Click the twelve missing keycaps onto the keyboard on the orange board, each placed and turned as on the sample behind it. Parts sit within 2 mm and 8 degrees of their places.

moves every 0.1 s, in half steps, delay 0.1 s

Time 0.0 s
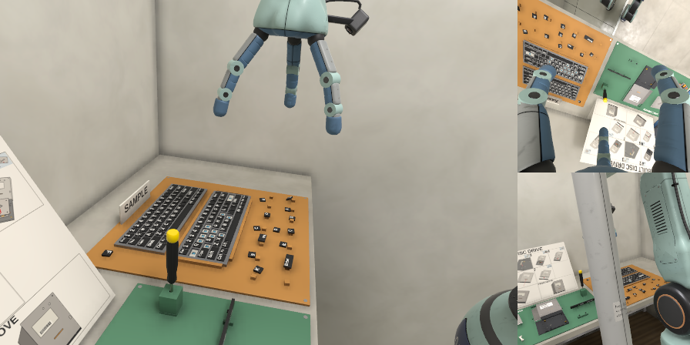C523 R508520355499600501476500403142t500418647i571541647m429541647e595457344

hold
B501498500
B504493500
B509487500
B513480500
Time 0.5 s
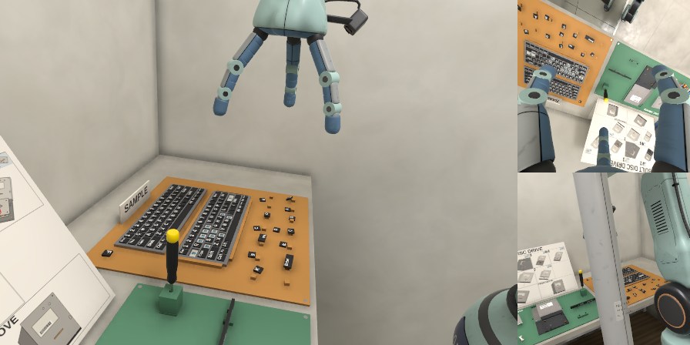C523 R508520356499600501476501403142t500418647i571541647m429541647e594457345

B516474500
B518470500
B521467500
B522466500
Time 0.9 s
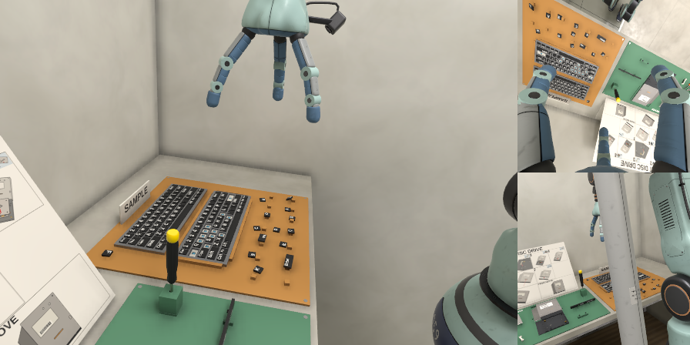C523 R504520370499600501476501403142t500418647i571541647m429541647e591457357

B521466500
B520468499
B519470499
B516474500
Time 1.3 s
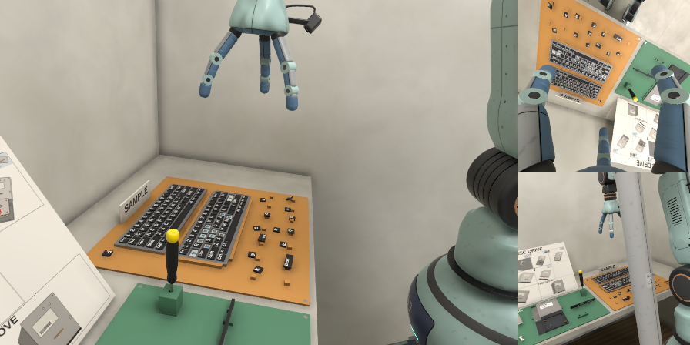C523 R498520386499600501476500403142t500418647i571541647m429541647e585457373

B512480500
B509486500
B505493500
hold
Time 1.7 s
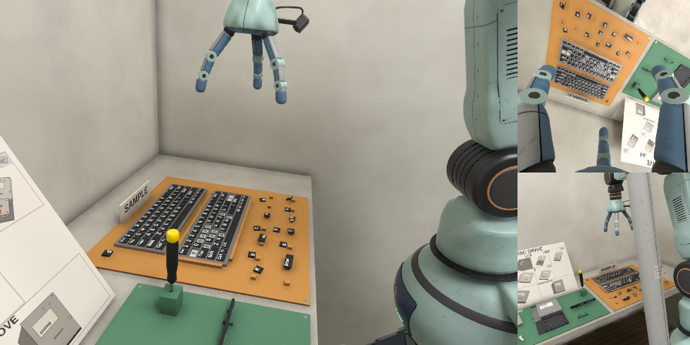C523 R495520396499600500476500403142t500418647i571541647m429541647e582457384

hold
hold
hold
hold
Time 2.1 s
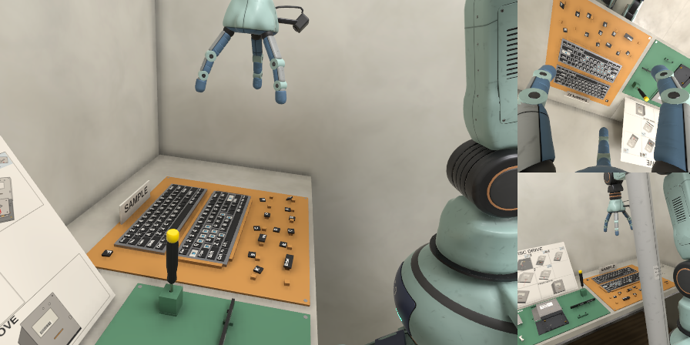C523 R495520395499600501476500403142t500418647i571541647m429541647e581457384

hold
hold
R503516509500508500500t500505500i495497500m505497500
R507536522498516499500t500512500i490494500m510494500
R510550533498522499500t500511500i490494500m510494500
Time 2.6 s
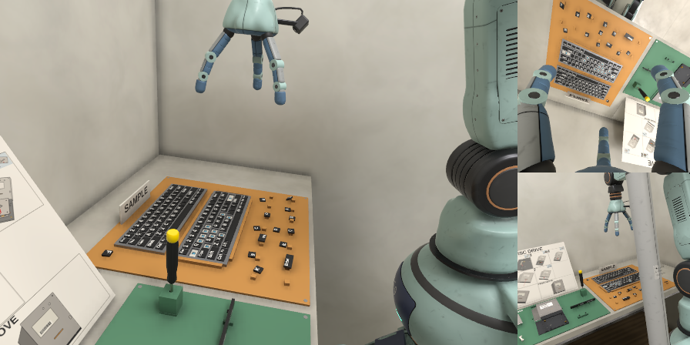C523 R495522396499600501474500404142t500419647i569540647m431540647e581457385

R513560539500528500500t500509499i491495499m509495499
R514564540500530500500t500506500i491495500m509495500
R514562540500528500500t500505500i490495500m510495500
R514564540500530500500t500506500i490494500m510494500
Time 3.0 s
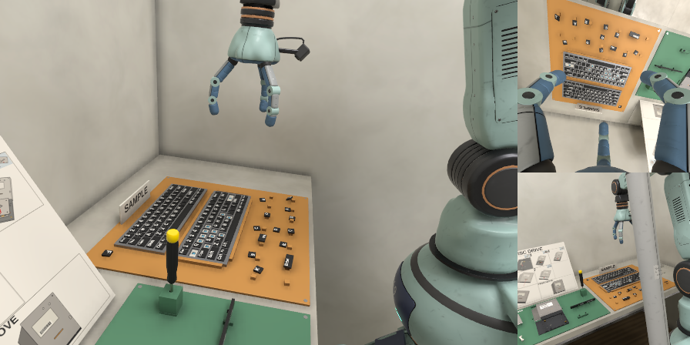C523 R498534404500600500456500410116t500433647i556532647m444532647e581457386

R514564540502530501500t500507500i490494500m510494500
R514564540503528499500t500508500i490494500m510494500
R514564540501528498500t500508500i490494500m510494500
R514562540500530500500t500508500i490494500m510494500
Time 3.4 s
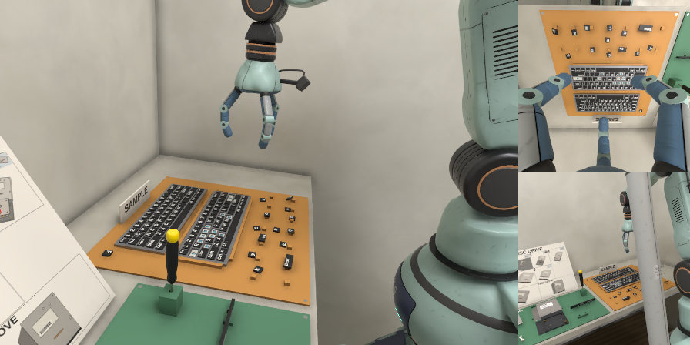C523 R501548413500600500437500422092t500441647i544526647m456526647e579458388

R514562540502530501500t500509500i496497500m504498500
R514562538502528501500t500509500i495497500m505497500
R512558536500526500500t500511500
R509540527500518500500t500502500i495497499m505497499
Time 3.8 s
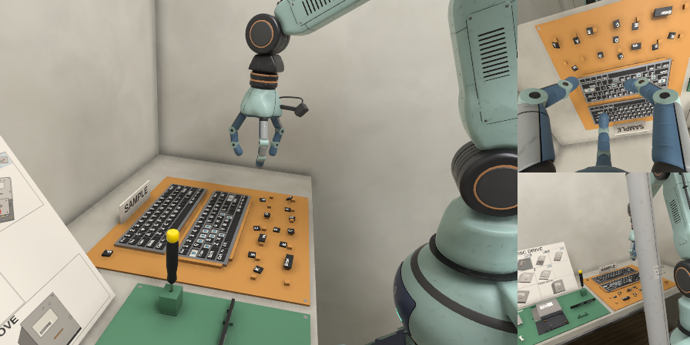C523 R503562422500600500422500438072t500452647i536521647m464521647e575460391

R505522515500510500500t500505499i491495498m509495498
R504510505t500502500i498499500m502499500
R502504501503502499500t500506499i496498499m504498499
Rt500502500i505503501m495503501
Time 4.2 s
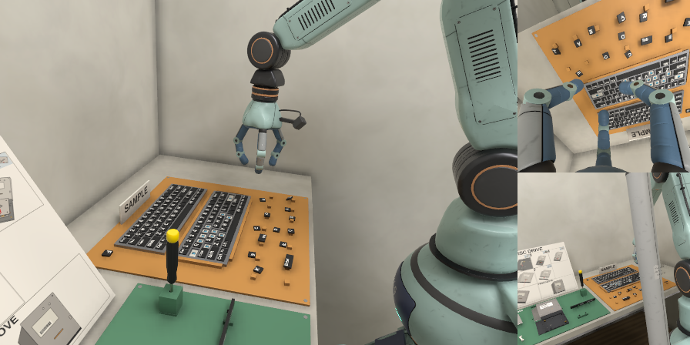C523 R505568426500600499416499445057t500459646i529517646m471517646e572461394

R498500499500500500500
R500500500
hold
hold
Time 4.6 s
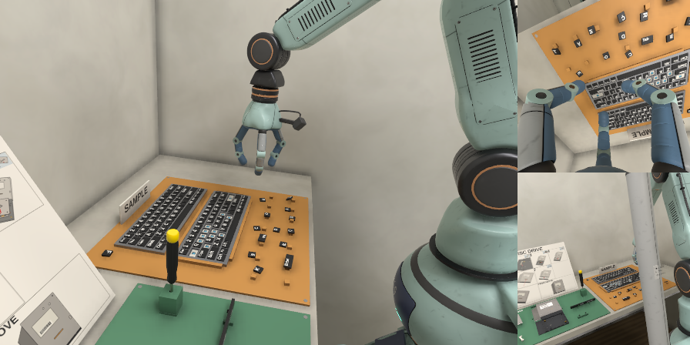C523 R505568426500600500416500446062t500461646i533519647m467519647e572461393

hold
R505526515500512500500t500511500i489494500m510494500
R511556534500526500500
R518580550500536500500t500511500i489494500m511494500
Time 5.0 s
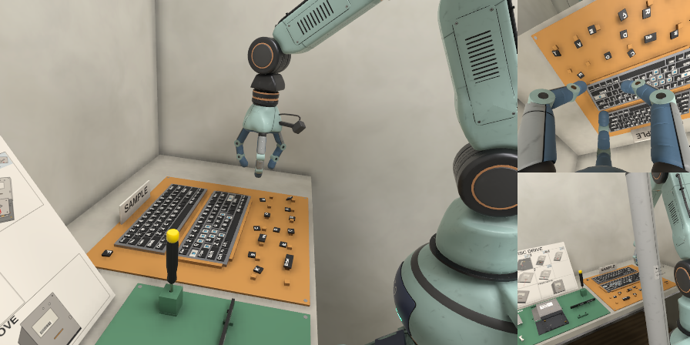C523 R505572428500600500413500451052t500466646i529517647m470517647e571462394

R519590555500540500500t500506500i496498499m505497499
R518582550500538500500t500504499i495497498m505497498
R515564539500530500500t500504500i496497500m504498500
R510542525502520501500t500504501i497498501
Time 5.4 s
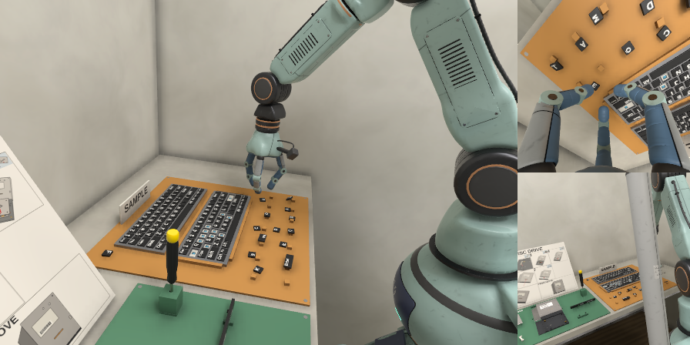C523 R509590439500600499403500477033t500475646i521512646m479512646e563468403

R506522513502510501500t500503501i498499501m503499501
R501510506501504498500t500502499i497499499m503498499
R501502503501502498500t500506498i492495497m508495497
R500500500t500501500i499500500m500499500
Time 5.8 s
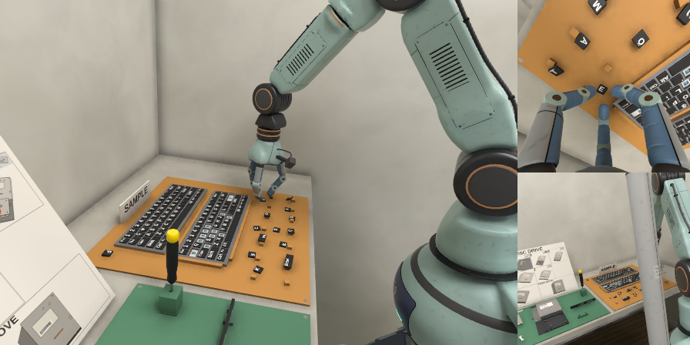C523 R510595442500600500401500484026t500479646i518510646m482510646e560471406

hold
hold
hold
R500508500
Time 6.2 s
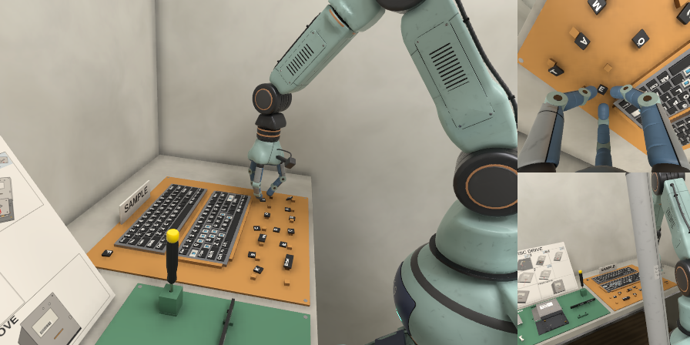C523 R510595442500600500401500485024t500480646i517510646m482510646e560471406

R501518498i501500500
R499520497
R498514499
R500508500
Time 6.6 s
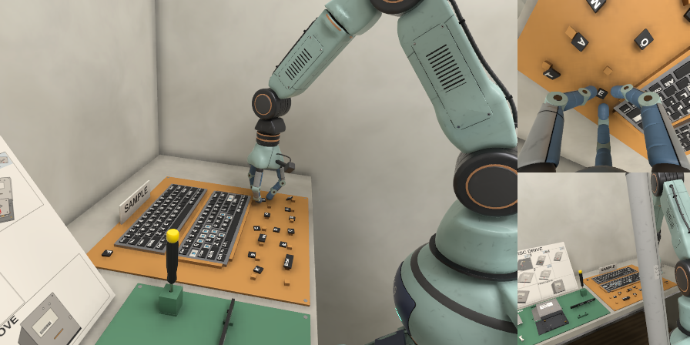C523 R510598441500600500401500485025t500480646i518510646m482510646e559472407

hold
hold
Rt500505500i496498500m504498500
hold
hold
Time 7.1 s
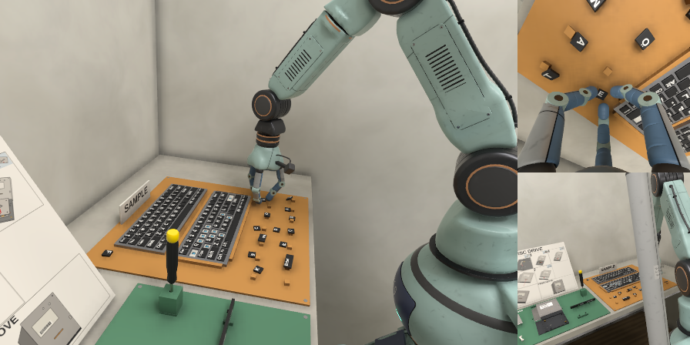C523 R510598441500600500401500485021t500482646i516509646m484509646e558473407

R500504500t500505500i496498500m504498500
Ri496498500
Rt500504500m503498500
Rt500501499i498499499m502499499
Rt500504498i494496497m506497497
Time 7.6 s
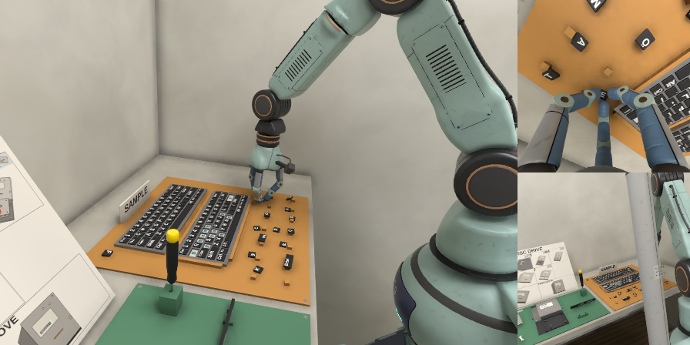C523 R510598441500600500401500485012t500487646i512507646m488507646e558473407

Rt500505497i494496496
hold
Rt500504498i495498497
Ri495499498m506497497
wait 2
R500502500
hold
R500500500i495498498
R500500500t500502499i494497497m506498497
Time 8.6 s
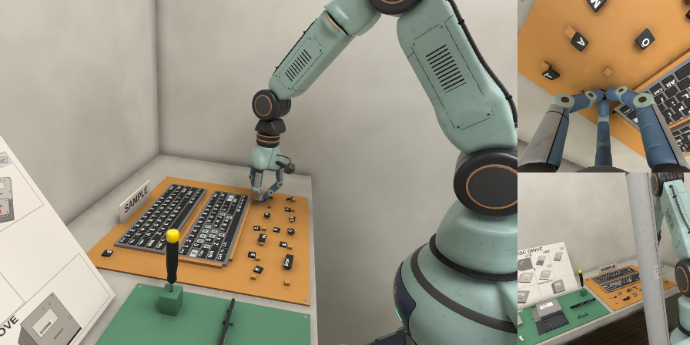C523 R510598441500600500401500485006t500491644i511506645m489505645e558473407

R500500500t500503499i494496497m507497497
Rt500504498i493496496m507496496
R500494500t500505498i492496496m507496496
R500488500
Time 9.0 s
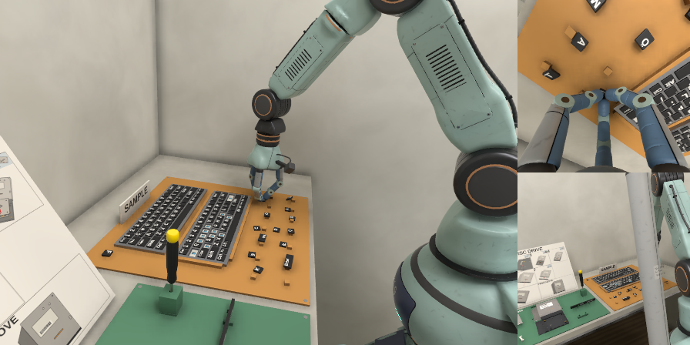C523 R510598441500600500401500485006t500490645i510506645m490506645e559472407

R500484500
R500480500
R500482500
hold
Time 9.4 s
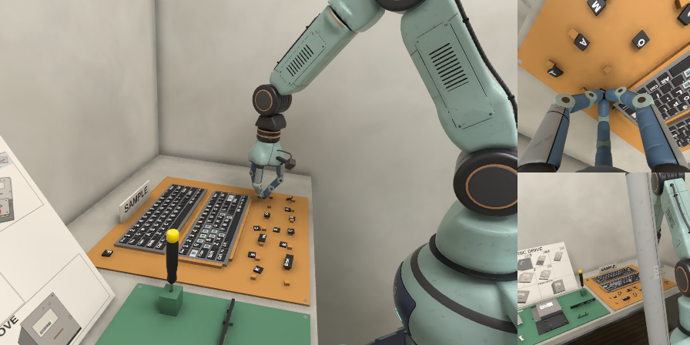C523 R510595441500600500401500485006t500490645i510505645m490505645e560471406

hold
hold
R484500480500522500500
R469500456500548500500
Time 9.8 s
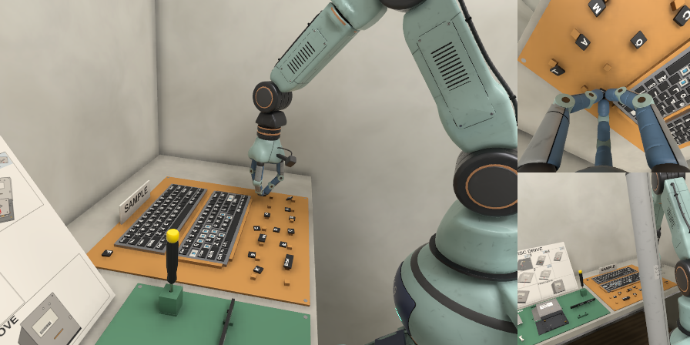C523 R510594441500600500401500485006t500490645i510505645m490505645e561470405

R456502436500570500500
R450502427500582500500
R448500423500586500500
R446500422500590500500
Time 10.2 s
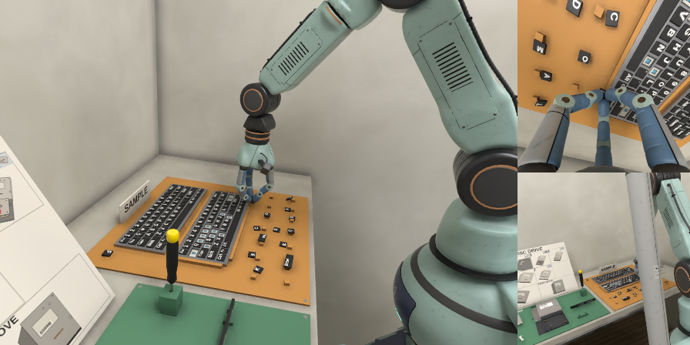C523 R501594429500600500405500532006t500490645i510505645m490505645e557471401

R444500421499590502500
R444500421499592502500
R446500422500590500500
R446500422500588500500
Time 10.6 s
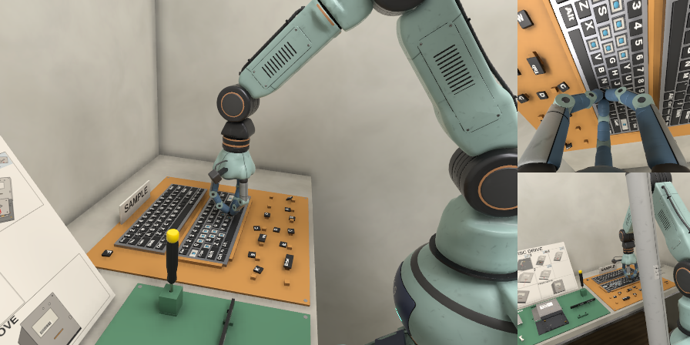C523 R490594411500600500445500584006t500490645i510505645m490505645e552473394

R455500433500576500500
R461500443499566502500
R474504464499544502500
R486506481500522500500
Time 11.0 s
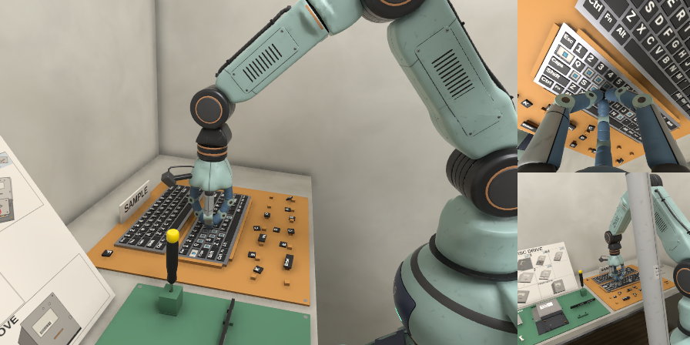C523 R480594396500600500501500600006t500490645i510505645m490505645e547477389

R494504491499510502500
hold
hold
R502502501
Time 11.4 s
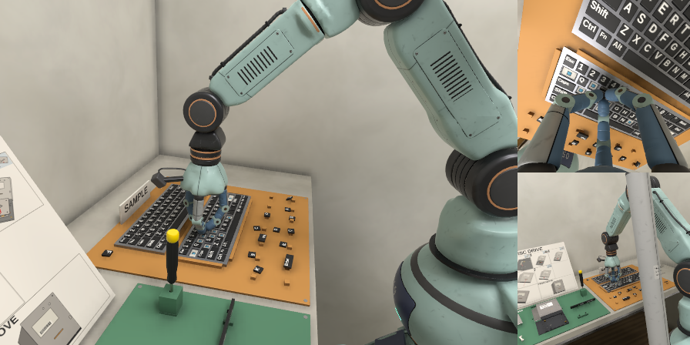C523 R478594393499600500511500599006t500490645i510505645m490505645e546478388

hold
hold
hold
R502504501501502498500
R502510501
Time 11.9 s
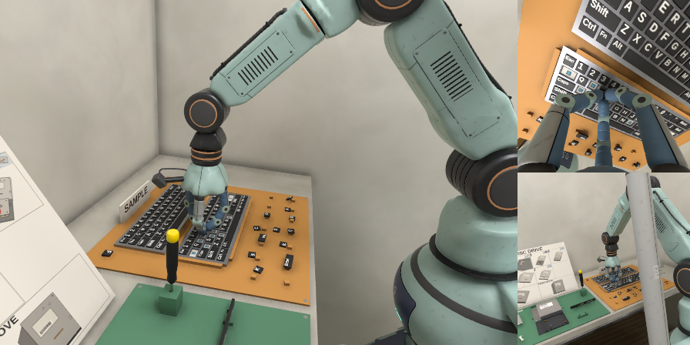C523 R478595393499600500511500599006t500490645i510505645m490505645e546478388

R500512500
R500508500
hold
hold
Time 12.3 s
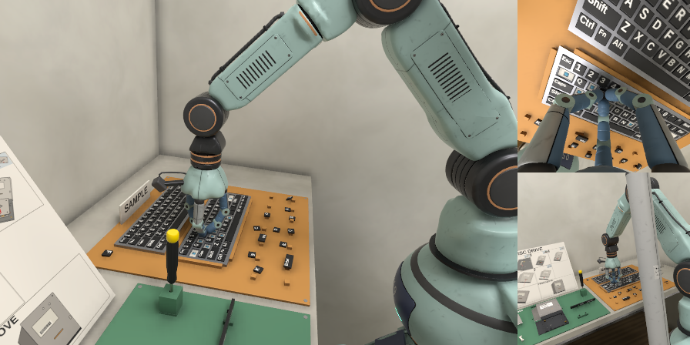C523 R478597394500600500512500599006t500490645i510506645m490505645e545479388

Rt500504498i493496497m506497497
R500498500t500499499i498499499m502499499
R500492500t500494501i503502501m497502501
R500486500t500493502i505503502m495503502
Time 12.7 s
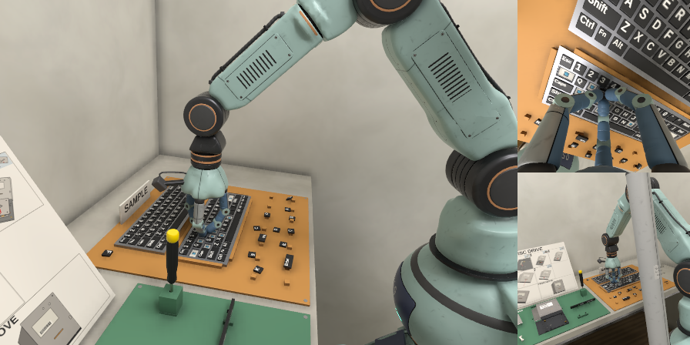C523 R478596394500600500512500599006t500489645i510505645m490505645e545479388

Rt500494502m494504502
Ri503502501m496502501
Rt500499500
hold
Rt500506500i495497500m504498500
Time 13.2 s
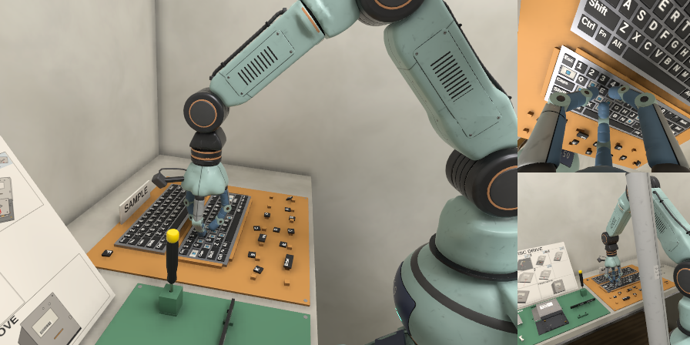C523 R478595394500600500512500599019t500483647i515508647m485509646e546478388

Rt500505500
R500502500t500505500i495497500m504498500
R500504500t500505500i495497500m504498500
Rt500505500i495497500m504498500
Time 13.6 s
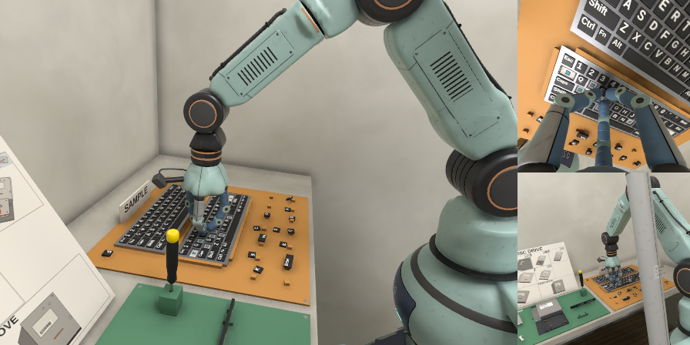C523 R478595394500600500512500599009t500488647i510506647m488507647e546478388

R500504500t500505500i495497500m504497500
R499506502t500505500i496498500m505497500
R500514500i497498499m505497500
R500522500t500506497i492495496m507496497
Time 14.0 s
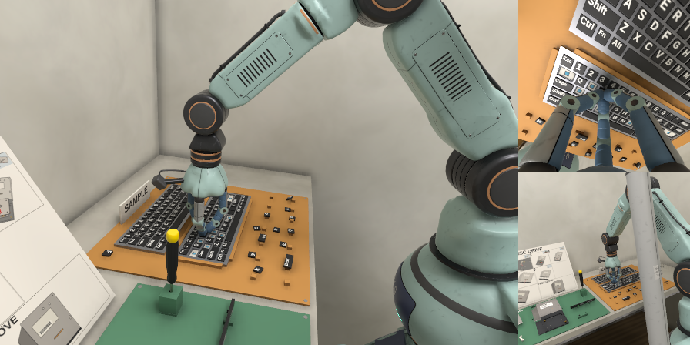C523 R478596394500600500512500599000t500493648i506504648m492504648e545478388

R502524501t500516491i480488486m519489487
Rt500525484i470482475m528483476
Rt500527482i468481471m530483473
R503520499t500526482
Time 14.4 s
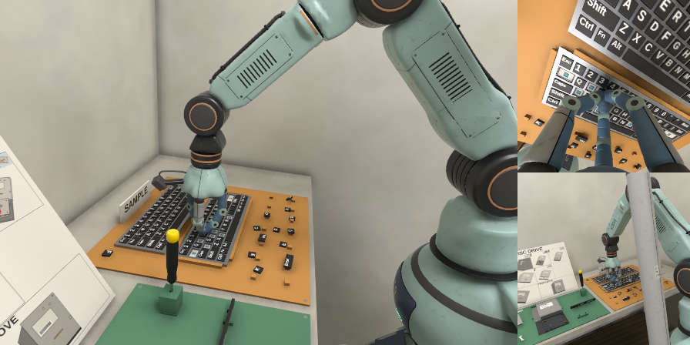C523 R478596394499600500512500599000t500495647i505504647m494504646e545479388

R503518499t500525483i469481472m529483474
R503506499t500516489i478486482m520488483
R509492501t500498497i497497495m503498495
R531484508498502499500t500486500i511506499m489506500
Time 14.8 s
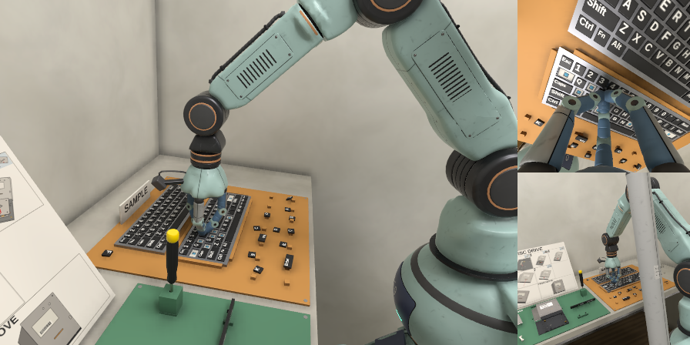C523 R478596394500600500512500599000t500494646i505504647m494504646e545479388

R557480518500504500500t500486500i513507500m488507501
R585488527500506500500
R602496530500508500500t500495501
R610500533501508498500
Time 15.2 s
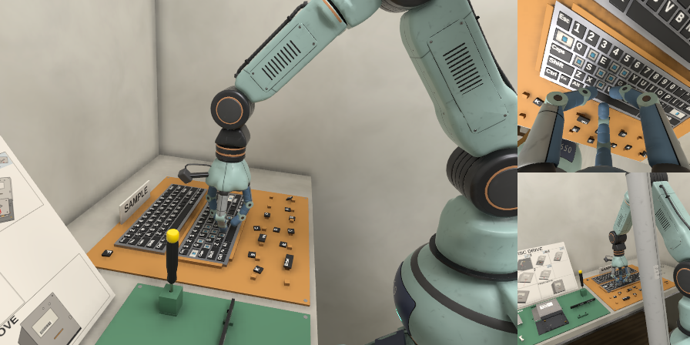C523 R492593398499600500516500599023t500480646i517510646m483510646e553472389

R608500532501508498500
R592500527
R574502522498504499500
R546508513499504497500
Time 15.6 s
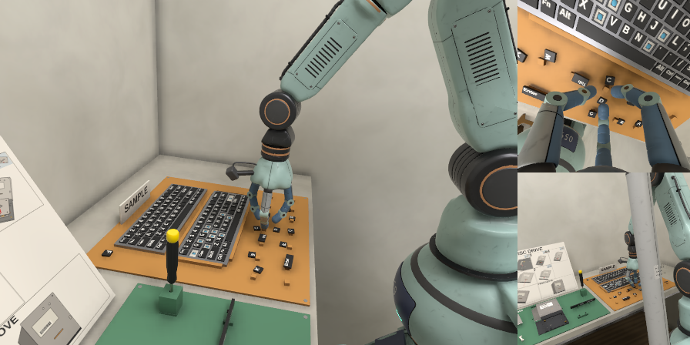C523 R514593405499600500520500598026t500479647i518510646m482510647e566464390

R524512506
R509508504
R503504502
hold
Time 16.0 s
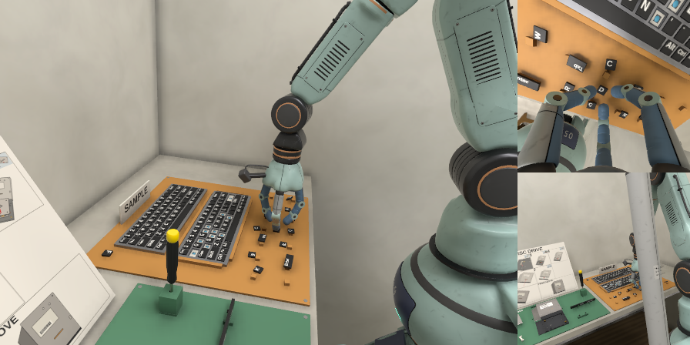C523 R519595407500600500522500598026t500479647i518510646m482510647e568463391

hold
hold
R500508500500502500500t500506500i496498500m505498500
R503516499
R503518499t500506500i496498500m505497500
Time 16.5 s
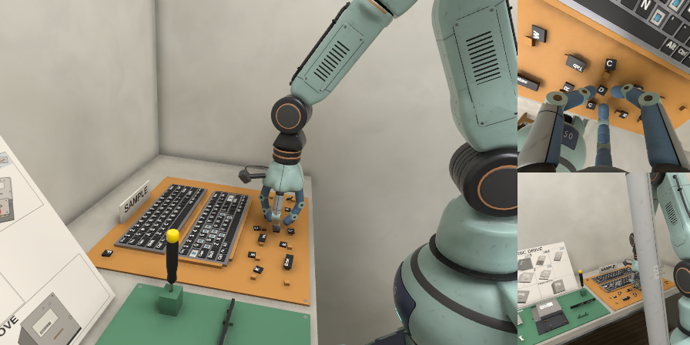C523 R519596407500600500522500597024t500480647i517510646m483510647e568463391

R500514500t500506500i496497500m505497500
R500508500t500506500i496497500m505497500
R500504500t500499500i501500500m502498500
Rt500503498i496498498m504497498
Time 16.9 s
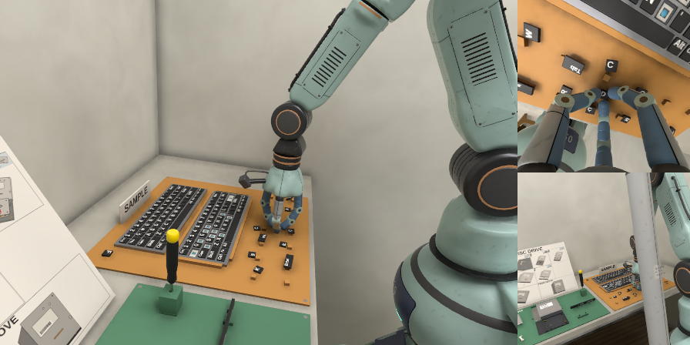C523 R519598407500600500523500597012t500488647i513508647m488507647e566464392

Rt500505497i493496496m506496496
Rm506497496
R500502500
R500500500m506498497
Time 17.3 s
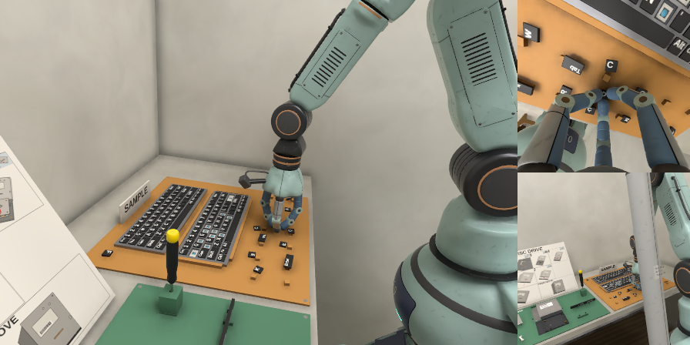C523 R519598407500600500523500597007t500490645i512506645m489505646e566464392

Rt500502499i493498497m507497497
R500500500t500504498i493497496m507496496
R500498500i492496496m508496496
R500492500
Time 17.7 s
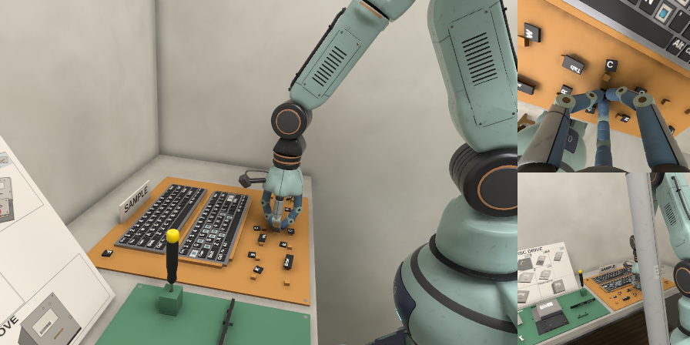C523 R519598407500600500523500597006t500491645i511506645m491505645e566464392

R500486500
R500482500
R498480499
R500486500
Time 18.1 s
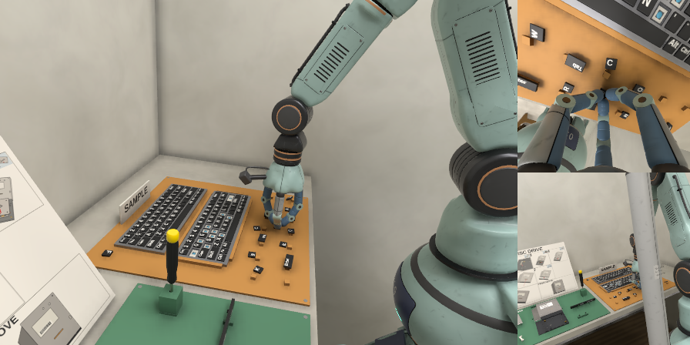C523 R519595407500600500523500597006t500491645i511506645m491505645e568463391

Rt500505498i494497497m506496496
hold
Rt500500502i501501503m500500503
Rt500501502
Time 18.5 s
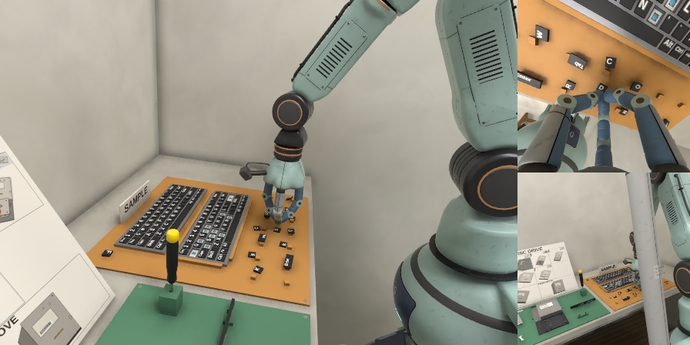C523 R519594407500600500523500597000t500493645i507504644m494504644e569462391

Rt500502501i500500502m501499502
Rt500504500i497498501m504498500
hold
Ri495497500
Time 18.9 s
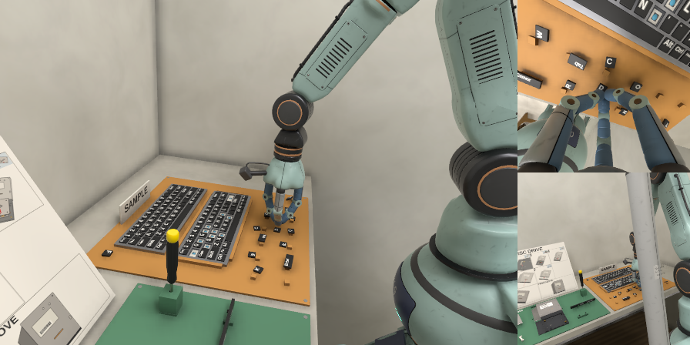C523 R519594407500600500523500597000t500493647i508505647m493504648e569462391

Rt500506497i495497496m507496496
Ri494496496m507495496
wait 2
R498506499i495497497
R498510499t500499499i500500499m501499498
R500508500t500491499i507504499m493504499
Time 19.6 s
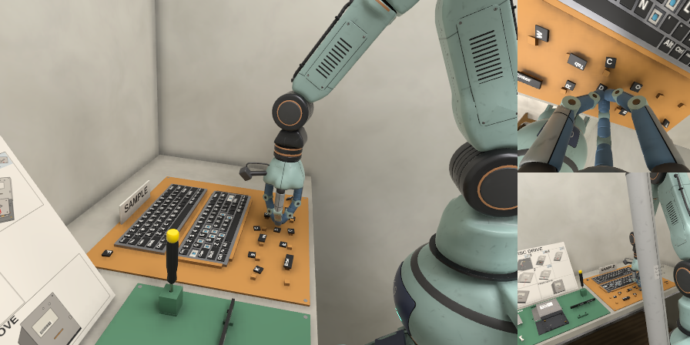C523 R519594407500600500523500597000t500494647i507504647m494504648e569462391

Rt500487499i510506499m488506499
Ri510505500
Rt500493500
hold
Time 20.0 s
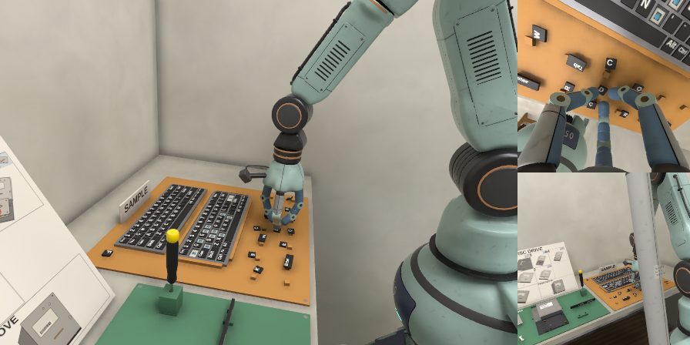C523 R519595407500600500523500597020t500482646i515509646m485509646e568463391

Rt500499500
hold
hold
R500510500502502501500t500504500i496498500m504498500
R500518500502506501500
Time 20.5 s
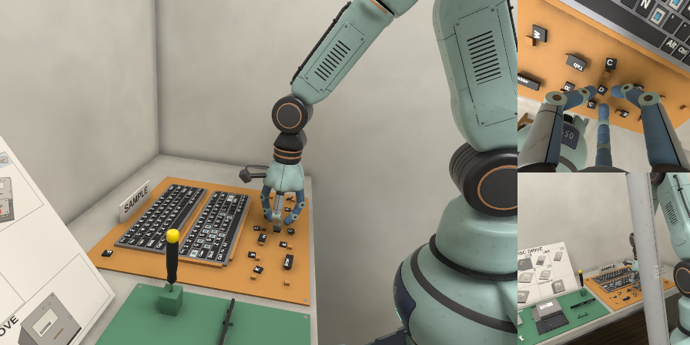C523 R519595407500600500523500597026t500479646i518510646m482510647e568463391

R500518500t500504500i496498500m504498500
R500514500t500504500i496498500m505497500
Rt500504500i496498500
R500504500t500502500i496498500m504498500
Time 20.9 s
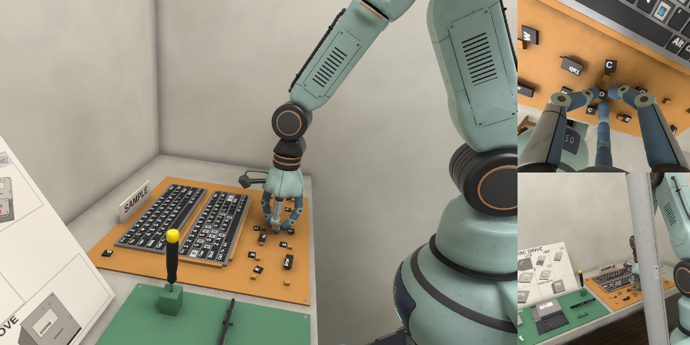C523 R519598407500600500525500597015t500485646i513507646m487507647e566464392

Ri498499499m502499499
Rt500504498i495497497m505497497
R500504500t500505497i494497496m507496496
R500502500
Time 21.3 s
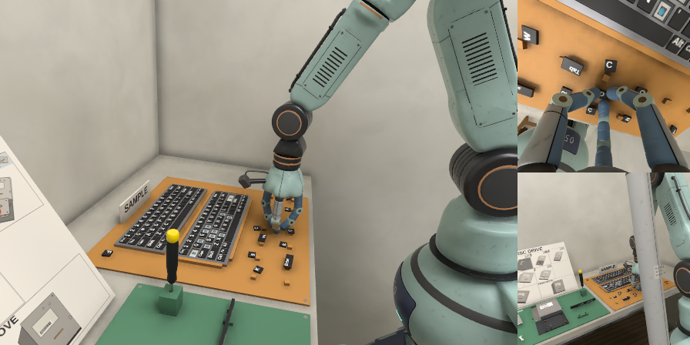C523 R519599406500600500525500597011t500486646i512507646m489507646e566464392

R500500500
R500500500i495498498
R500500500t500503499i494497497m505497497
R500498500i493497497m506497497
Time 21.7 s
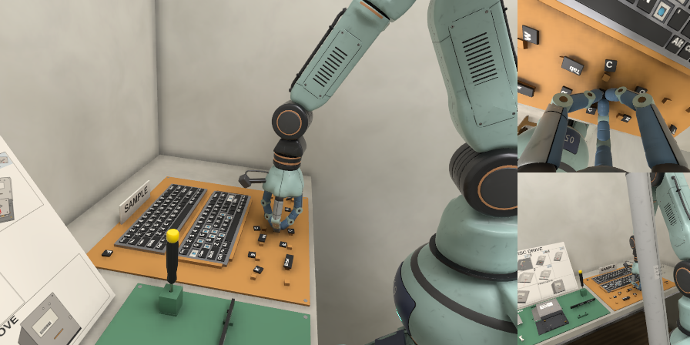C523 R519598407500600500525500597006t500489644i510505645m491505645e566464392

R500492500t500504498i492496496m508496496
R500486500t500505498
R500480500
R500480500
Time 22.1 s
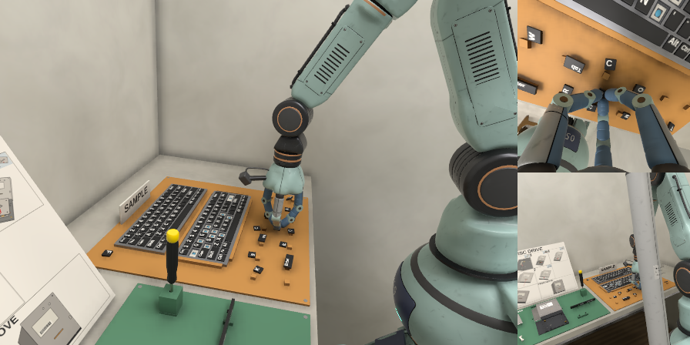C523 R519596406500600500525500597006t500489645i510505645m491504645e567463391

R500486500
hold
hold
hold
R474500493500498500500
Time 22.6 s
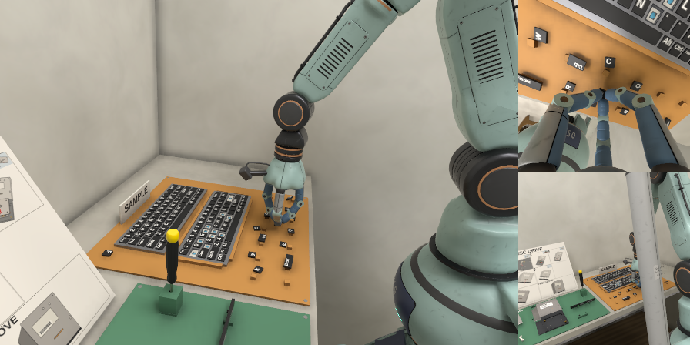C523 R519594406500600500525500597006t500489645i510505645m491504645e570462391

R449502483500496500500
R425504475498492499500
R413502472498492499500
R407500471500492500500
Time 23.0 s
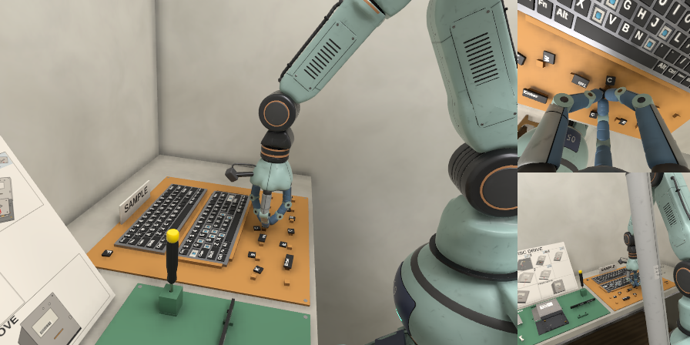C523 R510594403500600500522500598006t500489645i510505645m491504645e564465390

R409500472501490503500
R417500474499492502500
R429500478499494502500
R452504486499496502500
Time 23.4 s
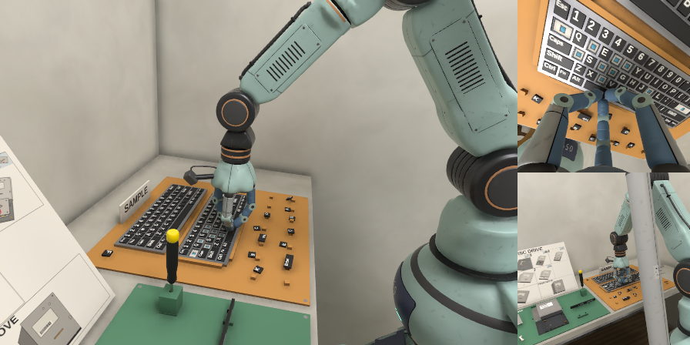C523 R490594397500600500516500599006t500489645i510505645m491504645e553472389

R474506493
R489504495500498500500
R497502498
hold
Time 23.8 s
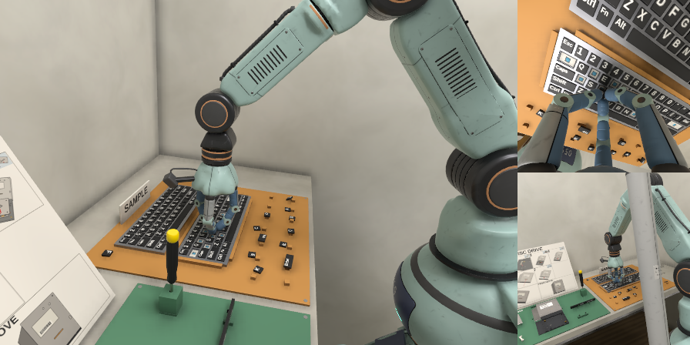C523 R483595395500600500514500599006t500489645i510505645m491504645e548476388

hold
hold
R500504500
R500510500
R500510500
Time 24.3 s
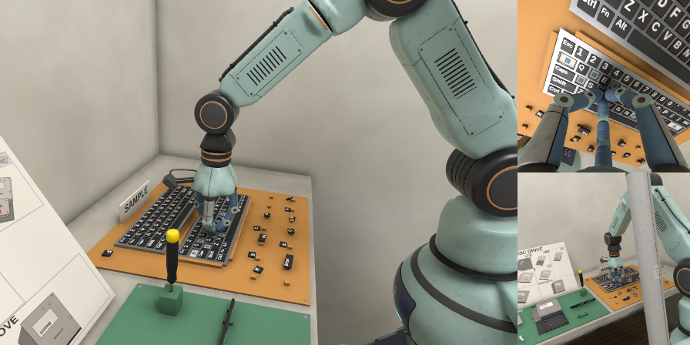C523 R483596394500600500513500599006t500489645i510505645m491504645e548476388

R500508500
hold
R500502500
hold
hold
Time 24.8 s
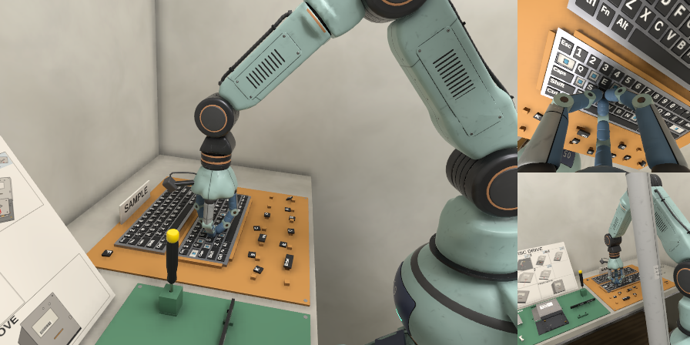C523 R483597394500600500513500599006t500489645i510505645m491504645e547477388

Rt500504498i493496496m507497496
R500498500t500499500i498499499m502500499
R500492500t500495501i504502501m496503501
R500486500t500494502i506504502m494505502
R500490500
hold
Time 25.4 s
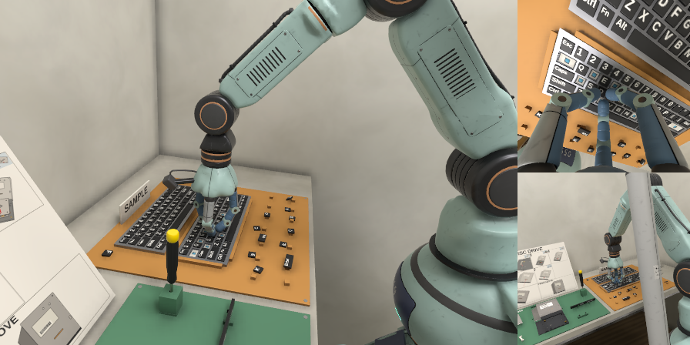C523 R483595394500600500513500599013t500485646i512507646m488507646e548476388

Rt500499500
Rm499500500
Rt500506500i495497500m505497500
R500502500t500505500
R498502499t500505500i495497500m505497500
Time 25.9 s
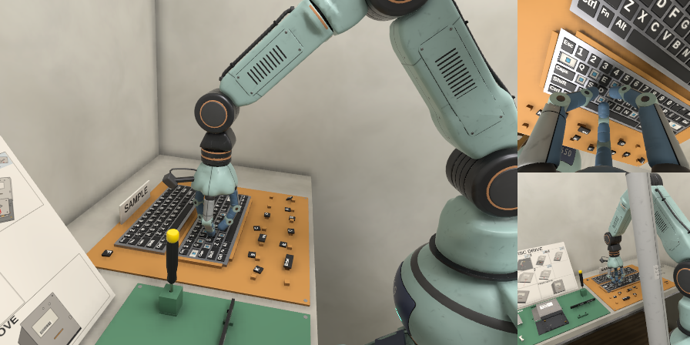C523 R483595394500600500513500599018t500484647i515509647m485508647e548476388

R498502499t500505500i495497500m506497500
R500502500t500505500i495497500m505497500
R500504500t500505500i495497500m506497500
R500508500t500502500i498499499m502498499
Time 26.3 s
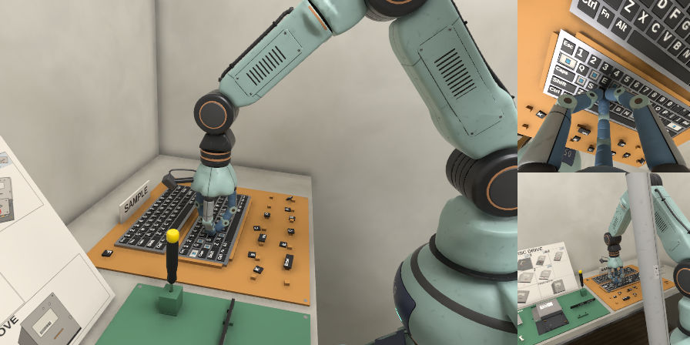C523 R483595394500600500513500599003t500491647i509505647m492505647e548476388

R500516500t500508496i490494494m511494493
R501524498t500510495i488493493m512493492
R500524500500498500500t500518489i478487484m523487483
Rt500525483i469482473m531481473
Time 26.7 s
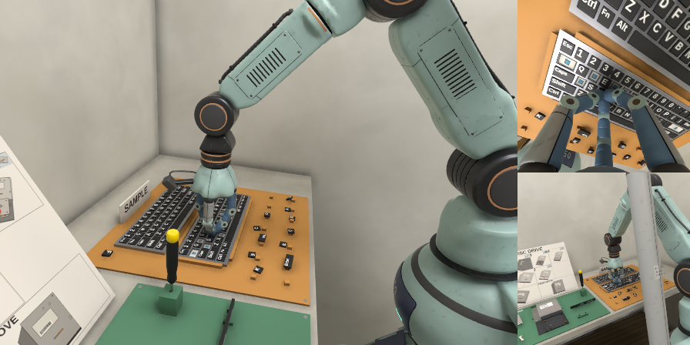C523 R483596394500600500513500599000t500493646i506504646m494504646e547476388

R500520500500500500500m531482473
hold
hold
R500506500t500523484i471483474m530483474
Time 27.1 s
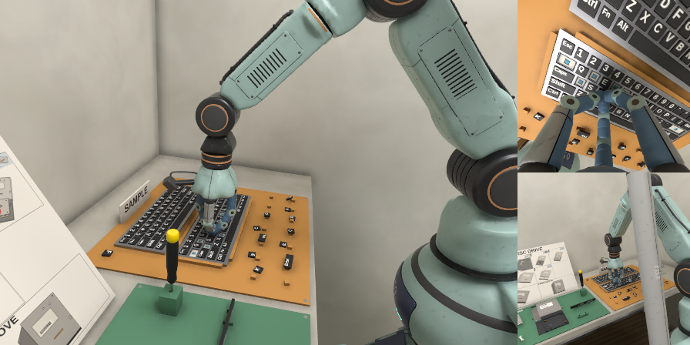C523 R483596394499600500513500599000t500494646i505503646m495503646e547476388

R505494503t500515490i480488483m521488483
R525484521t500498497i498499495m502499495
R549478542t500486500i511507500m488507500
R573486560500498500500t500486501i513508501m487508501
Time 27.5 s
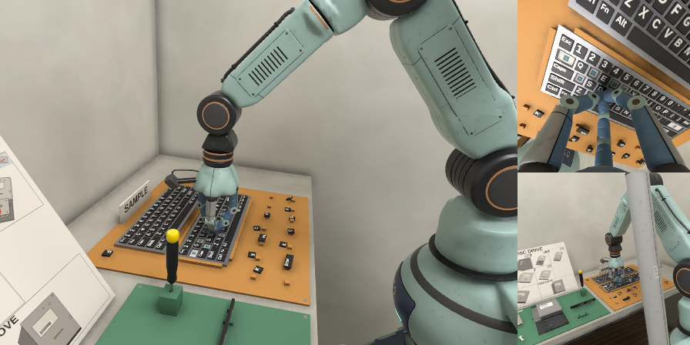C523 R485595396500600500513500599000t500493645i506503645m495503645e550475389

R587496571
R591500576500496500500
R595500578i502501501
R595500578501498498500
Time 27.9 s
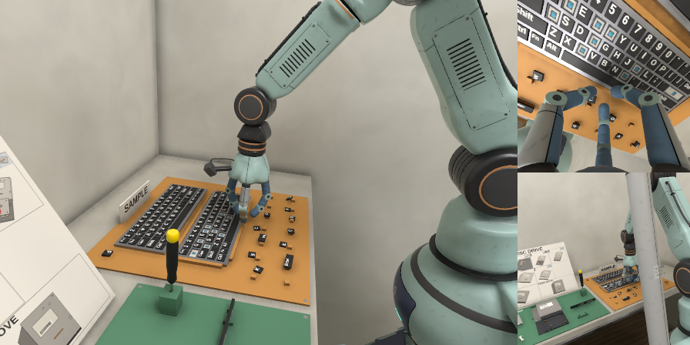C523 R502593411499600500511501599026t500479646i518510646m482511646e560468394

R590500575501498498500
R577500565501498498500
R563502550501498498500
R539508532
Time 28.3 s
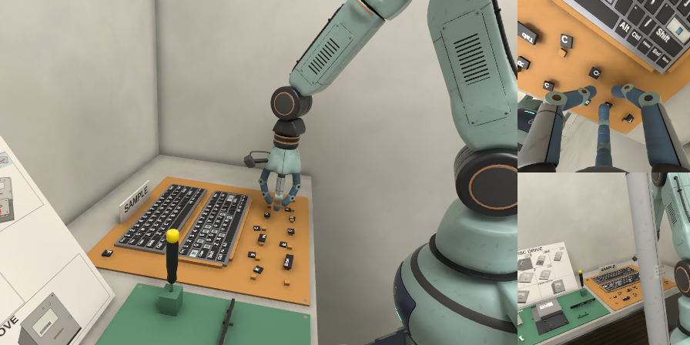C523 R521593427499600499509501600027t500479646i519511647m482511646e569464398

R520512518
R507510507
hold
hold
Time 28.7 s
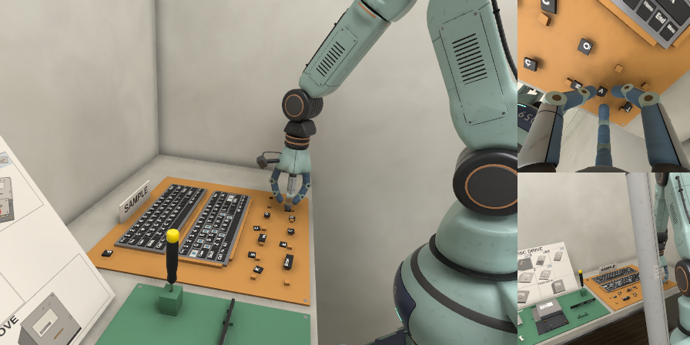C523 R527595432500600500509500600027t500479646i519511647m482511646e569464400

hold
R500500500
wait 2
R502508501
R502516501
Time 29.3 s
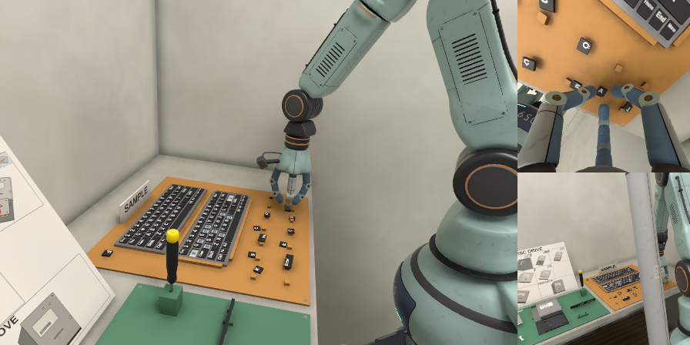C523 R527595432500600500509500600027t500479646i519511647m482511646e569464400

R500516500
R500510500
R502506504
R502502508
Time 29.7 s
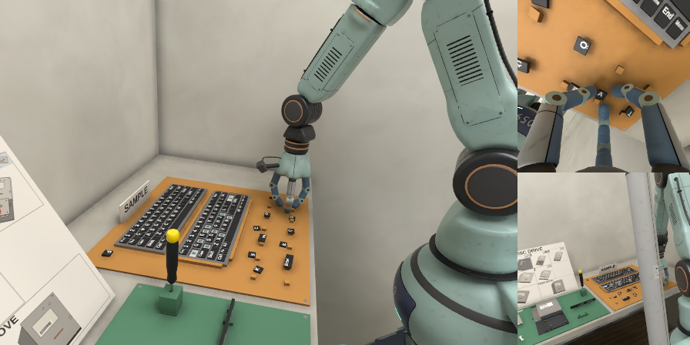C523 R527598432500600500509500600027t500479646i519511647m482511646e568465401

R500500507
Ri500501500
hold
hold
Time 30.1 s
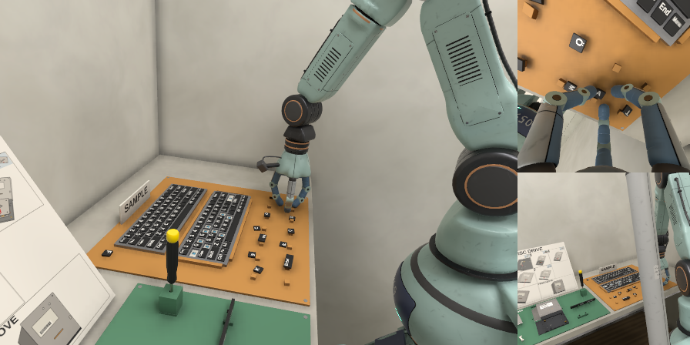C523 R527598433500600500509500600027t500479646i518511647m482511646e567465402

R500502500t500504500i496498500m504497500
R500504500
Rt500504500i496497500
Rt500504500i496498500m504498500
Rt500504500i496498500m504498500
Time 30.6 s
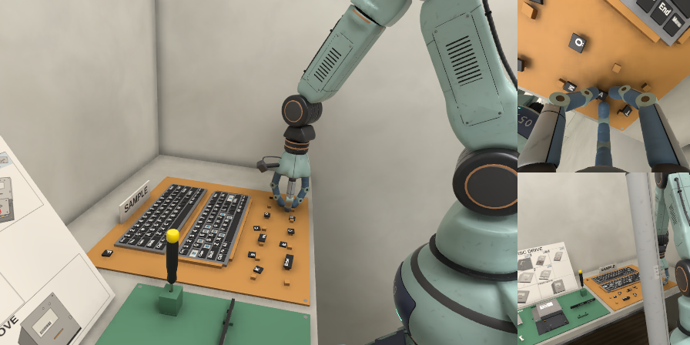C523 R527599433500600500509500600018t500483646i514508646m485508646e567466402

Rt500504500i496498500m504498500
Rt500499500i496498500m499500500
Rt500502499i497498499m503498499
Rt500506497i494496496m507496496
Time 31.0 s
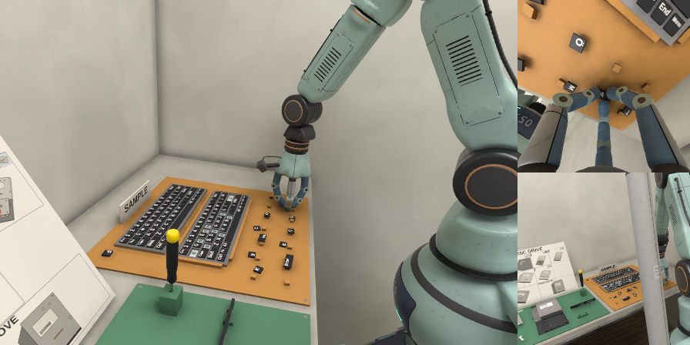C523 R527598433500600500509500600013t500485647i511507647m487508647e567465402

R501502498
R500500500t500505498i495497497
R500500500
R500500500t500503499i495498498m505497498
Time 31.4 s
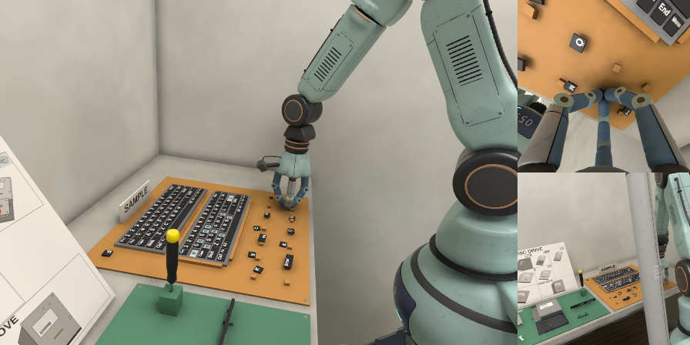C523 R527598433500600500509500600006t500489645i509505645m490506645e568465402

R500498500i494497497m506496497
R500492500t500504498i493497496m507496496
R500486500t500505497i492496495m508495495
R500480500
R500480500
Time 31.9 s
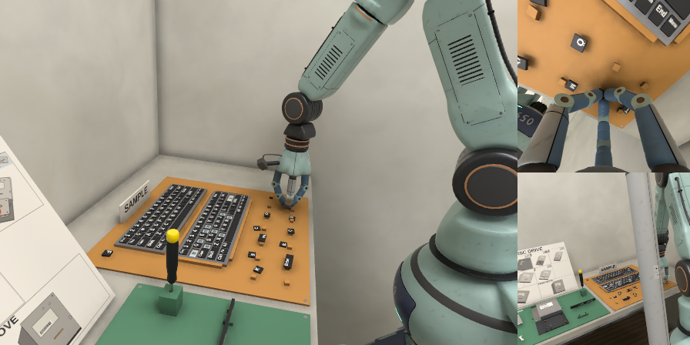C523 R527597433500600500509500600006t500489645i509504645m490506645e569465401

R500488500
R500496500
hold
hold
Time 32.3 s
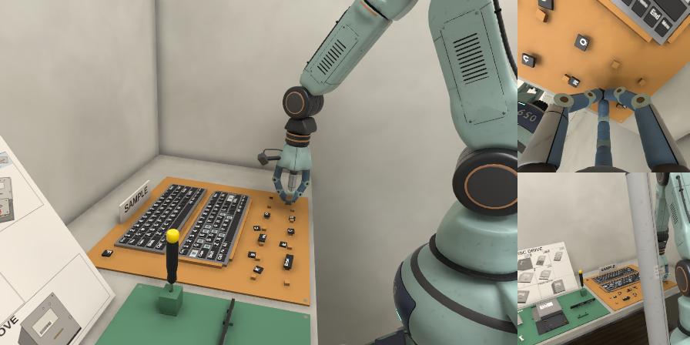C523 R527594433500600500509500600006t500489645i509504645m490505645e570463400

R480500480
R457502456500502500500
R437502435
R426502426
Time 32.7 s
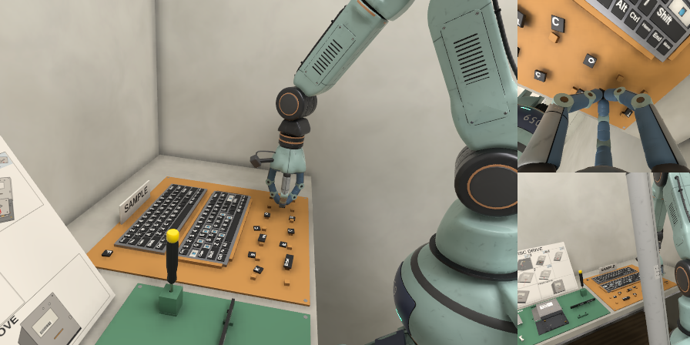C523 R521594427500600500510500600006t500489645i509504645m490505645e569464399

R423500421500500500500
R423500421
R423500421
R423502421
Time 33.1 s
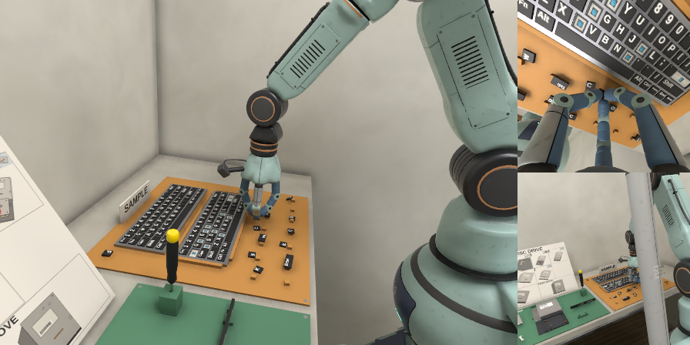C523 R504594410500600501510499600006t500489645i509504645m490505645e562467393

R423502421499502502500
R426500423
R432500432
R447500446
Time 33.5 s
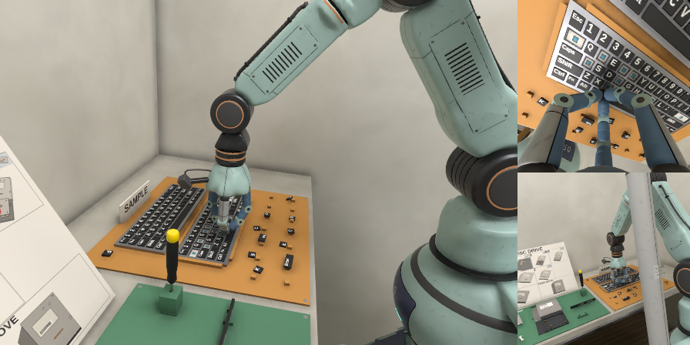C523 R488594392500600501511499599006t500489645i509504645m490505645e553472388

R465504465
R483506482
R493504493
R497502498
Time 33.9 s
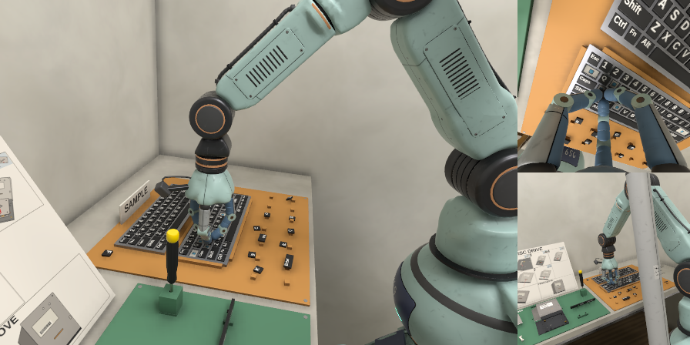C523 R482595385500600500511500599006t500489645i509504645m490505645e548476384

hold
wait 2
R500504500
R500508500
R501510498
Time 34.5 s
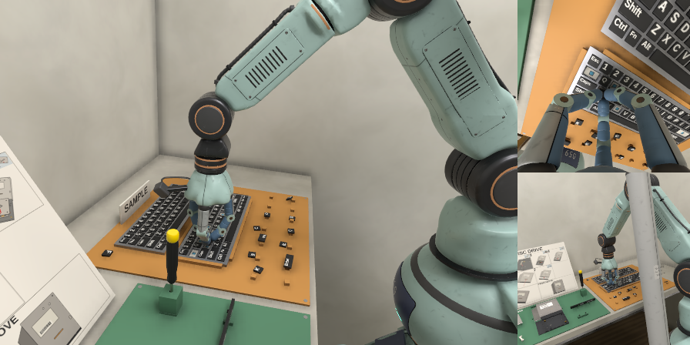C523 R481595385500600500511500599006t500489645i509504645m490505645e547476384

R500508500
R498504499
hold
hold
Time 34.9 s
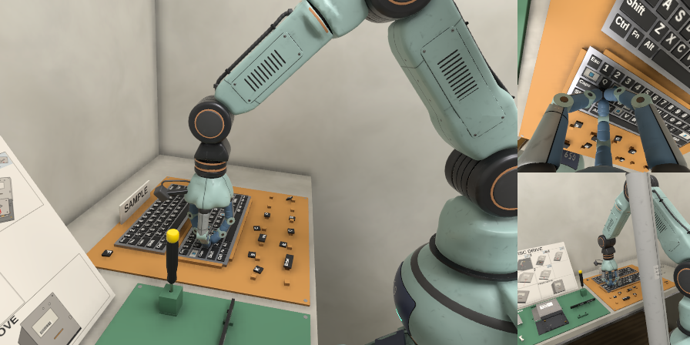C523 R481597385500600500511500599006t500489645i509504645m490505645e547477384

Ri492497496m508496496
R500498500t500503499i495499498m505498498
R500492500t500497500i501502500m499501500
R500488500t500494502i506505502m495503502
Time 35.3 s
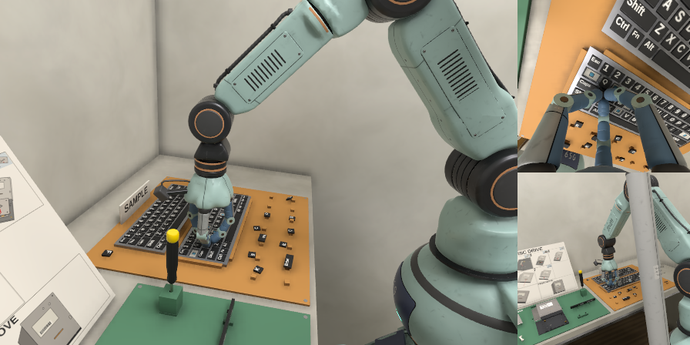C523 R481596385500600500511500599006t500489645i509504645m490506645e547477384

R500490500t500493502i507505502m494504502
hold
Rt500498500i502501500
Rm499500500
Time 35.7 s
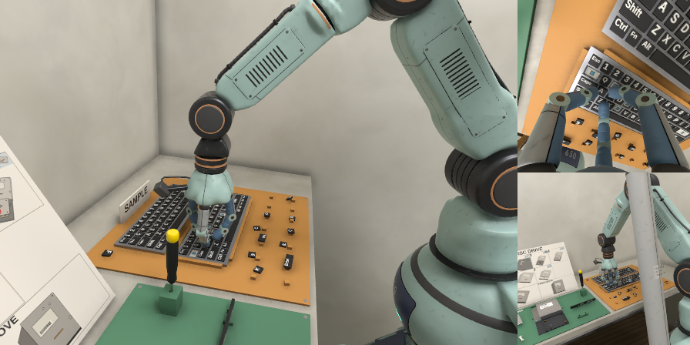C523 R481595385500600500511500599020t500482647i516509647m485509647e548476384

Rt500505500i496498500m505497500
R500502500m505497500
R500504500t500505500i496498500m505497500
Rt500505500i496497500m505497500
R500502500t500505500i496497500m505497500
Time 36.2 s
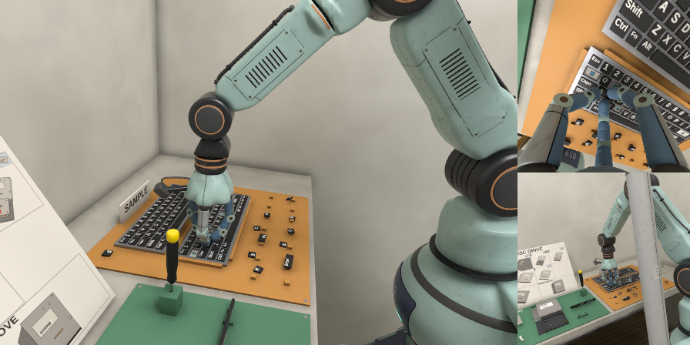C523 R481595385500600500511500599011t500487647i512507647m489507647e547476384

R500502500t500505500i496497500m505497500
Rt500505500i495498500m505497500
R500502500t500505500i495498500m504498499
R500506500t500503499i497498499m504497498
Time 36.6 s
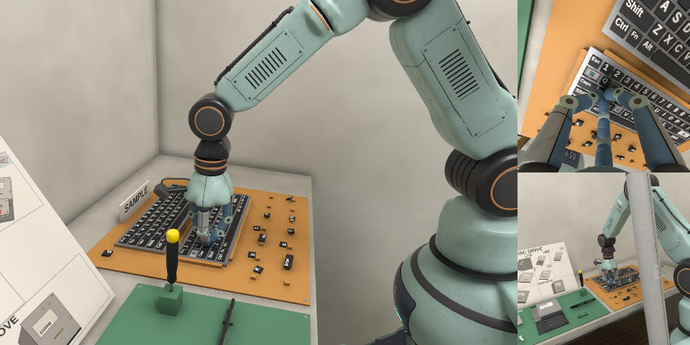C523 R481596385500600500511500599001t500492647i508504647m493504648e547476384

R500516500t500513493i485491490m516490489
R500524500t500521486i474485480m526484479
R500524500499502497500t500527482i469482472m532481471
hold
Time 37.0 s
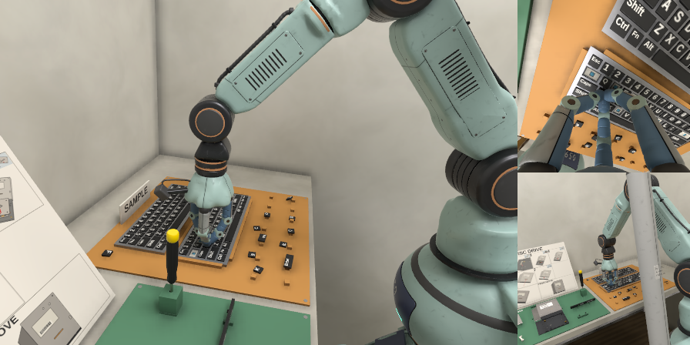C523 R481596385499600500511500599000t500494647i506503647m495504647e547477384

hold
R500508500t500524483i470483474m530481473
R503494502t500516489i479488483m521487482
R528486509500502500500t500499497i497498495m502497495
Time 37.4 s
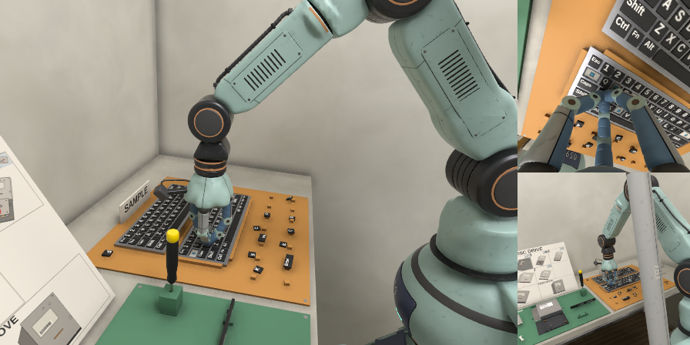C523 R481596385500600500511500599000t500495646i506503646m496504646e546477384

R557480515500506500500t500486500i510506500m488506500
R584486521500508500500t500486501i512507501m487507501
R598494526500510500500
R591498526500510500500
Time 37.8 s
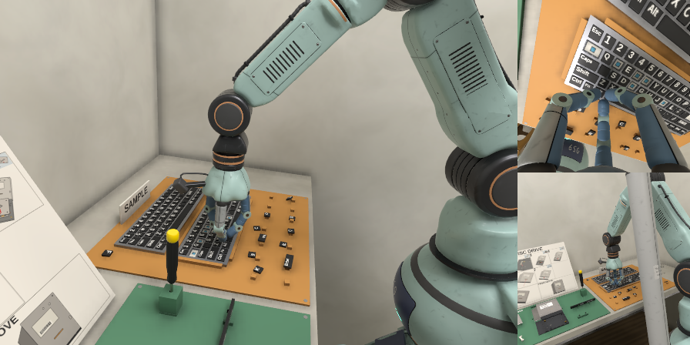C523 R492593388500600500515500599014t500484646i512507645m488507646e554471385

R575500520500508500500
R549506513501504498500
R526508507
R509506504
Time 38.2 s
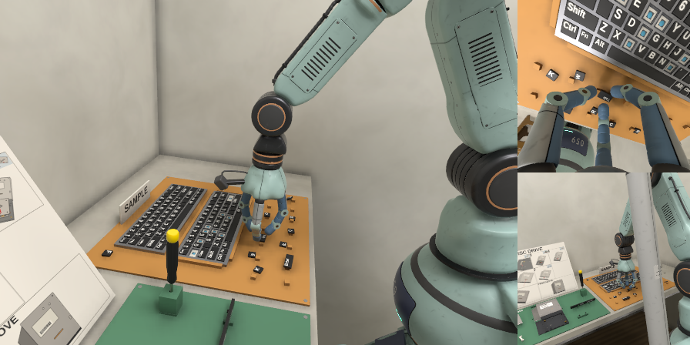C523 R508594393500600500521500598026t500479647i518510647m482510647e564465387

hold
hold
R500500500
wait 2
R500506500500502500500t500506500i495498500m505497500
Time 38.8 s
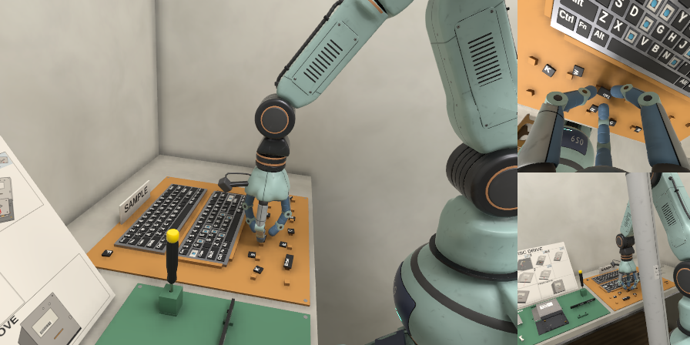C523 R510594393500600500520500598026t500479647i518510647m482510647e564464387

R500512500500504500500
R500512500t500506500i495497500m505497500
R501508498t500506500i495497500m505497500
Rt500506500i495497500m505497500
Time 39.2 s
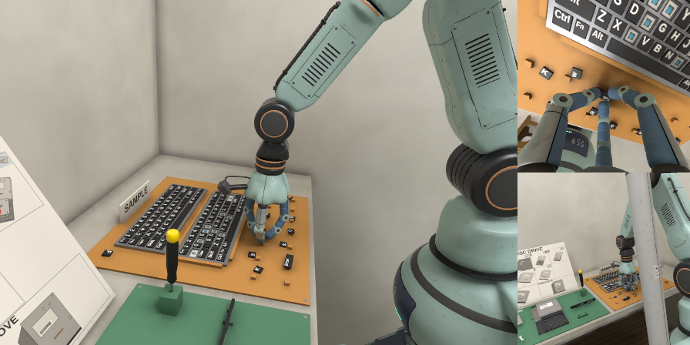C523 R510596393500600500522500598014t500486647i513508647m487508647e563465387

Rt500501499i498499499m502499499
Rt500504497i494496496m506496496
Rt500505497i492495495m508496495
Ri493496496
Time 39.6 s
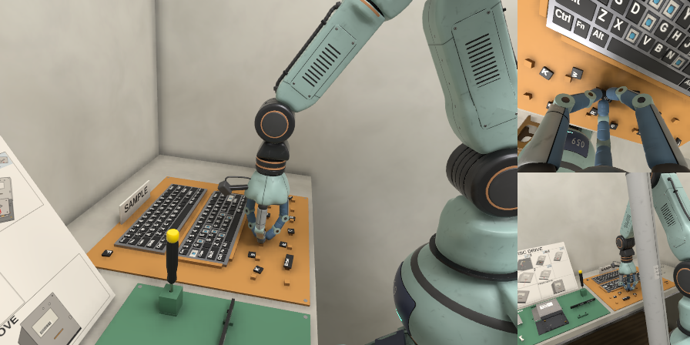C523 R510596393500600500522500598008t500490646i512505646m488505646e563465387

Rt500503498i492497496m508497496
R500502500i491497495m509497495
Rt500503498i490496495m510496495
R500500500t500504498i489496494m511496494
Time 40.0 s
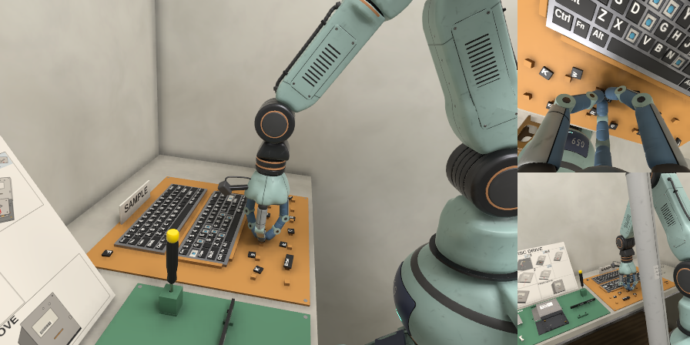C523 R510596393500600500522500598006t500492644i512505646m488504646e563465387

R500498500
R500492500
R500486500
R500480500
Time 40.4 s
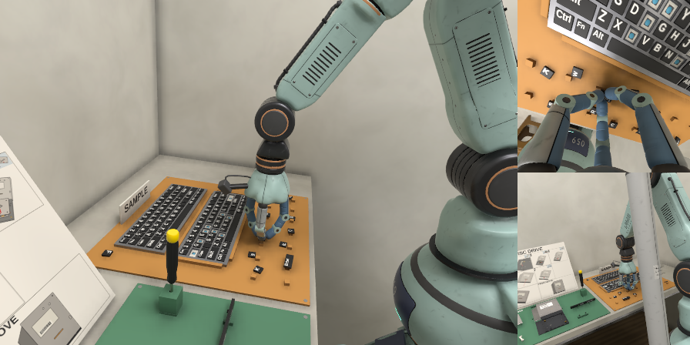C523 R510595393500600500522500598006t500492644i511504646m488504646e563465387

R500480500
R500486500
hold
hold
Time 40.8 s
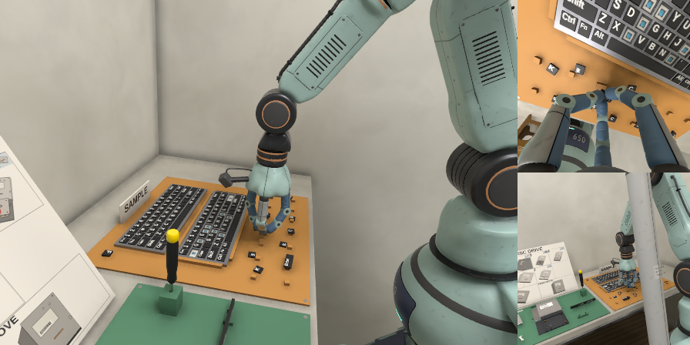C523 R510592393500600500522500598006t500492644i511504646m488504646e566463387

hold
R491502496500474500500
R478502493500444500500
R469504489499422502500
R465504487499406502500
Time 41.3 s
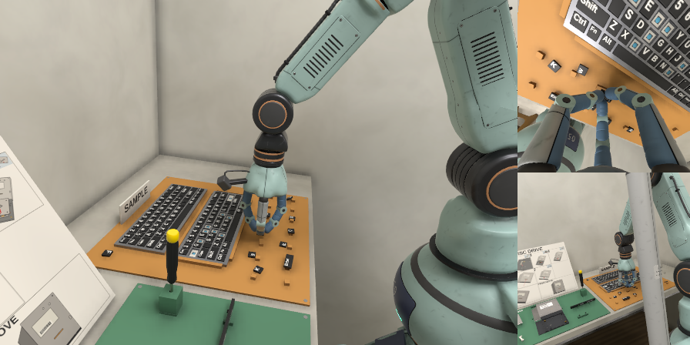C523 R508592392500600500502500600006t500492644i511504646m488504646e564464386

R464502486500398500500
R464504486500400500500
R464504486499400502500
R464504486499398502500
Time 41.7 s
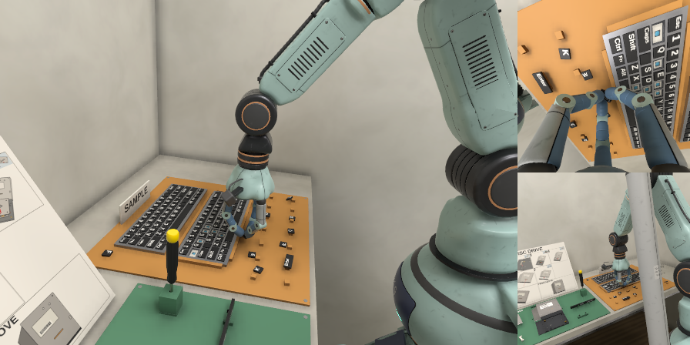C523 R500593389500600500435500576006t500492644i511504646m488504646e559467386

R463502488499396502500
R463504488500398500500
R464504486500398500500
R464504486500398500500
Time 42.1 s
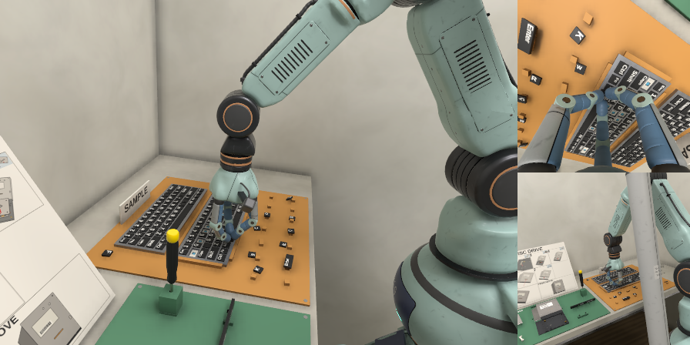C523 R492594386500600500400500508006t500492644i511504646m488504646e554471385

R461500487499398502500
R461500487499398502500
R464500486500400500500
R465500487500400500500
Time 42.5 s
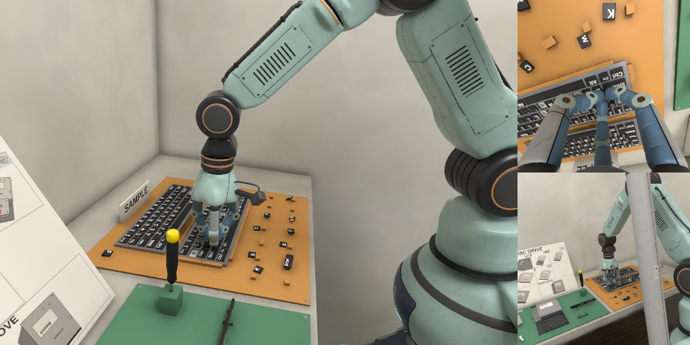C523 R484594383500600500422500437006t500492644i511504646m488504646e549474383

R469500489499416502500
R477502492499436502500
R485504493500456500500
R492506497500476500500
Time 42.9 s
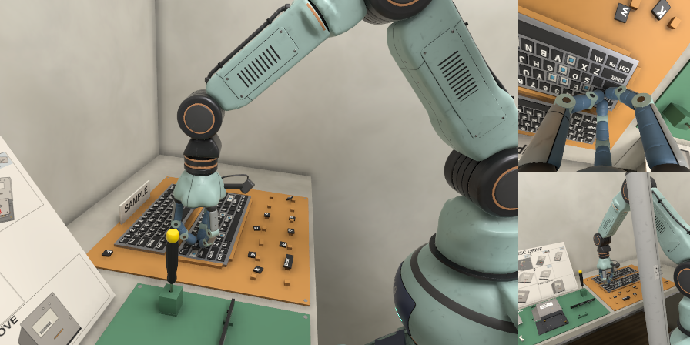C523 R477594380500600500475500403006t500492644i511504646m488504646e545478382

R496504499500490500500
hold
hold
hold
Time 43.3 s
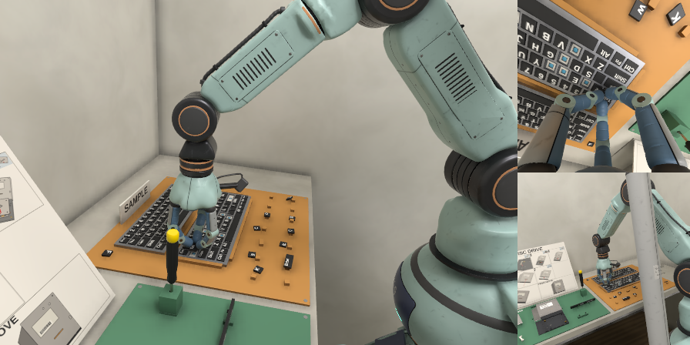C523 R476595380500600500486500401006t500492644i511504646m488504646e544479382

hold
R501504498500498500500
R501506496
R501506496
R501506498
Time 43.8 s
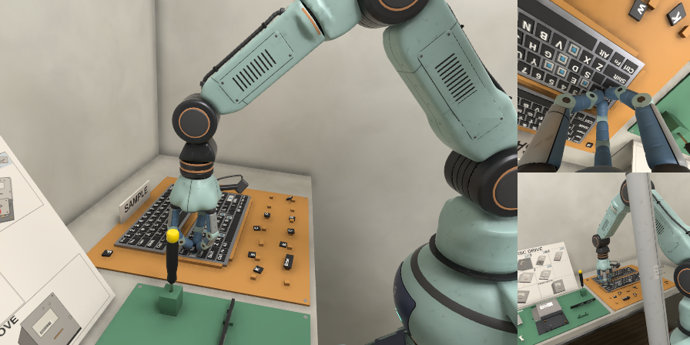C523 R476596379500600500487500401006t500492644i511504646m488504646e544479382

R500506500
hold
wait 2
Rt500503498i491497495m510497495
Rt500498500i495500498m505500498
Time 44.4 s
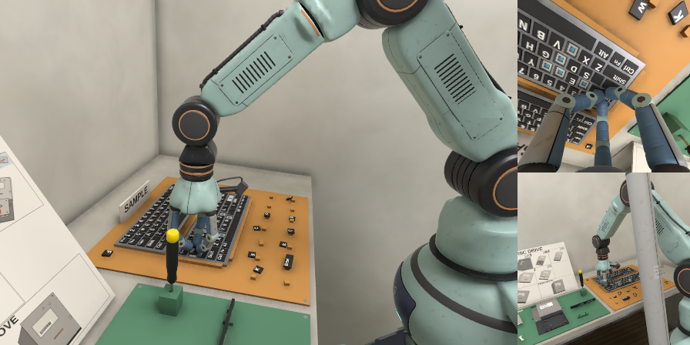C523 R476596379500600500487500401006t500492644i512504646m488504646e544479382

Rt500493502i501503500m499503500
Rt500492503i503504501m497505501
Rt500494502i503504501m497505501
Rt500496501m497504501
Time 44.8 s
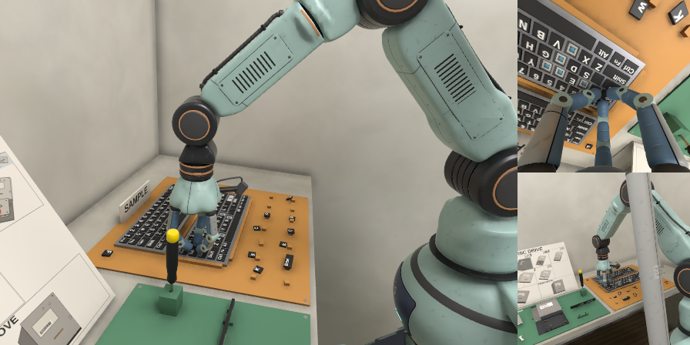C523 R476596379500600500487500401013t500486646i513507646m487507646e544479382

R500498500m497503501
R500492500t500497501
R500490500t500499500m499500500
Rm501499500
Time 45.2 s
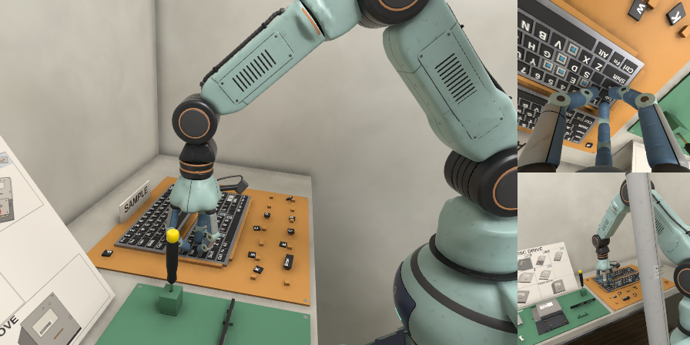C523 R476595379500600500487500401019t500483647i514509647m485510647e544479382

Rt500501500
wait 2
R498502492t500505500i496497500m505497500
R496502483t500505500
R497502486t500506500i495497500m505497500
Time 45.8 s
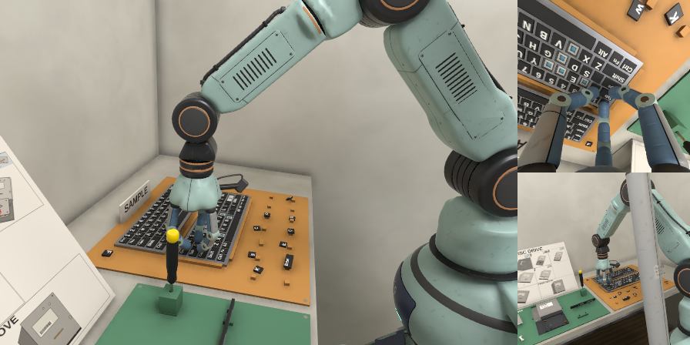C523 R476595379500600500487500401016t500484647i514508647m486508647e544479382

R499502494t500505500i495497500m505497500
R500504500t500505500i495497500m505497500
R500508500t500506500i495497500m505497500
R500516500t500502499i498499499m502498499
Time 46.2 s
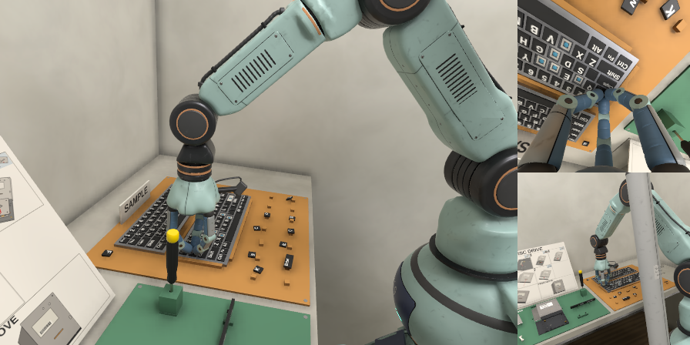C523 R476595377500600500487500401002t500491647i508505647m492505647e544479381

R502524501t500510495i488493493m512493493
R502526501t500519489i477487483m523486483
Rt500526482i469482472m531481472
Rt500525483i469482473
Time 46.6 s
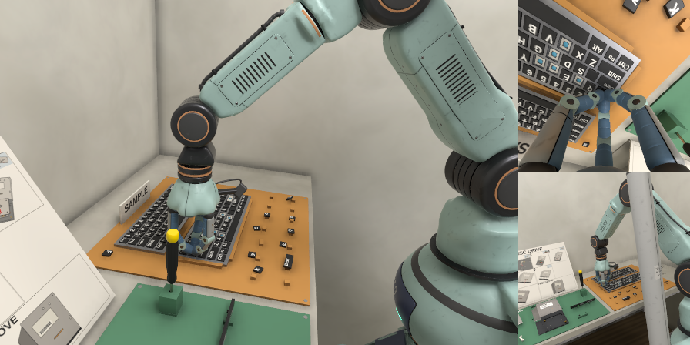C523 R475596377499600500487500401000t500494646i506503646m495504646e543480381

Ri470483474m530482473
R501518498t500524484m529482474
R501506498t500515489i479488483m520487483
R497494498t500497497i498499495m501498495
R474484495500494500500t500485500i512507500m487507500
R444480495500486500500t500485501i513508501m486508501
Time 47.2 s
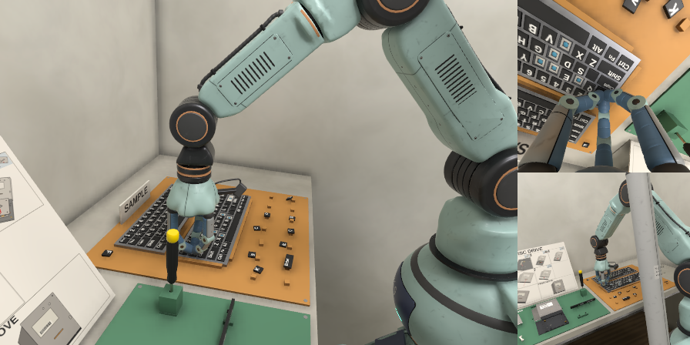C523 R475596377500600500487500401000t500493645i506503645m495503645e543480381

R416488490500480500500
R398496488500478500500
R391500488500476500500
R392502490499476502500
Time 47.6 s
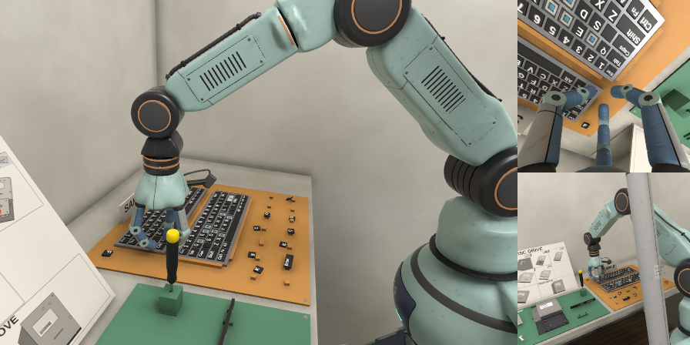C523 R459593375500600500500500400027t500478646i518510646m481511646e535489379

R408502490499480502500
R422502492499484502500
R448508495501488503500
R471512498
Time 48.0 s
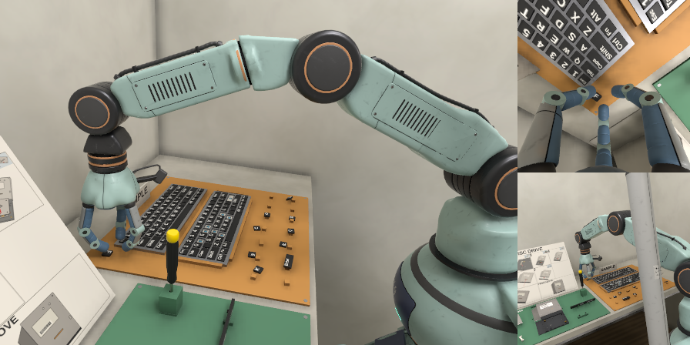C523 R439593372501600500515500401028t500478646i519511646m481511646e523511377

R487508498499498502500
hold
hold
hold
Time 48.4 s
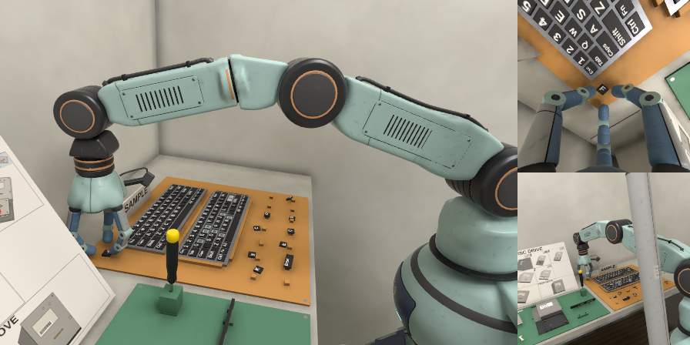C523 R435595372500600500518500402028t500478646i519511646m481511646e520518377

R499500502
hold
hold
hold
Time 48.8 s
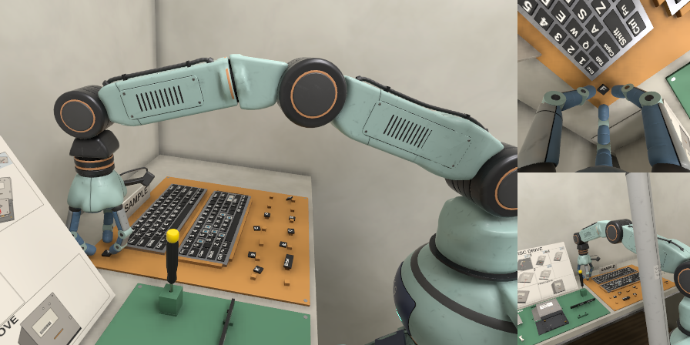C523 R435595372500600500518500402028t500478646i519511646m481511646e520518377

R501508498t500504500i496498500m504498500
R500516500
R500518500t500504500m504498500
R500514500502500501500t500504500i496498500m504498500
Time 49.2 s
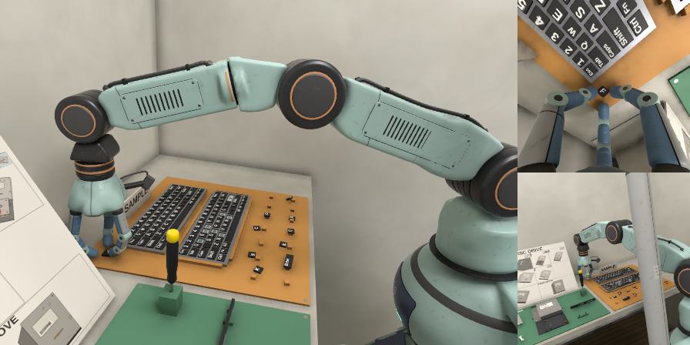C523 R435597372500600500518500402022t500481646i516509646m484509646e520518377

R500508500t500504500i496498500m504498500
Rt500504500i496498500m504498500
Rt500504500i496498500m504498500
Rt500501500i499499500m501499500
Rt500503498i495497497m505497497
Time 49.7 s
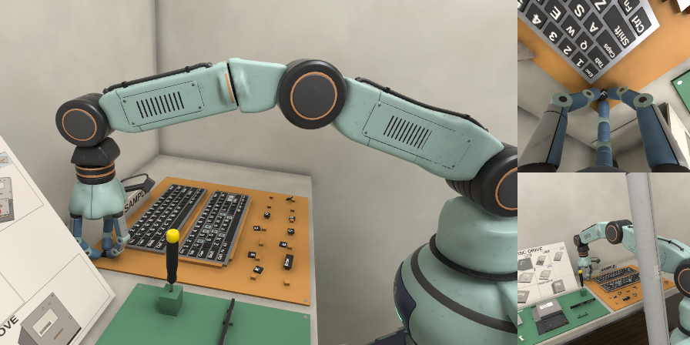C523 R435598372499600500518500402013t500486647i512507647m488507647e520518377

R500504500t500504497i494496496m506496496
R500502500t500505498i493496497m507496497
R502500501
R502500501t500504499i494497498m506497498
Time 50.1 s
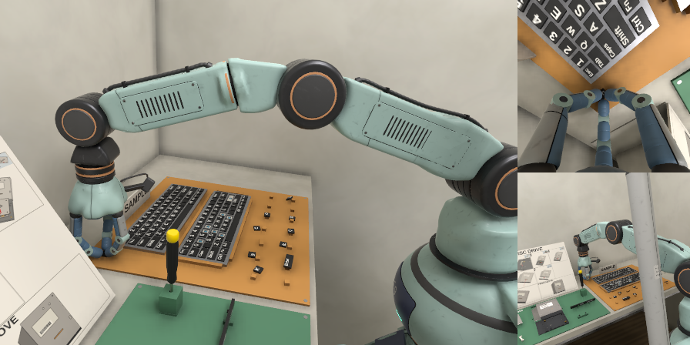C523 R435598372500600500518500402007t500488645i509505645m490506645e520518377

R500500500t500505498i494497496m507496496
R500494500i493496495m508495495
R500486500t500506497i492496495m509495495
R500480500
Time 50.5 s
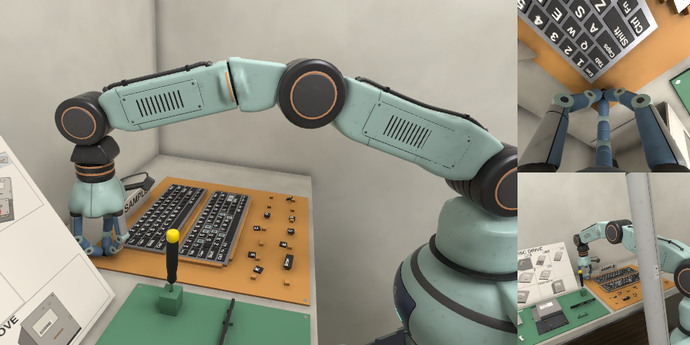C523 R435597372500600500518500402006t500488646i509505645m490505646e520518377

R500480500
R500486500
hold
hold
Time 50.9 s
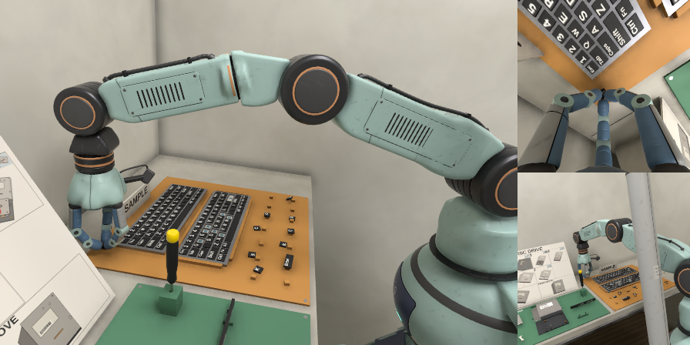C523 R435593372500600500518500402006t500488646i508505645m490505646e520516377

hold
R516500508500528500500
R534502517500560500500
R549500527500586500500
R559500531500602500500
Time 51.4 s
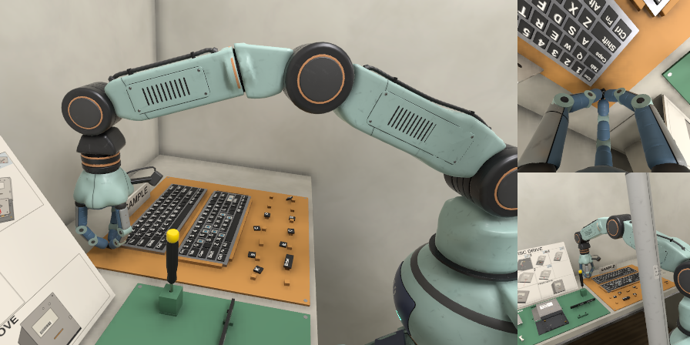C523 R438594374500600500497500400006t500488646i508505645m490505646e523510378

R560500532500608500500
R562500533499610497500
R560500532499610497500
R562498533501612498500
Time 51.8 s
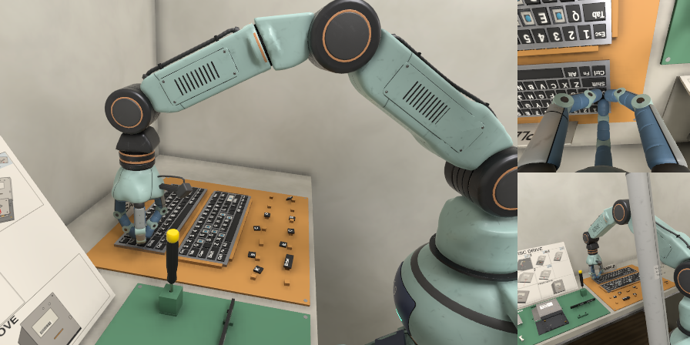C523 R451594381499600500427500432006t500488646i508505645m490505646e530496382

R562498533501612498500
R561500530501610498500
R560500532501610498500
R560500532500610500500
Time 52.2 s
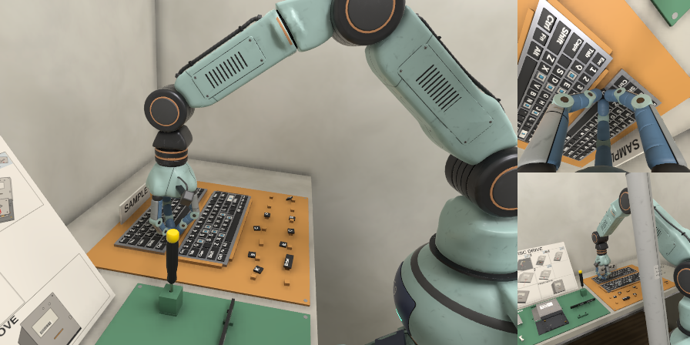C523 R464594388500600500400500509006t500488646i508505645m490505646e538486385

R562500533500612500500
R560498532499608497500
R549498524499588497500
R537500520501568498500
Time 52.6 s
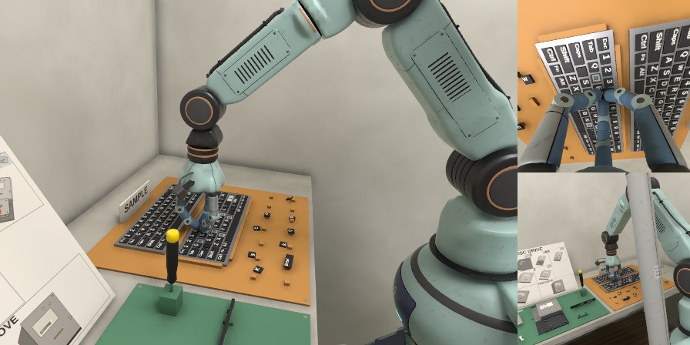C523 R477594396500600500438500579006t500488646i508505645m490505646e546478388

R523504513501544498500
R512506508500524500500
R505506503500510500500
hold
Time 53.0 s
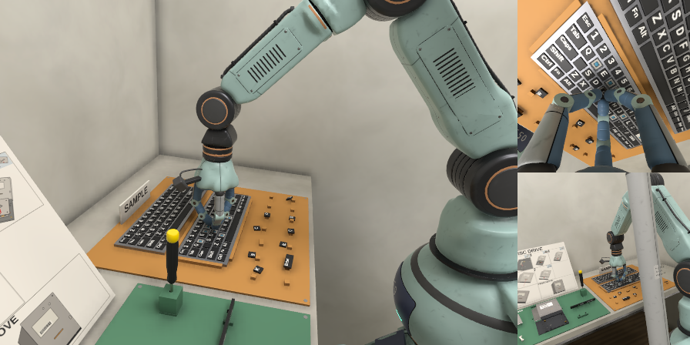C523 R483595399500600500471500596006t500488646i508505645m490505646e549476390

hold
hold
hold
R500506500
R500510500
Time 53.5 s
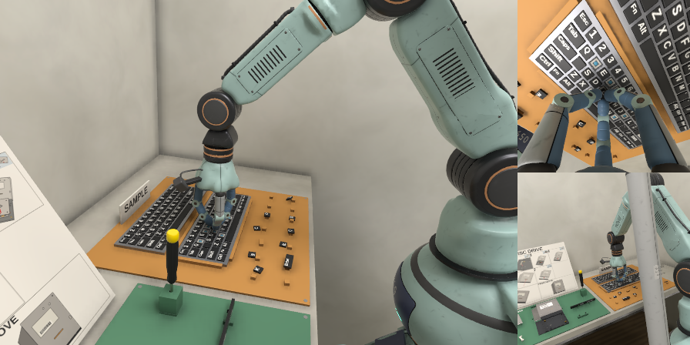C523 R483595399500600500472500596006t500488646i508505645m490505646e549476390

R500510500
R500508500
Rt500505498i495496497m507497496
Rt500506497i493496496m508496495
Rm509496495
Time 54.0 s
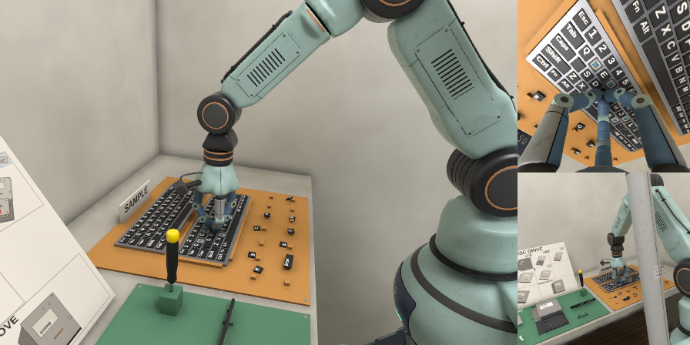C523 R483597399500600500472500596006t500488646i508505645m490505645e548476390

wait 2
R498502499t500503498i496497498m505497497
R498500499t500498500i502501500m500501499
R500494500t500495501i506503502m495503501
R500488500t500494501i507504502m495504501
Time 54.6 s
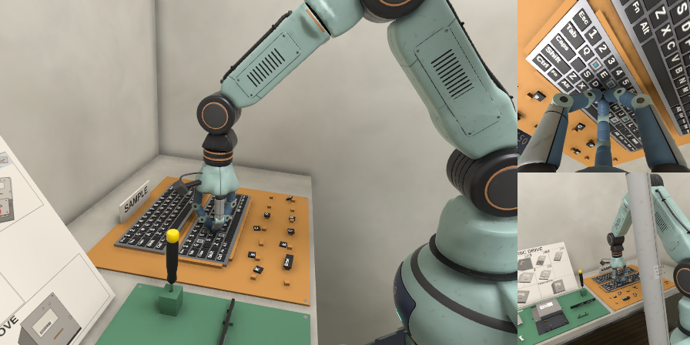C523 R483596399500600500472500596007t500488645i509505645m490505645e548476390

R500490500t500496501m495503502
hold
Ri501500500
hold
Rt500505500i496497500m505497500
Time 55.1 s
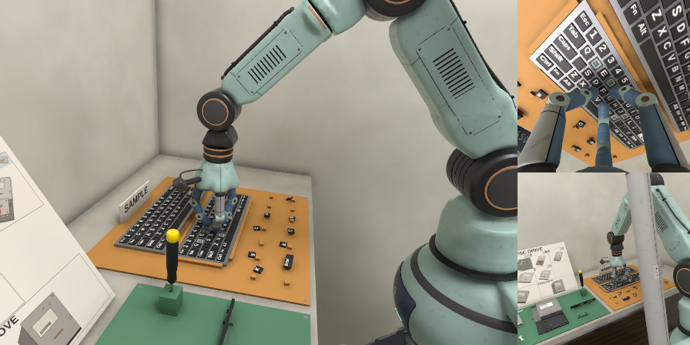C523 R483595399500600500472500596019t500483646i515509647m485509647e549476390

hold
R499502502t500505500i496498500m505497500
R499504502t500505500i495498500m505497500
Rt500505500i495498500m505497500
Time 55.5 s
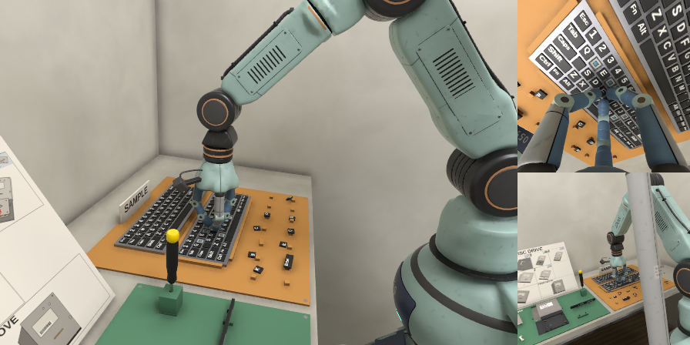C523 R483595399500600500472500596009t500488647i511506647m490506647e548476390

Rt500505500i495497500m505497500
R500502500t500505500i495497500m505497499
Rt500503499i496497498m505497498
R500506500t500505497i493496496m508495495
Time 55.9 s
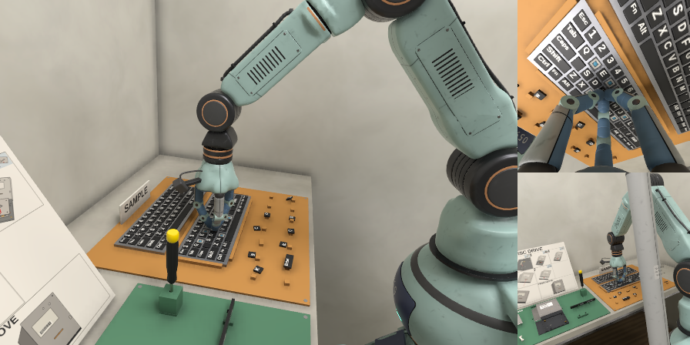C523 R483596399500600500472500596000t500492647i507504648m493504648e548476390

R500514500t500508496i490494494m511494494
R500522500t500507497i491495495m510494495
R501524498
Rt500507497i491495495m510494495
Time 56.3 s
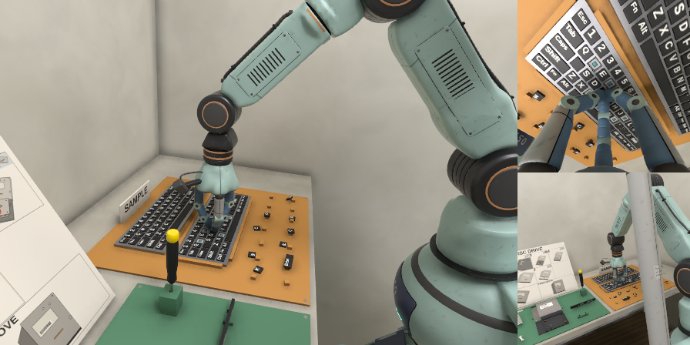C523 R483596399499600500472500596000t500493647i506504647m494503647e548476390

Rt500508496i490494494m511494494
Rt500509495i489493493m512493493
R498520499m513493493
R498508499t500503498i495497496m506496496
R503494495500496500500t500491500i506504499m494504499
R526486481500478500500t500483500i514508500m486508500
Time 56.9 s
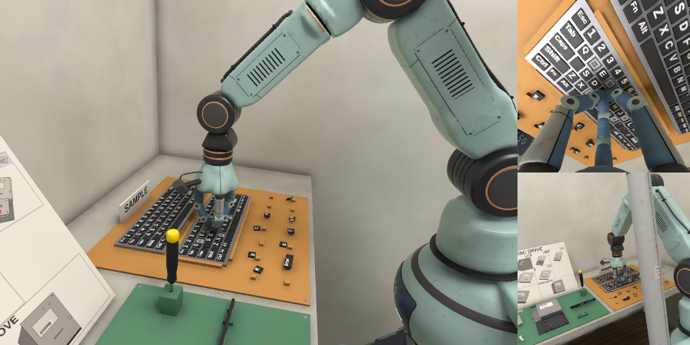C523 R483596399500600500472500596000t500493647i506503647m494503647e548477390

R555482467500458500500t500484500i514508500m485509500
R581488452500438500500i510506501
R596496443500424500500
R604498439498418499500m498501500
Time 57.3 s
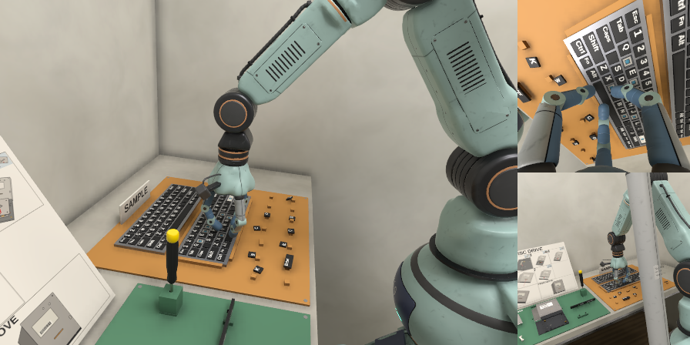C523 R494594393500600500445500584030t500476646i519511646m481511646e555470387

R600498441498420499500
R586500449498430499500
R568502458499446497500
R544504473499464497500
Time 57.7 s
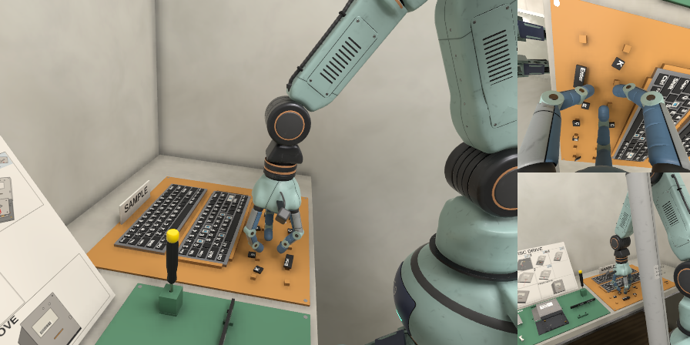C523 R515593380499600500408499539033t500475646i521512647m479512646e568462383

R523506486500480500500
R509506494
R504504498
hold
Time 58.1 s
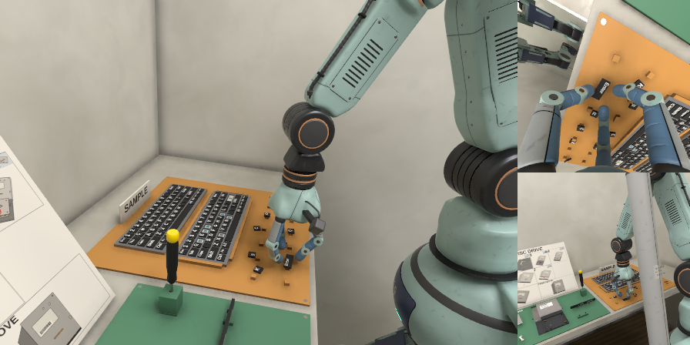C523 R521594376499600500402499522033t500475646i521512647m479512646e571461382

hold
hold
R498506499t500504500i496498500m504498500
R499510497
R499510497t500504500i496497500m504498500
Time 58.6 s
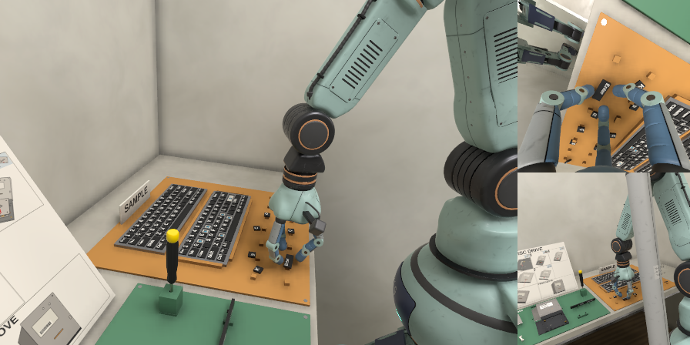C523 R522595376500600500402500522032t500476646i520512647m479512646e571461382

R500508500t500504500i496497500m504498500
Rt500504500i496497500m504498500
R500502500t500504500i495498500m504498500
Rt500499500i495497500m504497500
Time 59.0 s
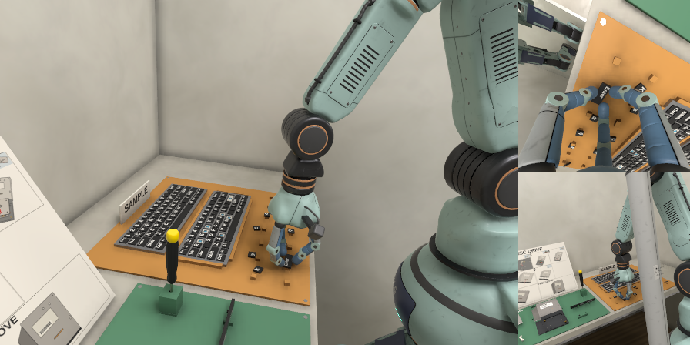C523 R521597376500600500402500522020t500482646i515509647m484509647e569462381

Rt500499500i495497500m504497500
Ri495496499m505497500
Ri494496499m505497500
Ri494496499m505497500
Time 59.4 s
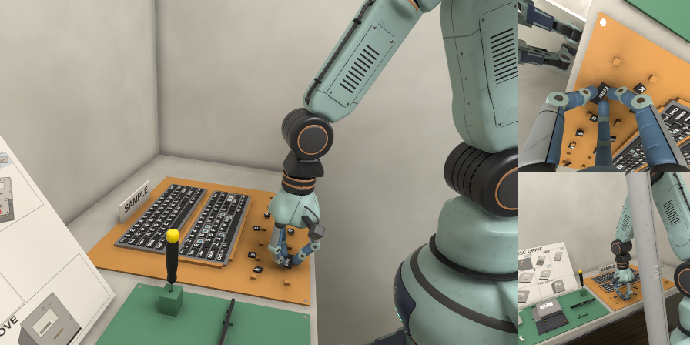C523 R521597376500600500403500522015t500480647i511507647m488507647e569462381

Rm505497499
R500500500i495496499m506496499
Rt500504498i496497497m504497497
R500500500t500507497i492495494m507495495
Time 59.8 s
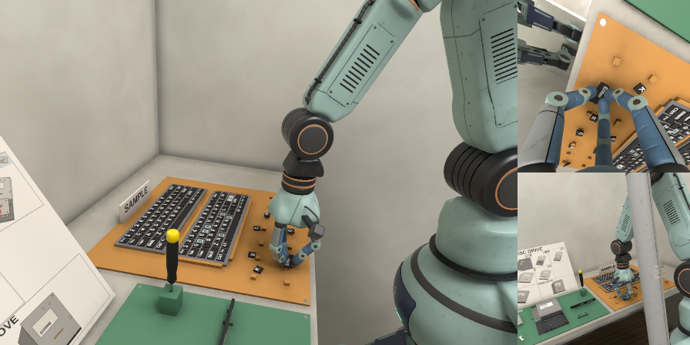C523 R521597376500600500403500522010t500480647i507505648m493505647e569462381

R500498500
R500492500t500505498i493496496m507497496
R500486500t500506498i492496496m508496496
R500482500t500507498i491495495m509496495
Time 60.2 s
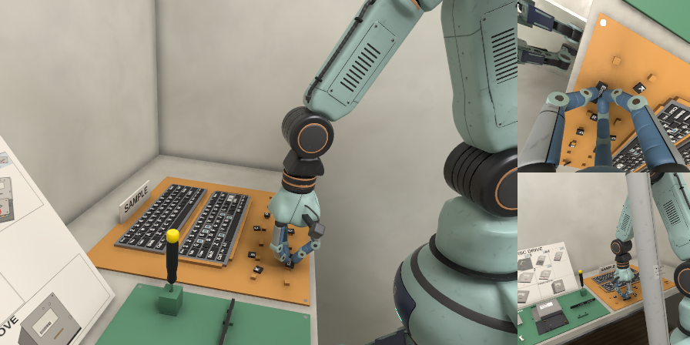C523 R521596376500600500403500522004t500483646i506503646m494503646e570461381

R500480500t500507497i489495494m510495494
R500486500
hold
Rt500507497
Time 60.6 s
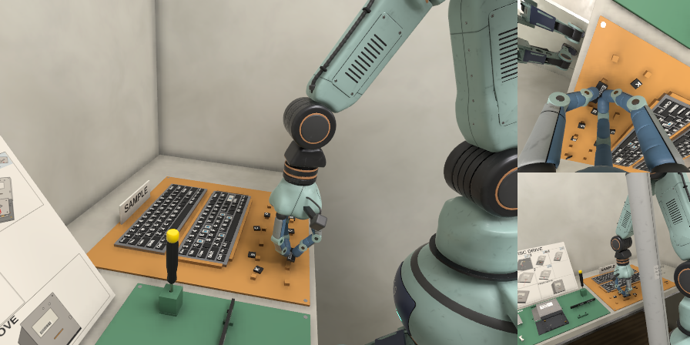C523 R522592376499600500403499522004t500483646i505503646m494503646e573460382

hold
R497500505
R484502528498498499500
R468504556498496499500
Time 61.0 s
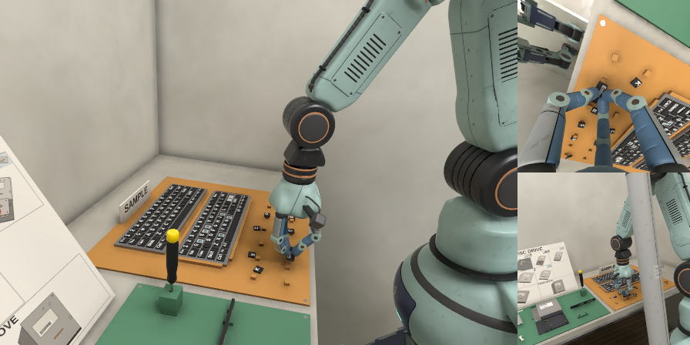C523 R521592377500600500402500522004t500483646i505503646m494503646e573460382

R453504584500496500500
R445504600502496501500
R442506608502496501500
R442506608500496500500
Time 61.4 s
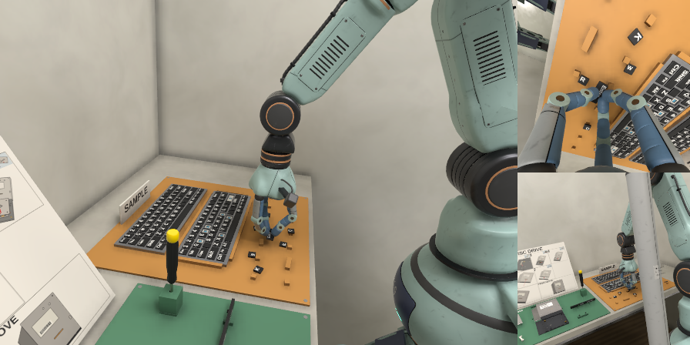C523 R510593396500600499402500519004t500483646i505503646m494503646e567463387

R442504608500494500500
R442504608502494501500
R440502607502496501500
R441502605502496501500
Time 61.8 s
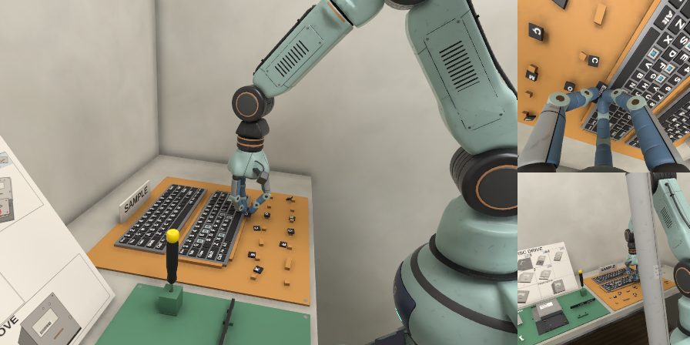C523 R498594419500600499401501515004t500483646i505503646m494503646e557470396

R450502592502496501500
R461502570
R476502544502498501500
R487506523
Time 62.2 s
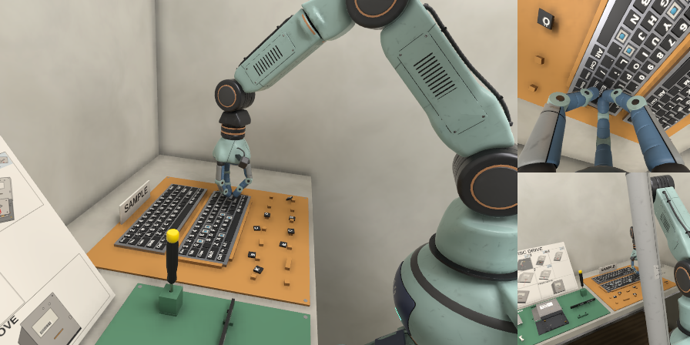C523 R488594437501600499401501513004t500483646i505503646m494503646e550479405

R493506510
R498502503502500501500
hold
hold
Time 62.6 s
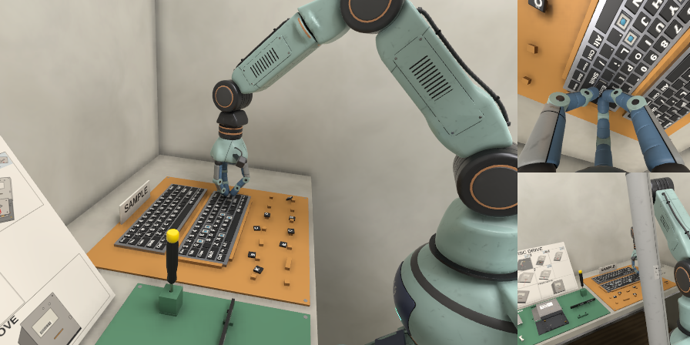C523 R486595439500600500401500512004t500483646i505503646m494503646e548481407

hold
R500504500
R500508500
R500508500
R500508500
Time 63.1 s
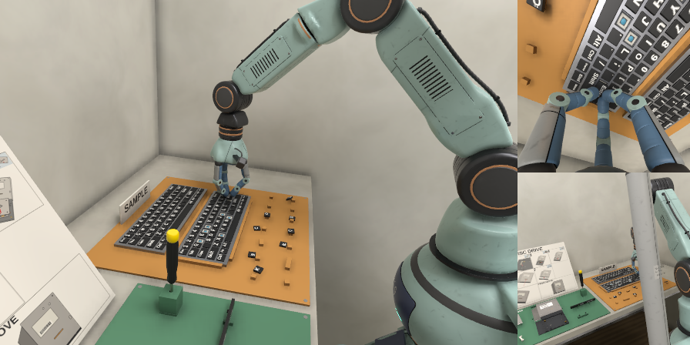C523 R486596439500600500401500512004t500483646i505503646m494503646e548481407

hold
hold
R500502500
R500500500t500505498i494497496m506497496
R500494500t500502500i503502499m498502499
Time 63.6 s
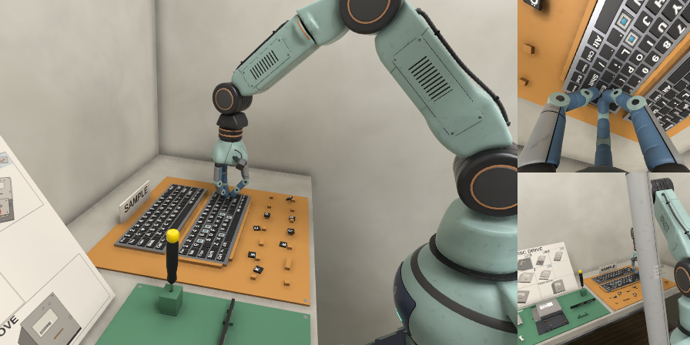C523 R486596439500600500401500512004t500483646i505503646m494503646e548481407

R500490500t500500501i508505500m492505500
R500492500i508505501m492505501
hold
hold
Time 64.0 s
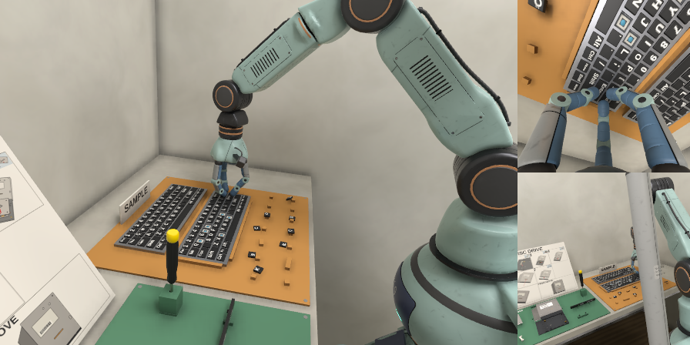C523 R486595439500600500401500512014t500483647i512507646m487507646e548481407

hold
R505500503t500506500i496498500m504498500
R511502505
Rt500506500i495497500m504498500
R503502502t500506500i495497500m504498500
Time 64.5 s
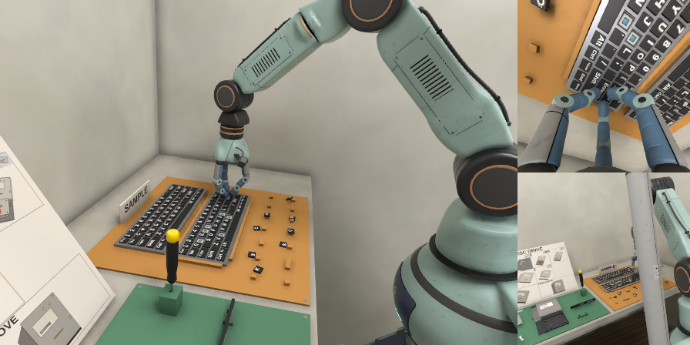C523 R487595439500600500401500513010t500488647i511507647m488507647e549480407

R500504500t500506500i495497500m504498500
R500506500t500505500i495497500m505497500
Rm505497500
R500504500t500506497i493496496m506496497
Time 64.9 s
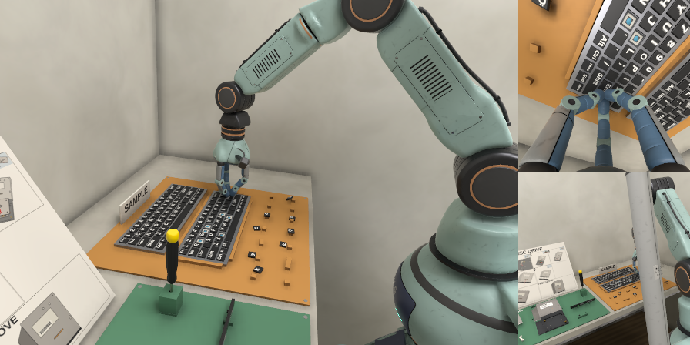C523 R488596440500600500401500512001t500493648i507505648m492505647e549480407

R501506498t500515492i482489488m516490489
R502506497t500521486i475485480m524486481
R502504497t500527481i468481471m531482472
R502506497m530482473
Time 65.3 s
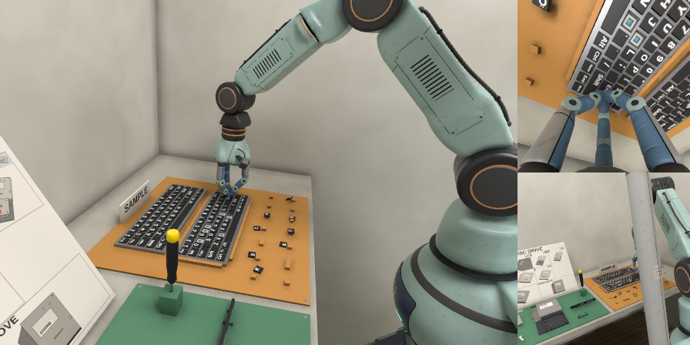C523 R488596439500600500401500513000t500495647i505504647m494504647e549480407

R502512497
R501522498i470481472
R501522498
hold
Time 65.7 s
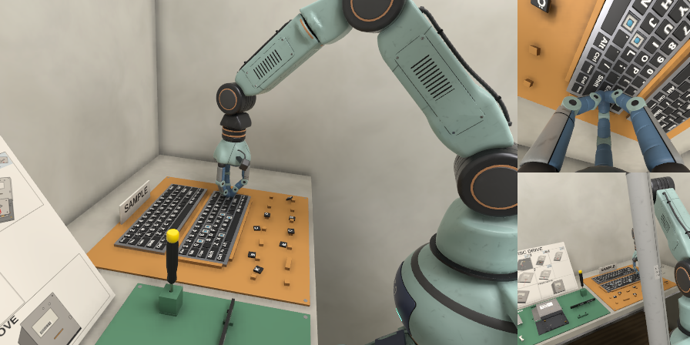C523 R488596439499600500401499513000t500496646i504504646m494504646e549480407

hold
R501508498t500522485i473483476m526484477
R505494496t500507493i488491489m512493489
R529486485500504500500t500489499i507502498m494503498
R556482472500508500500t500484500i514507500m487507500
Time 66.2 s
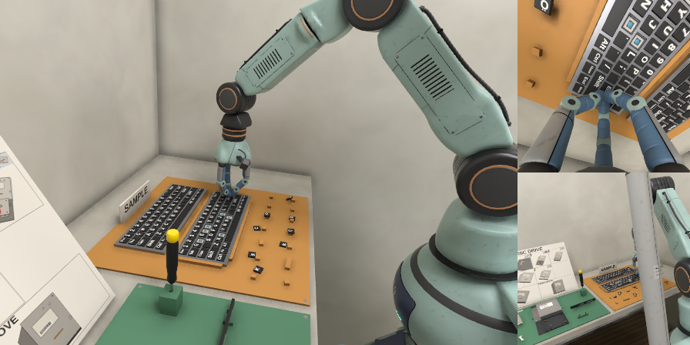C523 R489595438500600500401500513000t500494646i505504646m494504645e549480407

R584486462500510500500m488507502
R602494454500514500500
R607498450499516497500
R607500450499514497500t500499500
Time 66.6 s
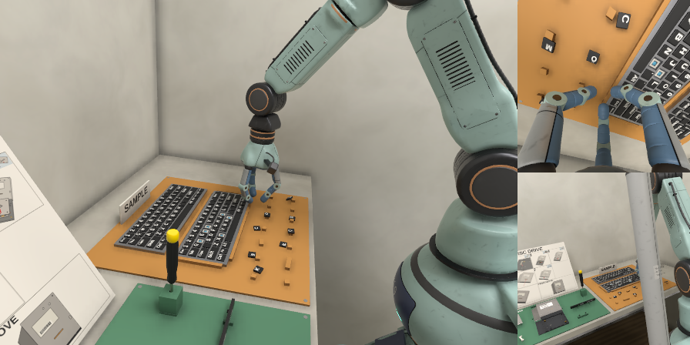C523 R508593430499600500402499522026t500479646i518511646m482510646e560470401

R591500459500512500500
R571502468498510499500
R547508478499506497500
R524512489
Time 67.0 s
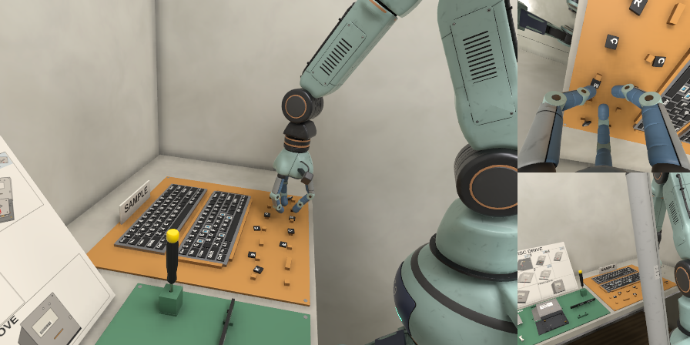C523 R527594422500600500405500530027t500478646i519511646m481510646e571462395

R510508495
R503504499500502500500
hold
R500500500
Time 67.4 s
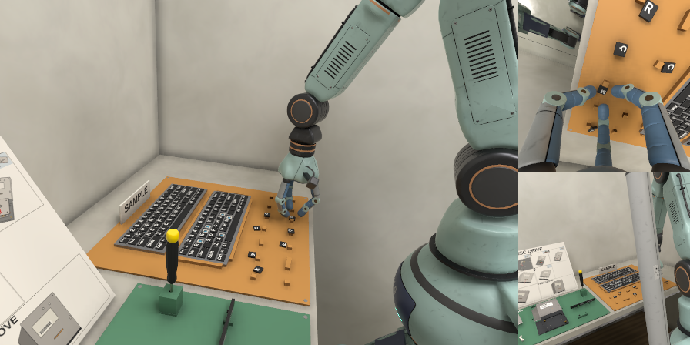C523 R529595421500600500405500531027t500478646i519511646m481510646e572462395

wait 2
R500508500
R500516500
R500516500
R498512499
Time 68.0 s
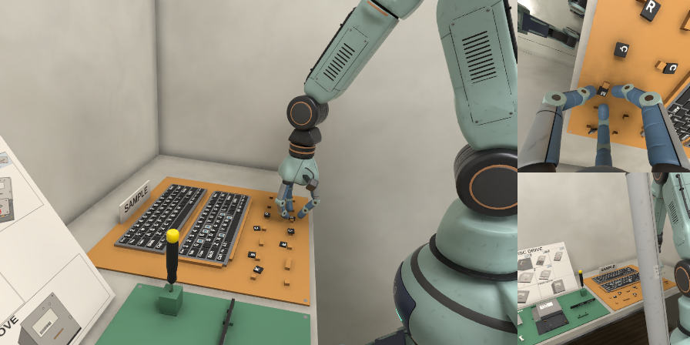C523 R529597421500600500405500531027t500478646i519511646m481510646e571462396

R496506499
R493500503
R493500503
hold
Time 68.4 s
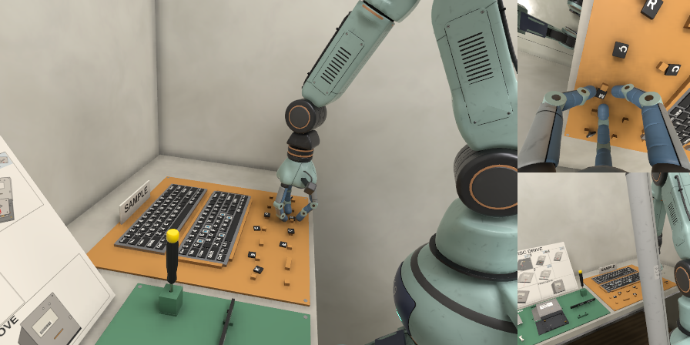C523 R528598421500600500405500531027t500478646i519511646m481510646e569463396

hold
Rm500501500
Rt500504500i496498500m504498500
R500502500
R500504500498500499500t500504500i496498500m504498500
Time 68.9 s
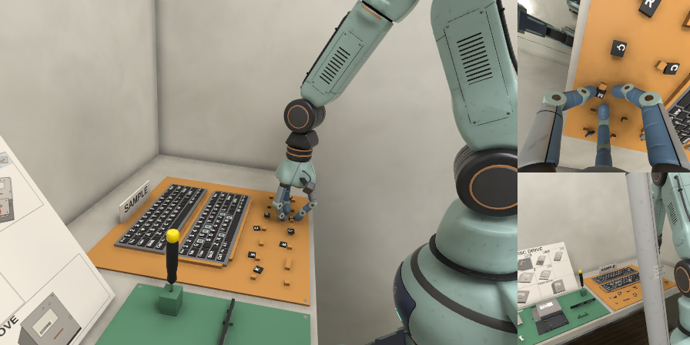C523 R527598421500600500405500531026t500479646i518511646m482510646e569463397

Rt500504500i496498500m504498500
Rt500504500i497498500m504498500
Rt500504500i497498500
Rt500499500i501500500m504498500
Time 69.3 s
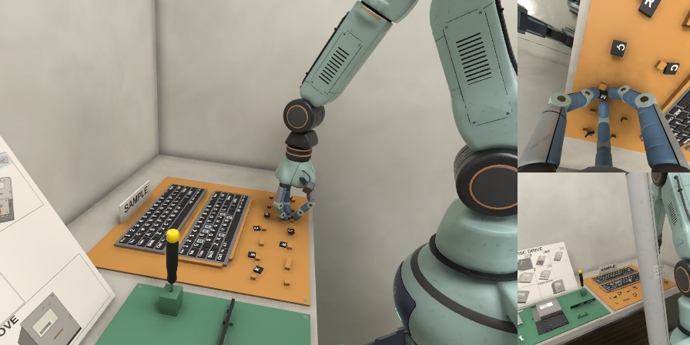C523 R527599421500600500405500531015t500485646i513508646m487507646e569464397

Rt500501500i499499500m501499500
Rt500504498i495497497m504497497
Rt500506497i493496496m505497497
R500502500
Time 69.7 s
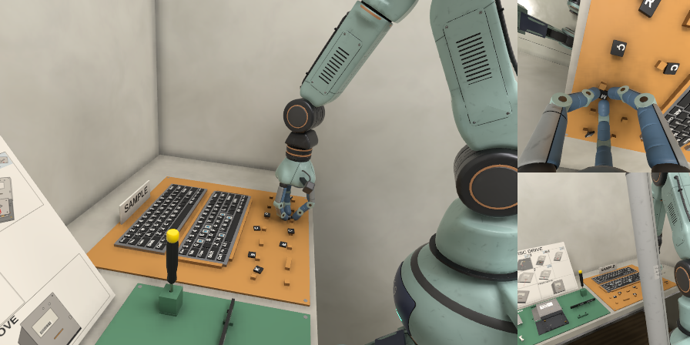C523 R527599421500600500405500531012t500485646i513508646m489506646e569464397

R500500500
R500500500i495497498m504498498
R500498500t500503499i495496498m505498498
Rt500504499i493496497m506497497
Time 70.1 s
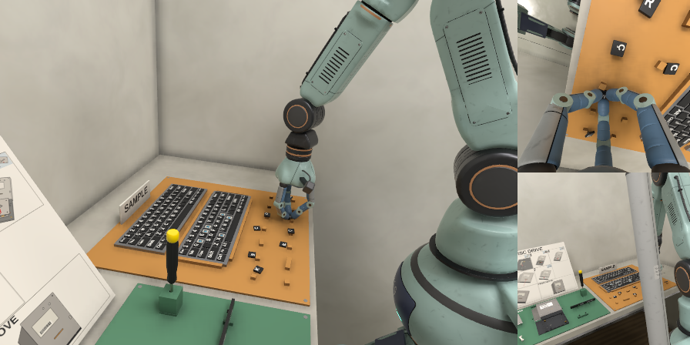C523 R527598421500600500405501531007t500489644i511507645m491505645e569464397

R500492500t500505498i492495496m507496496
R500486500
R500480500
R500480500
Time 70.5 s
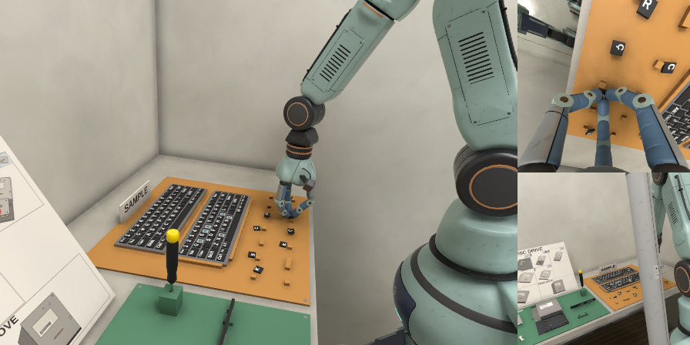C523 R527597421500600500405500531006t500489645i510506645m491504645e570463396

R500488500
hold
hold
hold
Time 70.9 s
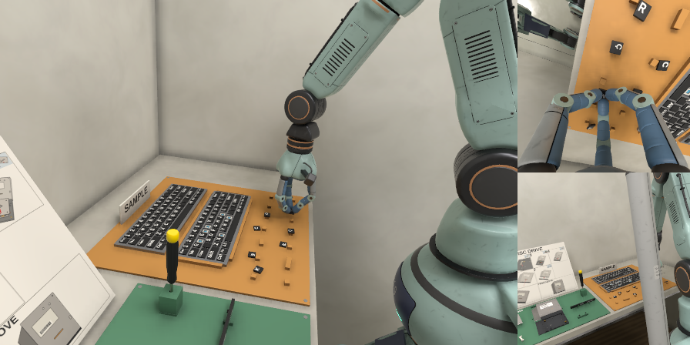C523 R527594421500600500405500531006t500489645i510506645m491504645e572462395

R481500497500476500500
R458500492500450500500
R438502488500428500500
R428502486499414502500
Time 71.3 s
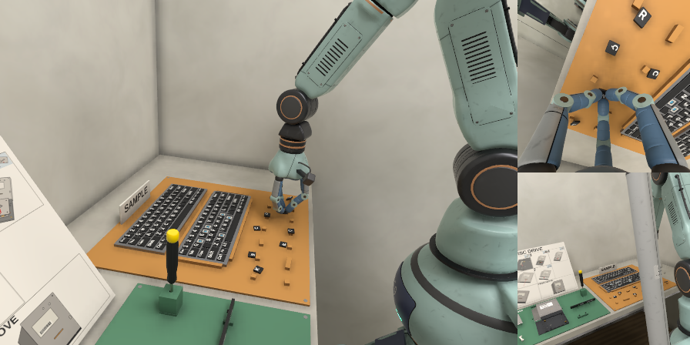C523 R521594420501600500400501507006t500489645i510506645m491504645e570463395

R421500486499406502500
R421500486499404502500
R423500486499408502500
R423500486499408502500
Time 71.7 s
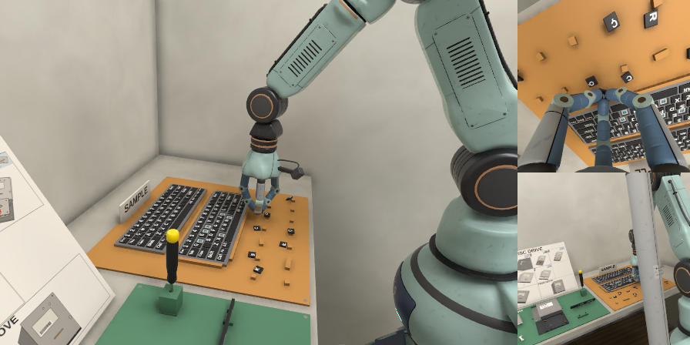C523 R505594417501600500419500441006t500489645i510506645m491504645e561467396

R434502488499420502500
R449502491499436502500
R467504493499458502500
R481506497501476503500
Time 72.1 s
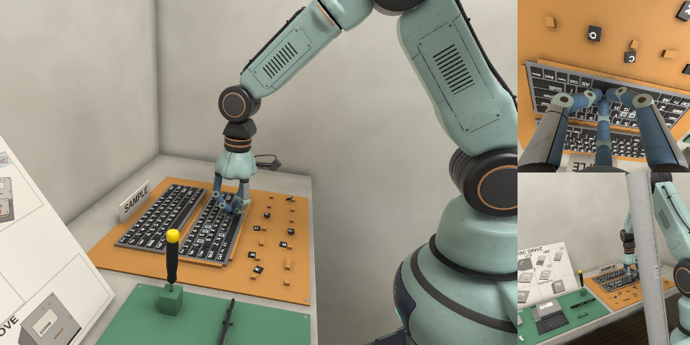C523 R491594414501600500462500407006t500489645i510506645m491504645e553473396

R491504499
R498502499500498500500
hold
hold
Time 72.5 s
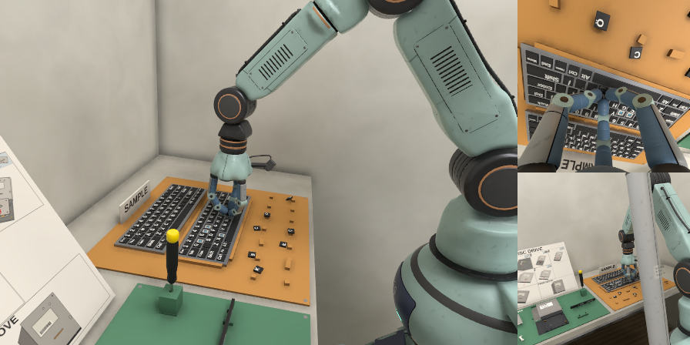C523 R490595414500600500469500405006t500489645i510506645m491504645e552474395

hold
R500504500
R500510500
R500510500
R500508500
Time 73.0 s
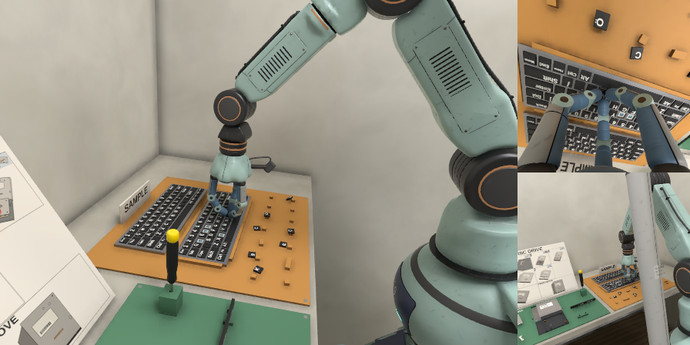C523 R490596414500600500469500405006t500489645i510506645m491504645e551475396

hold
hold
hold
R500498500t500503498i495497497m504499497
R500492500t500498500i501500500m498502500
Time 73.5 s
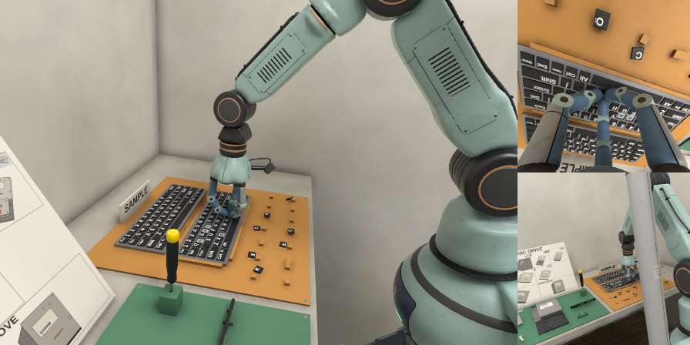C523 R490597414500600500469500405006t500488645i510506645m491504645e551475396

R500488500t500494502i505503502m494505502
R500490500t500493502i506503502m493505503
Rt500495501m495503502
Rt500498500
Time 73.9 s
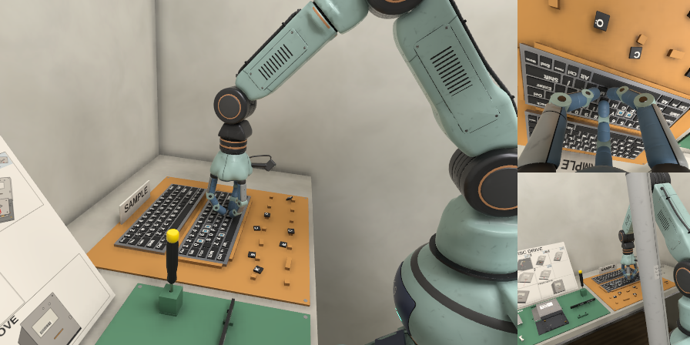C523 R490595413500600500469500405016t500484646i513508646m487508646e552474395

hold
Rt500505500i495498500m505497500
R502502501500498500500
Rt500505500i495497500m505497500
R502502501t500505500i495497500m505497500
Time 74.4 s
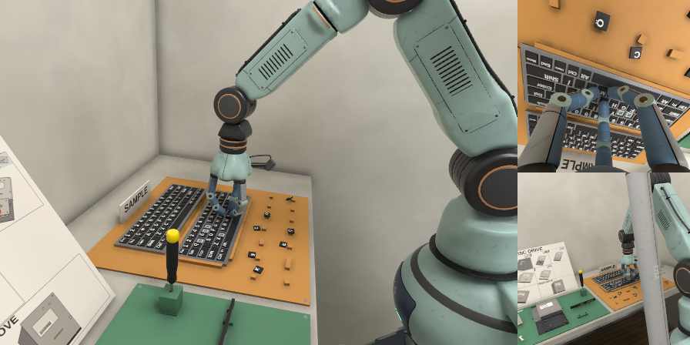C523 R490595414500600500469500405013t500485647i513508647m488507647e552474396

Rt500505500i495497500m505497500
R501502498t500505500i495497500m505497500
R500502500t500505500i495497499m505497499
R500504500t500505500m504498499
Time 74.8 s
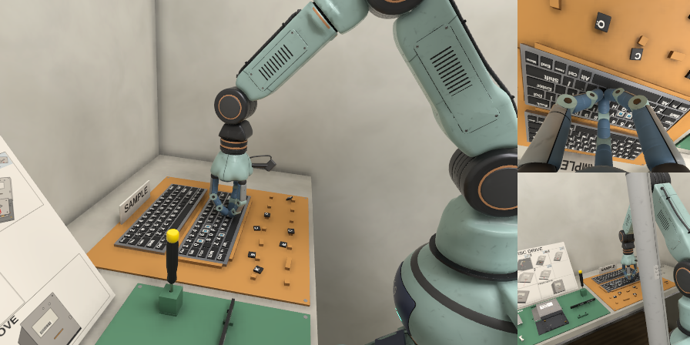C523 R490595414500600500469500405002t500491647i507504647m493504647e552474396

R500506500t500504498i493496496m507496496
R500514500t500505497m507496496
R500524500t500513492i482489488m518489488
Rt500522486i472484478m528484478
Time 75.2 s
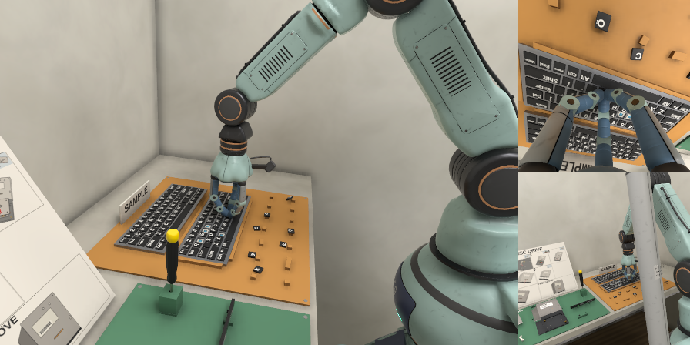C523 R490596414500600500469500405000t500492647i506504647m494503647e551475396

R502520501t500526483i468482472m532482472
Rt500525483
R503520499
R503518499t500524484i469483473m531482473
R503506499t500515490i479488483m521488483
R508494498501498498500t500496497i499500495m501499495
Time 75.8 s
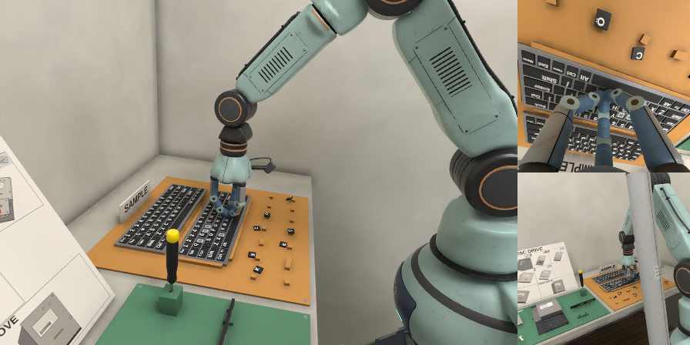C523 R490596414499600500469500405000t500494646i505503646m495503646e551475396

R534484481500482500500t500483500i514508500m486508500
R561480465500464500500t500483501i515510501m484509501
R569486459500460500500
R562498464500464500500i507504501
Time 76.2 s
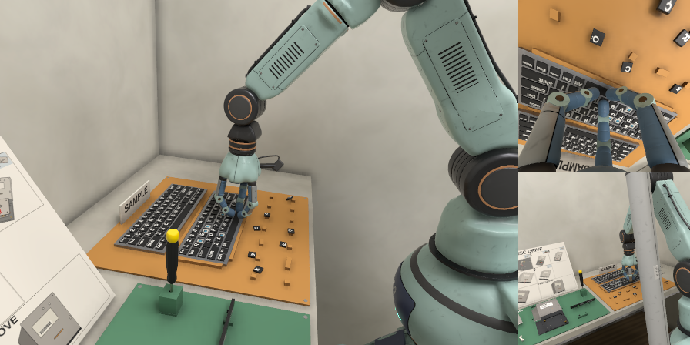C523 R497594410500600500483500401019t500480646i514508645m486508646e557470393

R544508476498474499500
R526512486498484499500m499501500
R510508492
R502504497
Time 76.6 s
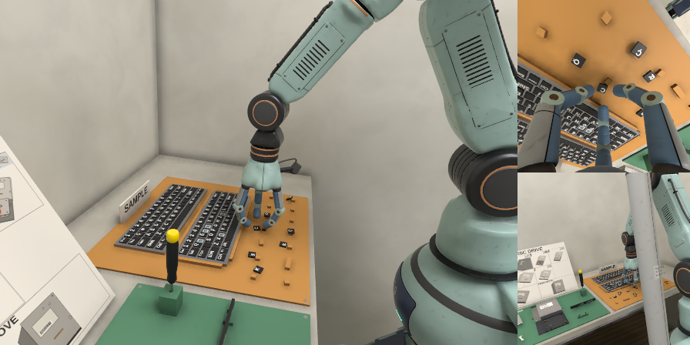C523 R507595404500600500503500400033t500476647i521512646m479512647e562466391

hold
hold
hold
R502508501
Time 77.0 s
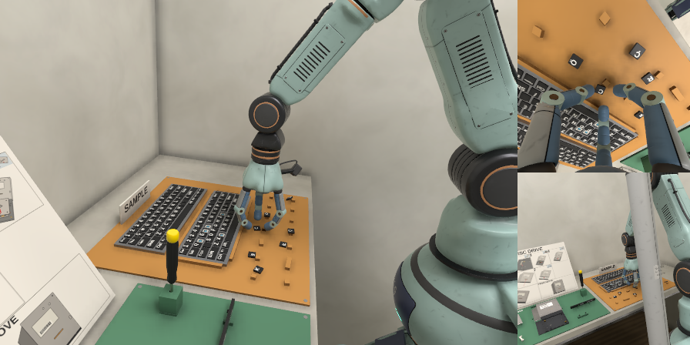C523 R507595404500600500503500400033t500476647i521512646m479512647e562466391

R502516501
R500516500
R498512499
R501506496
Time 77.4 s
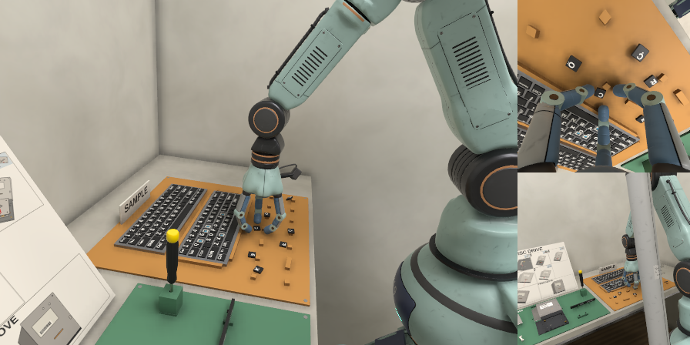C523 R507598404500600500503500400033t500476647i521512646m479512647e560467391

R501500491
hold
hold
hold
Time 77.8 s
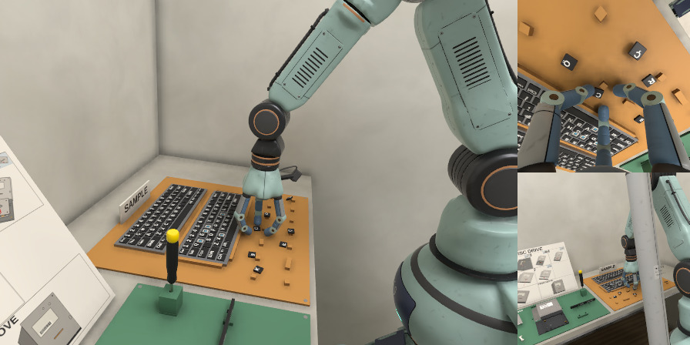C523 R507598403500600500503500400033t500476646i521512646m479512647e560467391

R500504500t500505500i496498500m504498500
hold
R500504500501500498500t500505500i496498500m504498500
Rt500505500i496498500m504498500
Rt500504500i496498500m504498500
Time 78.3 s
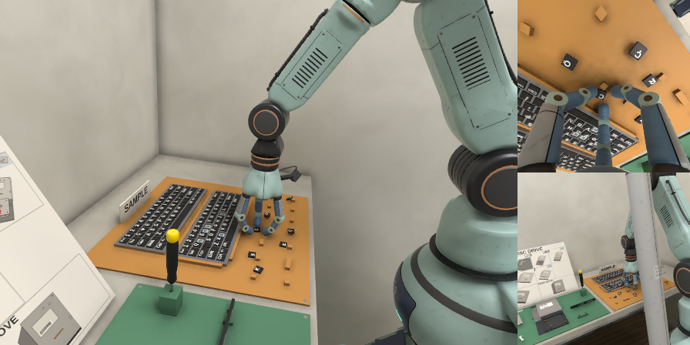C523 R507598403500600500503500400024t500481646i517510646m483510646e560468391

Rt500504500i496498500m504498500
Rt500504500i496498500m504498500
Rt500504500i496498500m503498500
Rt500504500i496498500m504498500
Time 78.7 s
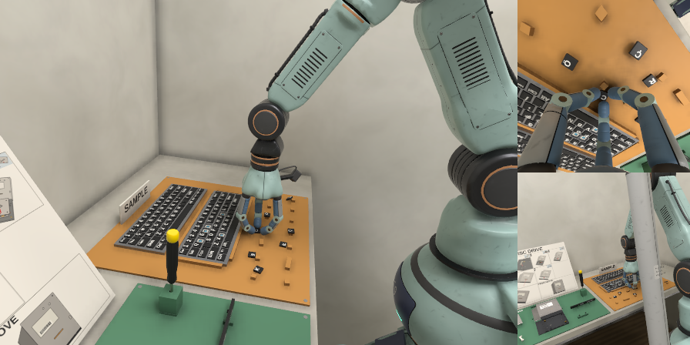C523 R507598403500600500503500400014t500486646i513508647m487508646e560468391

Rt500501499i498498499m502499499
Rt500504497i494496496m506496496
R501502498
hold
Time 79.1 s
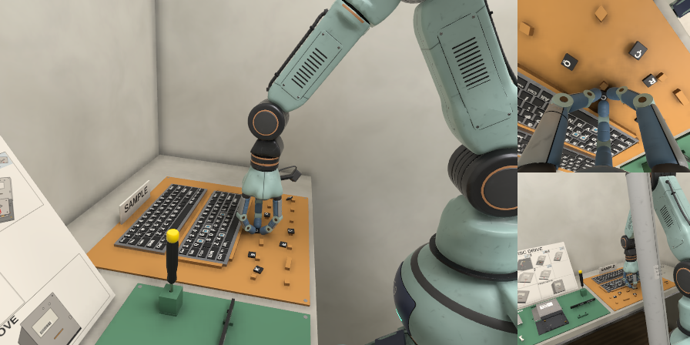C523 R507599403500600500503500400010t500488645i512506646m488506646e559468391

R500500500m505498498
R500500500t500502500i495498498m505498498
R500498500t500503499i494497497m506497497
R500492500t500504498i493497496m507497496
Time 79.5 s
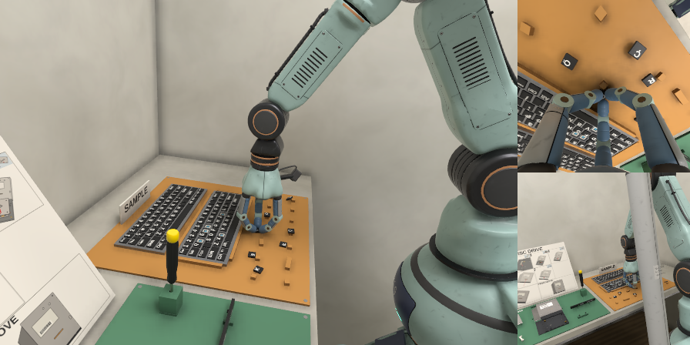C523 R507598403500600500503500400006t500490645i510505645m489505645e560468391

R500486500i492496496m508497496
R500480500
R500480500
R500488500
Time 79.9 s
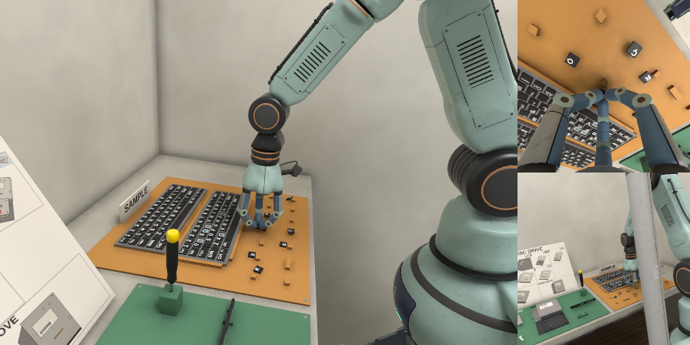C523 R507595403500600500503500400006t500490645i510505645m489505645e562466390

R500496500
hold
hold
R484502495500504500500
R468502486500510500500
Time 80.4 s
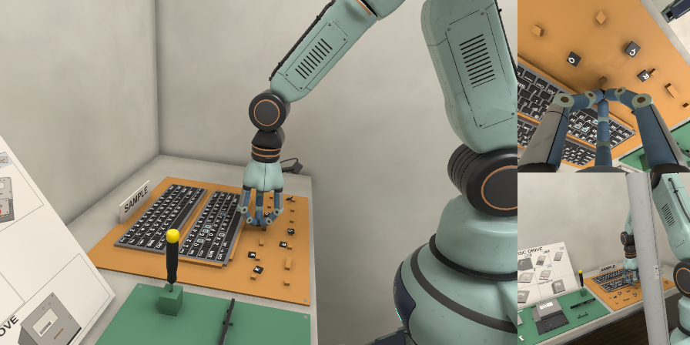C523 R507594403500600500503500400006t500490645i510505645m489505645e563466390

R453502481500514500500
R443500477500516500500
R437500476499518502500
R439502477499518502500
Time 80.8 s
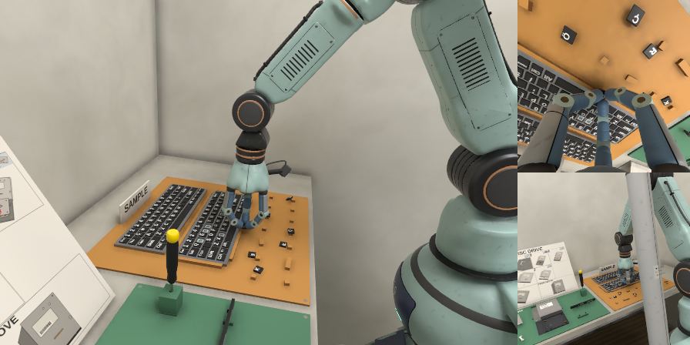C523 R498594399501600500494500400006t500490645i510505645m489505645e557469389

R454504482500514500500
R473506490500508500500
R489504495
hold
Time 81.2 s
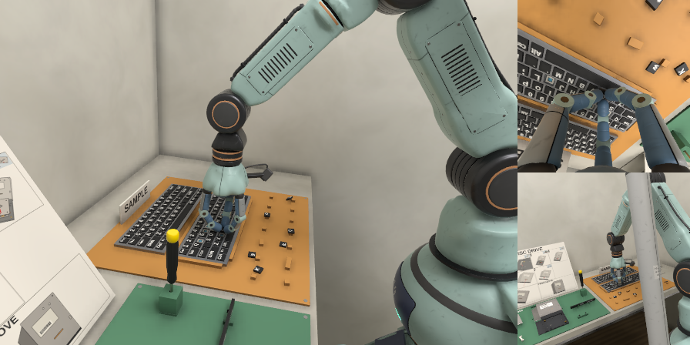C523 R488595395501600500484500401006t500490645i510505645m489505645e551473388

R500502500
hold
hold
hold
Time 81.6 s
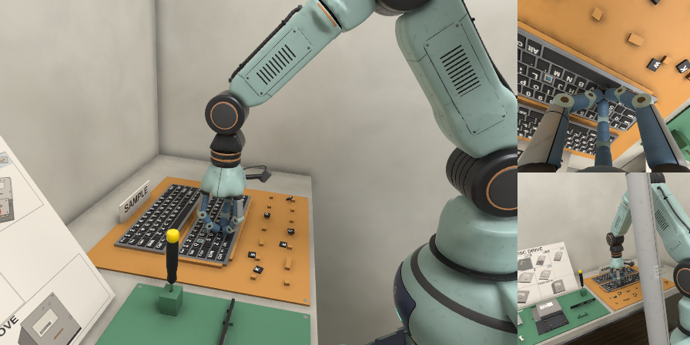C523 R488595395500600500483500401006t500490645i510505645m489505645e551474388

R500504500
R500508500
R500510500
R500508500
hold
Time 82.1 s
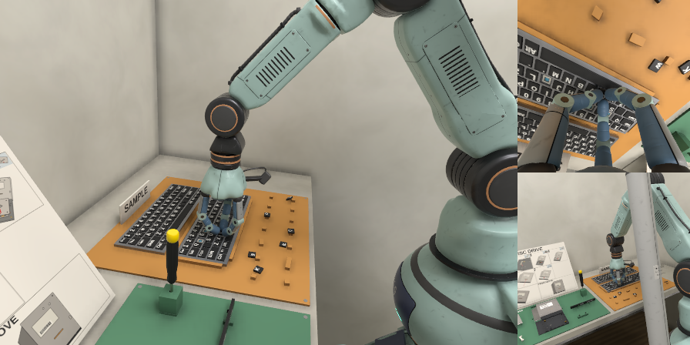C523 R488597395500600500483500401006t500490645i510505645m489505645e550474388

hold
Rt500503498i494497496m507497496
R500498500t500499500i499500499m502500499
R500492500t500494501i504503501m497503501
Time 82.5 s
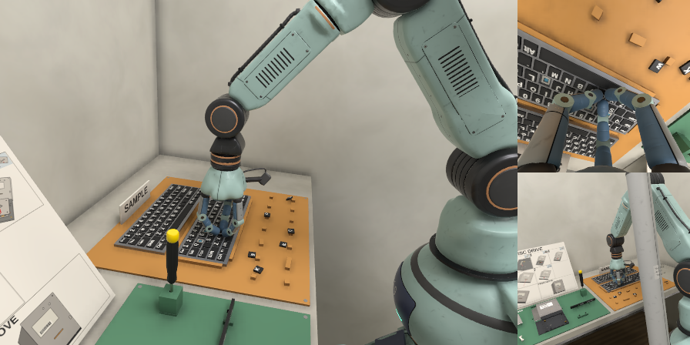C523 R488597395500600500483500401006t500490645i510505645m489505645e550474388

R500488500t500492502i506504502m495505502
R500490500i506504502
hold
hold
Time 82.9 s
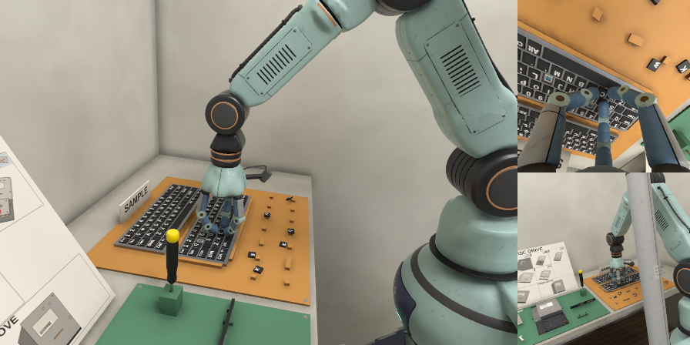C523 R488595395500600500483500401018t500483646i514508646m486508646e551473388

hold
R499502502t500505500i496498500m504497500
hold
R500504500t500505500i496498500m505497500
Rt500505500i496498500m505497500
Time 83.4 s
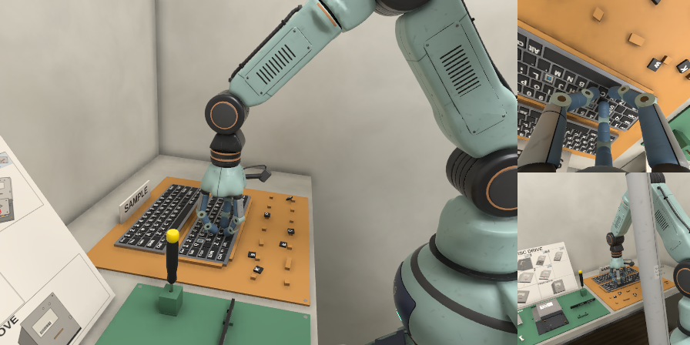C523 R487595395500600500483500401015t500485646i514508647m487507647e551474388

Rt500505500i496498500m505497500
Rt500505500i496497500m505497500
R500502500t500505500i496497500m505497500
R500506500t500505500i495497500m504498500
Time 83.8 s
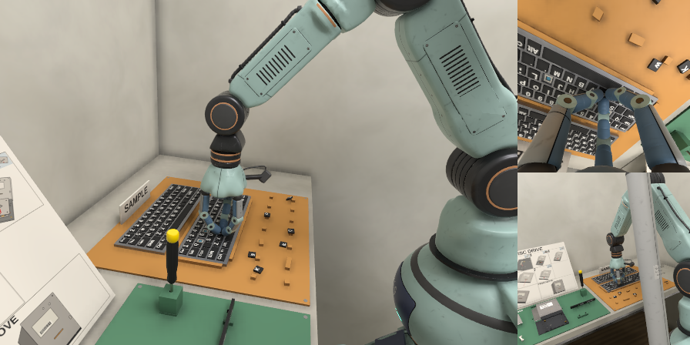C523 R488595395500600500483500401003t500491647i509505647m492504647e551474388

R502516501i495497500
R502524501t500507496i491495495m510494494
R502524501t500517490i479488485m522487484
Rt500525483i470483474m531482473
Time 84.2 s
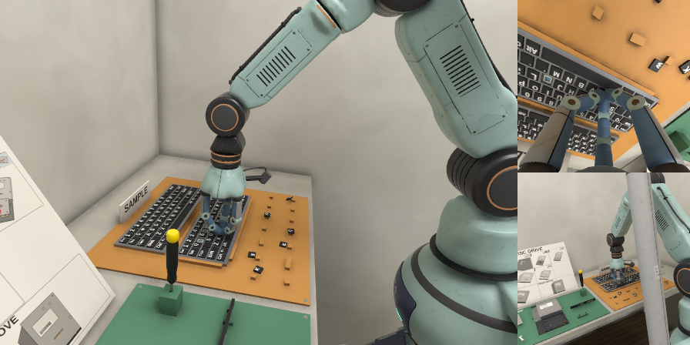C523 R487596395500600500483500401000t500493647i507504648m494504648e550474388

Rt500526483i469482473m532481472
Rt500525483
R503518499i471483474m531481473
R503508499t500516489i479488483m522487482
R505494496501502498500t500498497i497498495m503498495
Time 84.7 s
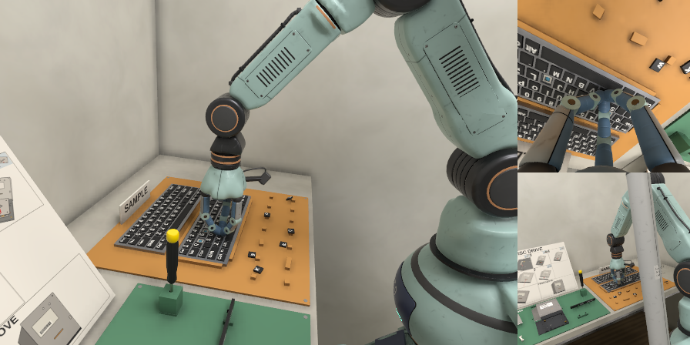C523 R487596395499600500483500401000t500495646i506503646m495504646e550474388

R522486474500508500500t500486500i511506500m489506500
R542482446500516500500t500486501i512507501m487507501
R560486422500524500500
R571494410500528500500
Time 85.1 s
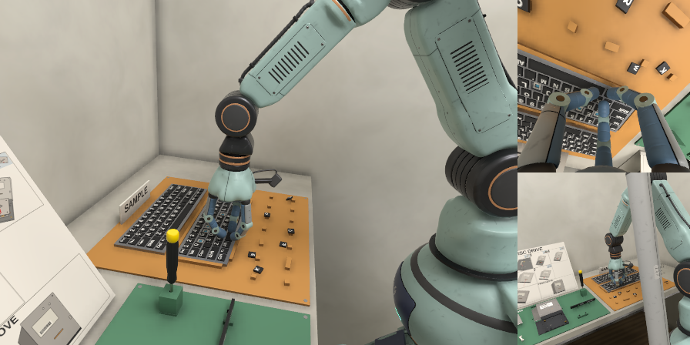C523 R494594387500600500475500403019t500482646i515508646m486508646e554471386

R564500420500526500500
R550502437498522499500
R530508462498514499500
R517512478
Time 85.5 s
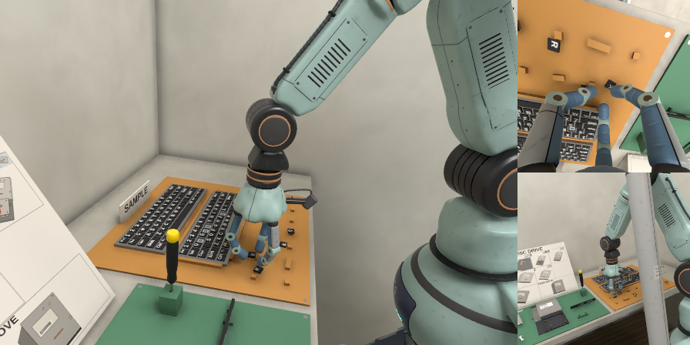C523 R506594371499600500458500409026t500479647i518510647m482510647e562465380

R507510490499502497500
hold
hold
hold
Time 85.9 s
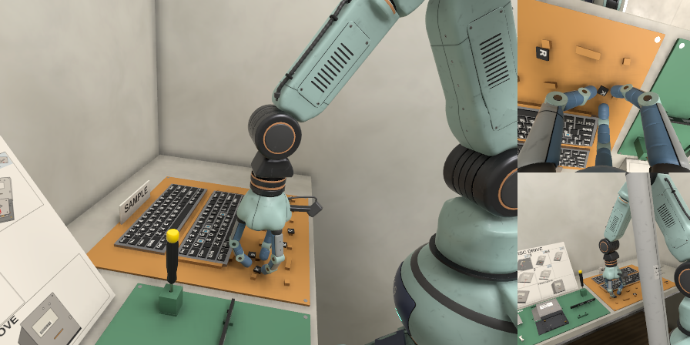C523 R508595369500600500457500410026t500479647i518510647m482510647e562466379

hold
R501510498t500505500i495498500m505497500
R499518497
R498518499t500505500i495497500m505497500
R500514500t500505500i495497500m506497500
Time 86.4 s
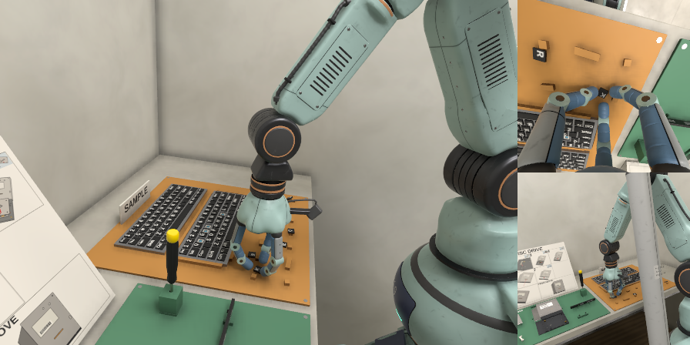C523 R508597369500600500457500410019t500483647i515509647m485509647e560466379

Rt500505500i495497500m505497500
Rt500502499i498499499m502499499
R502508501500500500500t500504497i494496496m506497496
Rt500505496i493495495m507496495
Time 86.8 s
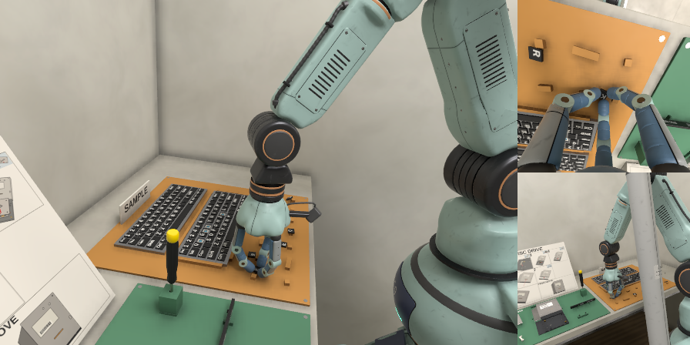C523 R508598369500600500457500410012t500486647i512507648m488507647e560467379

R500504500t500505497i493496496
Rt500503499
R500504500t500502499i493498497m507498497
R500502500t500503499i492497497m508497497
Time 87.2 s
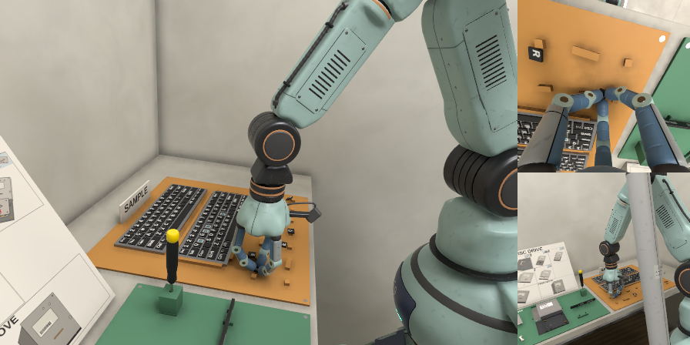C523 R508598369500600500457500410006t500490644i511504645m490504645e560467379

Rt500504498i492496496m508496496
R500500500t500505498i491496496m509496496
R502494501
R500488500
R500480500
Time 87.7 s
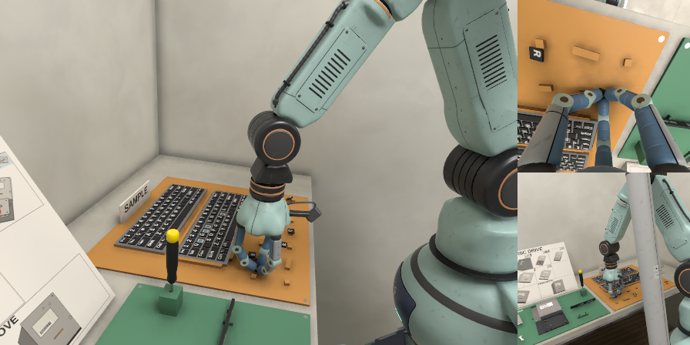C523 R508598369500600500457500410006t500489645i509505645m491505645e560466379

R500480500
R500486500
hold
hold
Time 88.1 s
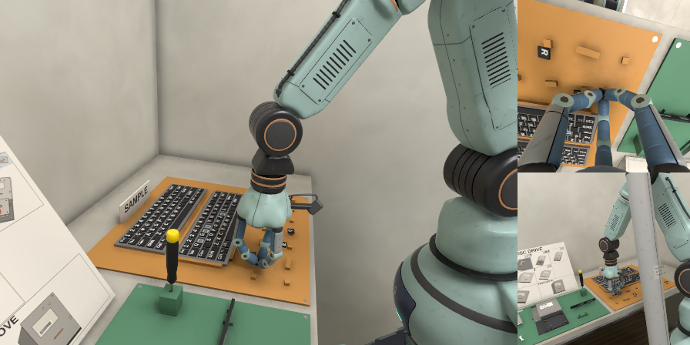C523 R508594369500600500457500410006t500489645i509505646m491505645e563465379

hold
R488500526500496500500
R475500553500490500500
R465500575500486500500
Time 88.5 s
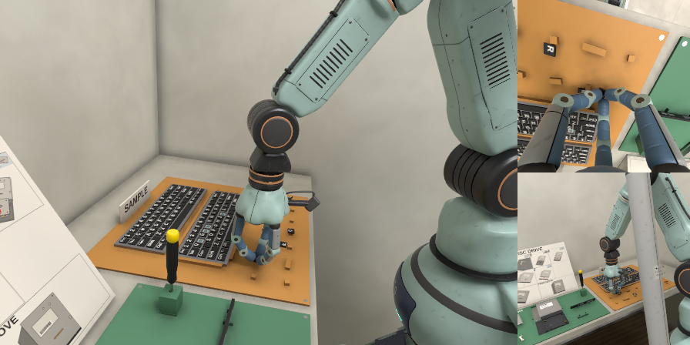C523 R506594373500600500459500409006t500489645i509505646m491505645e562465380

R459500588500482500500
R457500596500480500500
R456502598500480500500
R455500595502482501500
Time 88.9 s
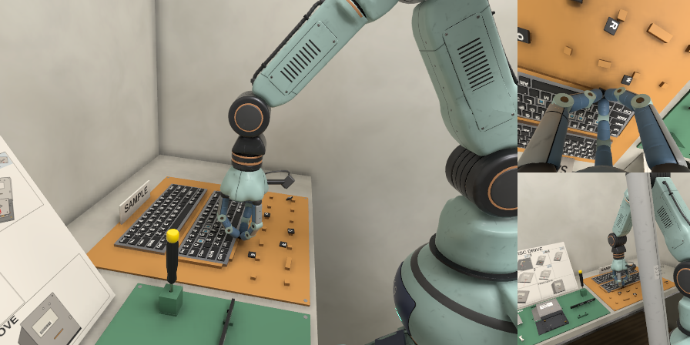C523 R497594392501600499471500404006t500489645i509505646m491505645e558468386

R456500593502482501500
R463500583502484501500
R470502569502486501500
R479504544502490501500
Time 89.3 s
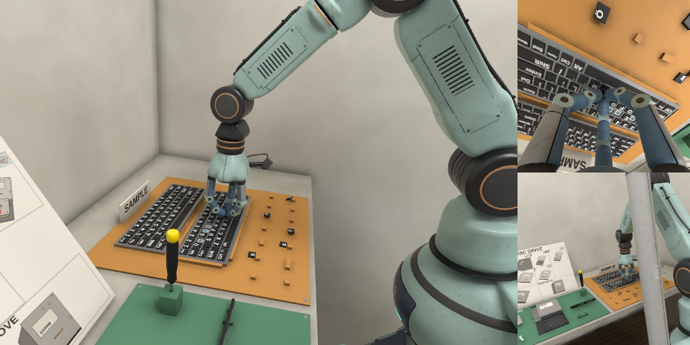C523 R488594411500600500484500401006t500489645i509505646m491505645e552474394

R489506524
R496504509
R498502503
hold
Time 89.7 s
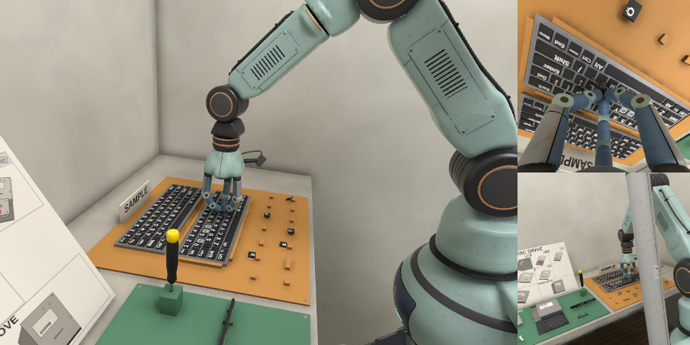C523 R486595416500600500487500401006t500489645i509505646m491505645e549476397

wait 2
R500504500499498502500
R500510500
R499510502
R500508500
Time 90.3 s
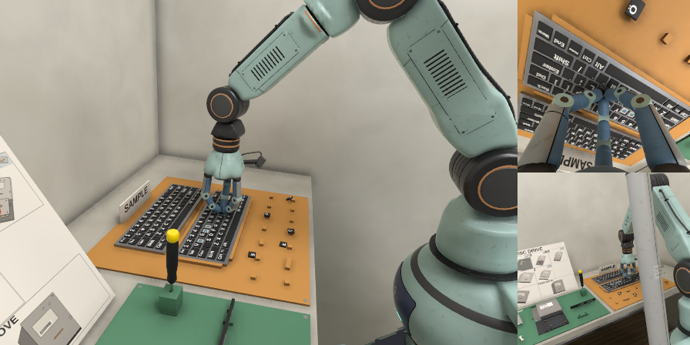C523 R485596416499600500488500401006t500489645i509505646m491505645e549477397

R500504500
hold
hold
R500502500t500505498i493496496m507496496
R500500500t500501499i498499498m502499498
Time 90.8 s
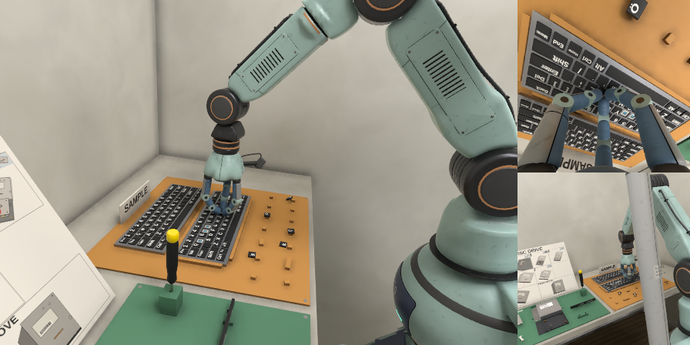C523 R485596416499600500488500401006t500489645i509505646m491505645e549477397

R500494500t500496500i503502500m496502500
R500488500t500495501i505503501m494504501
R500490500t500495502i506504502m494504502
Ri503502501
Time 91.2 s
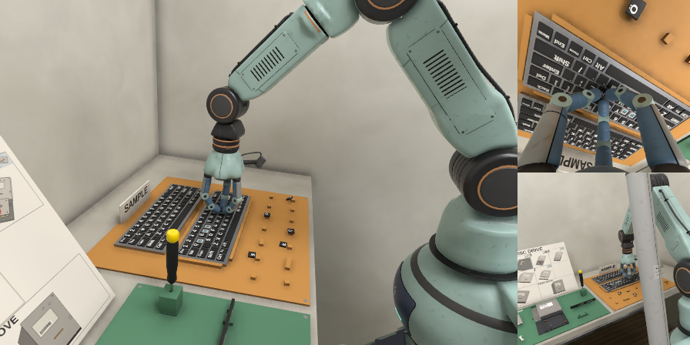C523 R485595416499600500488500401011t500486645i511506645m489506645e549477397

Rm499501501
hold
Rt500506500i496498500m504497500
R502502501m505497500
Rt500506500i496498500m505497500
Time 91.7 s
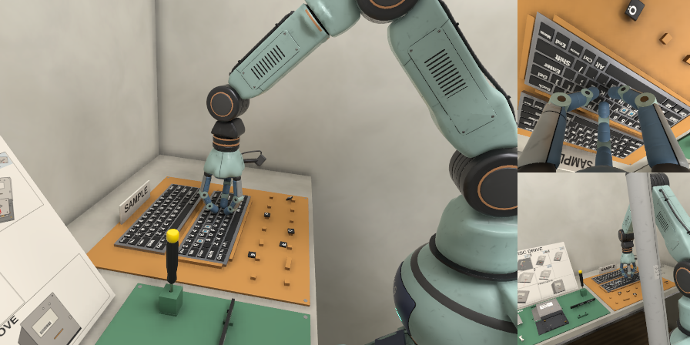C523 R485595416499600500488500401016t500484647i514508647m486508647e549476397

R502502501t500506500i495497500m505497500
R502502501t500506500m505497500
R502504501t500505500i495497500m505497500
R500508500i495497499m505497499
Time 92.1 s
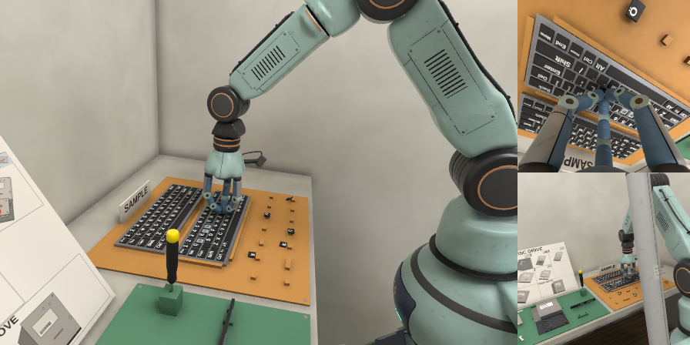C523 R486595416499600500488500401002t500493647i509505647m492505647e549476397

R500516500t500505498i495497498m505497497
R500524500t500514492i484491489m517490489
R500524500t500523485i474485479m527484478
R501522498499500497500t500527482i469482473m531481472
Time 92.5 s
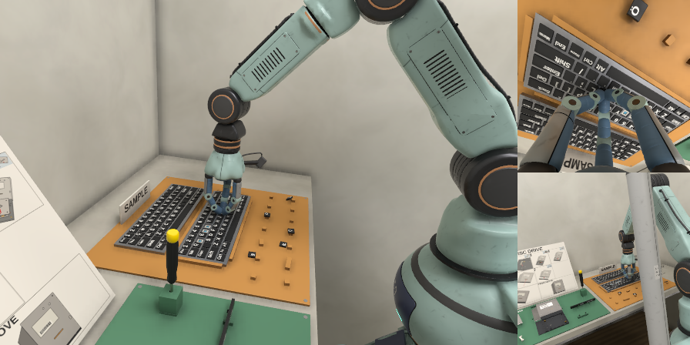C523 R486596417499600500488500401000t500494647i506504647m494505647e549477397

Ri470482473
hold
R501518498t500524483i471482474m530481474
R499506497t500515489i480488483m520487483
R504494493t500495497i500499495m500498495
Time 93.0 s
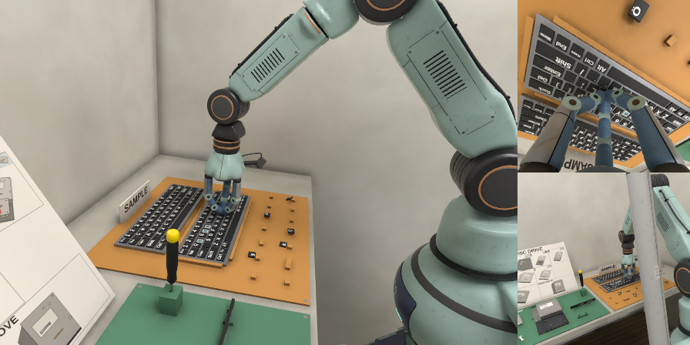C523 R486596417499600500488500401000t500496646i505504646m495504646e548477397

R526486479500506500500t500482500i514507500m485507500
R550480463500514500500t500482501i515509501m484509501
R571486446500520500500i513508503
R586496434500524500500
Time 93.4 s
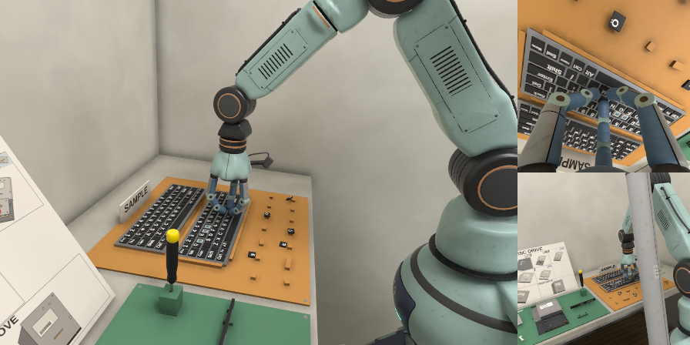C523 R491594413500600500483500401020t500481646i515508645m485508645e553473395

R592500431498526499500
R594500430498526499500
R577500440499522497500
R562502452499518497500
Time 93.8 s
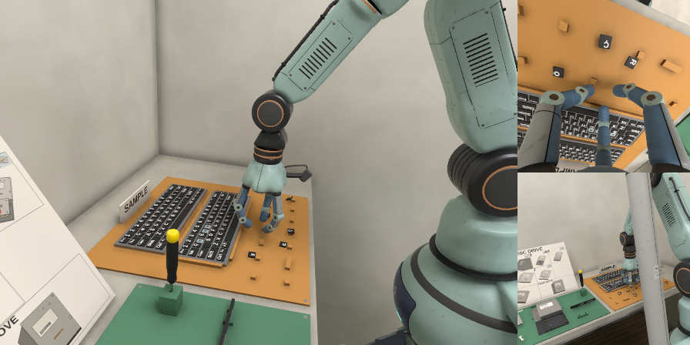C523 R511593398499600500465500406033t500476646i521512647m478512646e565464388

R540508471498510499500
R523512484500506500500
R509508494
R502504497
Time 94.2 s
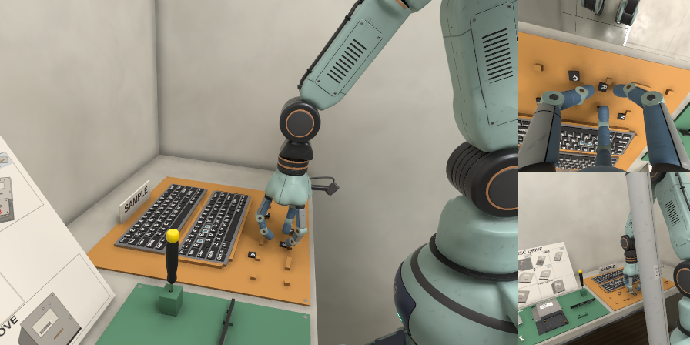C523 R520595391499600500456500410033t500476646i521512647m478513646e570461386

hold
hold
hold
R498508499
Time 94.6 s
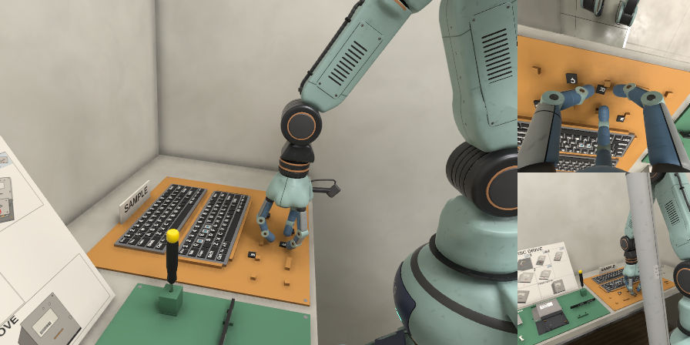C523 R521595391500600500456500410033t500476646i521512647m478513646e570461386

R499516497498502499500
R499516497
R498510499
R498506496
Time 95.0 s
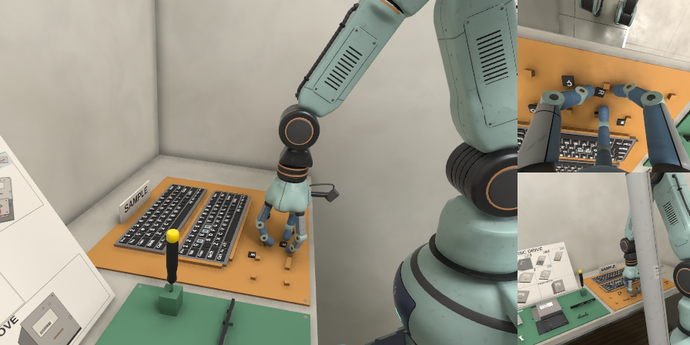C523 R521598390500600500455500411033t500476646i521512647m478513646e568463386

R495502492
hold
hold
hold
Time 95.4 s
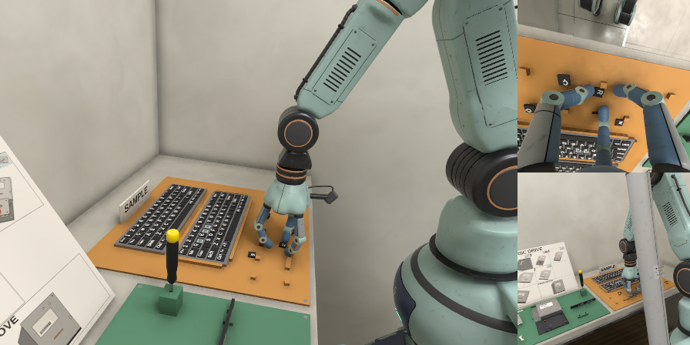C523 R520599389500600500455500411033t500476646i521512647m479512646e567463386

R500502500t500505500i496498500m504498500
R500504500
Rt500505500i496497500
Rt500504500i496497500m504498500
Rt500504500i496498500
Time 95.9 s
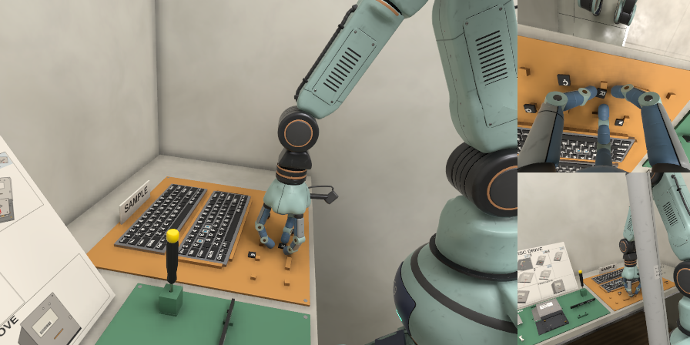C523 R520599389500600500455500411025t500480646i518510646m482511646e567463386

Rt500504500i496498500m503498500
Rt500504500i496498500m503498500
Rt500504500i496498500m503498500
Rt500499500i501500500m503498500
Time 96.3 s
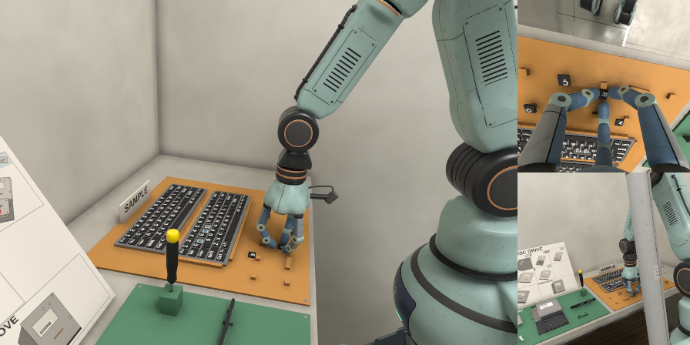C523 R520599389500600500455500411016t500485646i514508647m485508646e567463386

Ri501500500m504498500
hold
R500502500m504498500
Rt500501500i499499500m501500500
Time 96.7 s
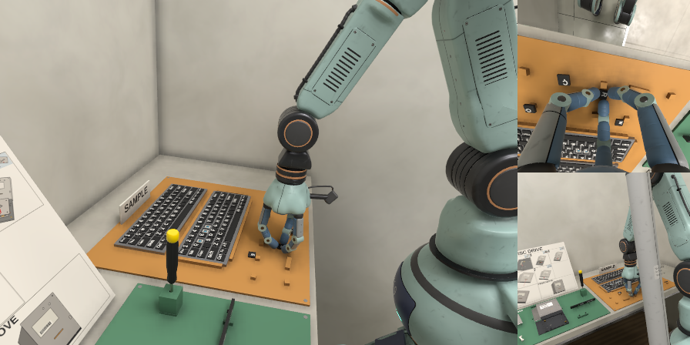C523 R520599389500600500455500411013t500484646i514508646m489506646e567463386

R502500501t500504498i494497497m504498497
Rt500505498i493496497m505497497
R500498500t500505498m505497497
R500492500i495497498m504498498
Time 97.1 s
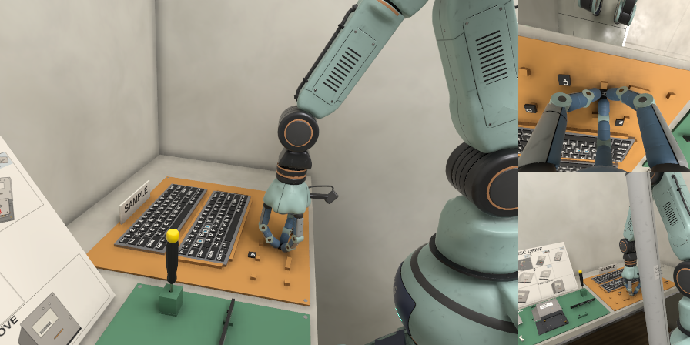C523 R520598389500600500455500411007t500487645i511506645m492505644e567463386

R500486500t500504499i494497497m504497498
R500480500t500505498i494496496m505497497
R500480500i493496496m506497497
R501488498
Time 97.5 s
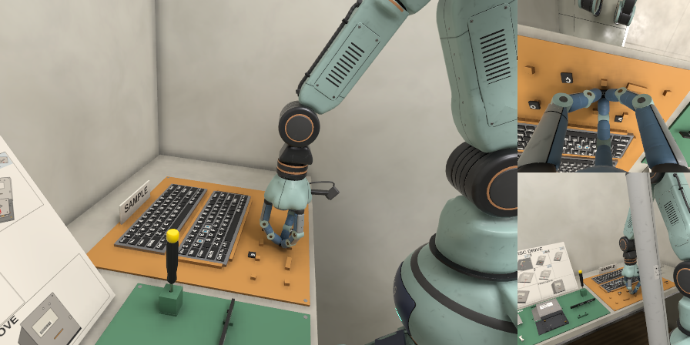C523 R520596389500600500455500411005t500487645i509506645m493504644e569462386

hold
R500500500
hold
R494500501500504500500
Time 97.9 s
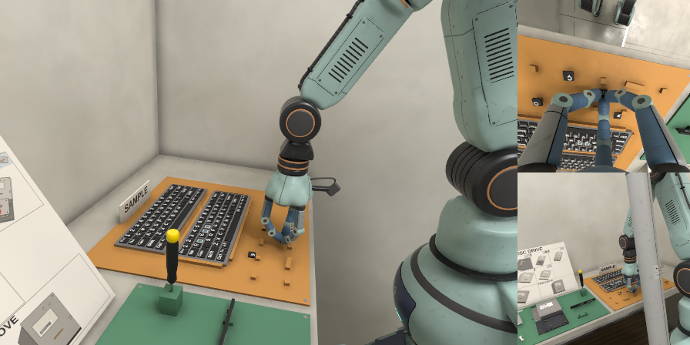C523 R520594389500600500455500411005t500487646i508507645m493504644e571461385

R475500505502528501500t500506497m506497496
R455500511502556501500
R431500517500582500500
R416500519500600500500
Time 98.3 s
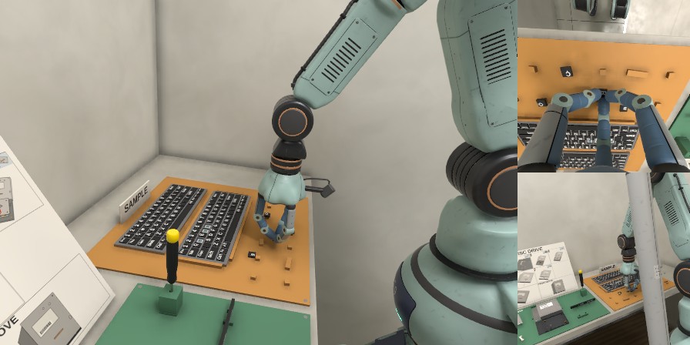C523 R515594390500600500437500422005t500487646i508507645m493504644e568462386

R413500520500606500500
R410500520500608500500
R409502522500608500500
R415502521502604501500
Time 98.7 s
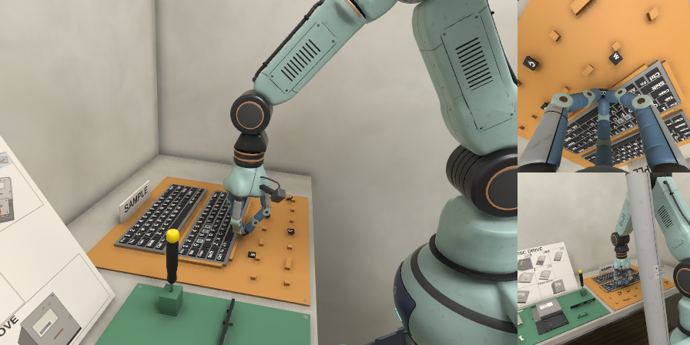C523 R496594394500600500401500488005t500487646i508507645m493504644e557469388

R427500517502588501500
R444500513502568501500
R466504509502544501500
R482506505499524502500
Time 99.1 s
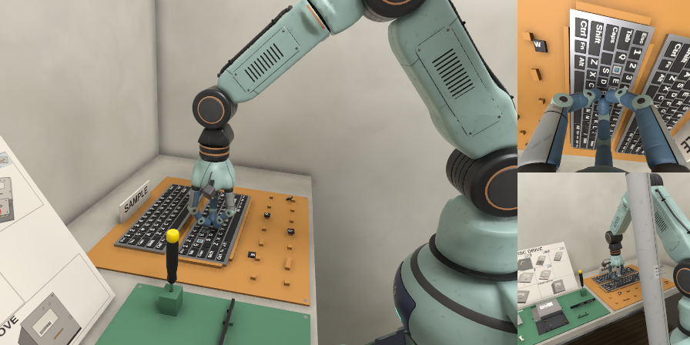C523 R480594398501600500414500551005t500487646i508507645m493504644e547477389

R493504500499510502500
hold
R500502500
hold
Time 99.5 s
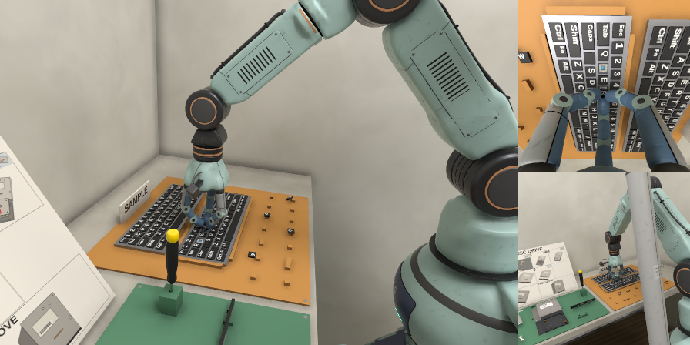C523 R478595398500600500421500561005t500487646i508507645m493504644e546478390

hold
hold
R500504500
R498508499
R498508499
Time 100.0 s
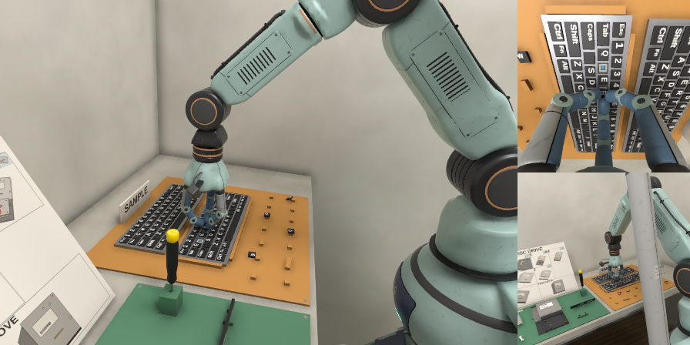C523 R478595399500600500420500560005t500487646i508507645m493504644e545479390

R500506500
R500504500
hold
hold
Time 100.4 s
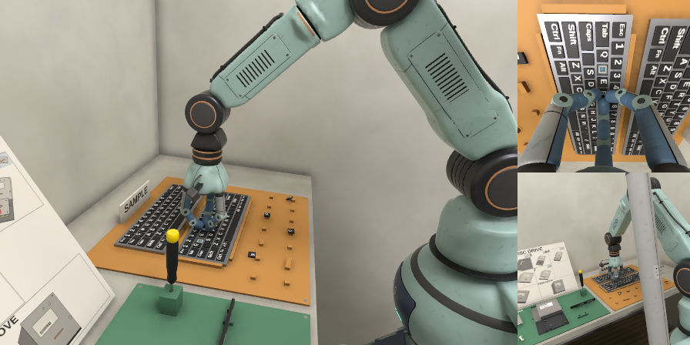C523 R478596398500600500420500560005t500487646i508507645m493504644e545479390

Rt500505497i496495497m505497497
R500498500t500501499i500498499m499500500
R500492500t500497501i506501502m493504502
R500488500t500495501i508502502m491505502
R500492500
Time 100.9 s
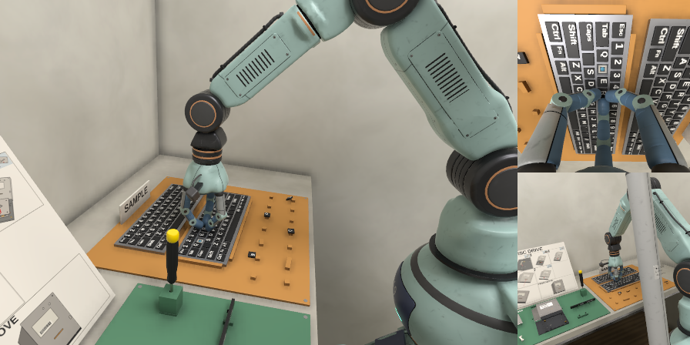C523 R478596398500600500420500560007t500487645i509507645m492504644e545479390

R500496500
hold
hold
R500502500t500505500i496498500m503498500
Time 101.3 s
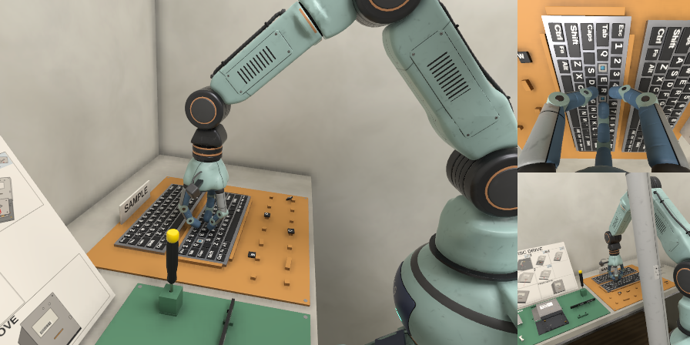C523 R478595398500600500420500560020t500482646i516509647m485509646e546478390

R498504499
R498504499i496498500m504498500
Rt500505500i495498500m504498500
R500502500i496498500m504498500
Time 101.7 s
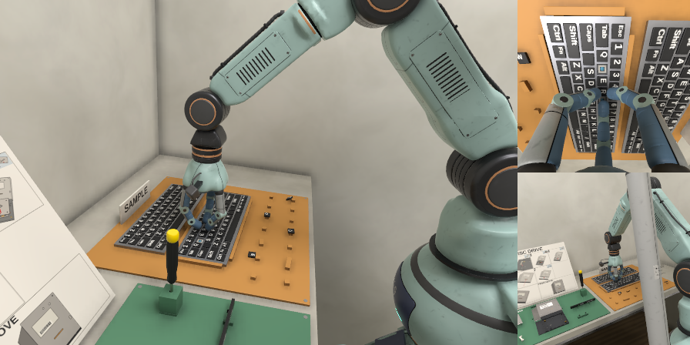C523 R478595398500600500420500560011t500487646i512507647m488507646e545479390

Rt500504500i495497500m504498500
R500502500t500505500i495497500m504498500
R500506500i495497500m504498500
R500514500t500504500m504498500
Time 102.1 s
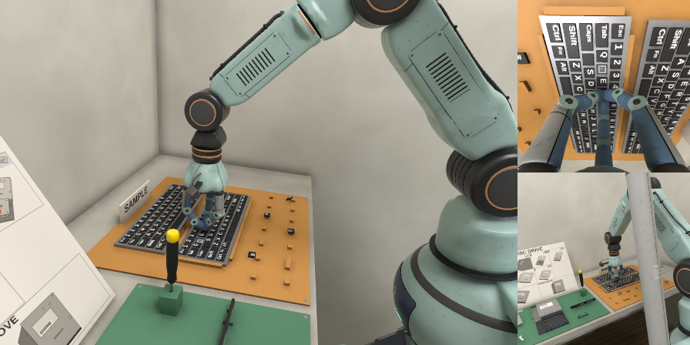C523 R478596398500600500420500560001t500492647i507504647m492505647e545479390

R501522498t500502499i497498498m502499499
R503524499t500511494i486491491m514492491
R502522501501500498500t500519488i475485481m524486481
Rt500525483i469481473m531482473
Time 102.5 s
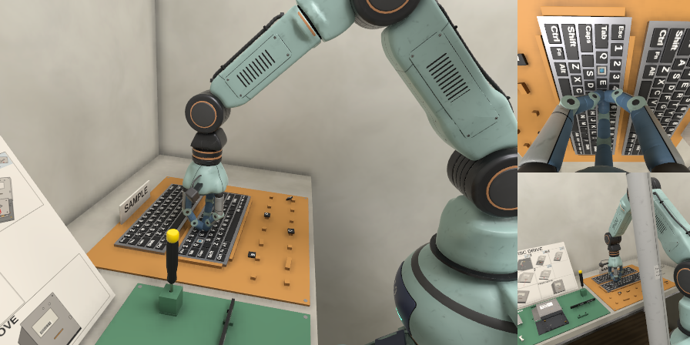C523 R478596398499600500420499560000t500494646i505504646m493505647e545479390

hold
R502516501t500523484i471482474m530482474
R500506500t500514490i480487483m521488482
R505494496501496498500t500496498i500498496m502498495
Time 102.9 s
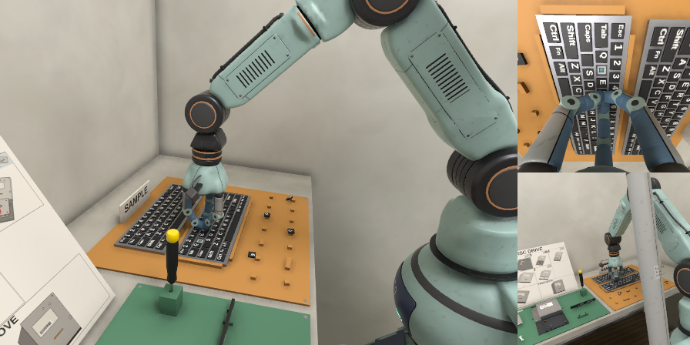C523 R478596398499600500420499560000t500495645i504504646m493504647e544479390

R528484482500480500500t500484501i514507501m488507500
R553480466500462500500t500484501i515508501m487508501
R579486449500442500500
R590496442498432499500t500495501
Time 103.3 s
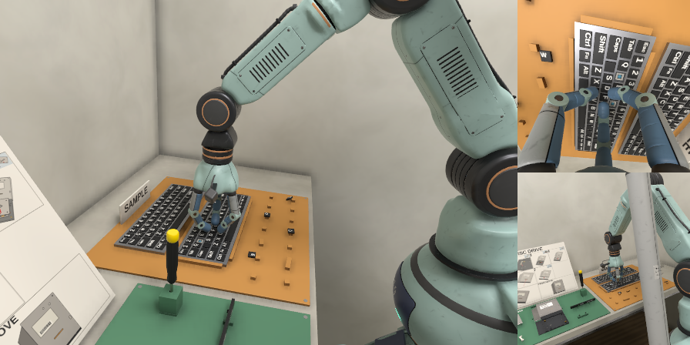C523 R486594393500600501410499543022t500480646i516509646m484509646e549475388

R583500449498438499500
R565500459498450499500
R543506471501466498500
R524512485501482498500
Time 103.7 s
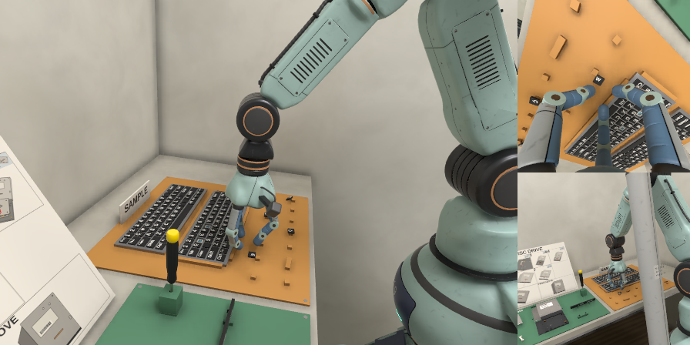C523 R502593383499600500400499501030t500477647i520511646m480511646e560467384

R509510494
R501504498498498499500
R500502500
hold
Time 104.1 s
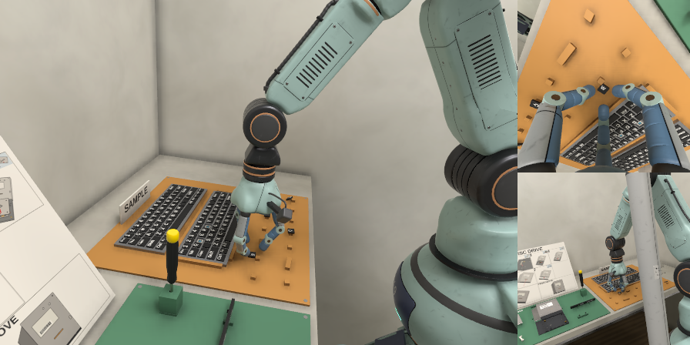C523 R504595382500600500400500496030t500477647i520511646m480511646e560466383

hold
R500510500t500506500i496498500m504498500
R501518498
R501518498t500506500i496498500m504498500
R500512500t500506500i496497500m504498500
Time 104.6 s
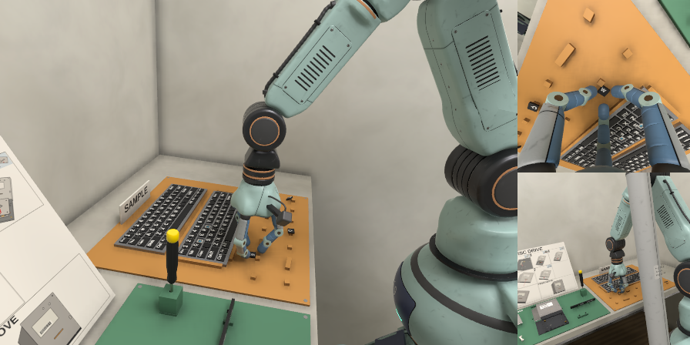C523 R504597381500600500400500496023t500481647i517510646m483510647e559467383

R500508500t500506500i496497500m504498500
Rt500505500i496498500m504498500
Rt500505500i496498500m504498500
Rt500501499i498499499m501499499
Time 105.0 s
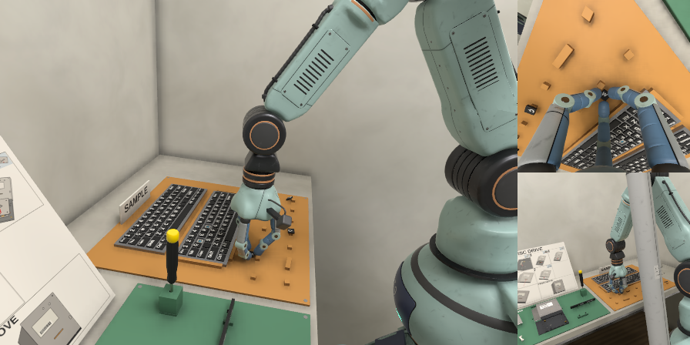C523 R504598381500600500400500496013t500488647i513508647m487508647e558468383

Rt500504498i494497497m505497497
Rt500505497i493496496m506496496
R500504500m506497497
R502502501
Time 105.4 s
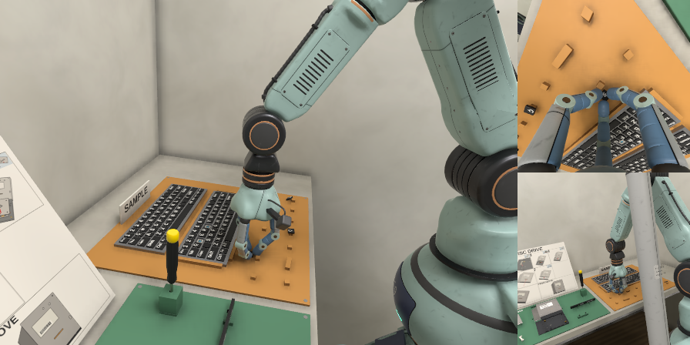C523 R504599381500600500400500496009t500490646i512507646m488507645e558468383

R502502501
R500500500m506497497
Rt500502499i492498497m507496497
R500498500t500503498i491497496m509496496
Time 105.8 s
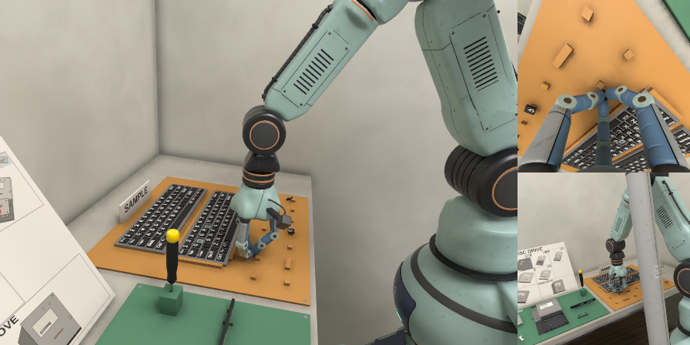C523 R504598381500600500400500496006t500493644i512505645m488506645e558468383

R500492500t500504498i491497495
R500486500m510495495
R500482500
R500480500
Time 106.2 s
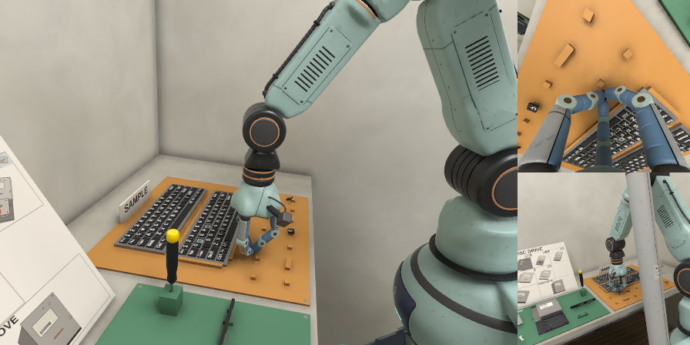C523 R504597381500600500400500496005t500493644i511504645m488506646e559467383

R500486500
hold
hold
hold
R485500505500528500500
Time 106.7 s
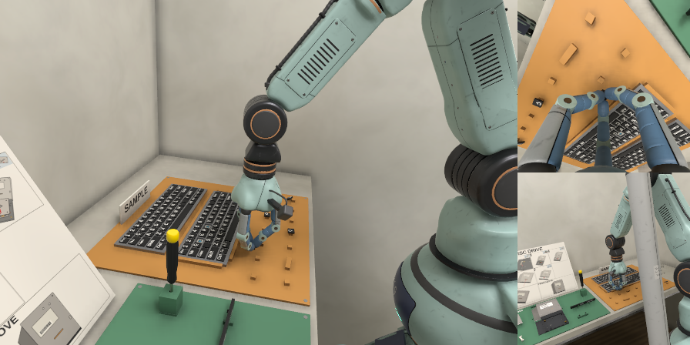C523 R504594381500600500400500496005t500493644i511504645m488506646e561466383

R468500508500556500500
R455502511500578500500
R448502514500594500500
R442500515502602501500
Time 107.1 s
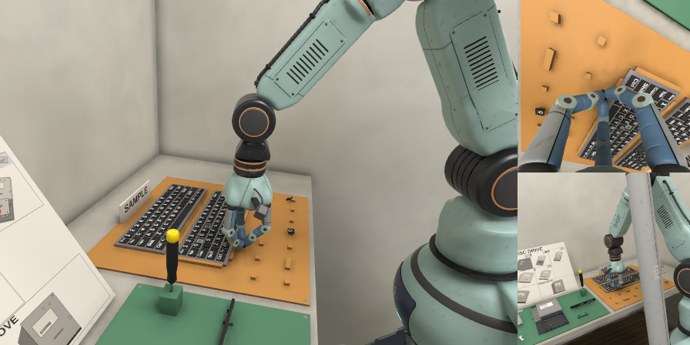C523 R498594383500600500405500531005t500493644i511504645m488506646e558468384

R442500515502602501500
R445500514500602500500
R447500516500598500500
R454500513502584501500
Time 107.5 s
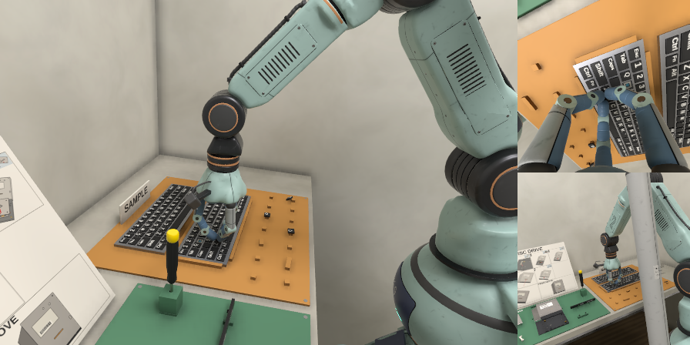C523 R486594386500600500455500589005t500493644i511504645m488506646e550473385

R464502508502566501500
R478504505500542500500
R488506504500522500500
R494506501500510500500
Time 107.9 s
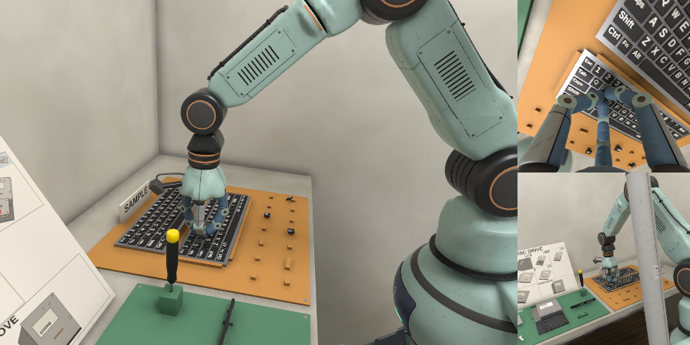C523 R478594388500600500503500600005t500493644i511504645m488506646e546478385

hold
hold
hold
hold
R498504499
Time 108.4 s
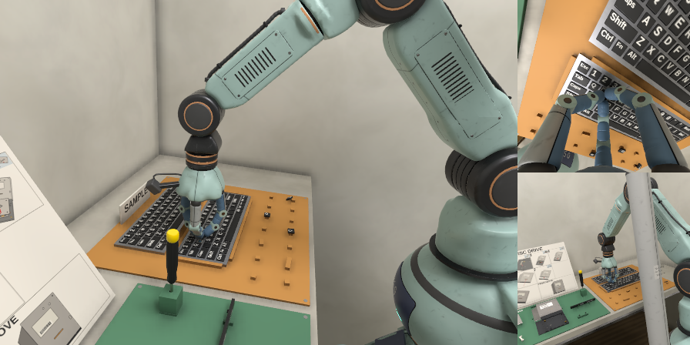C523 R477595388500600500508500600005t500493644i511504645m488506646e545479385

R498508499
R498508499
R500508500
hold
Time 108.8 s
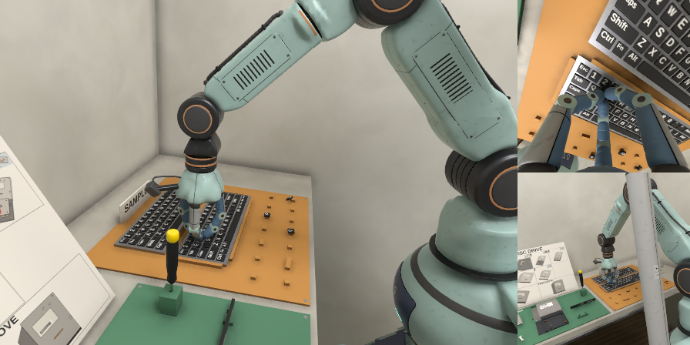C523 R477596388500600500508500600005t500493644i511504645m488506646e544479385

hold
R500500500i491498496
R500498500t500500499i494500497m506497496
R500494500t500495501i499503500m501500499
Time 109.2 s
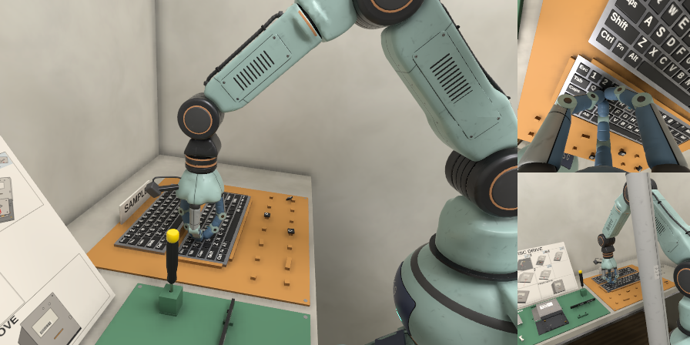C523 R477596388500600500508500600005t500493644i511503645m488506646e544479385

R500488500t500491502i503505502m498502501
Rt500491502m497503501
hold
hold
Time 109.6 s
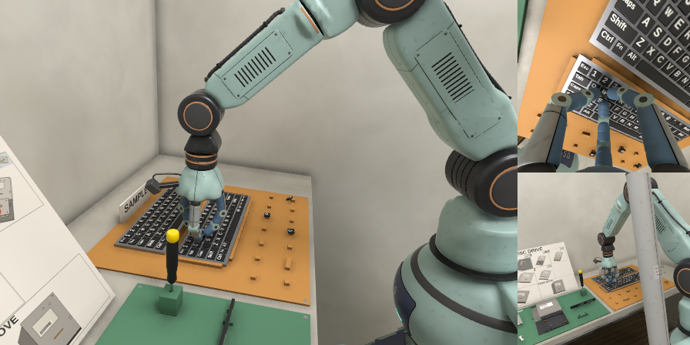C523 R477595388500600500508500600015t500484646i513508646m486508646e545479385

hold
R502500504502538501500t500498500i503502500m498501500
R503502507502570501500
R502504504500550500500i502501500
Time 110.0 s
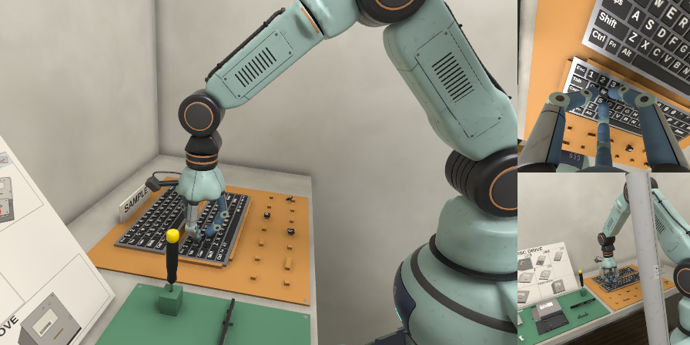C523 R477595389500600500527500596020t500482646i515509647m484509646e545478385

R502506501500518500500
R502508501
R500508500
hold
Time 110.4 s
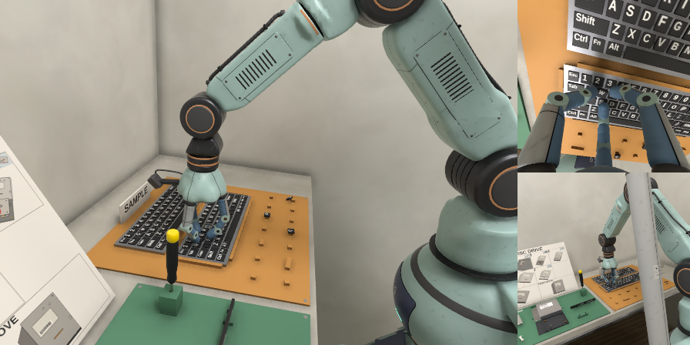C523 R477596389500600500541500591022t500481646i516509646m484509646e545479386

R500504500
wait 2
Rt500504500i496498500m504498500
R500506500
Rt500504500i496498500
R500504500t500504500i497498500m504498500
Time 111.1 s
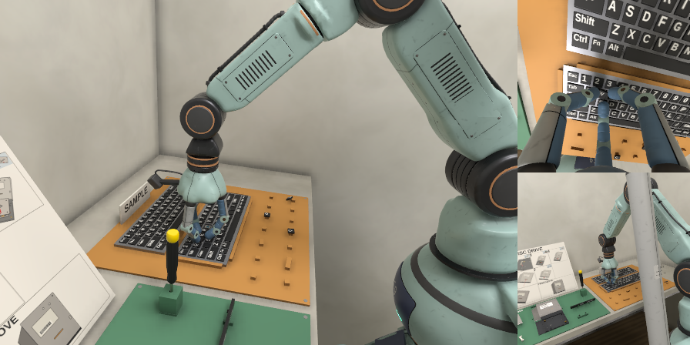C523 R477596389499600500541500591015t500485646i513508646m487508646e544479386

R500502500t500504500i497498500
R500502500500496500500t500504500i497498500m504498500
R500502500500488500500t500504500i497498500m504498500
R500502500500480500500t500504500i496498500
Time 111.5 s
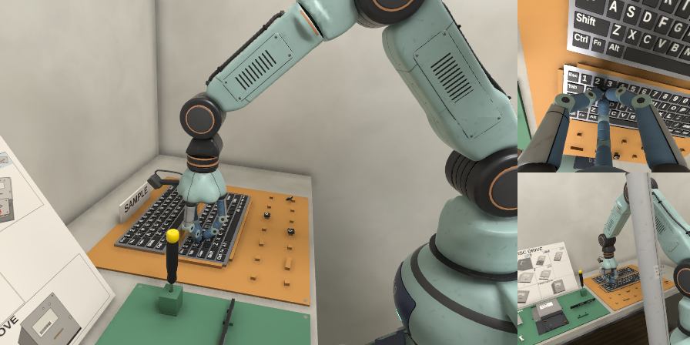C523 R477596389499600500539500592007t500489646i510506646m490506646e545479386

R500504500500476500500t500504500i496497500m504498500
R500504500498474499500t500499500i496497500m501500500
R500506500498474499500t500503499i497498498m504498498
R500506500500476500500t500506496i493495495m508496495
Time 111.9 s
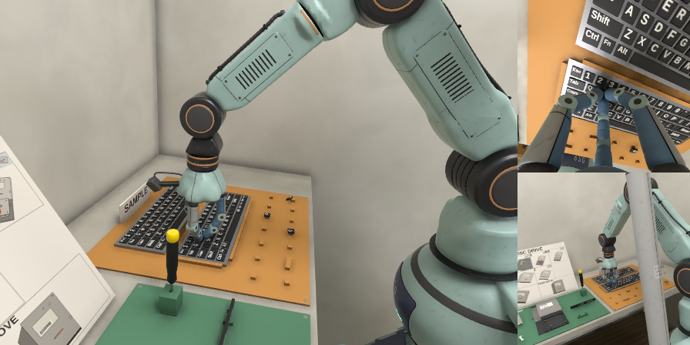C523 R477596389500600500522500597005t500490647i508505647m490505648e545479386

R500506500500486500500t500510495i490493493m513494493
R500504500500494500500m513494493
hold
hold
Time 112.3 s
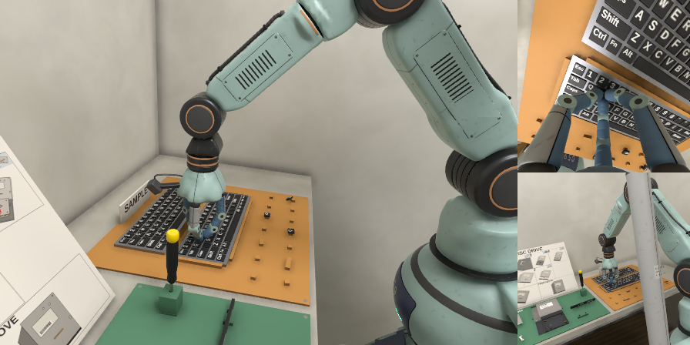C523 R477596389499600500514500599005t500490647i508506647m490504647e544479386

R500502500t500508496i491494494m511495494
R500498500t500502497i497497496m505498496
R500494500t500496499i504501499m498502499
R500490500t500494500i506503500m495504500
Rt500494501i506503501m494504501
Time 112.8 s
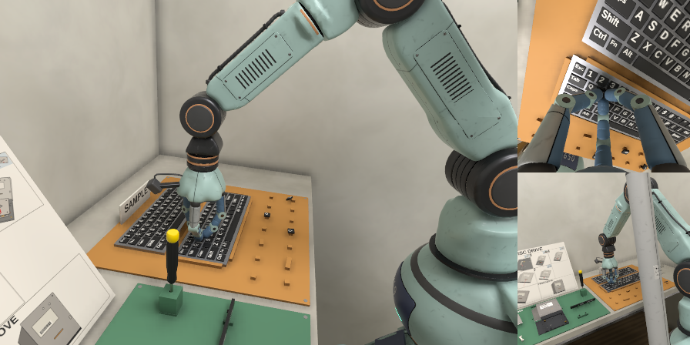C523 R477596389500600500514500599006t500489646i509505646m491505646e545479386

Ri504502501m496503501
Rt500499500m499501500
hold
Rt500505500i496498500m505497500
hold
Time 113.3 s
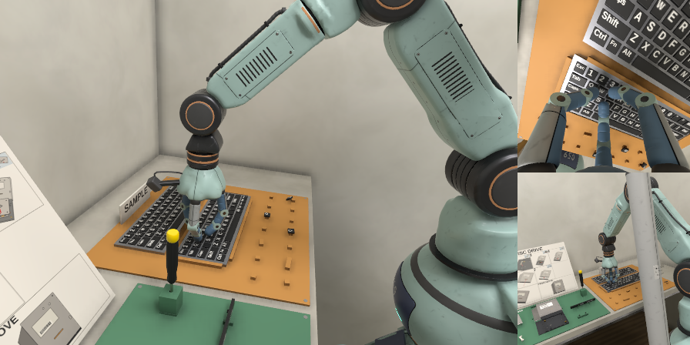C523 R477595389499600500514500599017t500483647i515508647m486508647e545478386

R499502497t500505500i496497500m505497500
R499504497t500505500i495497500m505497500
R500504500t500505500m505497500
R500504500t500505500i495497500m505497500
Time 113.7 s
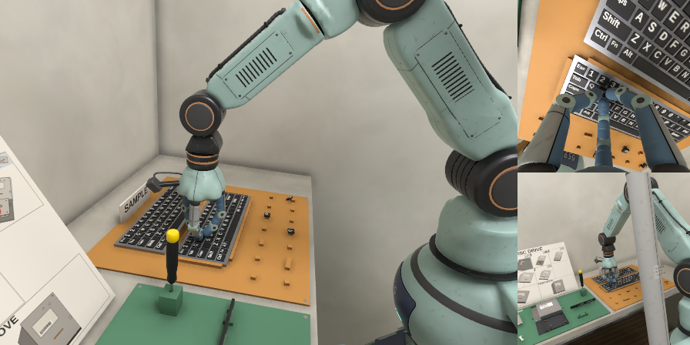C523 R477595389499600500514500599006t500489647i510506647m491505647e545478386

R500506500t500505500i495497500
R500514500t500504498i495498498m505497497
R500524500t500514492i483491489m518490488
R500524500t500522485i473485478m528484477
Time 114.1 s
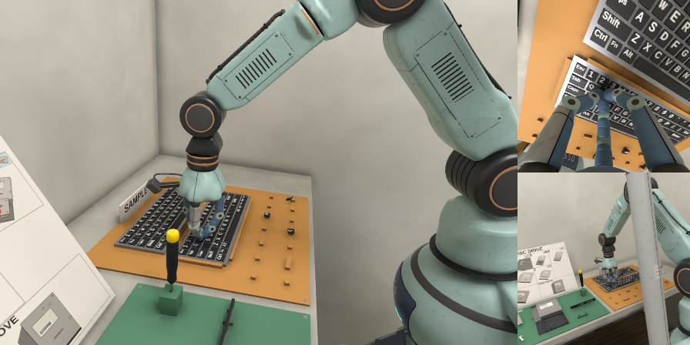C523 R477596389499600500514500599000t500493648i507504648m493504648e545479386

R500522500t500526482i469482472m532481471
Rm532481472
Ri470483474
R500518500t500524483m531482473
R500506500t500516489i479488483m522487482
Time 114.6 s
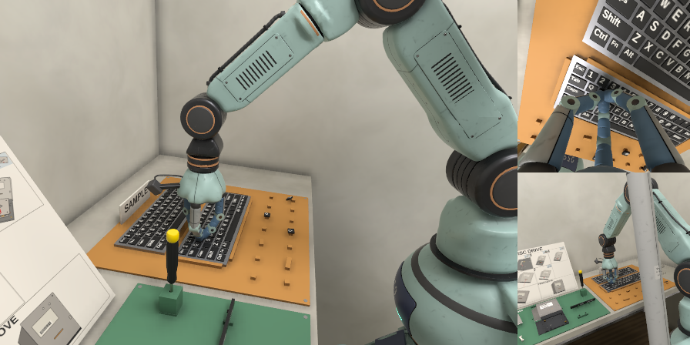C523 R477596389499600500514500599000t500495646i505503646m495503646e544479386

R502494504t500498497i497498495m503498495
R522484524500506500500t500486500i511506500m488506500
R547480549500514500500t500486501i512508501m487508501
R569486574500520500500m489507502
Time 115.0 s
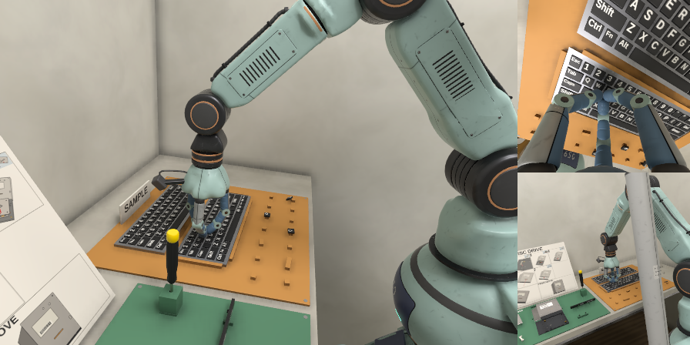C523 R480594392499600500517500599008t500486645i510505645m490505645e546477387

R583496589500522500500
R586500592501524498500
R586500592501524498500i501500500
R588500593501524498500
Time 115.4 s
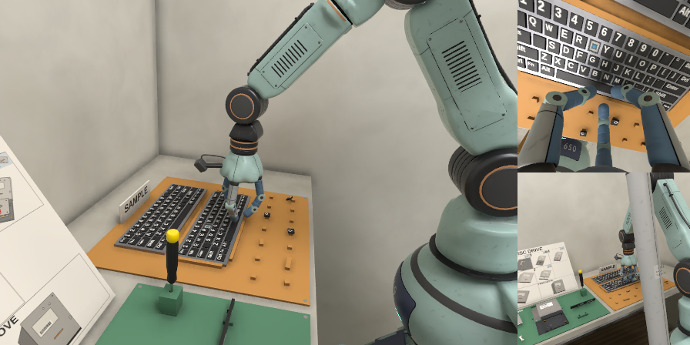C523 R498593412499600500534500594026t500479647i518511647m482510647e556470393

R588500593501524498500
R588500596501524498500
R585498593500524500500
R573500579501520498500
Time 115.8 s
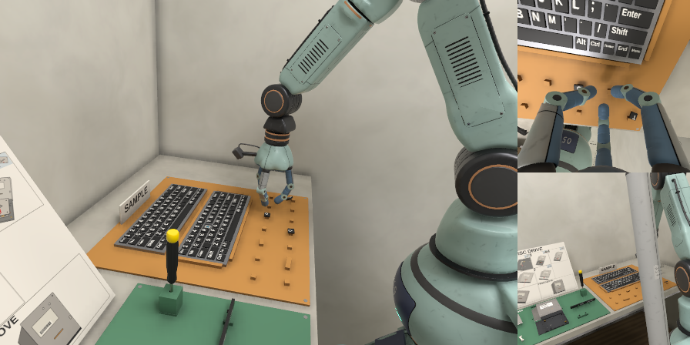C523 R517593432499600500550501587026t500479647i518510647m482510647e565466400

R556500558501516498500
R532504535501510498500
R517506521
R508506510501502498500
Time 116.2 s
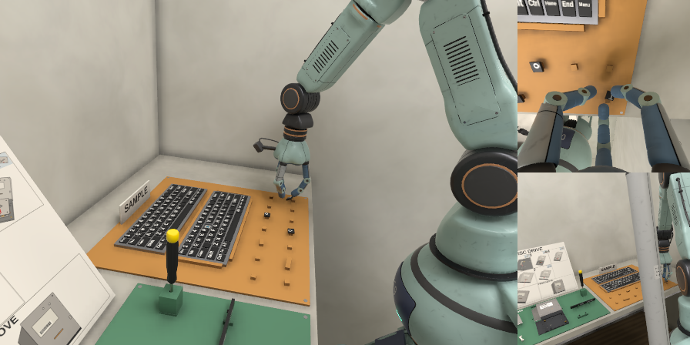C523 R527594444500600499559501581026t500479647i518510647m482510647e569466405

hold
hold
hold
hold
R502506501
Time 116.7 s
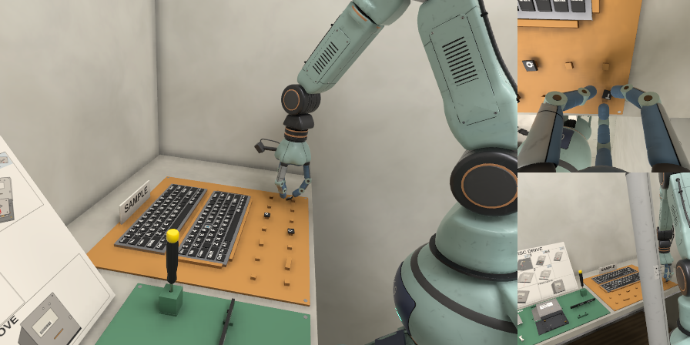C523 R528594444500600500559500581026t500479647i518510647m482510647e568466405

R503510502
R502510501
R500508500
R496506502
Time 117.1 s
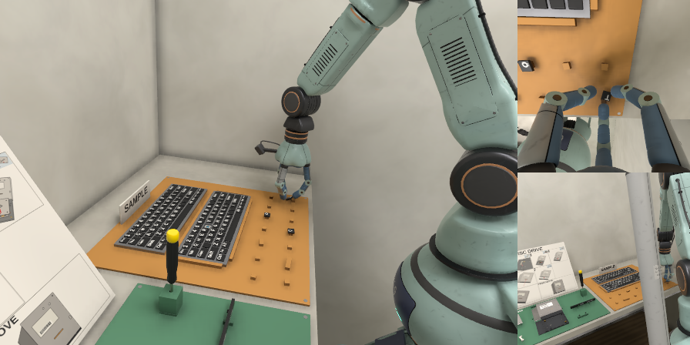C523 R528596445500600500559500581026t500479647i518510647m482510647e568467406

R492502505
R490500505
R491498503
R493494503
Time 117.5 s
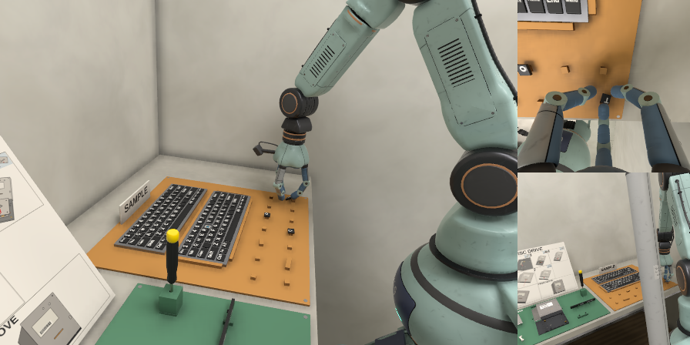C523 R527597445500600500559500581026t500479647i518510647m482510647e567467407

R497490501
R500492500
hold
hold
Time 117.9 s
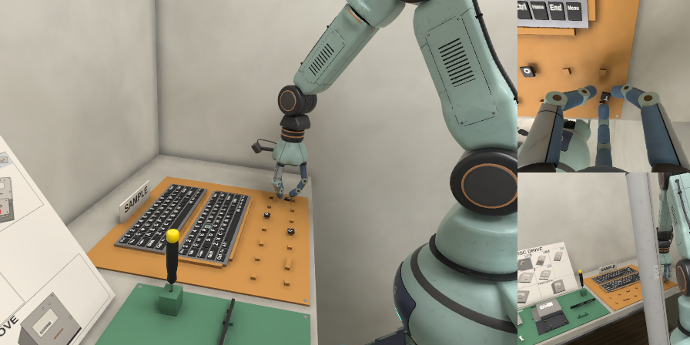C523 R526595446500600500559500581026t500479647i518510647m482510647e567467406

R515494517500468500500
R530488531502442501500
R529494526499452502500
R516504513500474500500
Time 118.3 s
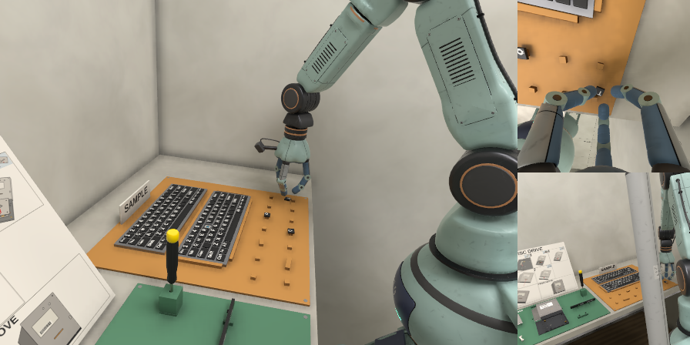C523 R529594449500600500541500591026t500479647i518510647m482510647e569466407

R504506505500488500500
R501504503
hold
hold
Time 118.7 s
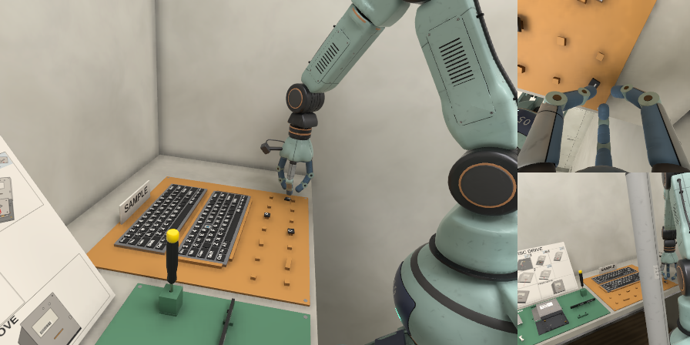C523 R531594451500600500529500596026t500479647i518510647m482510647e569467408

hold
R495494492501506498500
R491492485501510498500
R491502480500510500500
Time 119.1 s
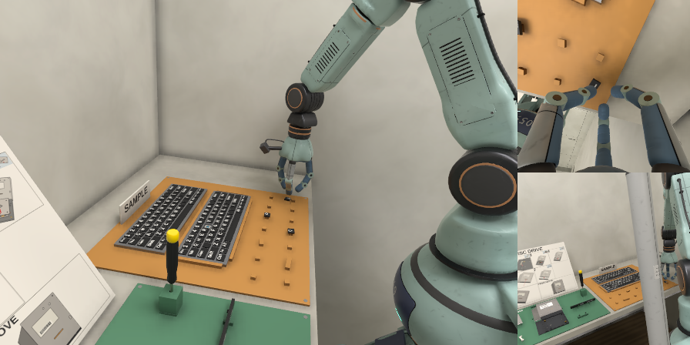C523 R530594450500600500531500595026t500479647i518510647m482510647e569466408

R494510484500510500500
R495510492
R498506496500502500500
hold
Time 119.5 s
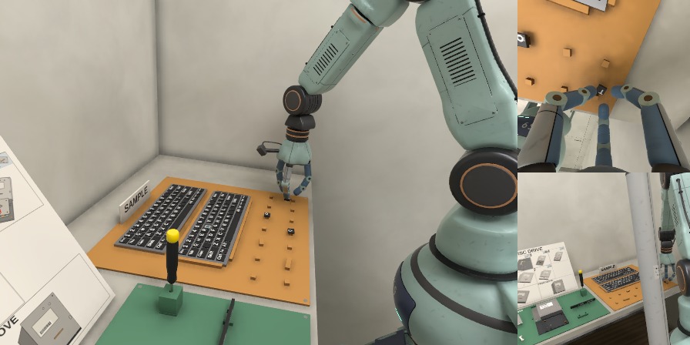C523 R529595447500600500537500593026t500479647i518510647m482510647e568466407

hold
hold
R499502497500502500500
R498506496500504500500
R499510497
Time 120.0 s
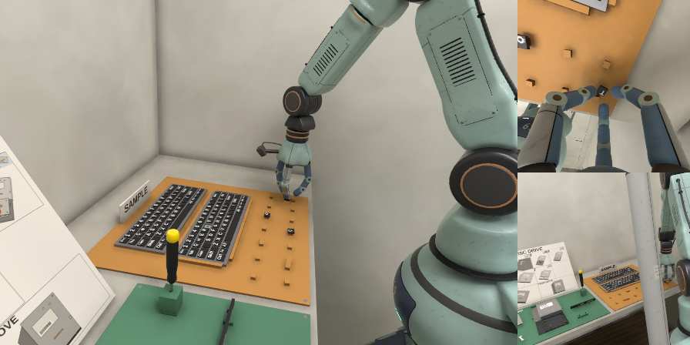C523 R529596447500600500538500593026t500479647i518510647m482510647e568467407

R500512500
R500510500
R500508500
R500506500
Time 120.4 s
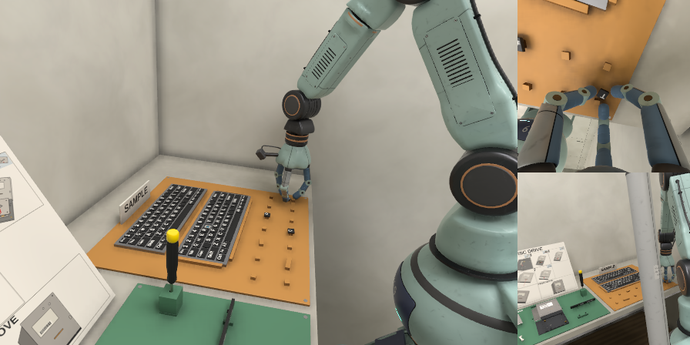C523 R529598447500600500538500592026t500479647i518510647m482510647e567467408

hold
hold
R500502500t500505500i496498500m504498500
R500504500
Rt500505500i496498500m504497500
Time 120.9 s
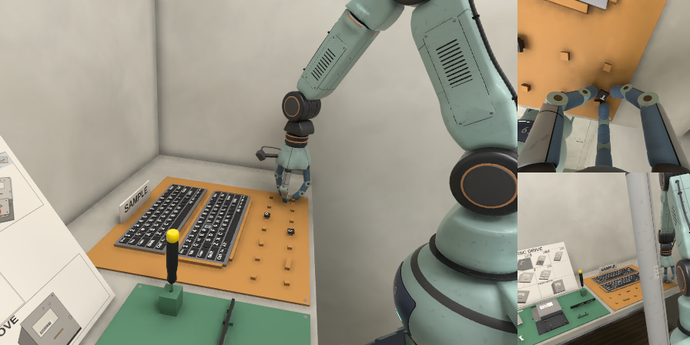C523 R529598447500600500538500592022t500481647i516509646m483510647e567468408

Rt500505500i496498500m504497500
Rt500505500i496498500m504497500
Rt500505500i496498500m504497500
Rt500501499i498499499m502498499
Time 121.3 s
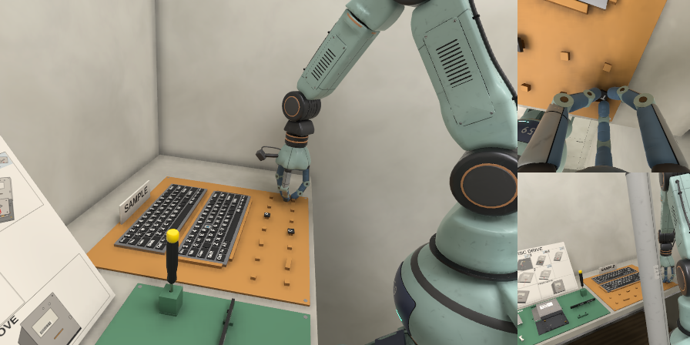C523 R529598447500600500538500592013t500487647i513508647m487508647e567468408

Rt500504497i494496496m506496496
R500504500i494496496m507496496
R500502500m506497497
R500500500t500503499m506497497
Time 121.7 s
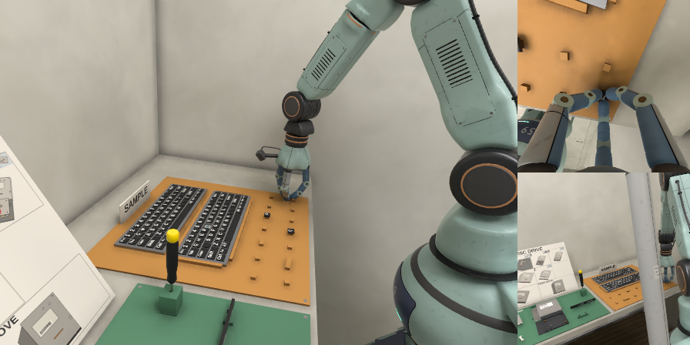C523 R529598447500600500538500592008t500489645i511505645m489506646e567468408

Ri494498497
R500500500t500503499m506497497
R500498500t500504498i493496496m507496496
R500492500t500505498i492496496m508495496
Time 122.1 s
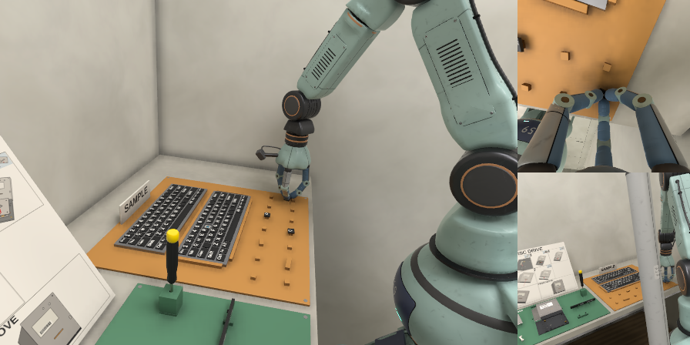C523 R529598447500600500538500592006t500490645i510506645m491506645e567468408

R500486500t500505497
R500482500
R500480500
R500486500
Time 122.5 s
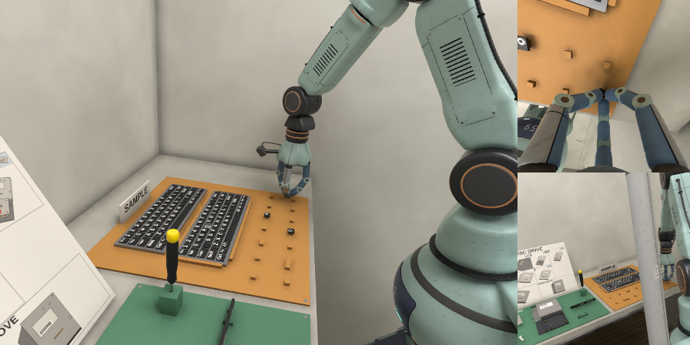C523 R529595447500600500538500592006t500489645i510505645m491505645e568467407

hold
hold
hold
R484500487500472500500
R468500472499442502500
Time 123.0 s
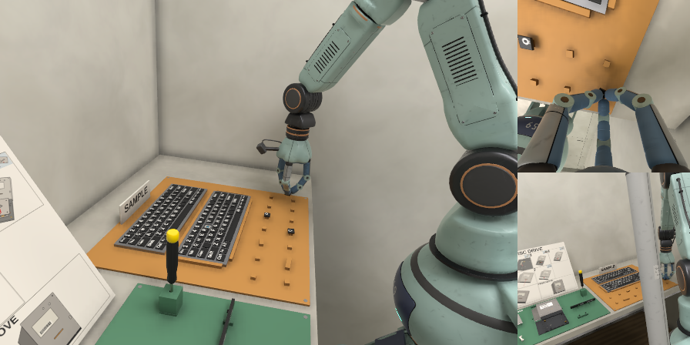C523 R529594447500600500538500592006t500489645i510505645m491505645e569466406

R456500462499416502500
R448500455500400500500
R445502452500394500500
R445502452498392499500
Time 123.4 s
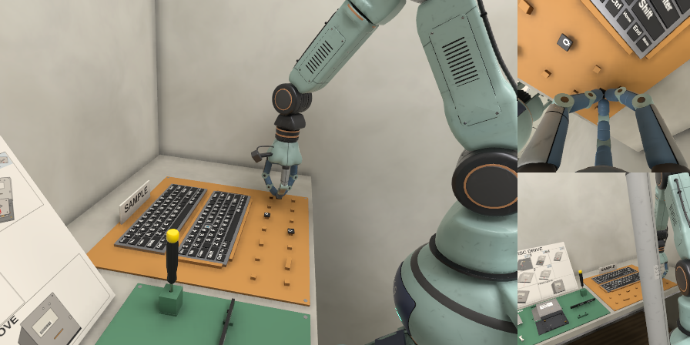C523 R520594439500600500481500598006t500489645i510505645m491505645e566467403

R443500451497390501500
R445500452499392502500
R446500451499392502500
R443500451499392502500
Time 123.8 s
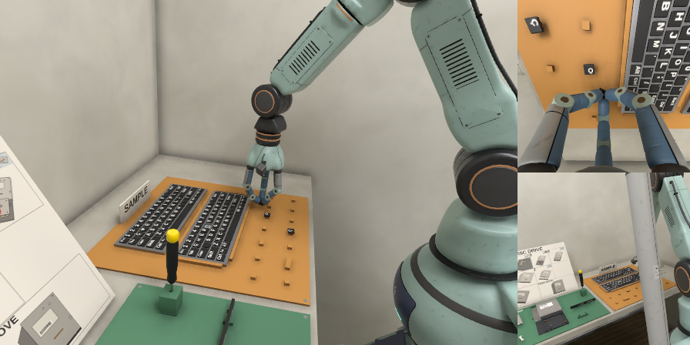C523 R508594428500600500415500553006t500489645i510505645m491505645e561469400

R443500451499390502500
R445500452499392502500
R443500451499390502500
R445500452499392502500
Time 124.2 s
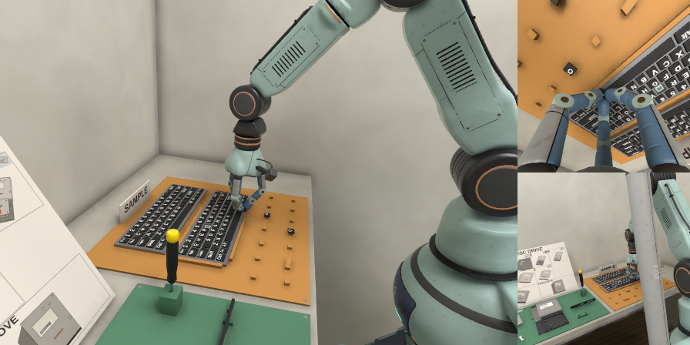C523 R496594417500600500404500474006t500489645i510505645m491505645e555472396

R445500452500390500500
R447500453500396500500
R455500459497412501500
R465500470499432502500
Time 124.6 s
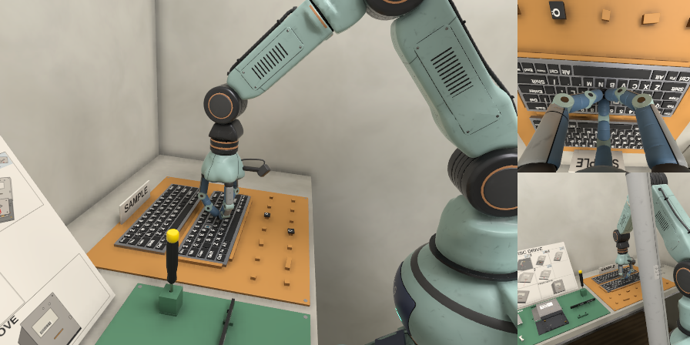C523 R484594407500600500452501413006t500489645i510505645m491505645e549476393

R479504481499456502500
R489506491499478502500
R495506497500490500500
hold
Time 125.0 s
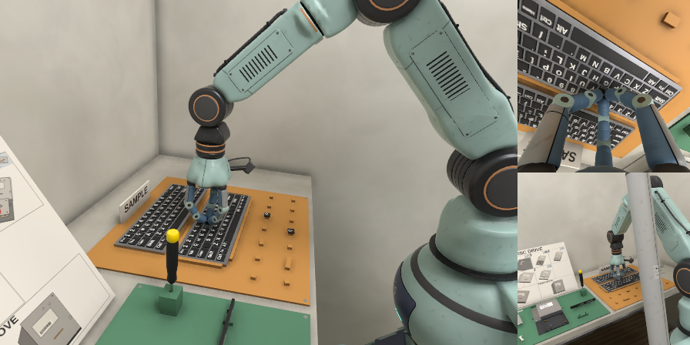C523 R479594402500600500486500401006t500489645i510505645m491505645e546478391

hold
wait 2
R500506500
R500510500
R500510500
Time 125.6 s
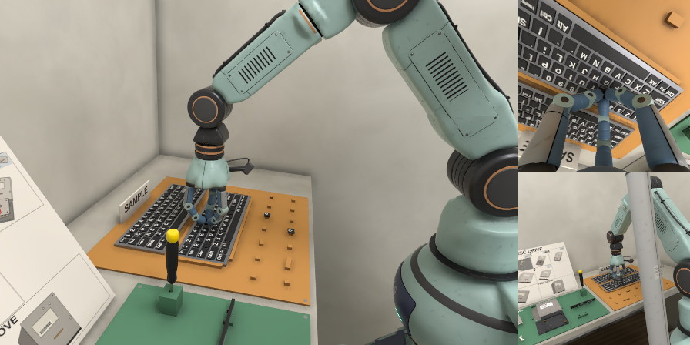C523 R479595402500600500487500401006t500489645i510505645m491505645e546479391

R500508500
hold
hold
R500502500500498500500
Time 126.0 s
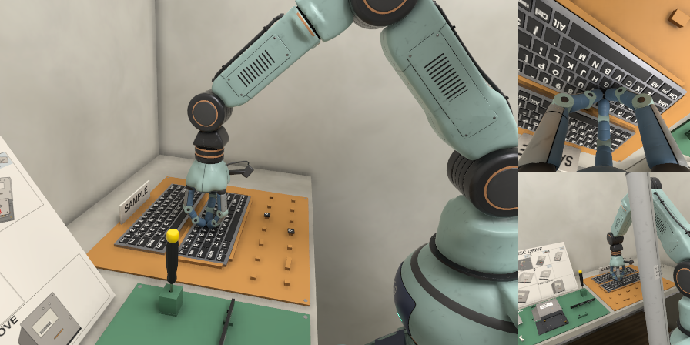C523 R479597402500600500487500401006t500489645i510505645m491505645e545479391

R500498500t500503499i495498497m504498497
R500492500t500497501i501501500m498501500
R500486500t500494501i505503501m494503501
Rt500493502i506504502m494504502
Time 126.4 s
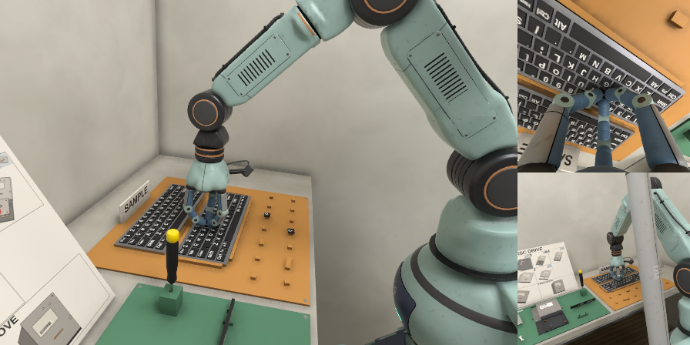C523 R479596402500600500488500401006t500489645i510505645m491505645e545479391

hold
Ri502501501m498501501
hold
Rt500506500i496497500m504497500
hold
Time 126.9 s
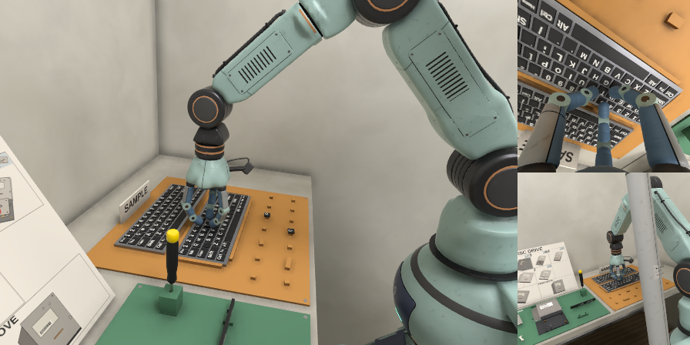C523 R479595402500600500488500401019t500482647i515509647m485509647e546478391

R502502501t500506500i495497500m505497500
R502504501t500506500i495498500m505497500
Rt500506500i495498500m505497500
R500504500t500506500i495497500m505497500
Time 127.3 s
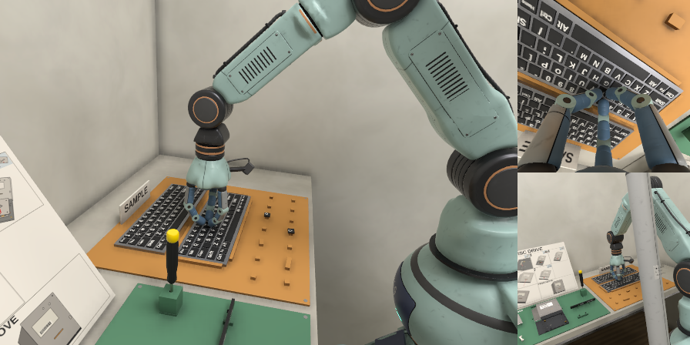C523 R479595402500600500488500401007t500490647i510506647m490506647e546478391

R500506500i495497500m505497500
R500514500t500504498i496497498m505497498
R500524500t500510495i489493493m512493493
Rt500517490i480488486m520488486
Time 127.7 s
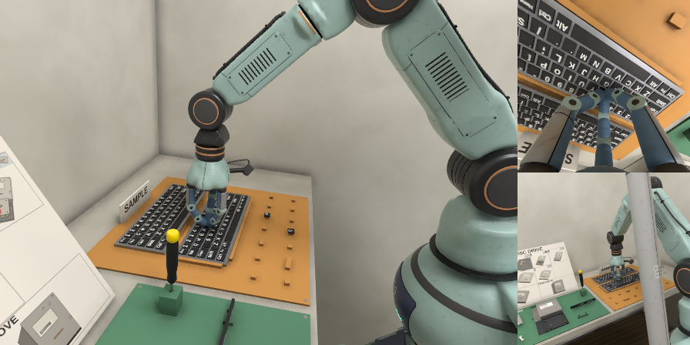C523 R479596402500600500488500401000t500493648i507504648m493504648e545479391

R503522499t500527482i469482473m532481472
Ri469482472
Rt500526482i470482473
R502518497t500525483m530482474
R501506498t500514489i481488483m519488483
R501490496498502499500t500492498i503501496m497501496
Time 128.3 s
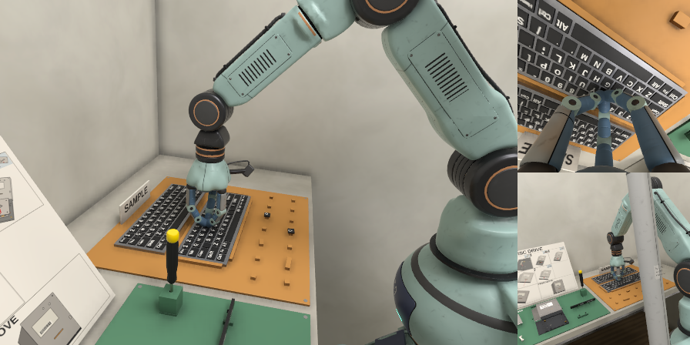C523 R479596402499600500488500401000t500495647i505504646m495504647e545479391

R495464492500508500500t500481500i519510500m481510500
R489436488500514500500t500477501i520512501m480512501
R481414481500522500500i517510503
R478402479500526500500m492505501
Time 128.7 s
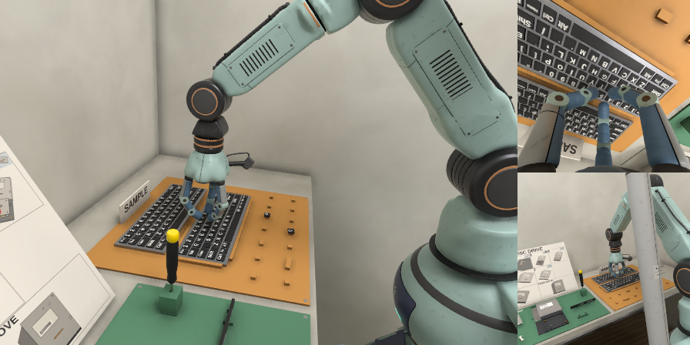C523 R478589400500600500482500402026t500478646i518510645m482510646e548476390

R480406480500524500500t500497500
R485428483498518499500
R488452490498512499500
R493476496500508500500
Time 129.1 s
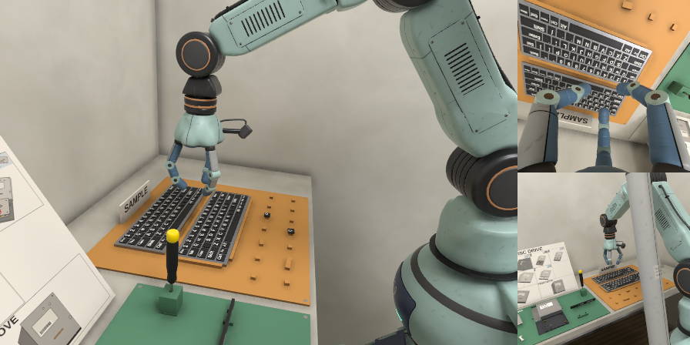C523 R474570396499600500466500406044t500470646i526515647m474515646e553472388

R497490498
hold
R500500500
hold
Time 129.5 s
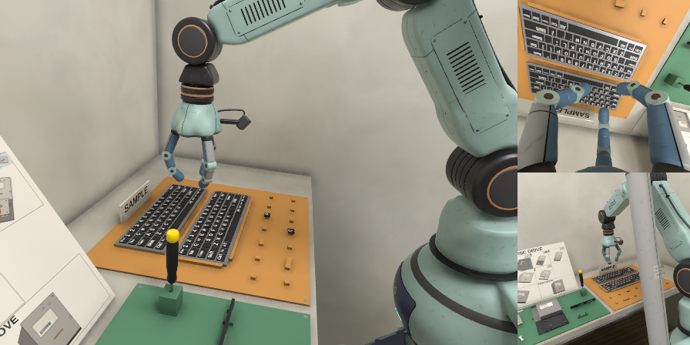C523 R473566395499600500462500407045t500470646i526515647m474515646e553471387

hold
hold
hold
hold
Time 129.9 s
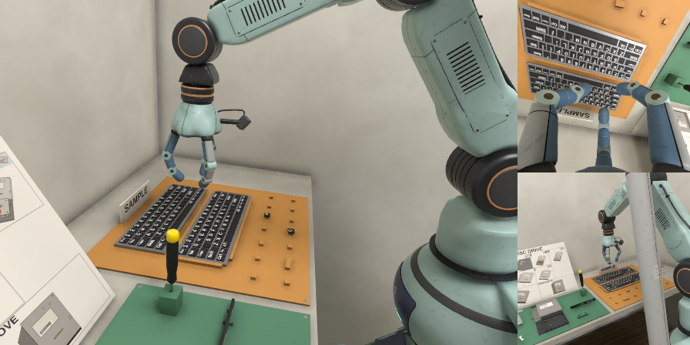C523 R473566395499600500463500407045t500470646i526515647m474515646e553471387

hold
hold
hold
hold
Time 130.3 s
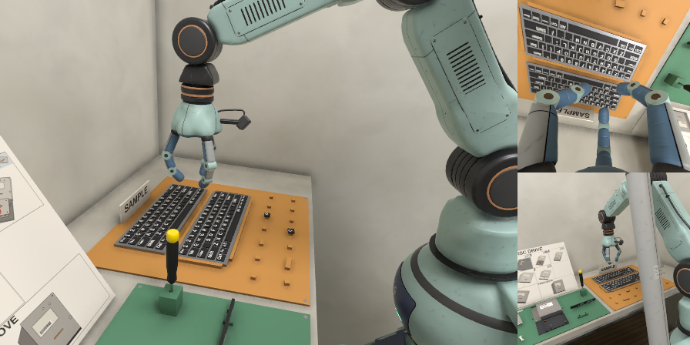C523 R473566395499600500463500407045t500470646i526515647m474515646e553471387

done
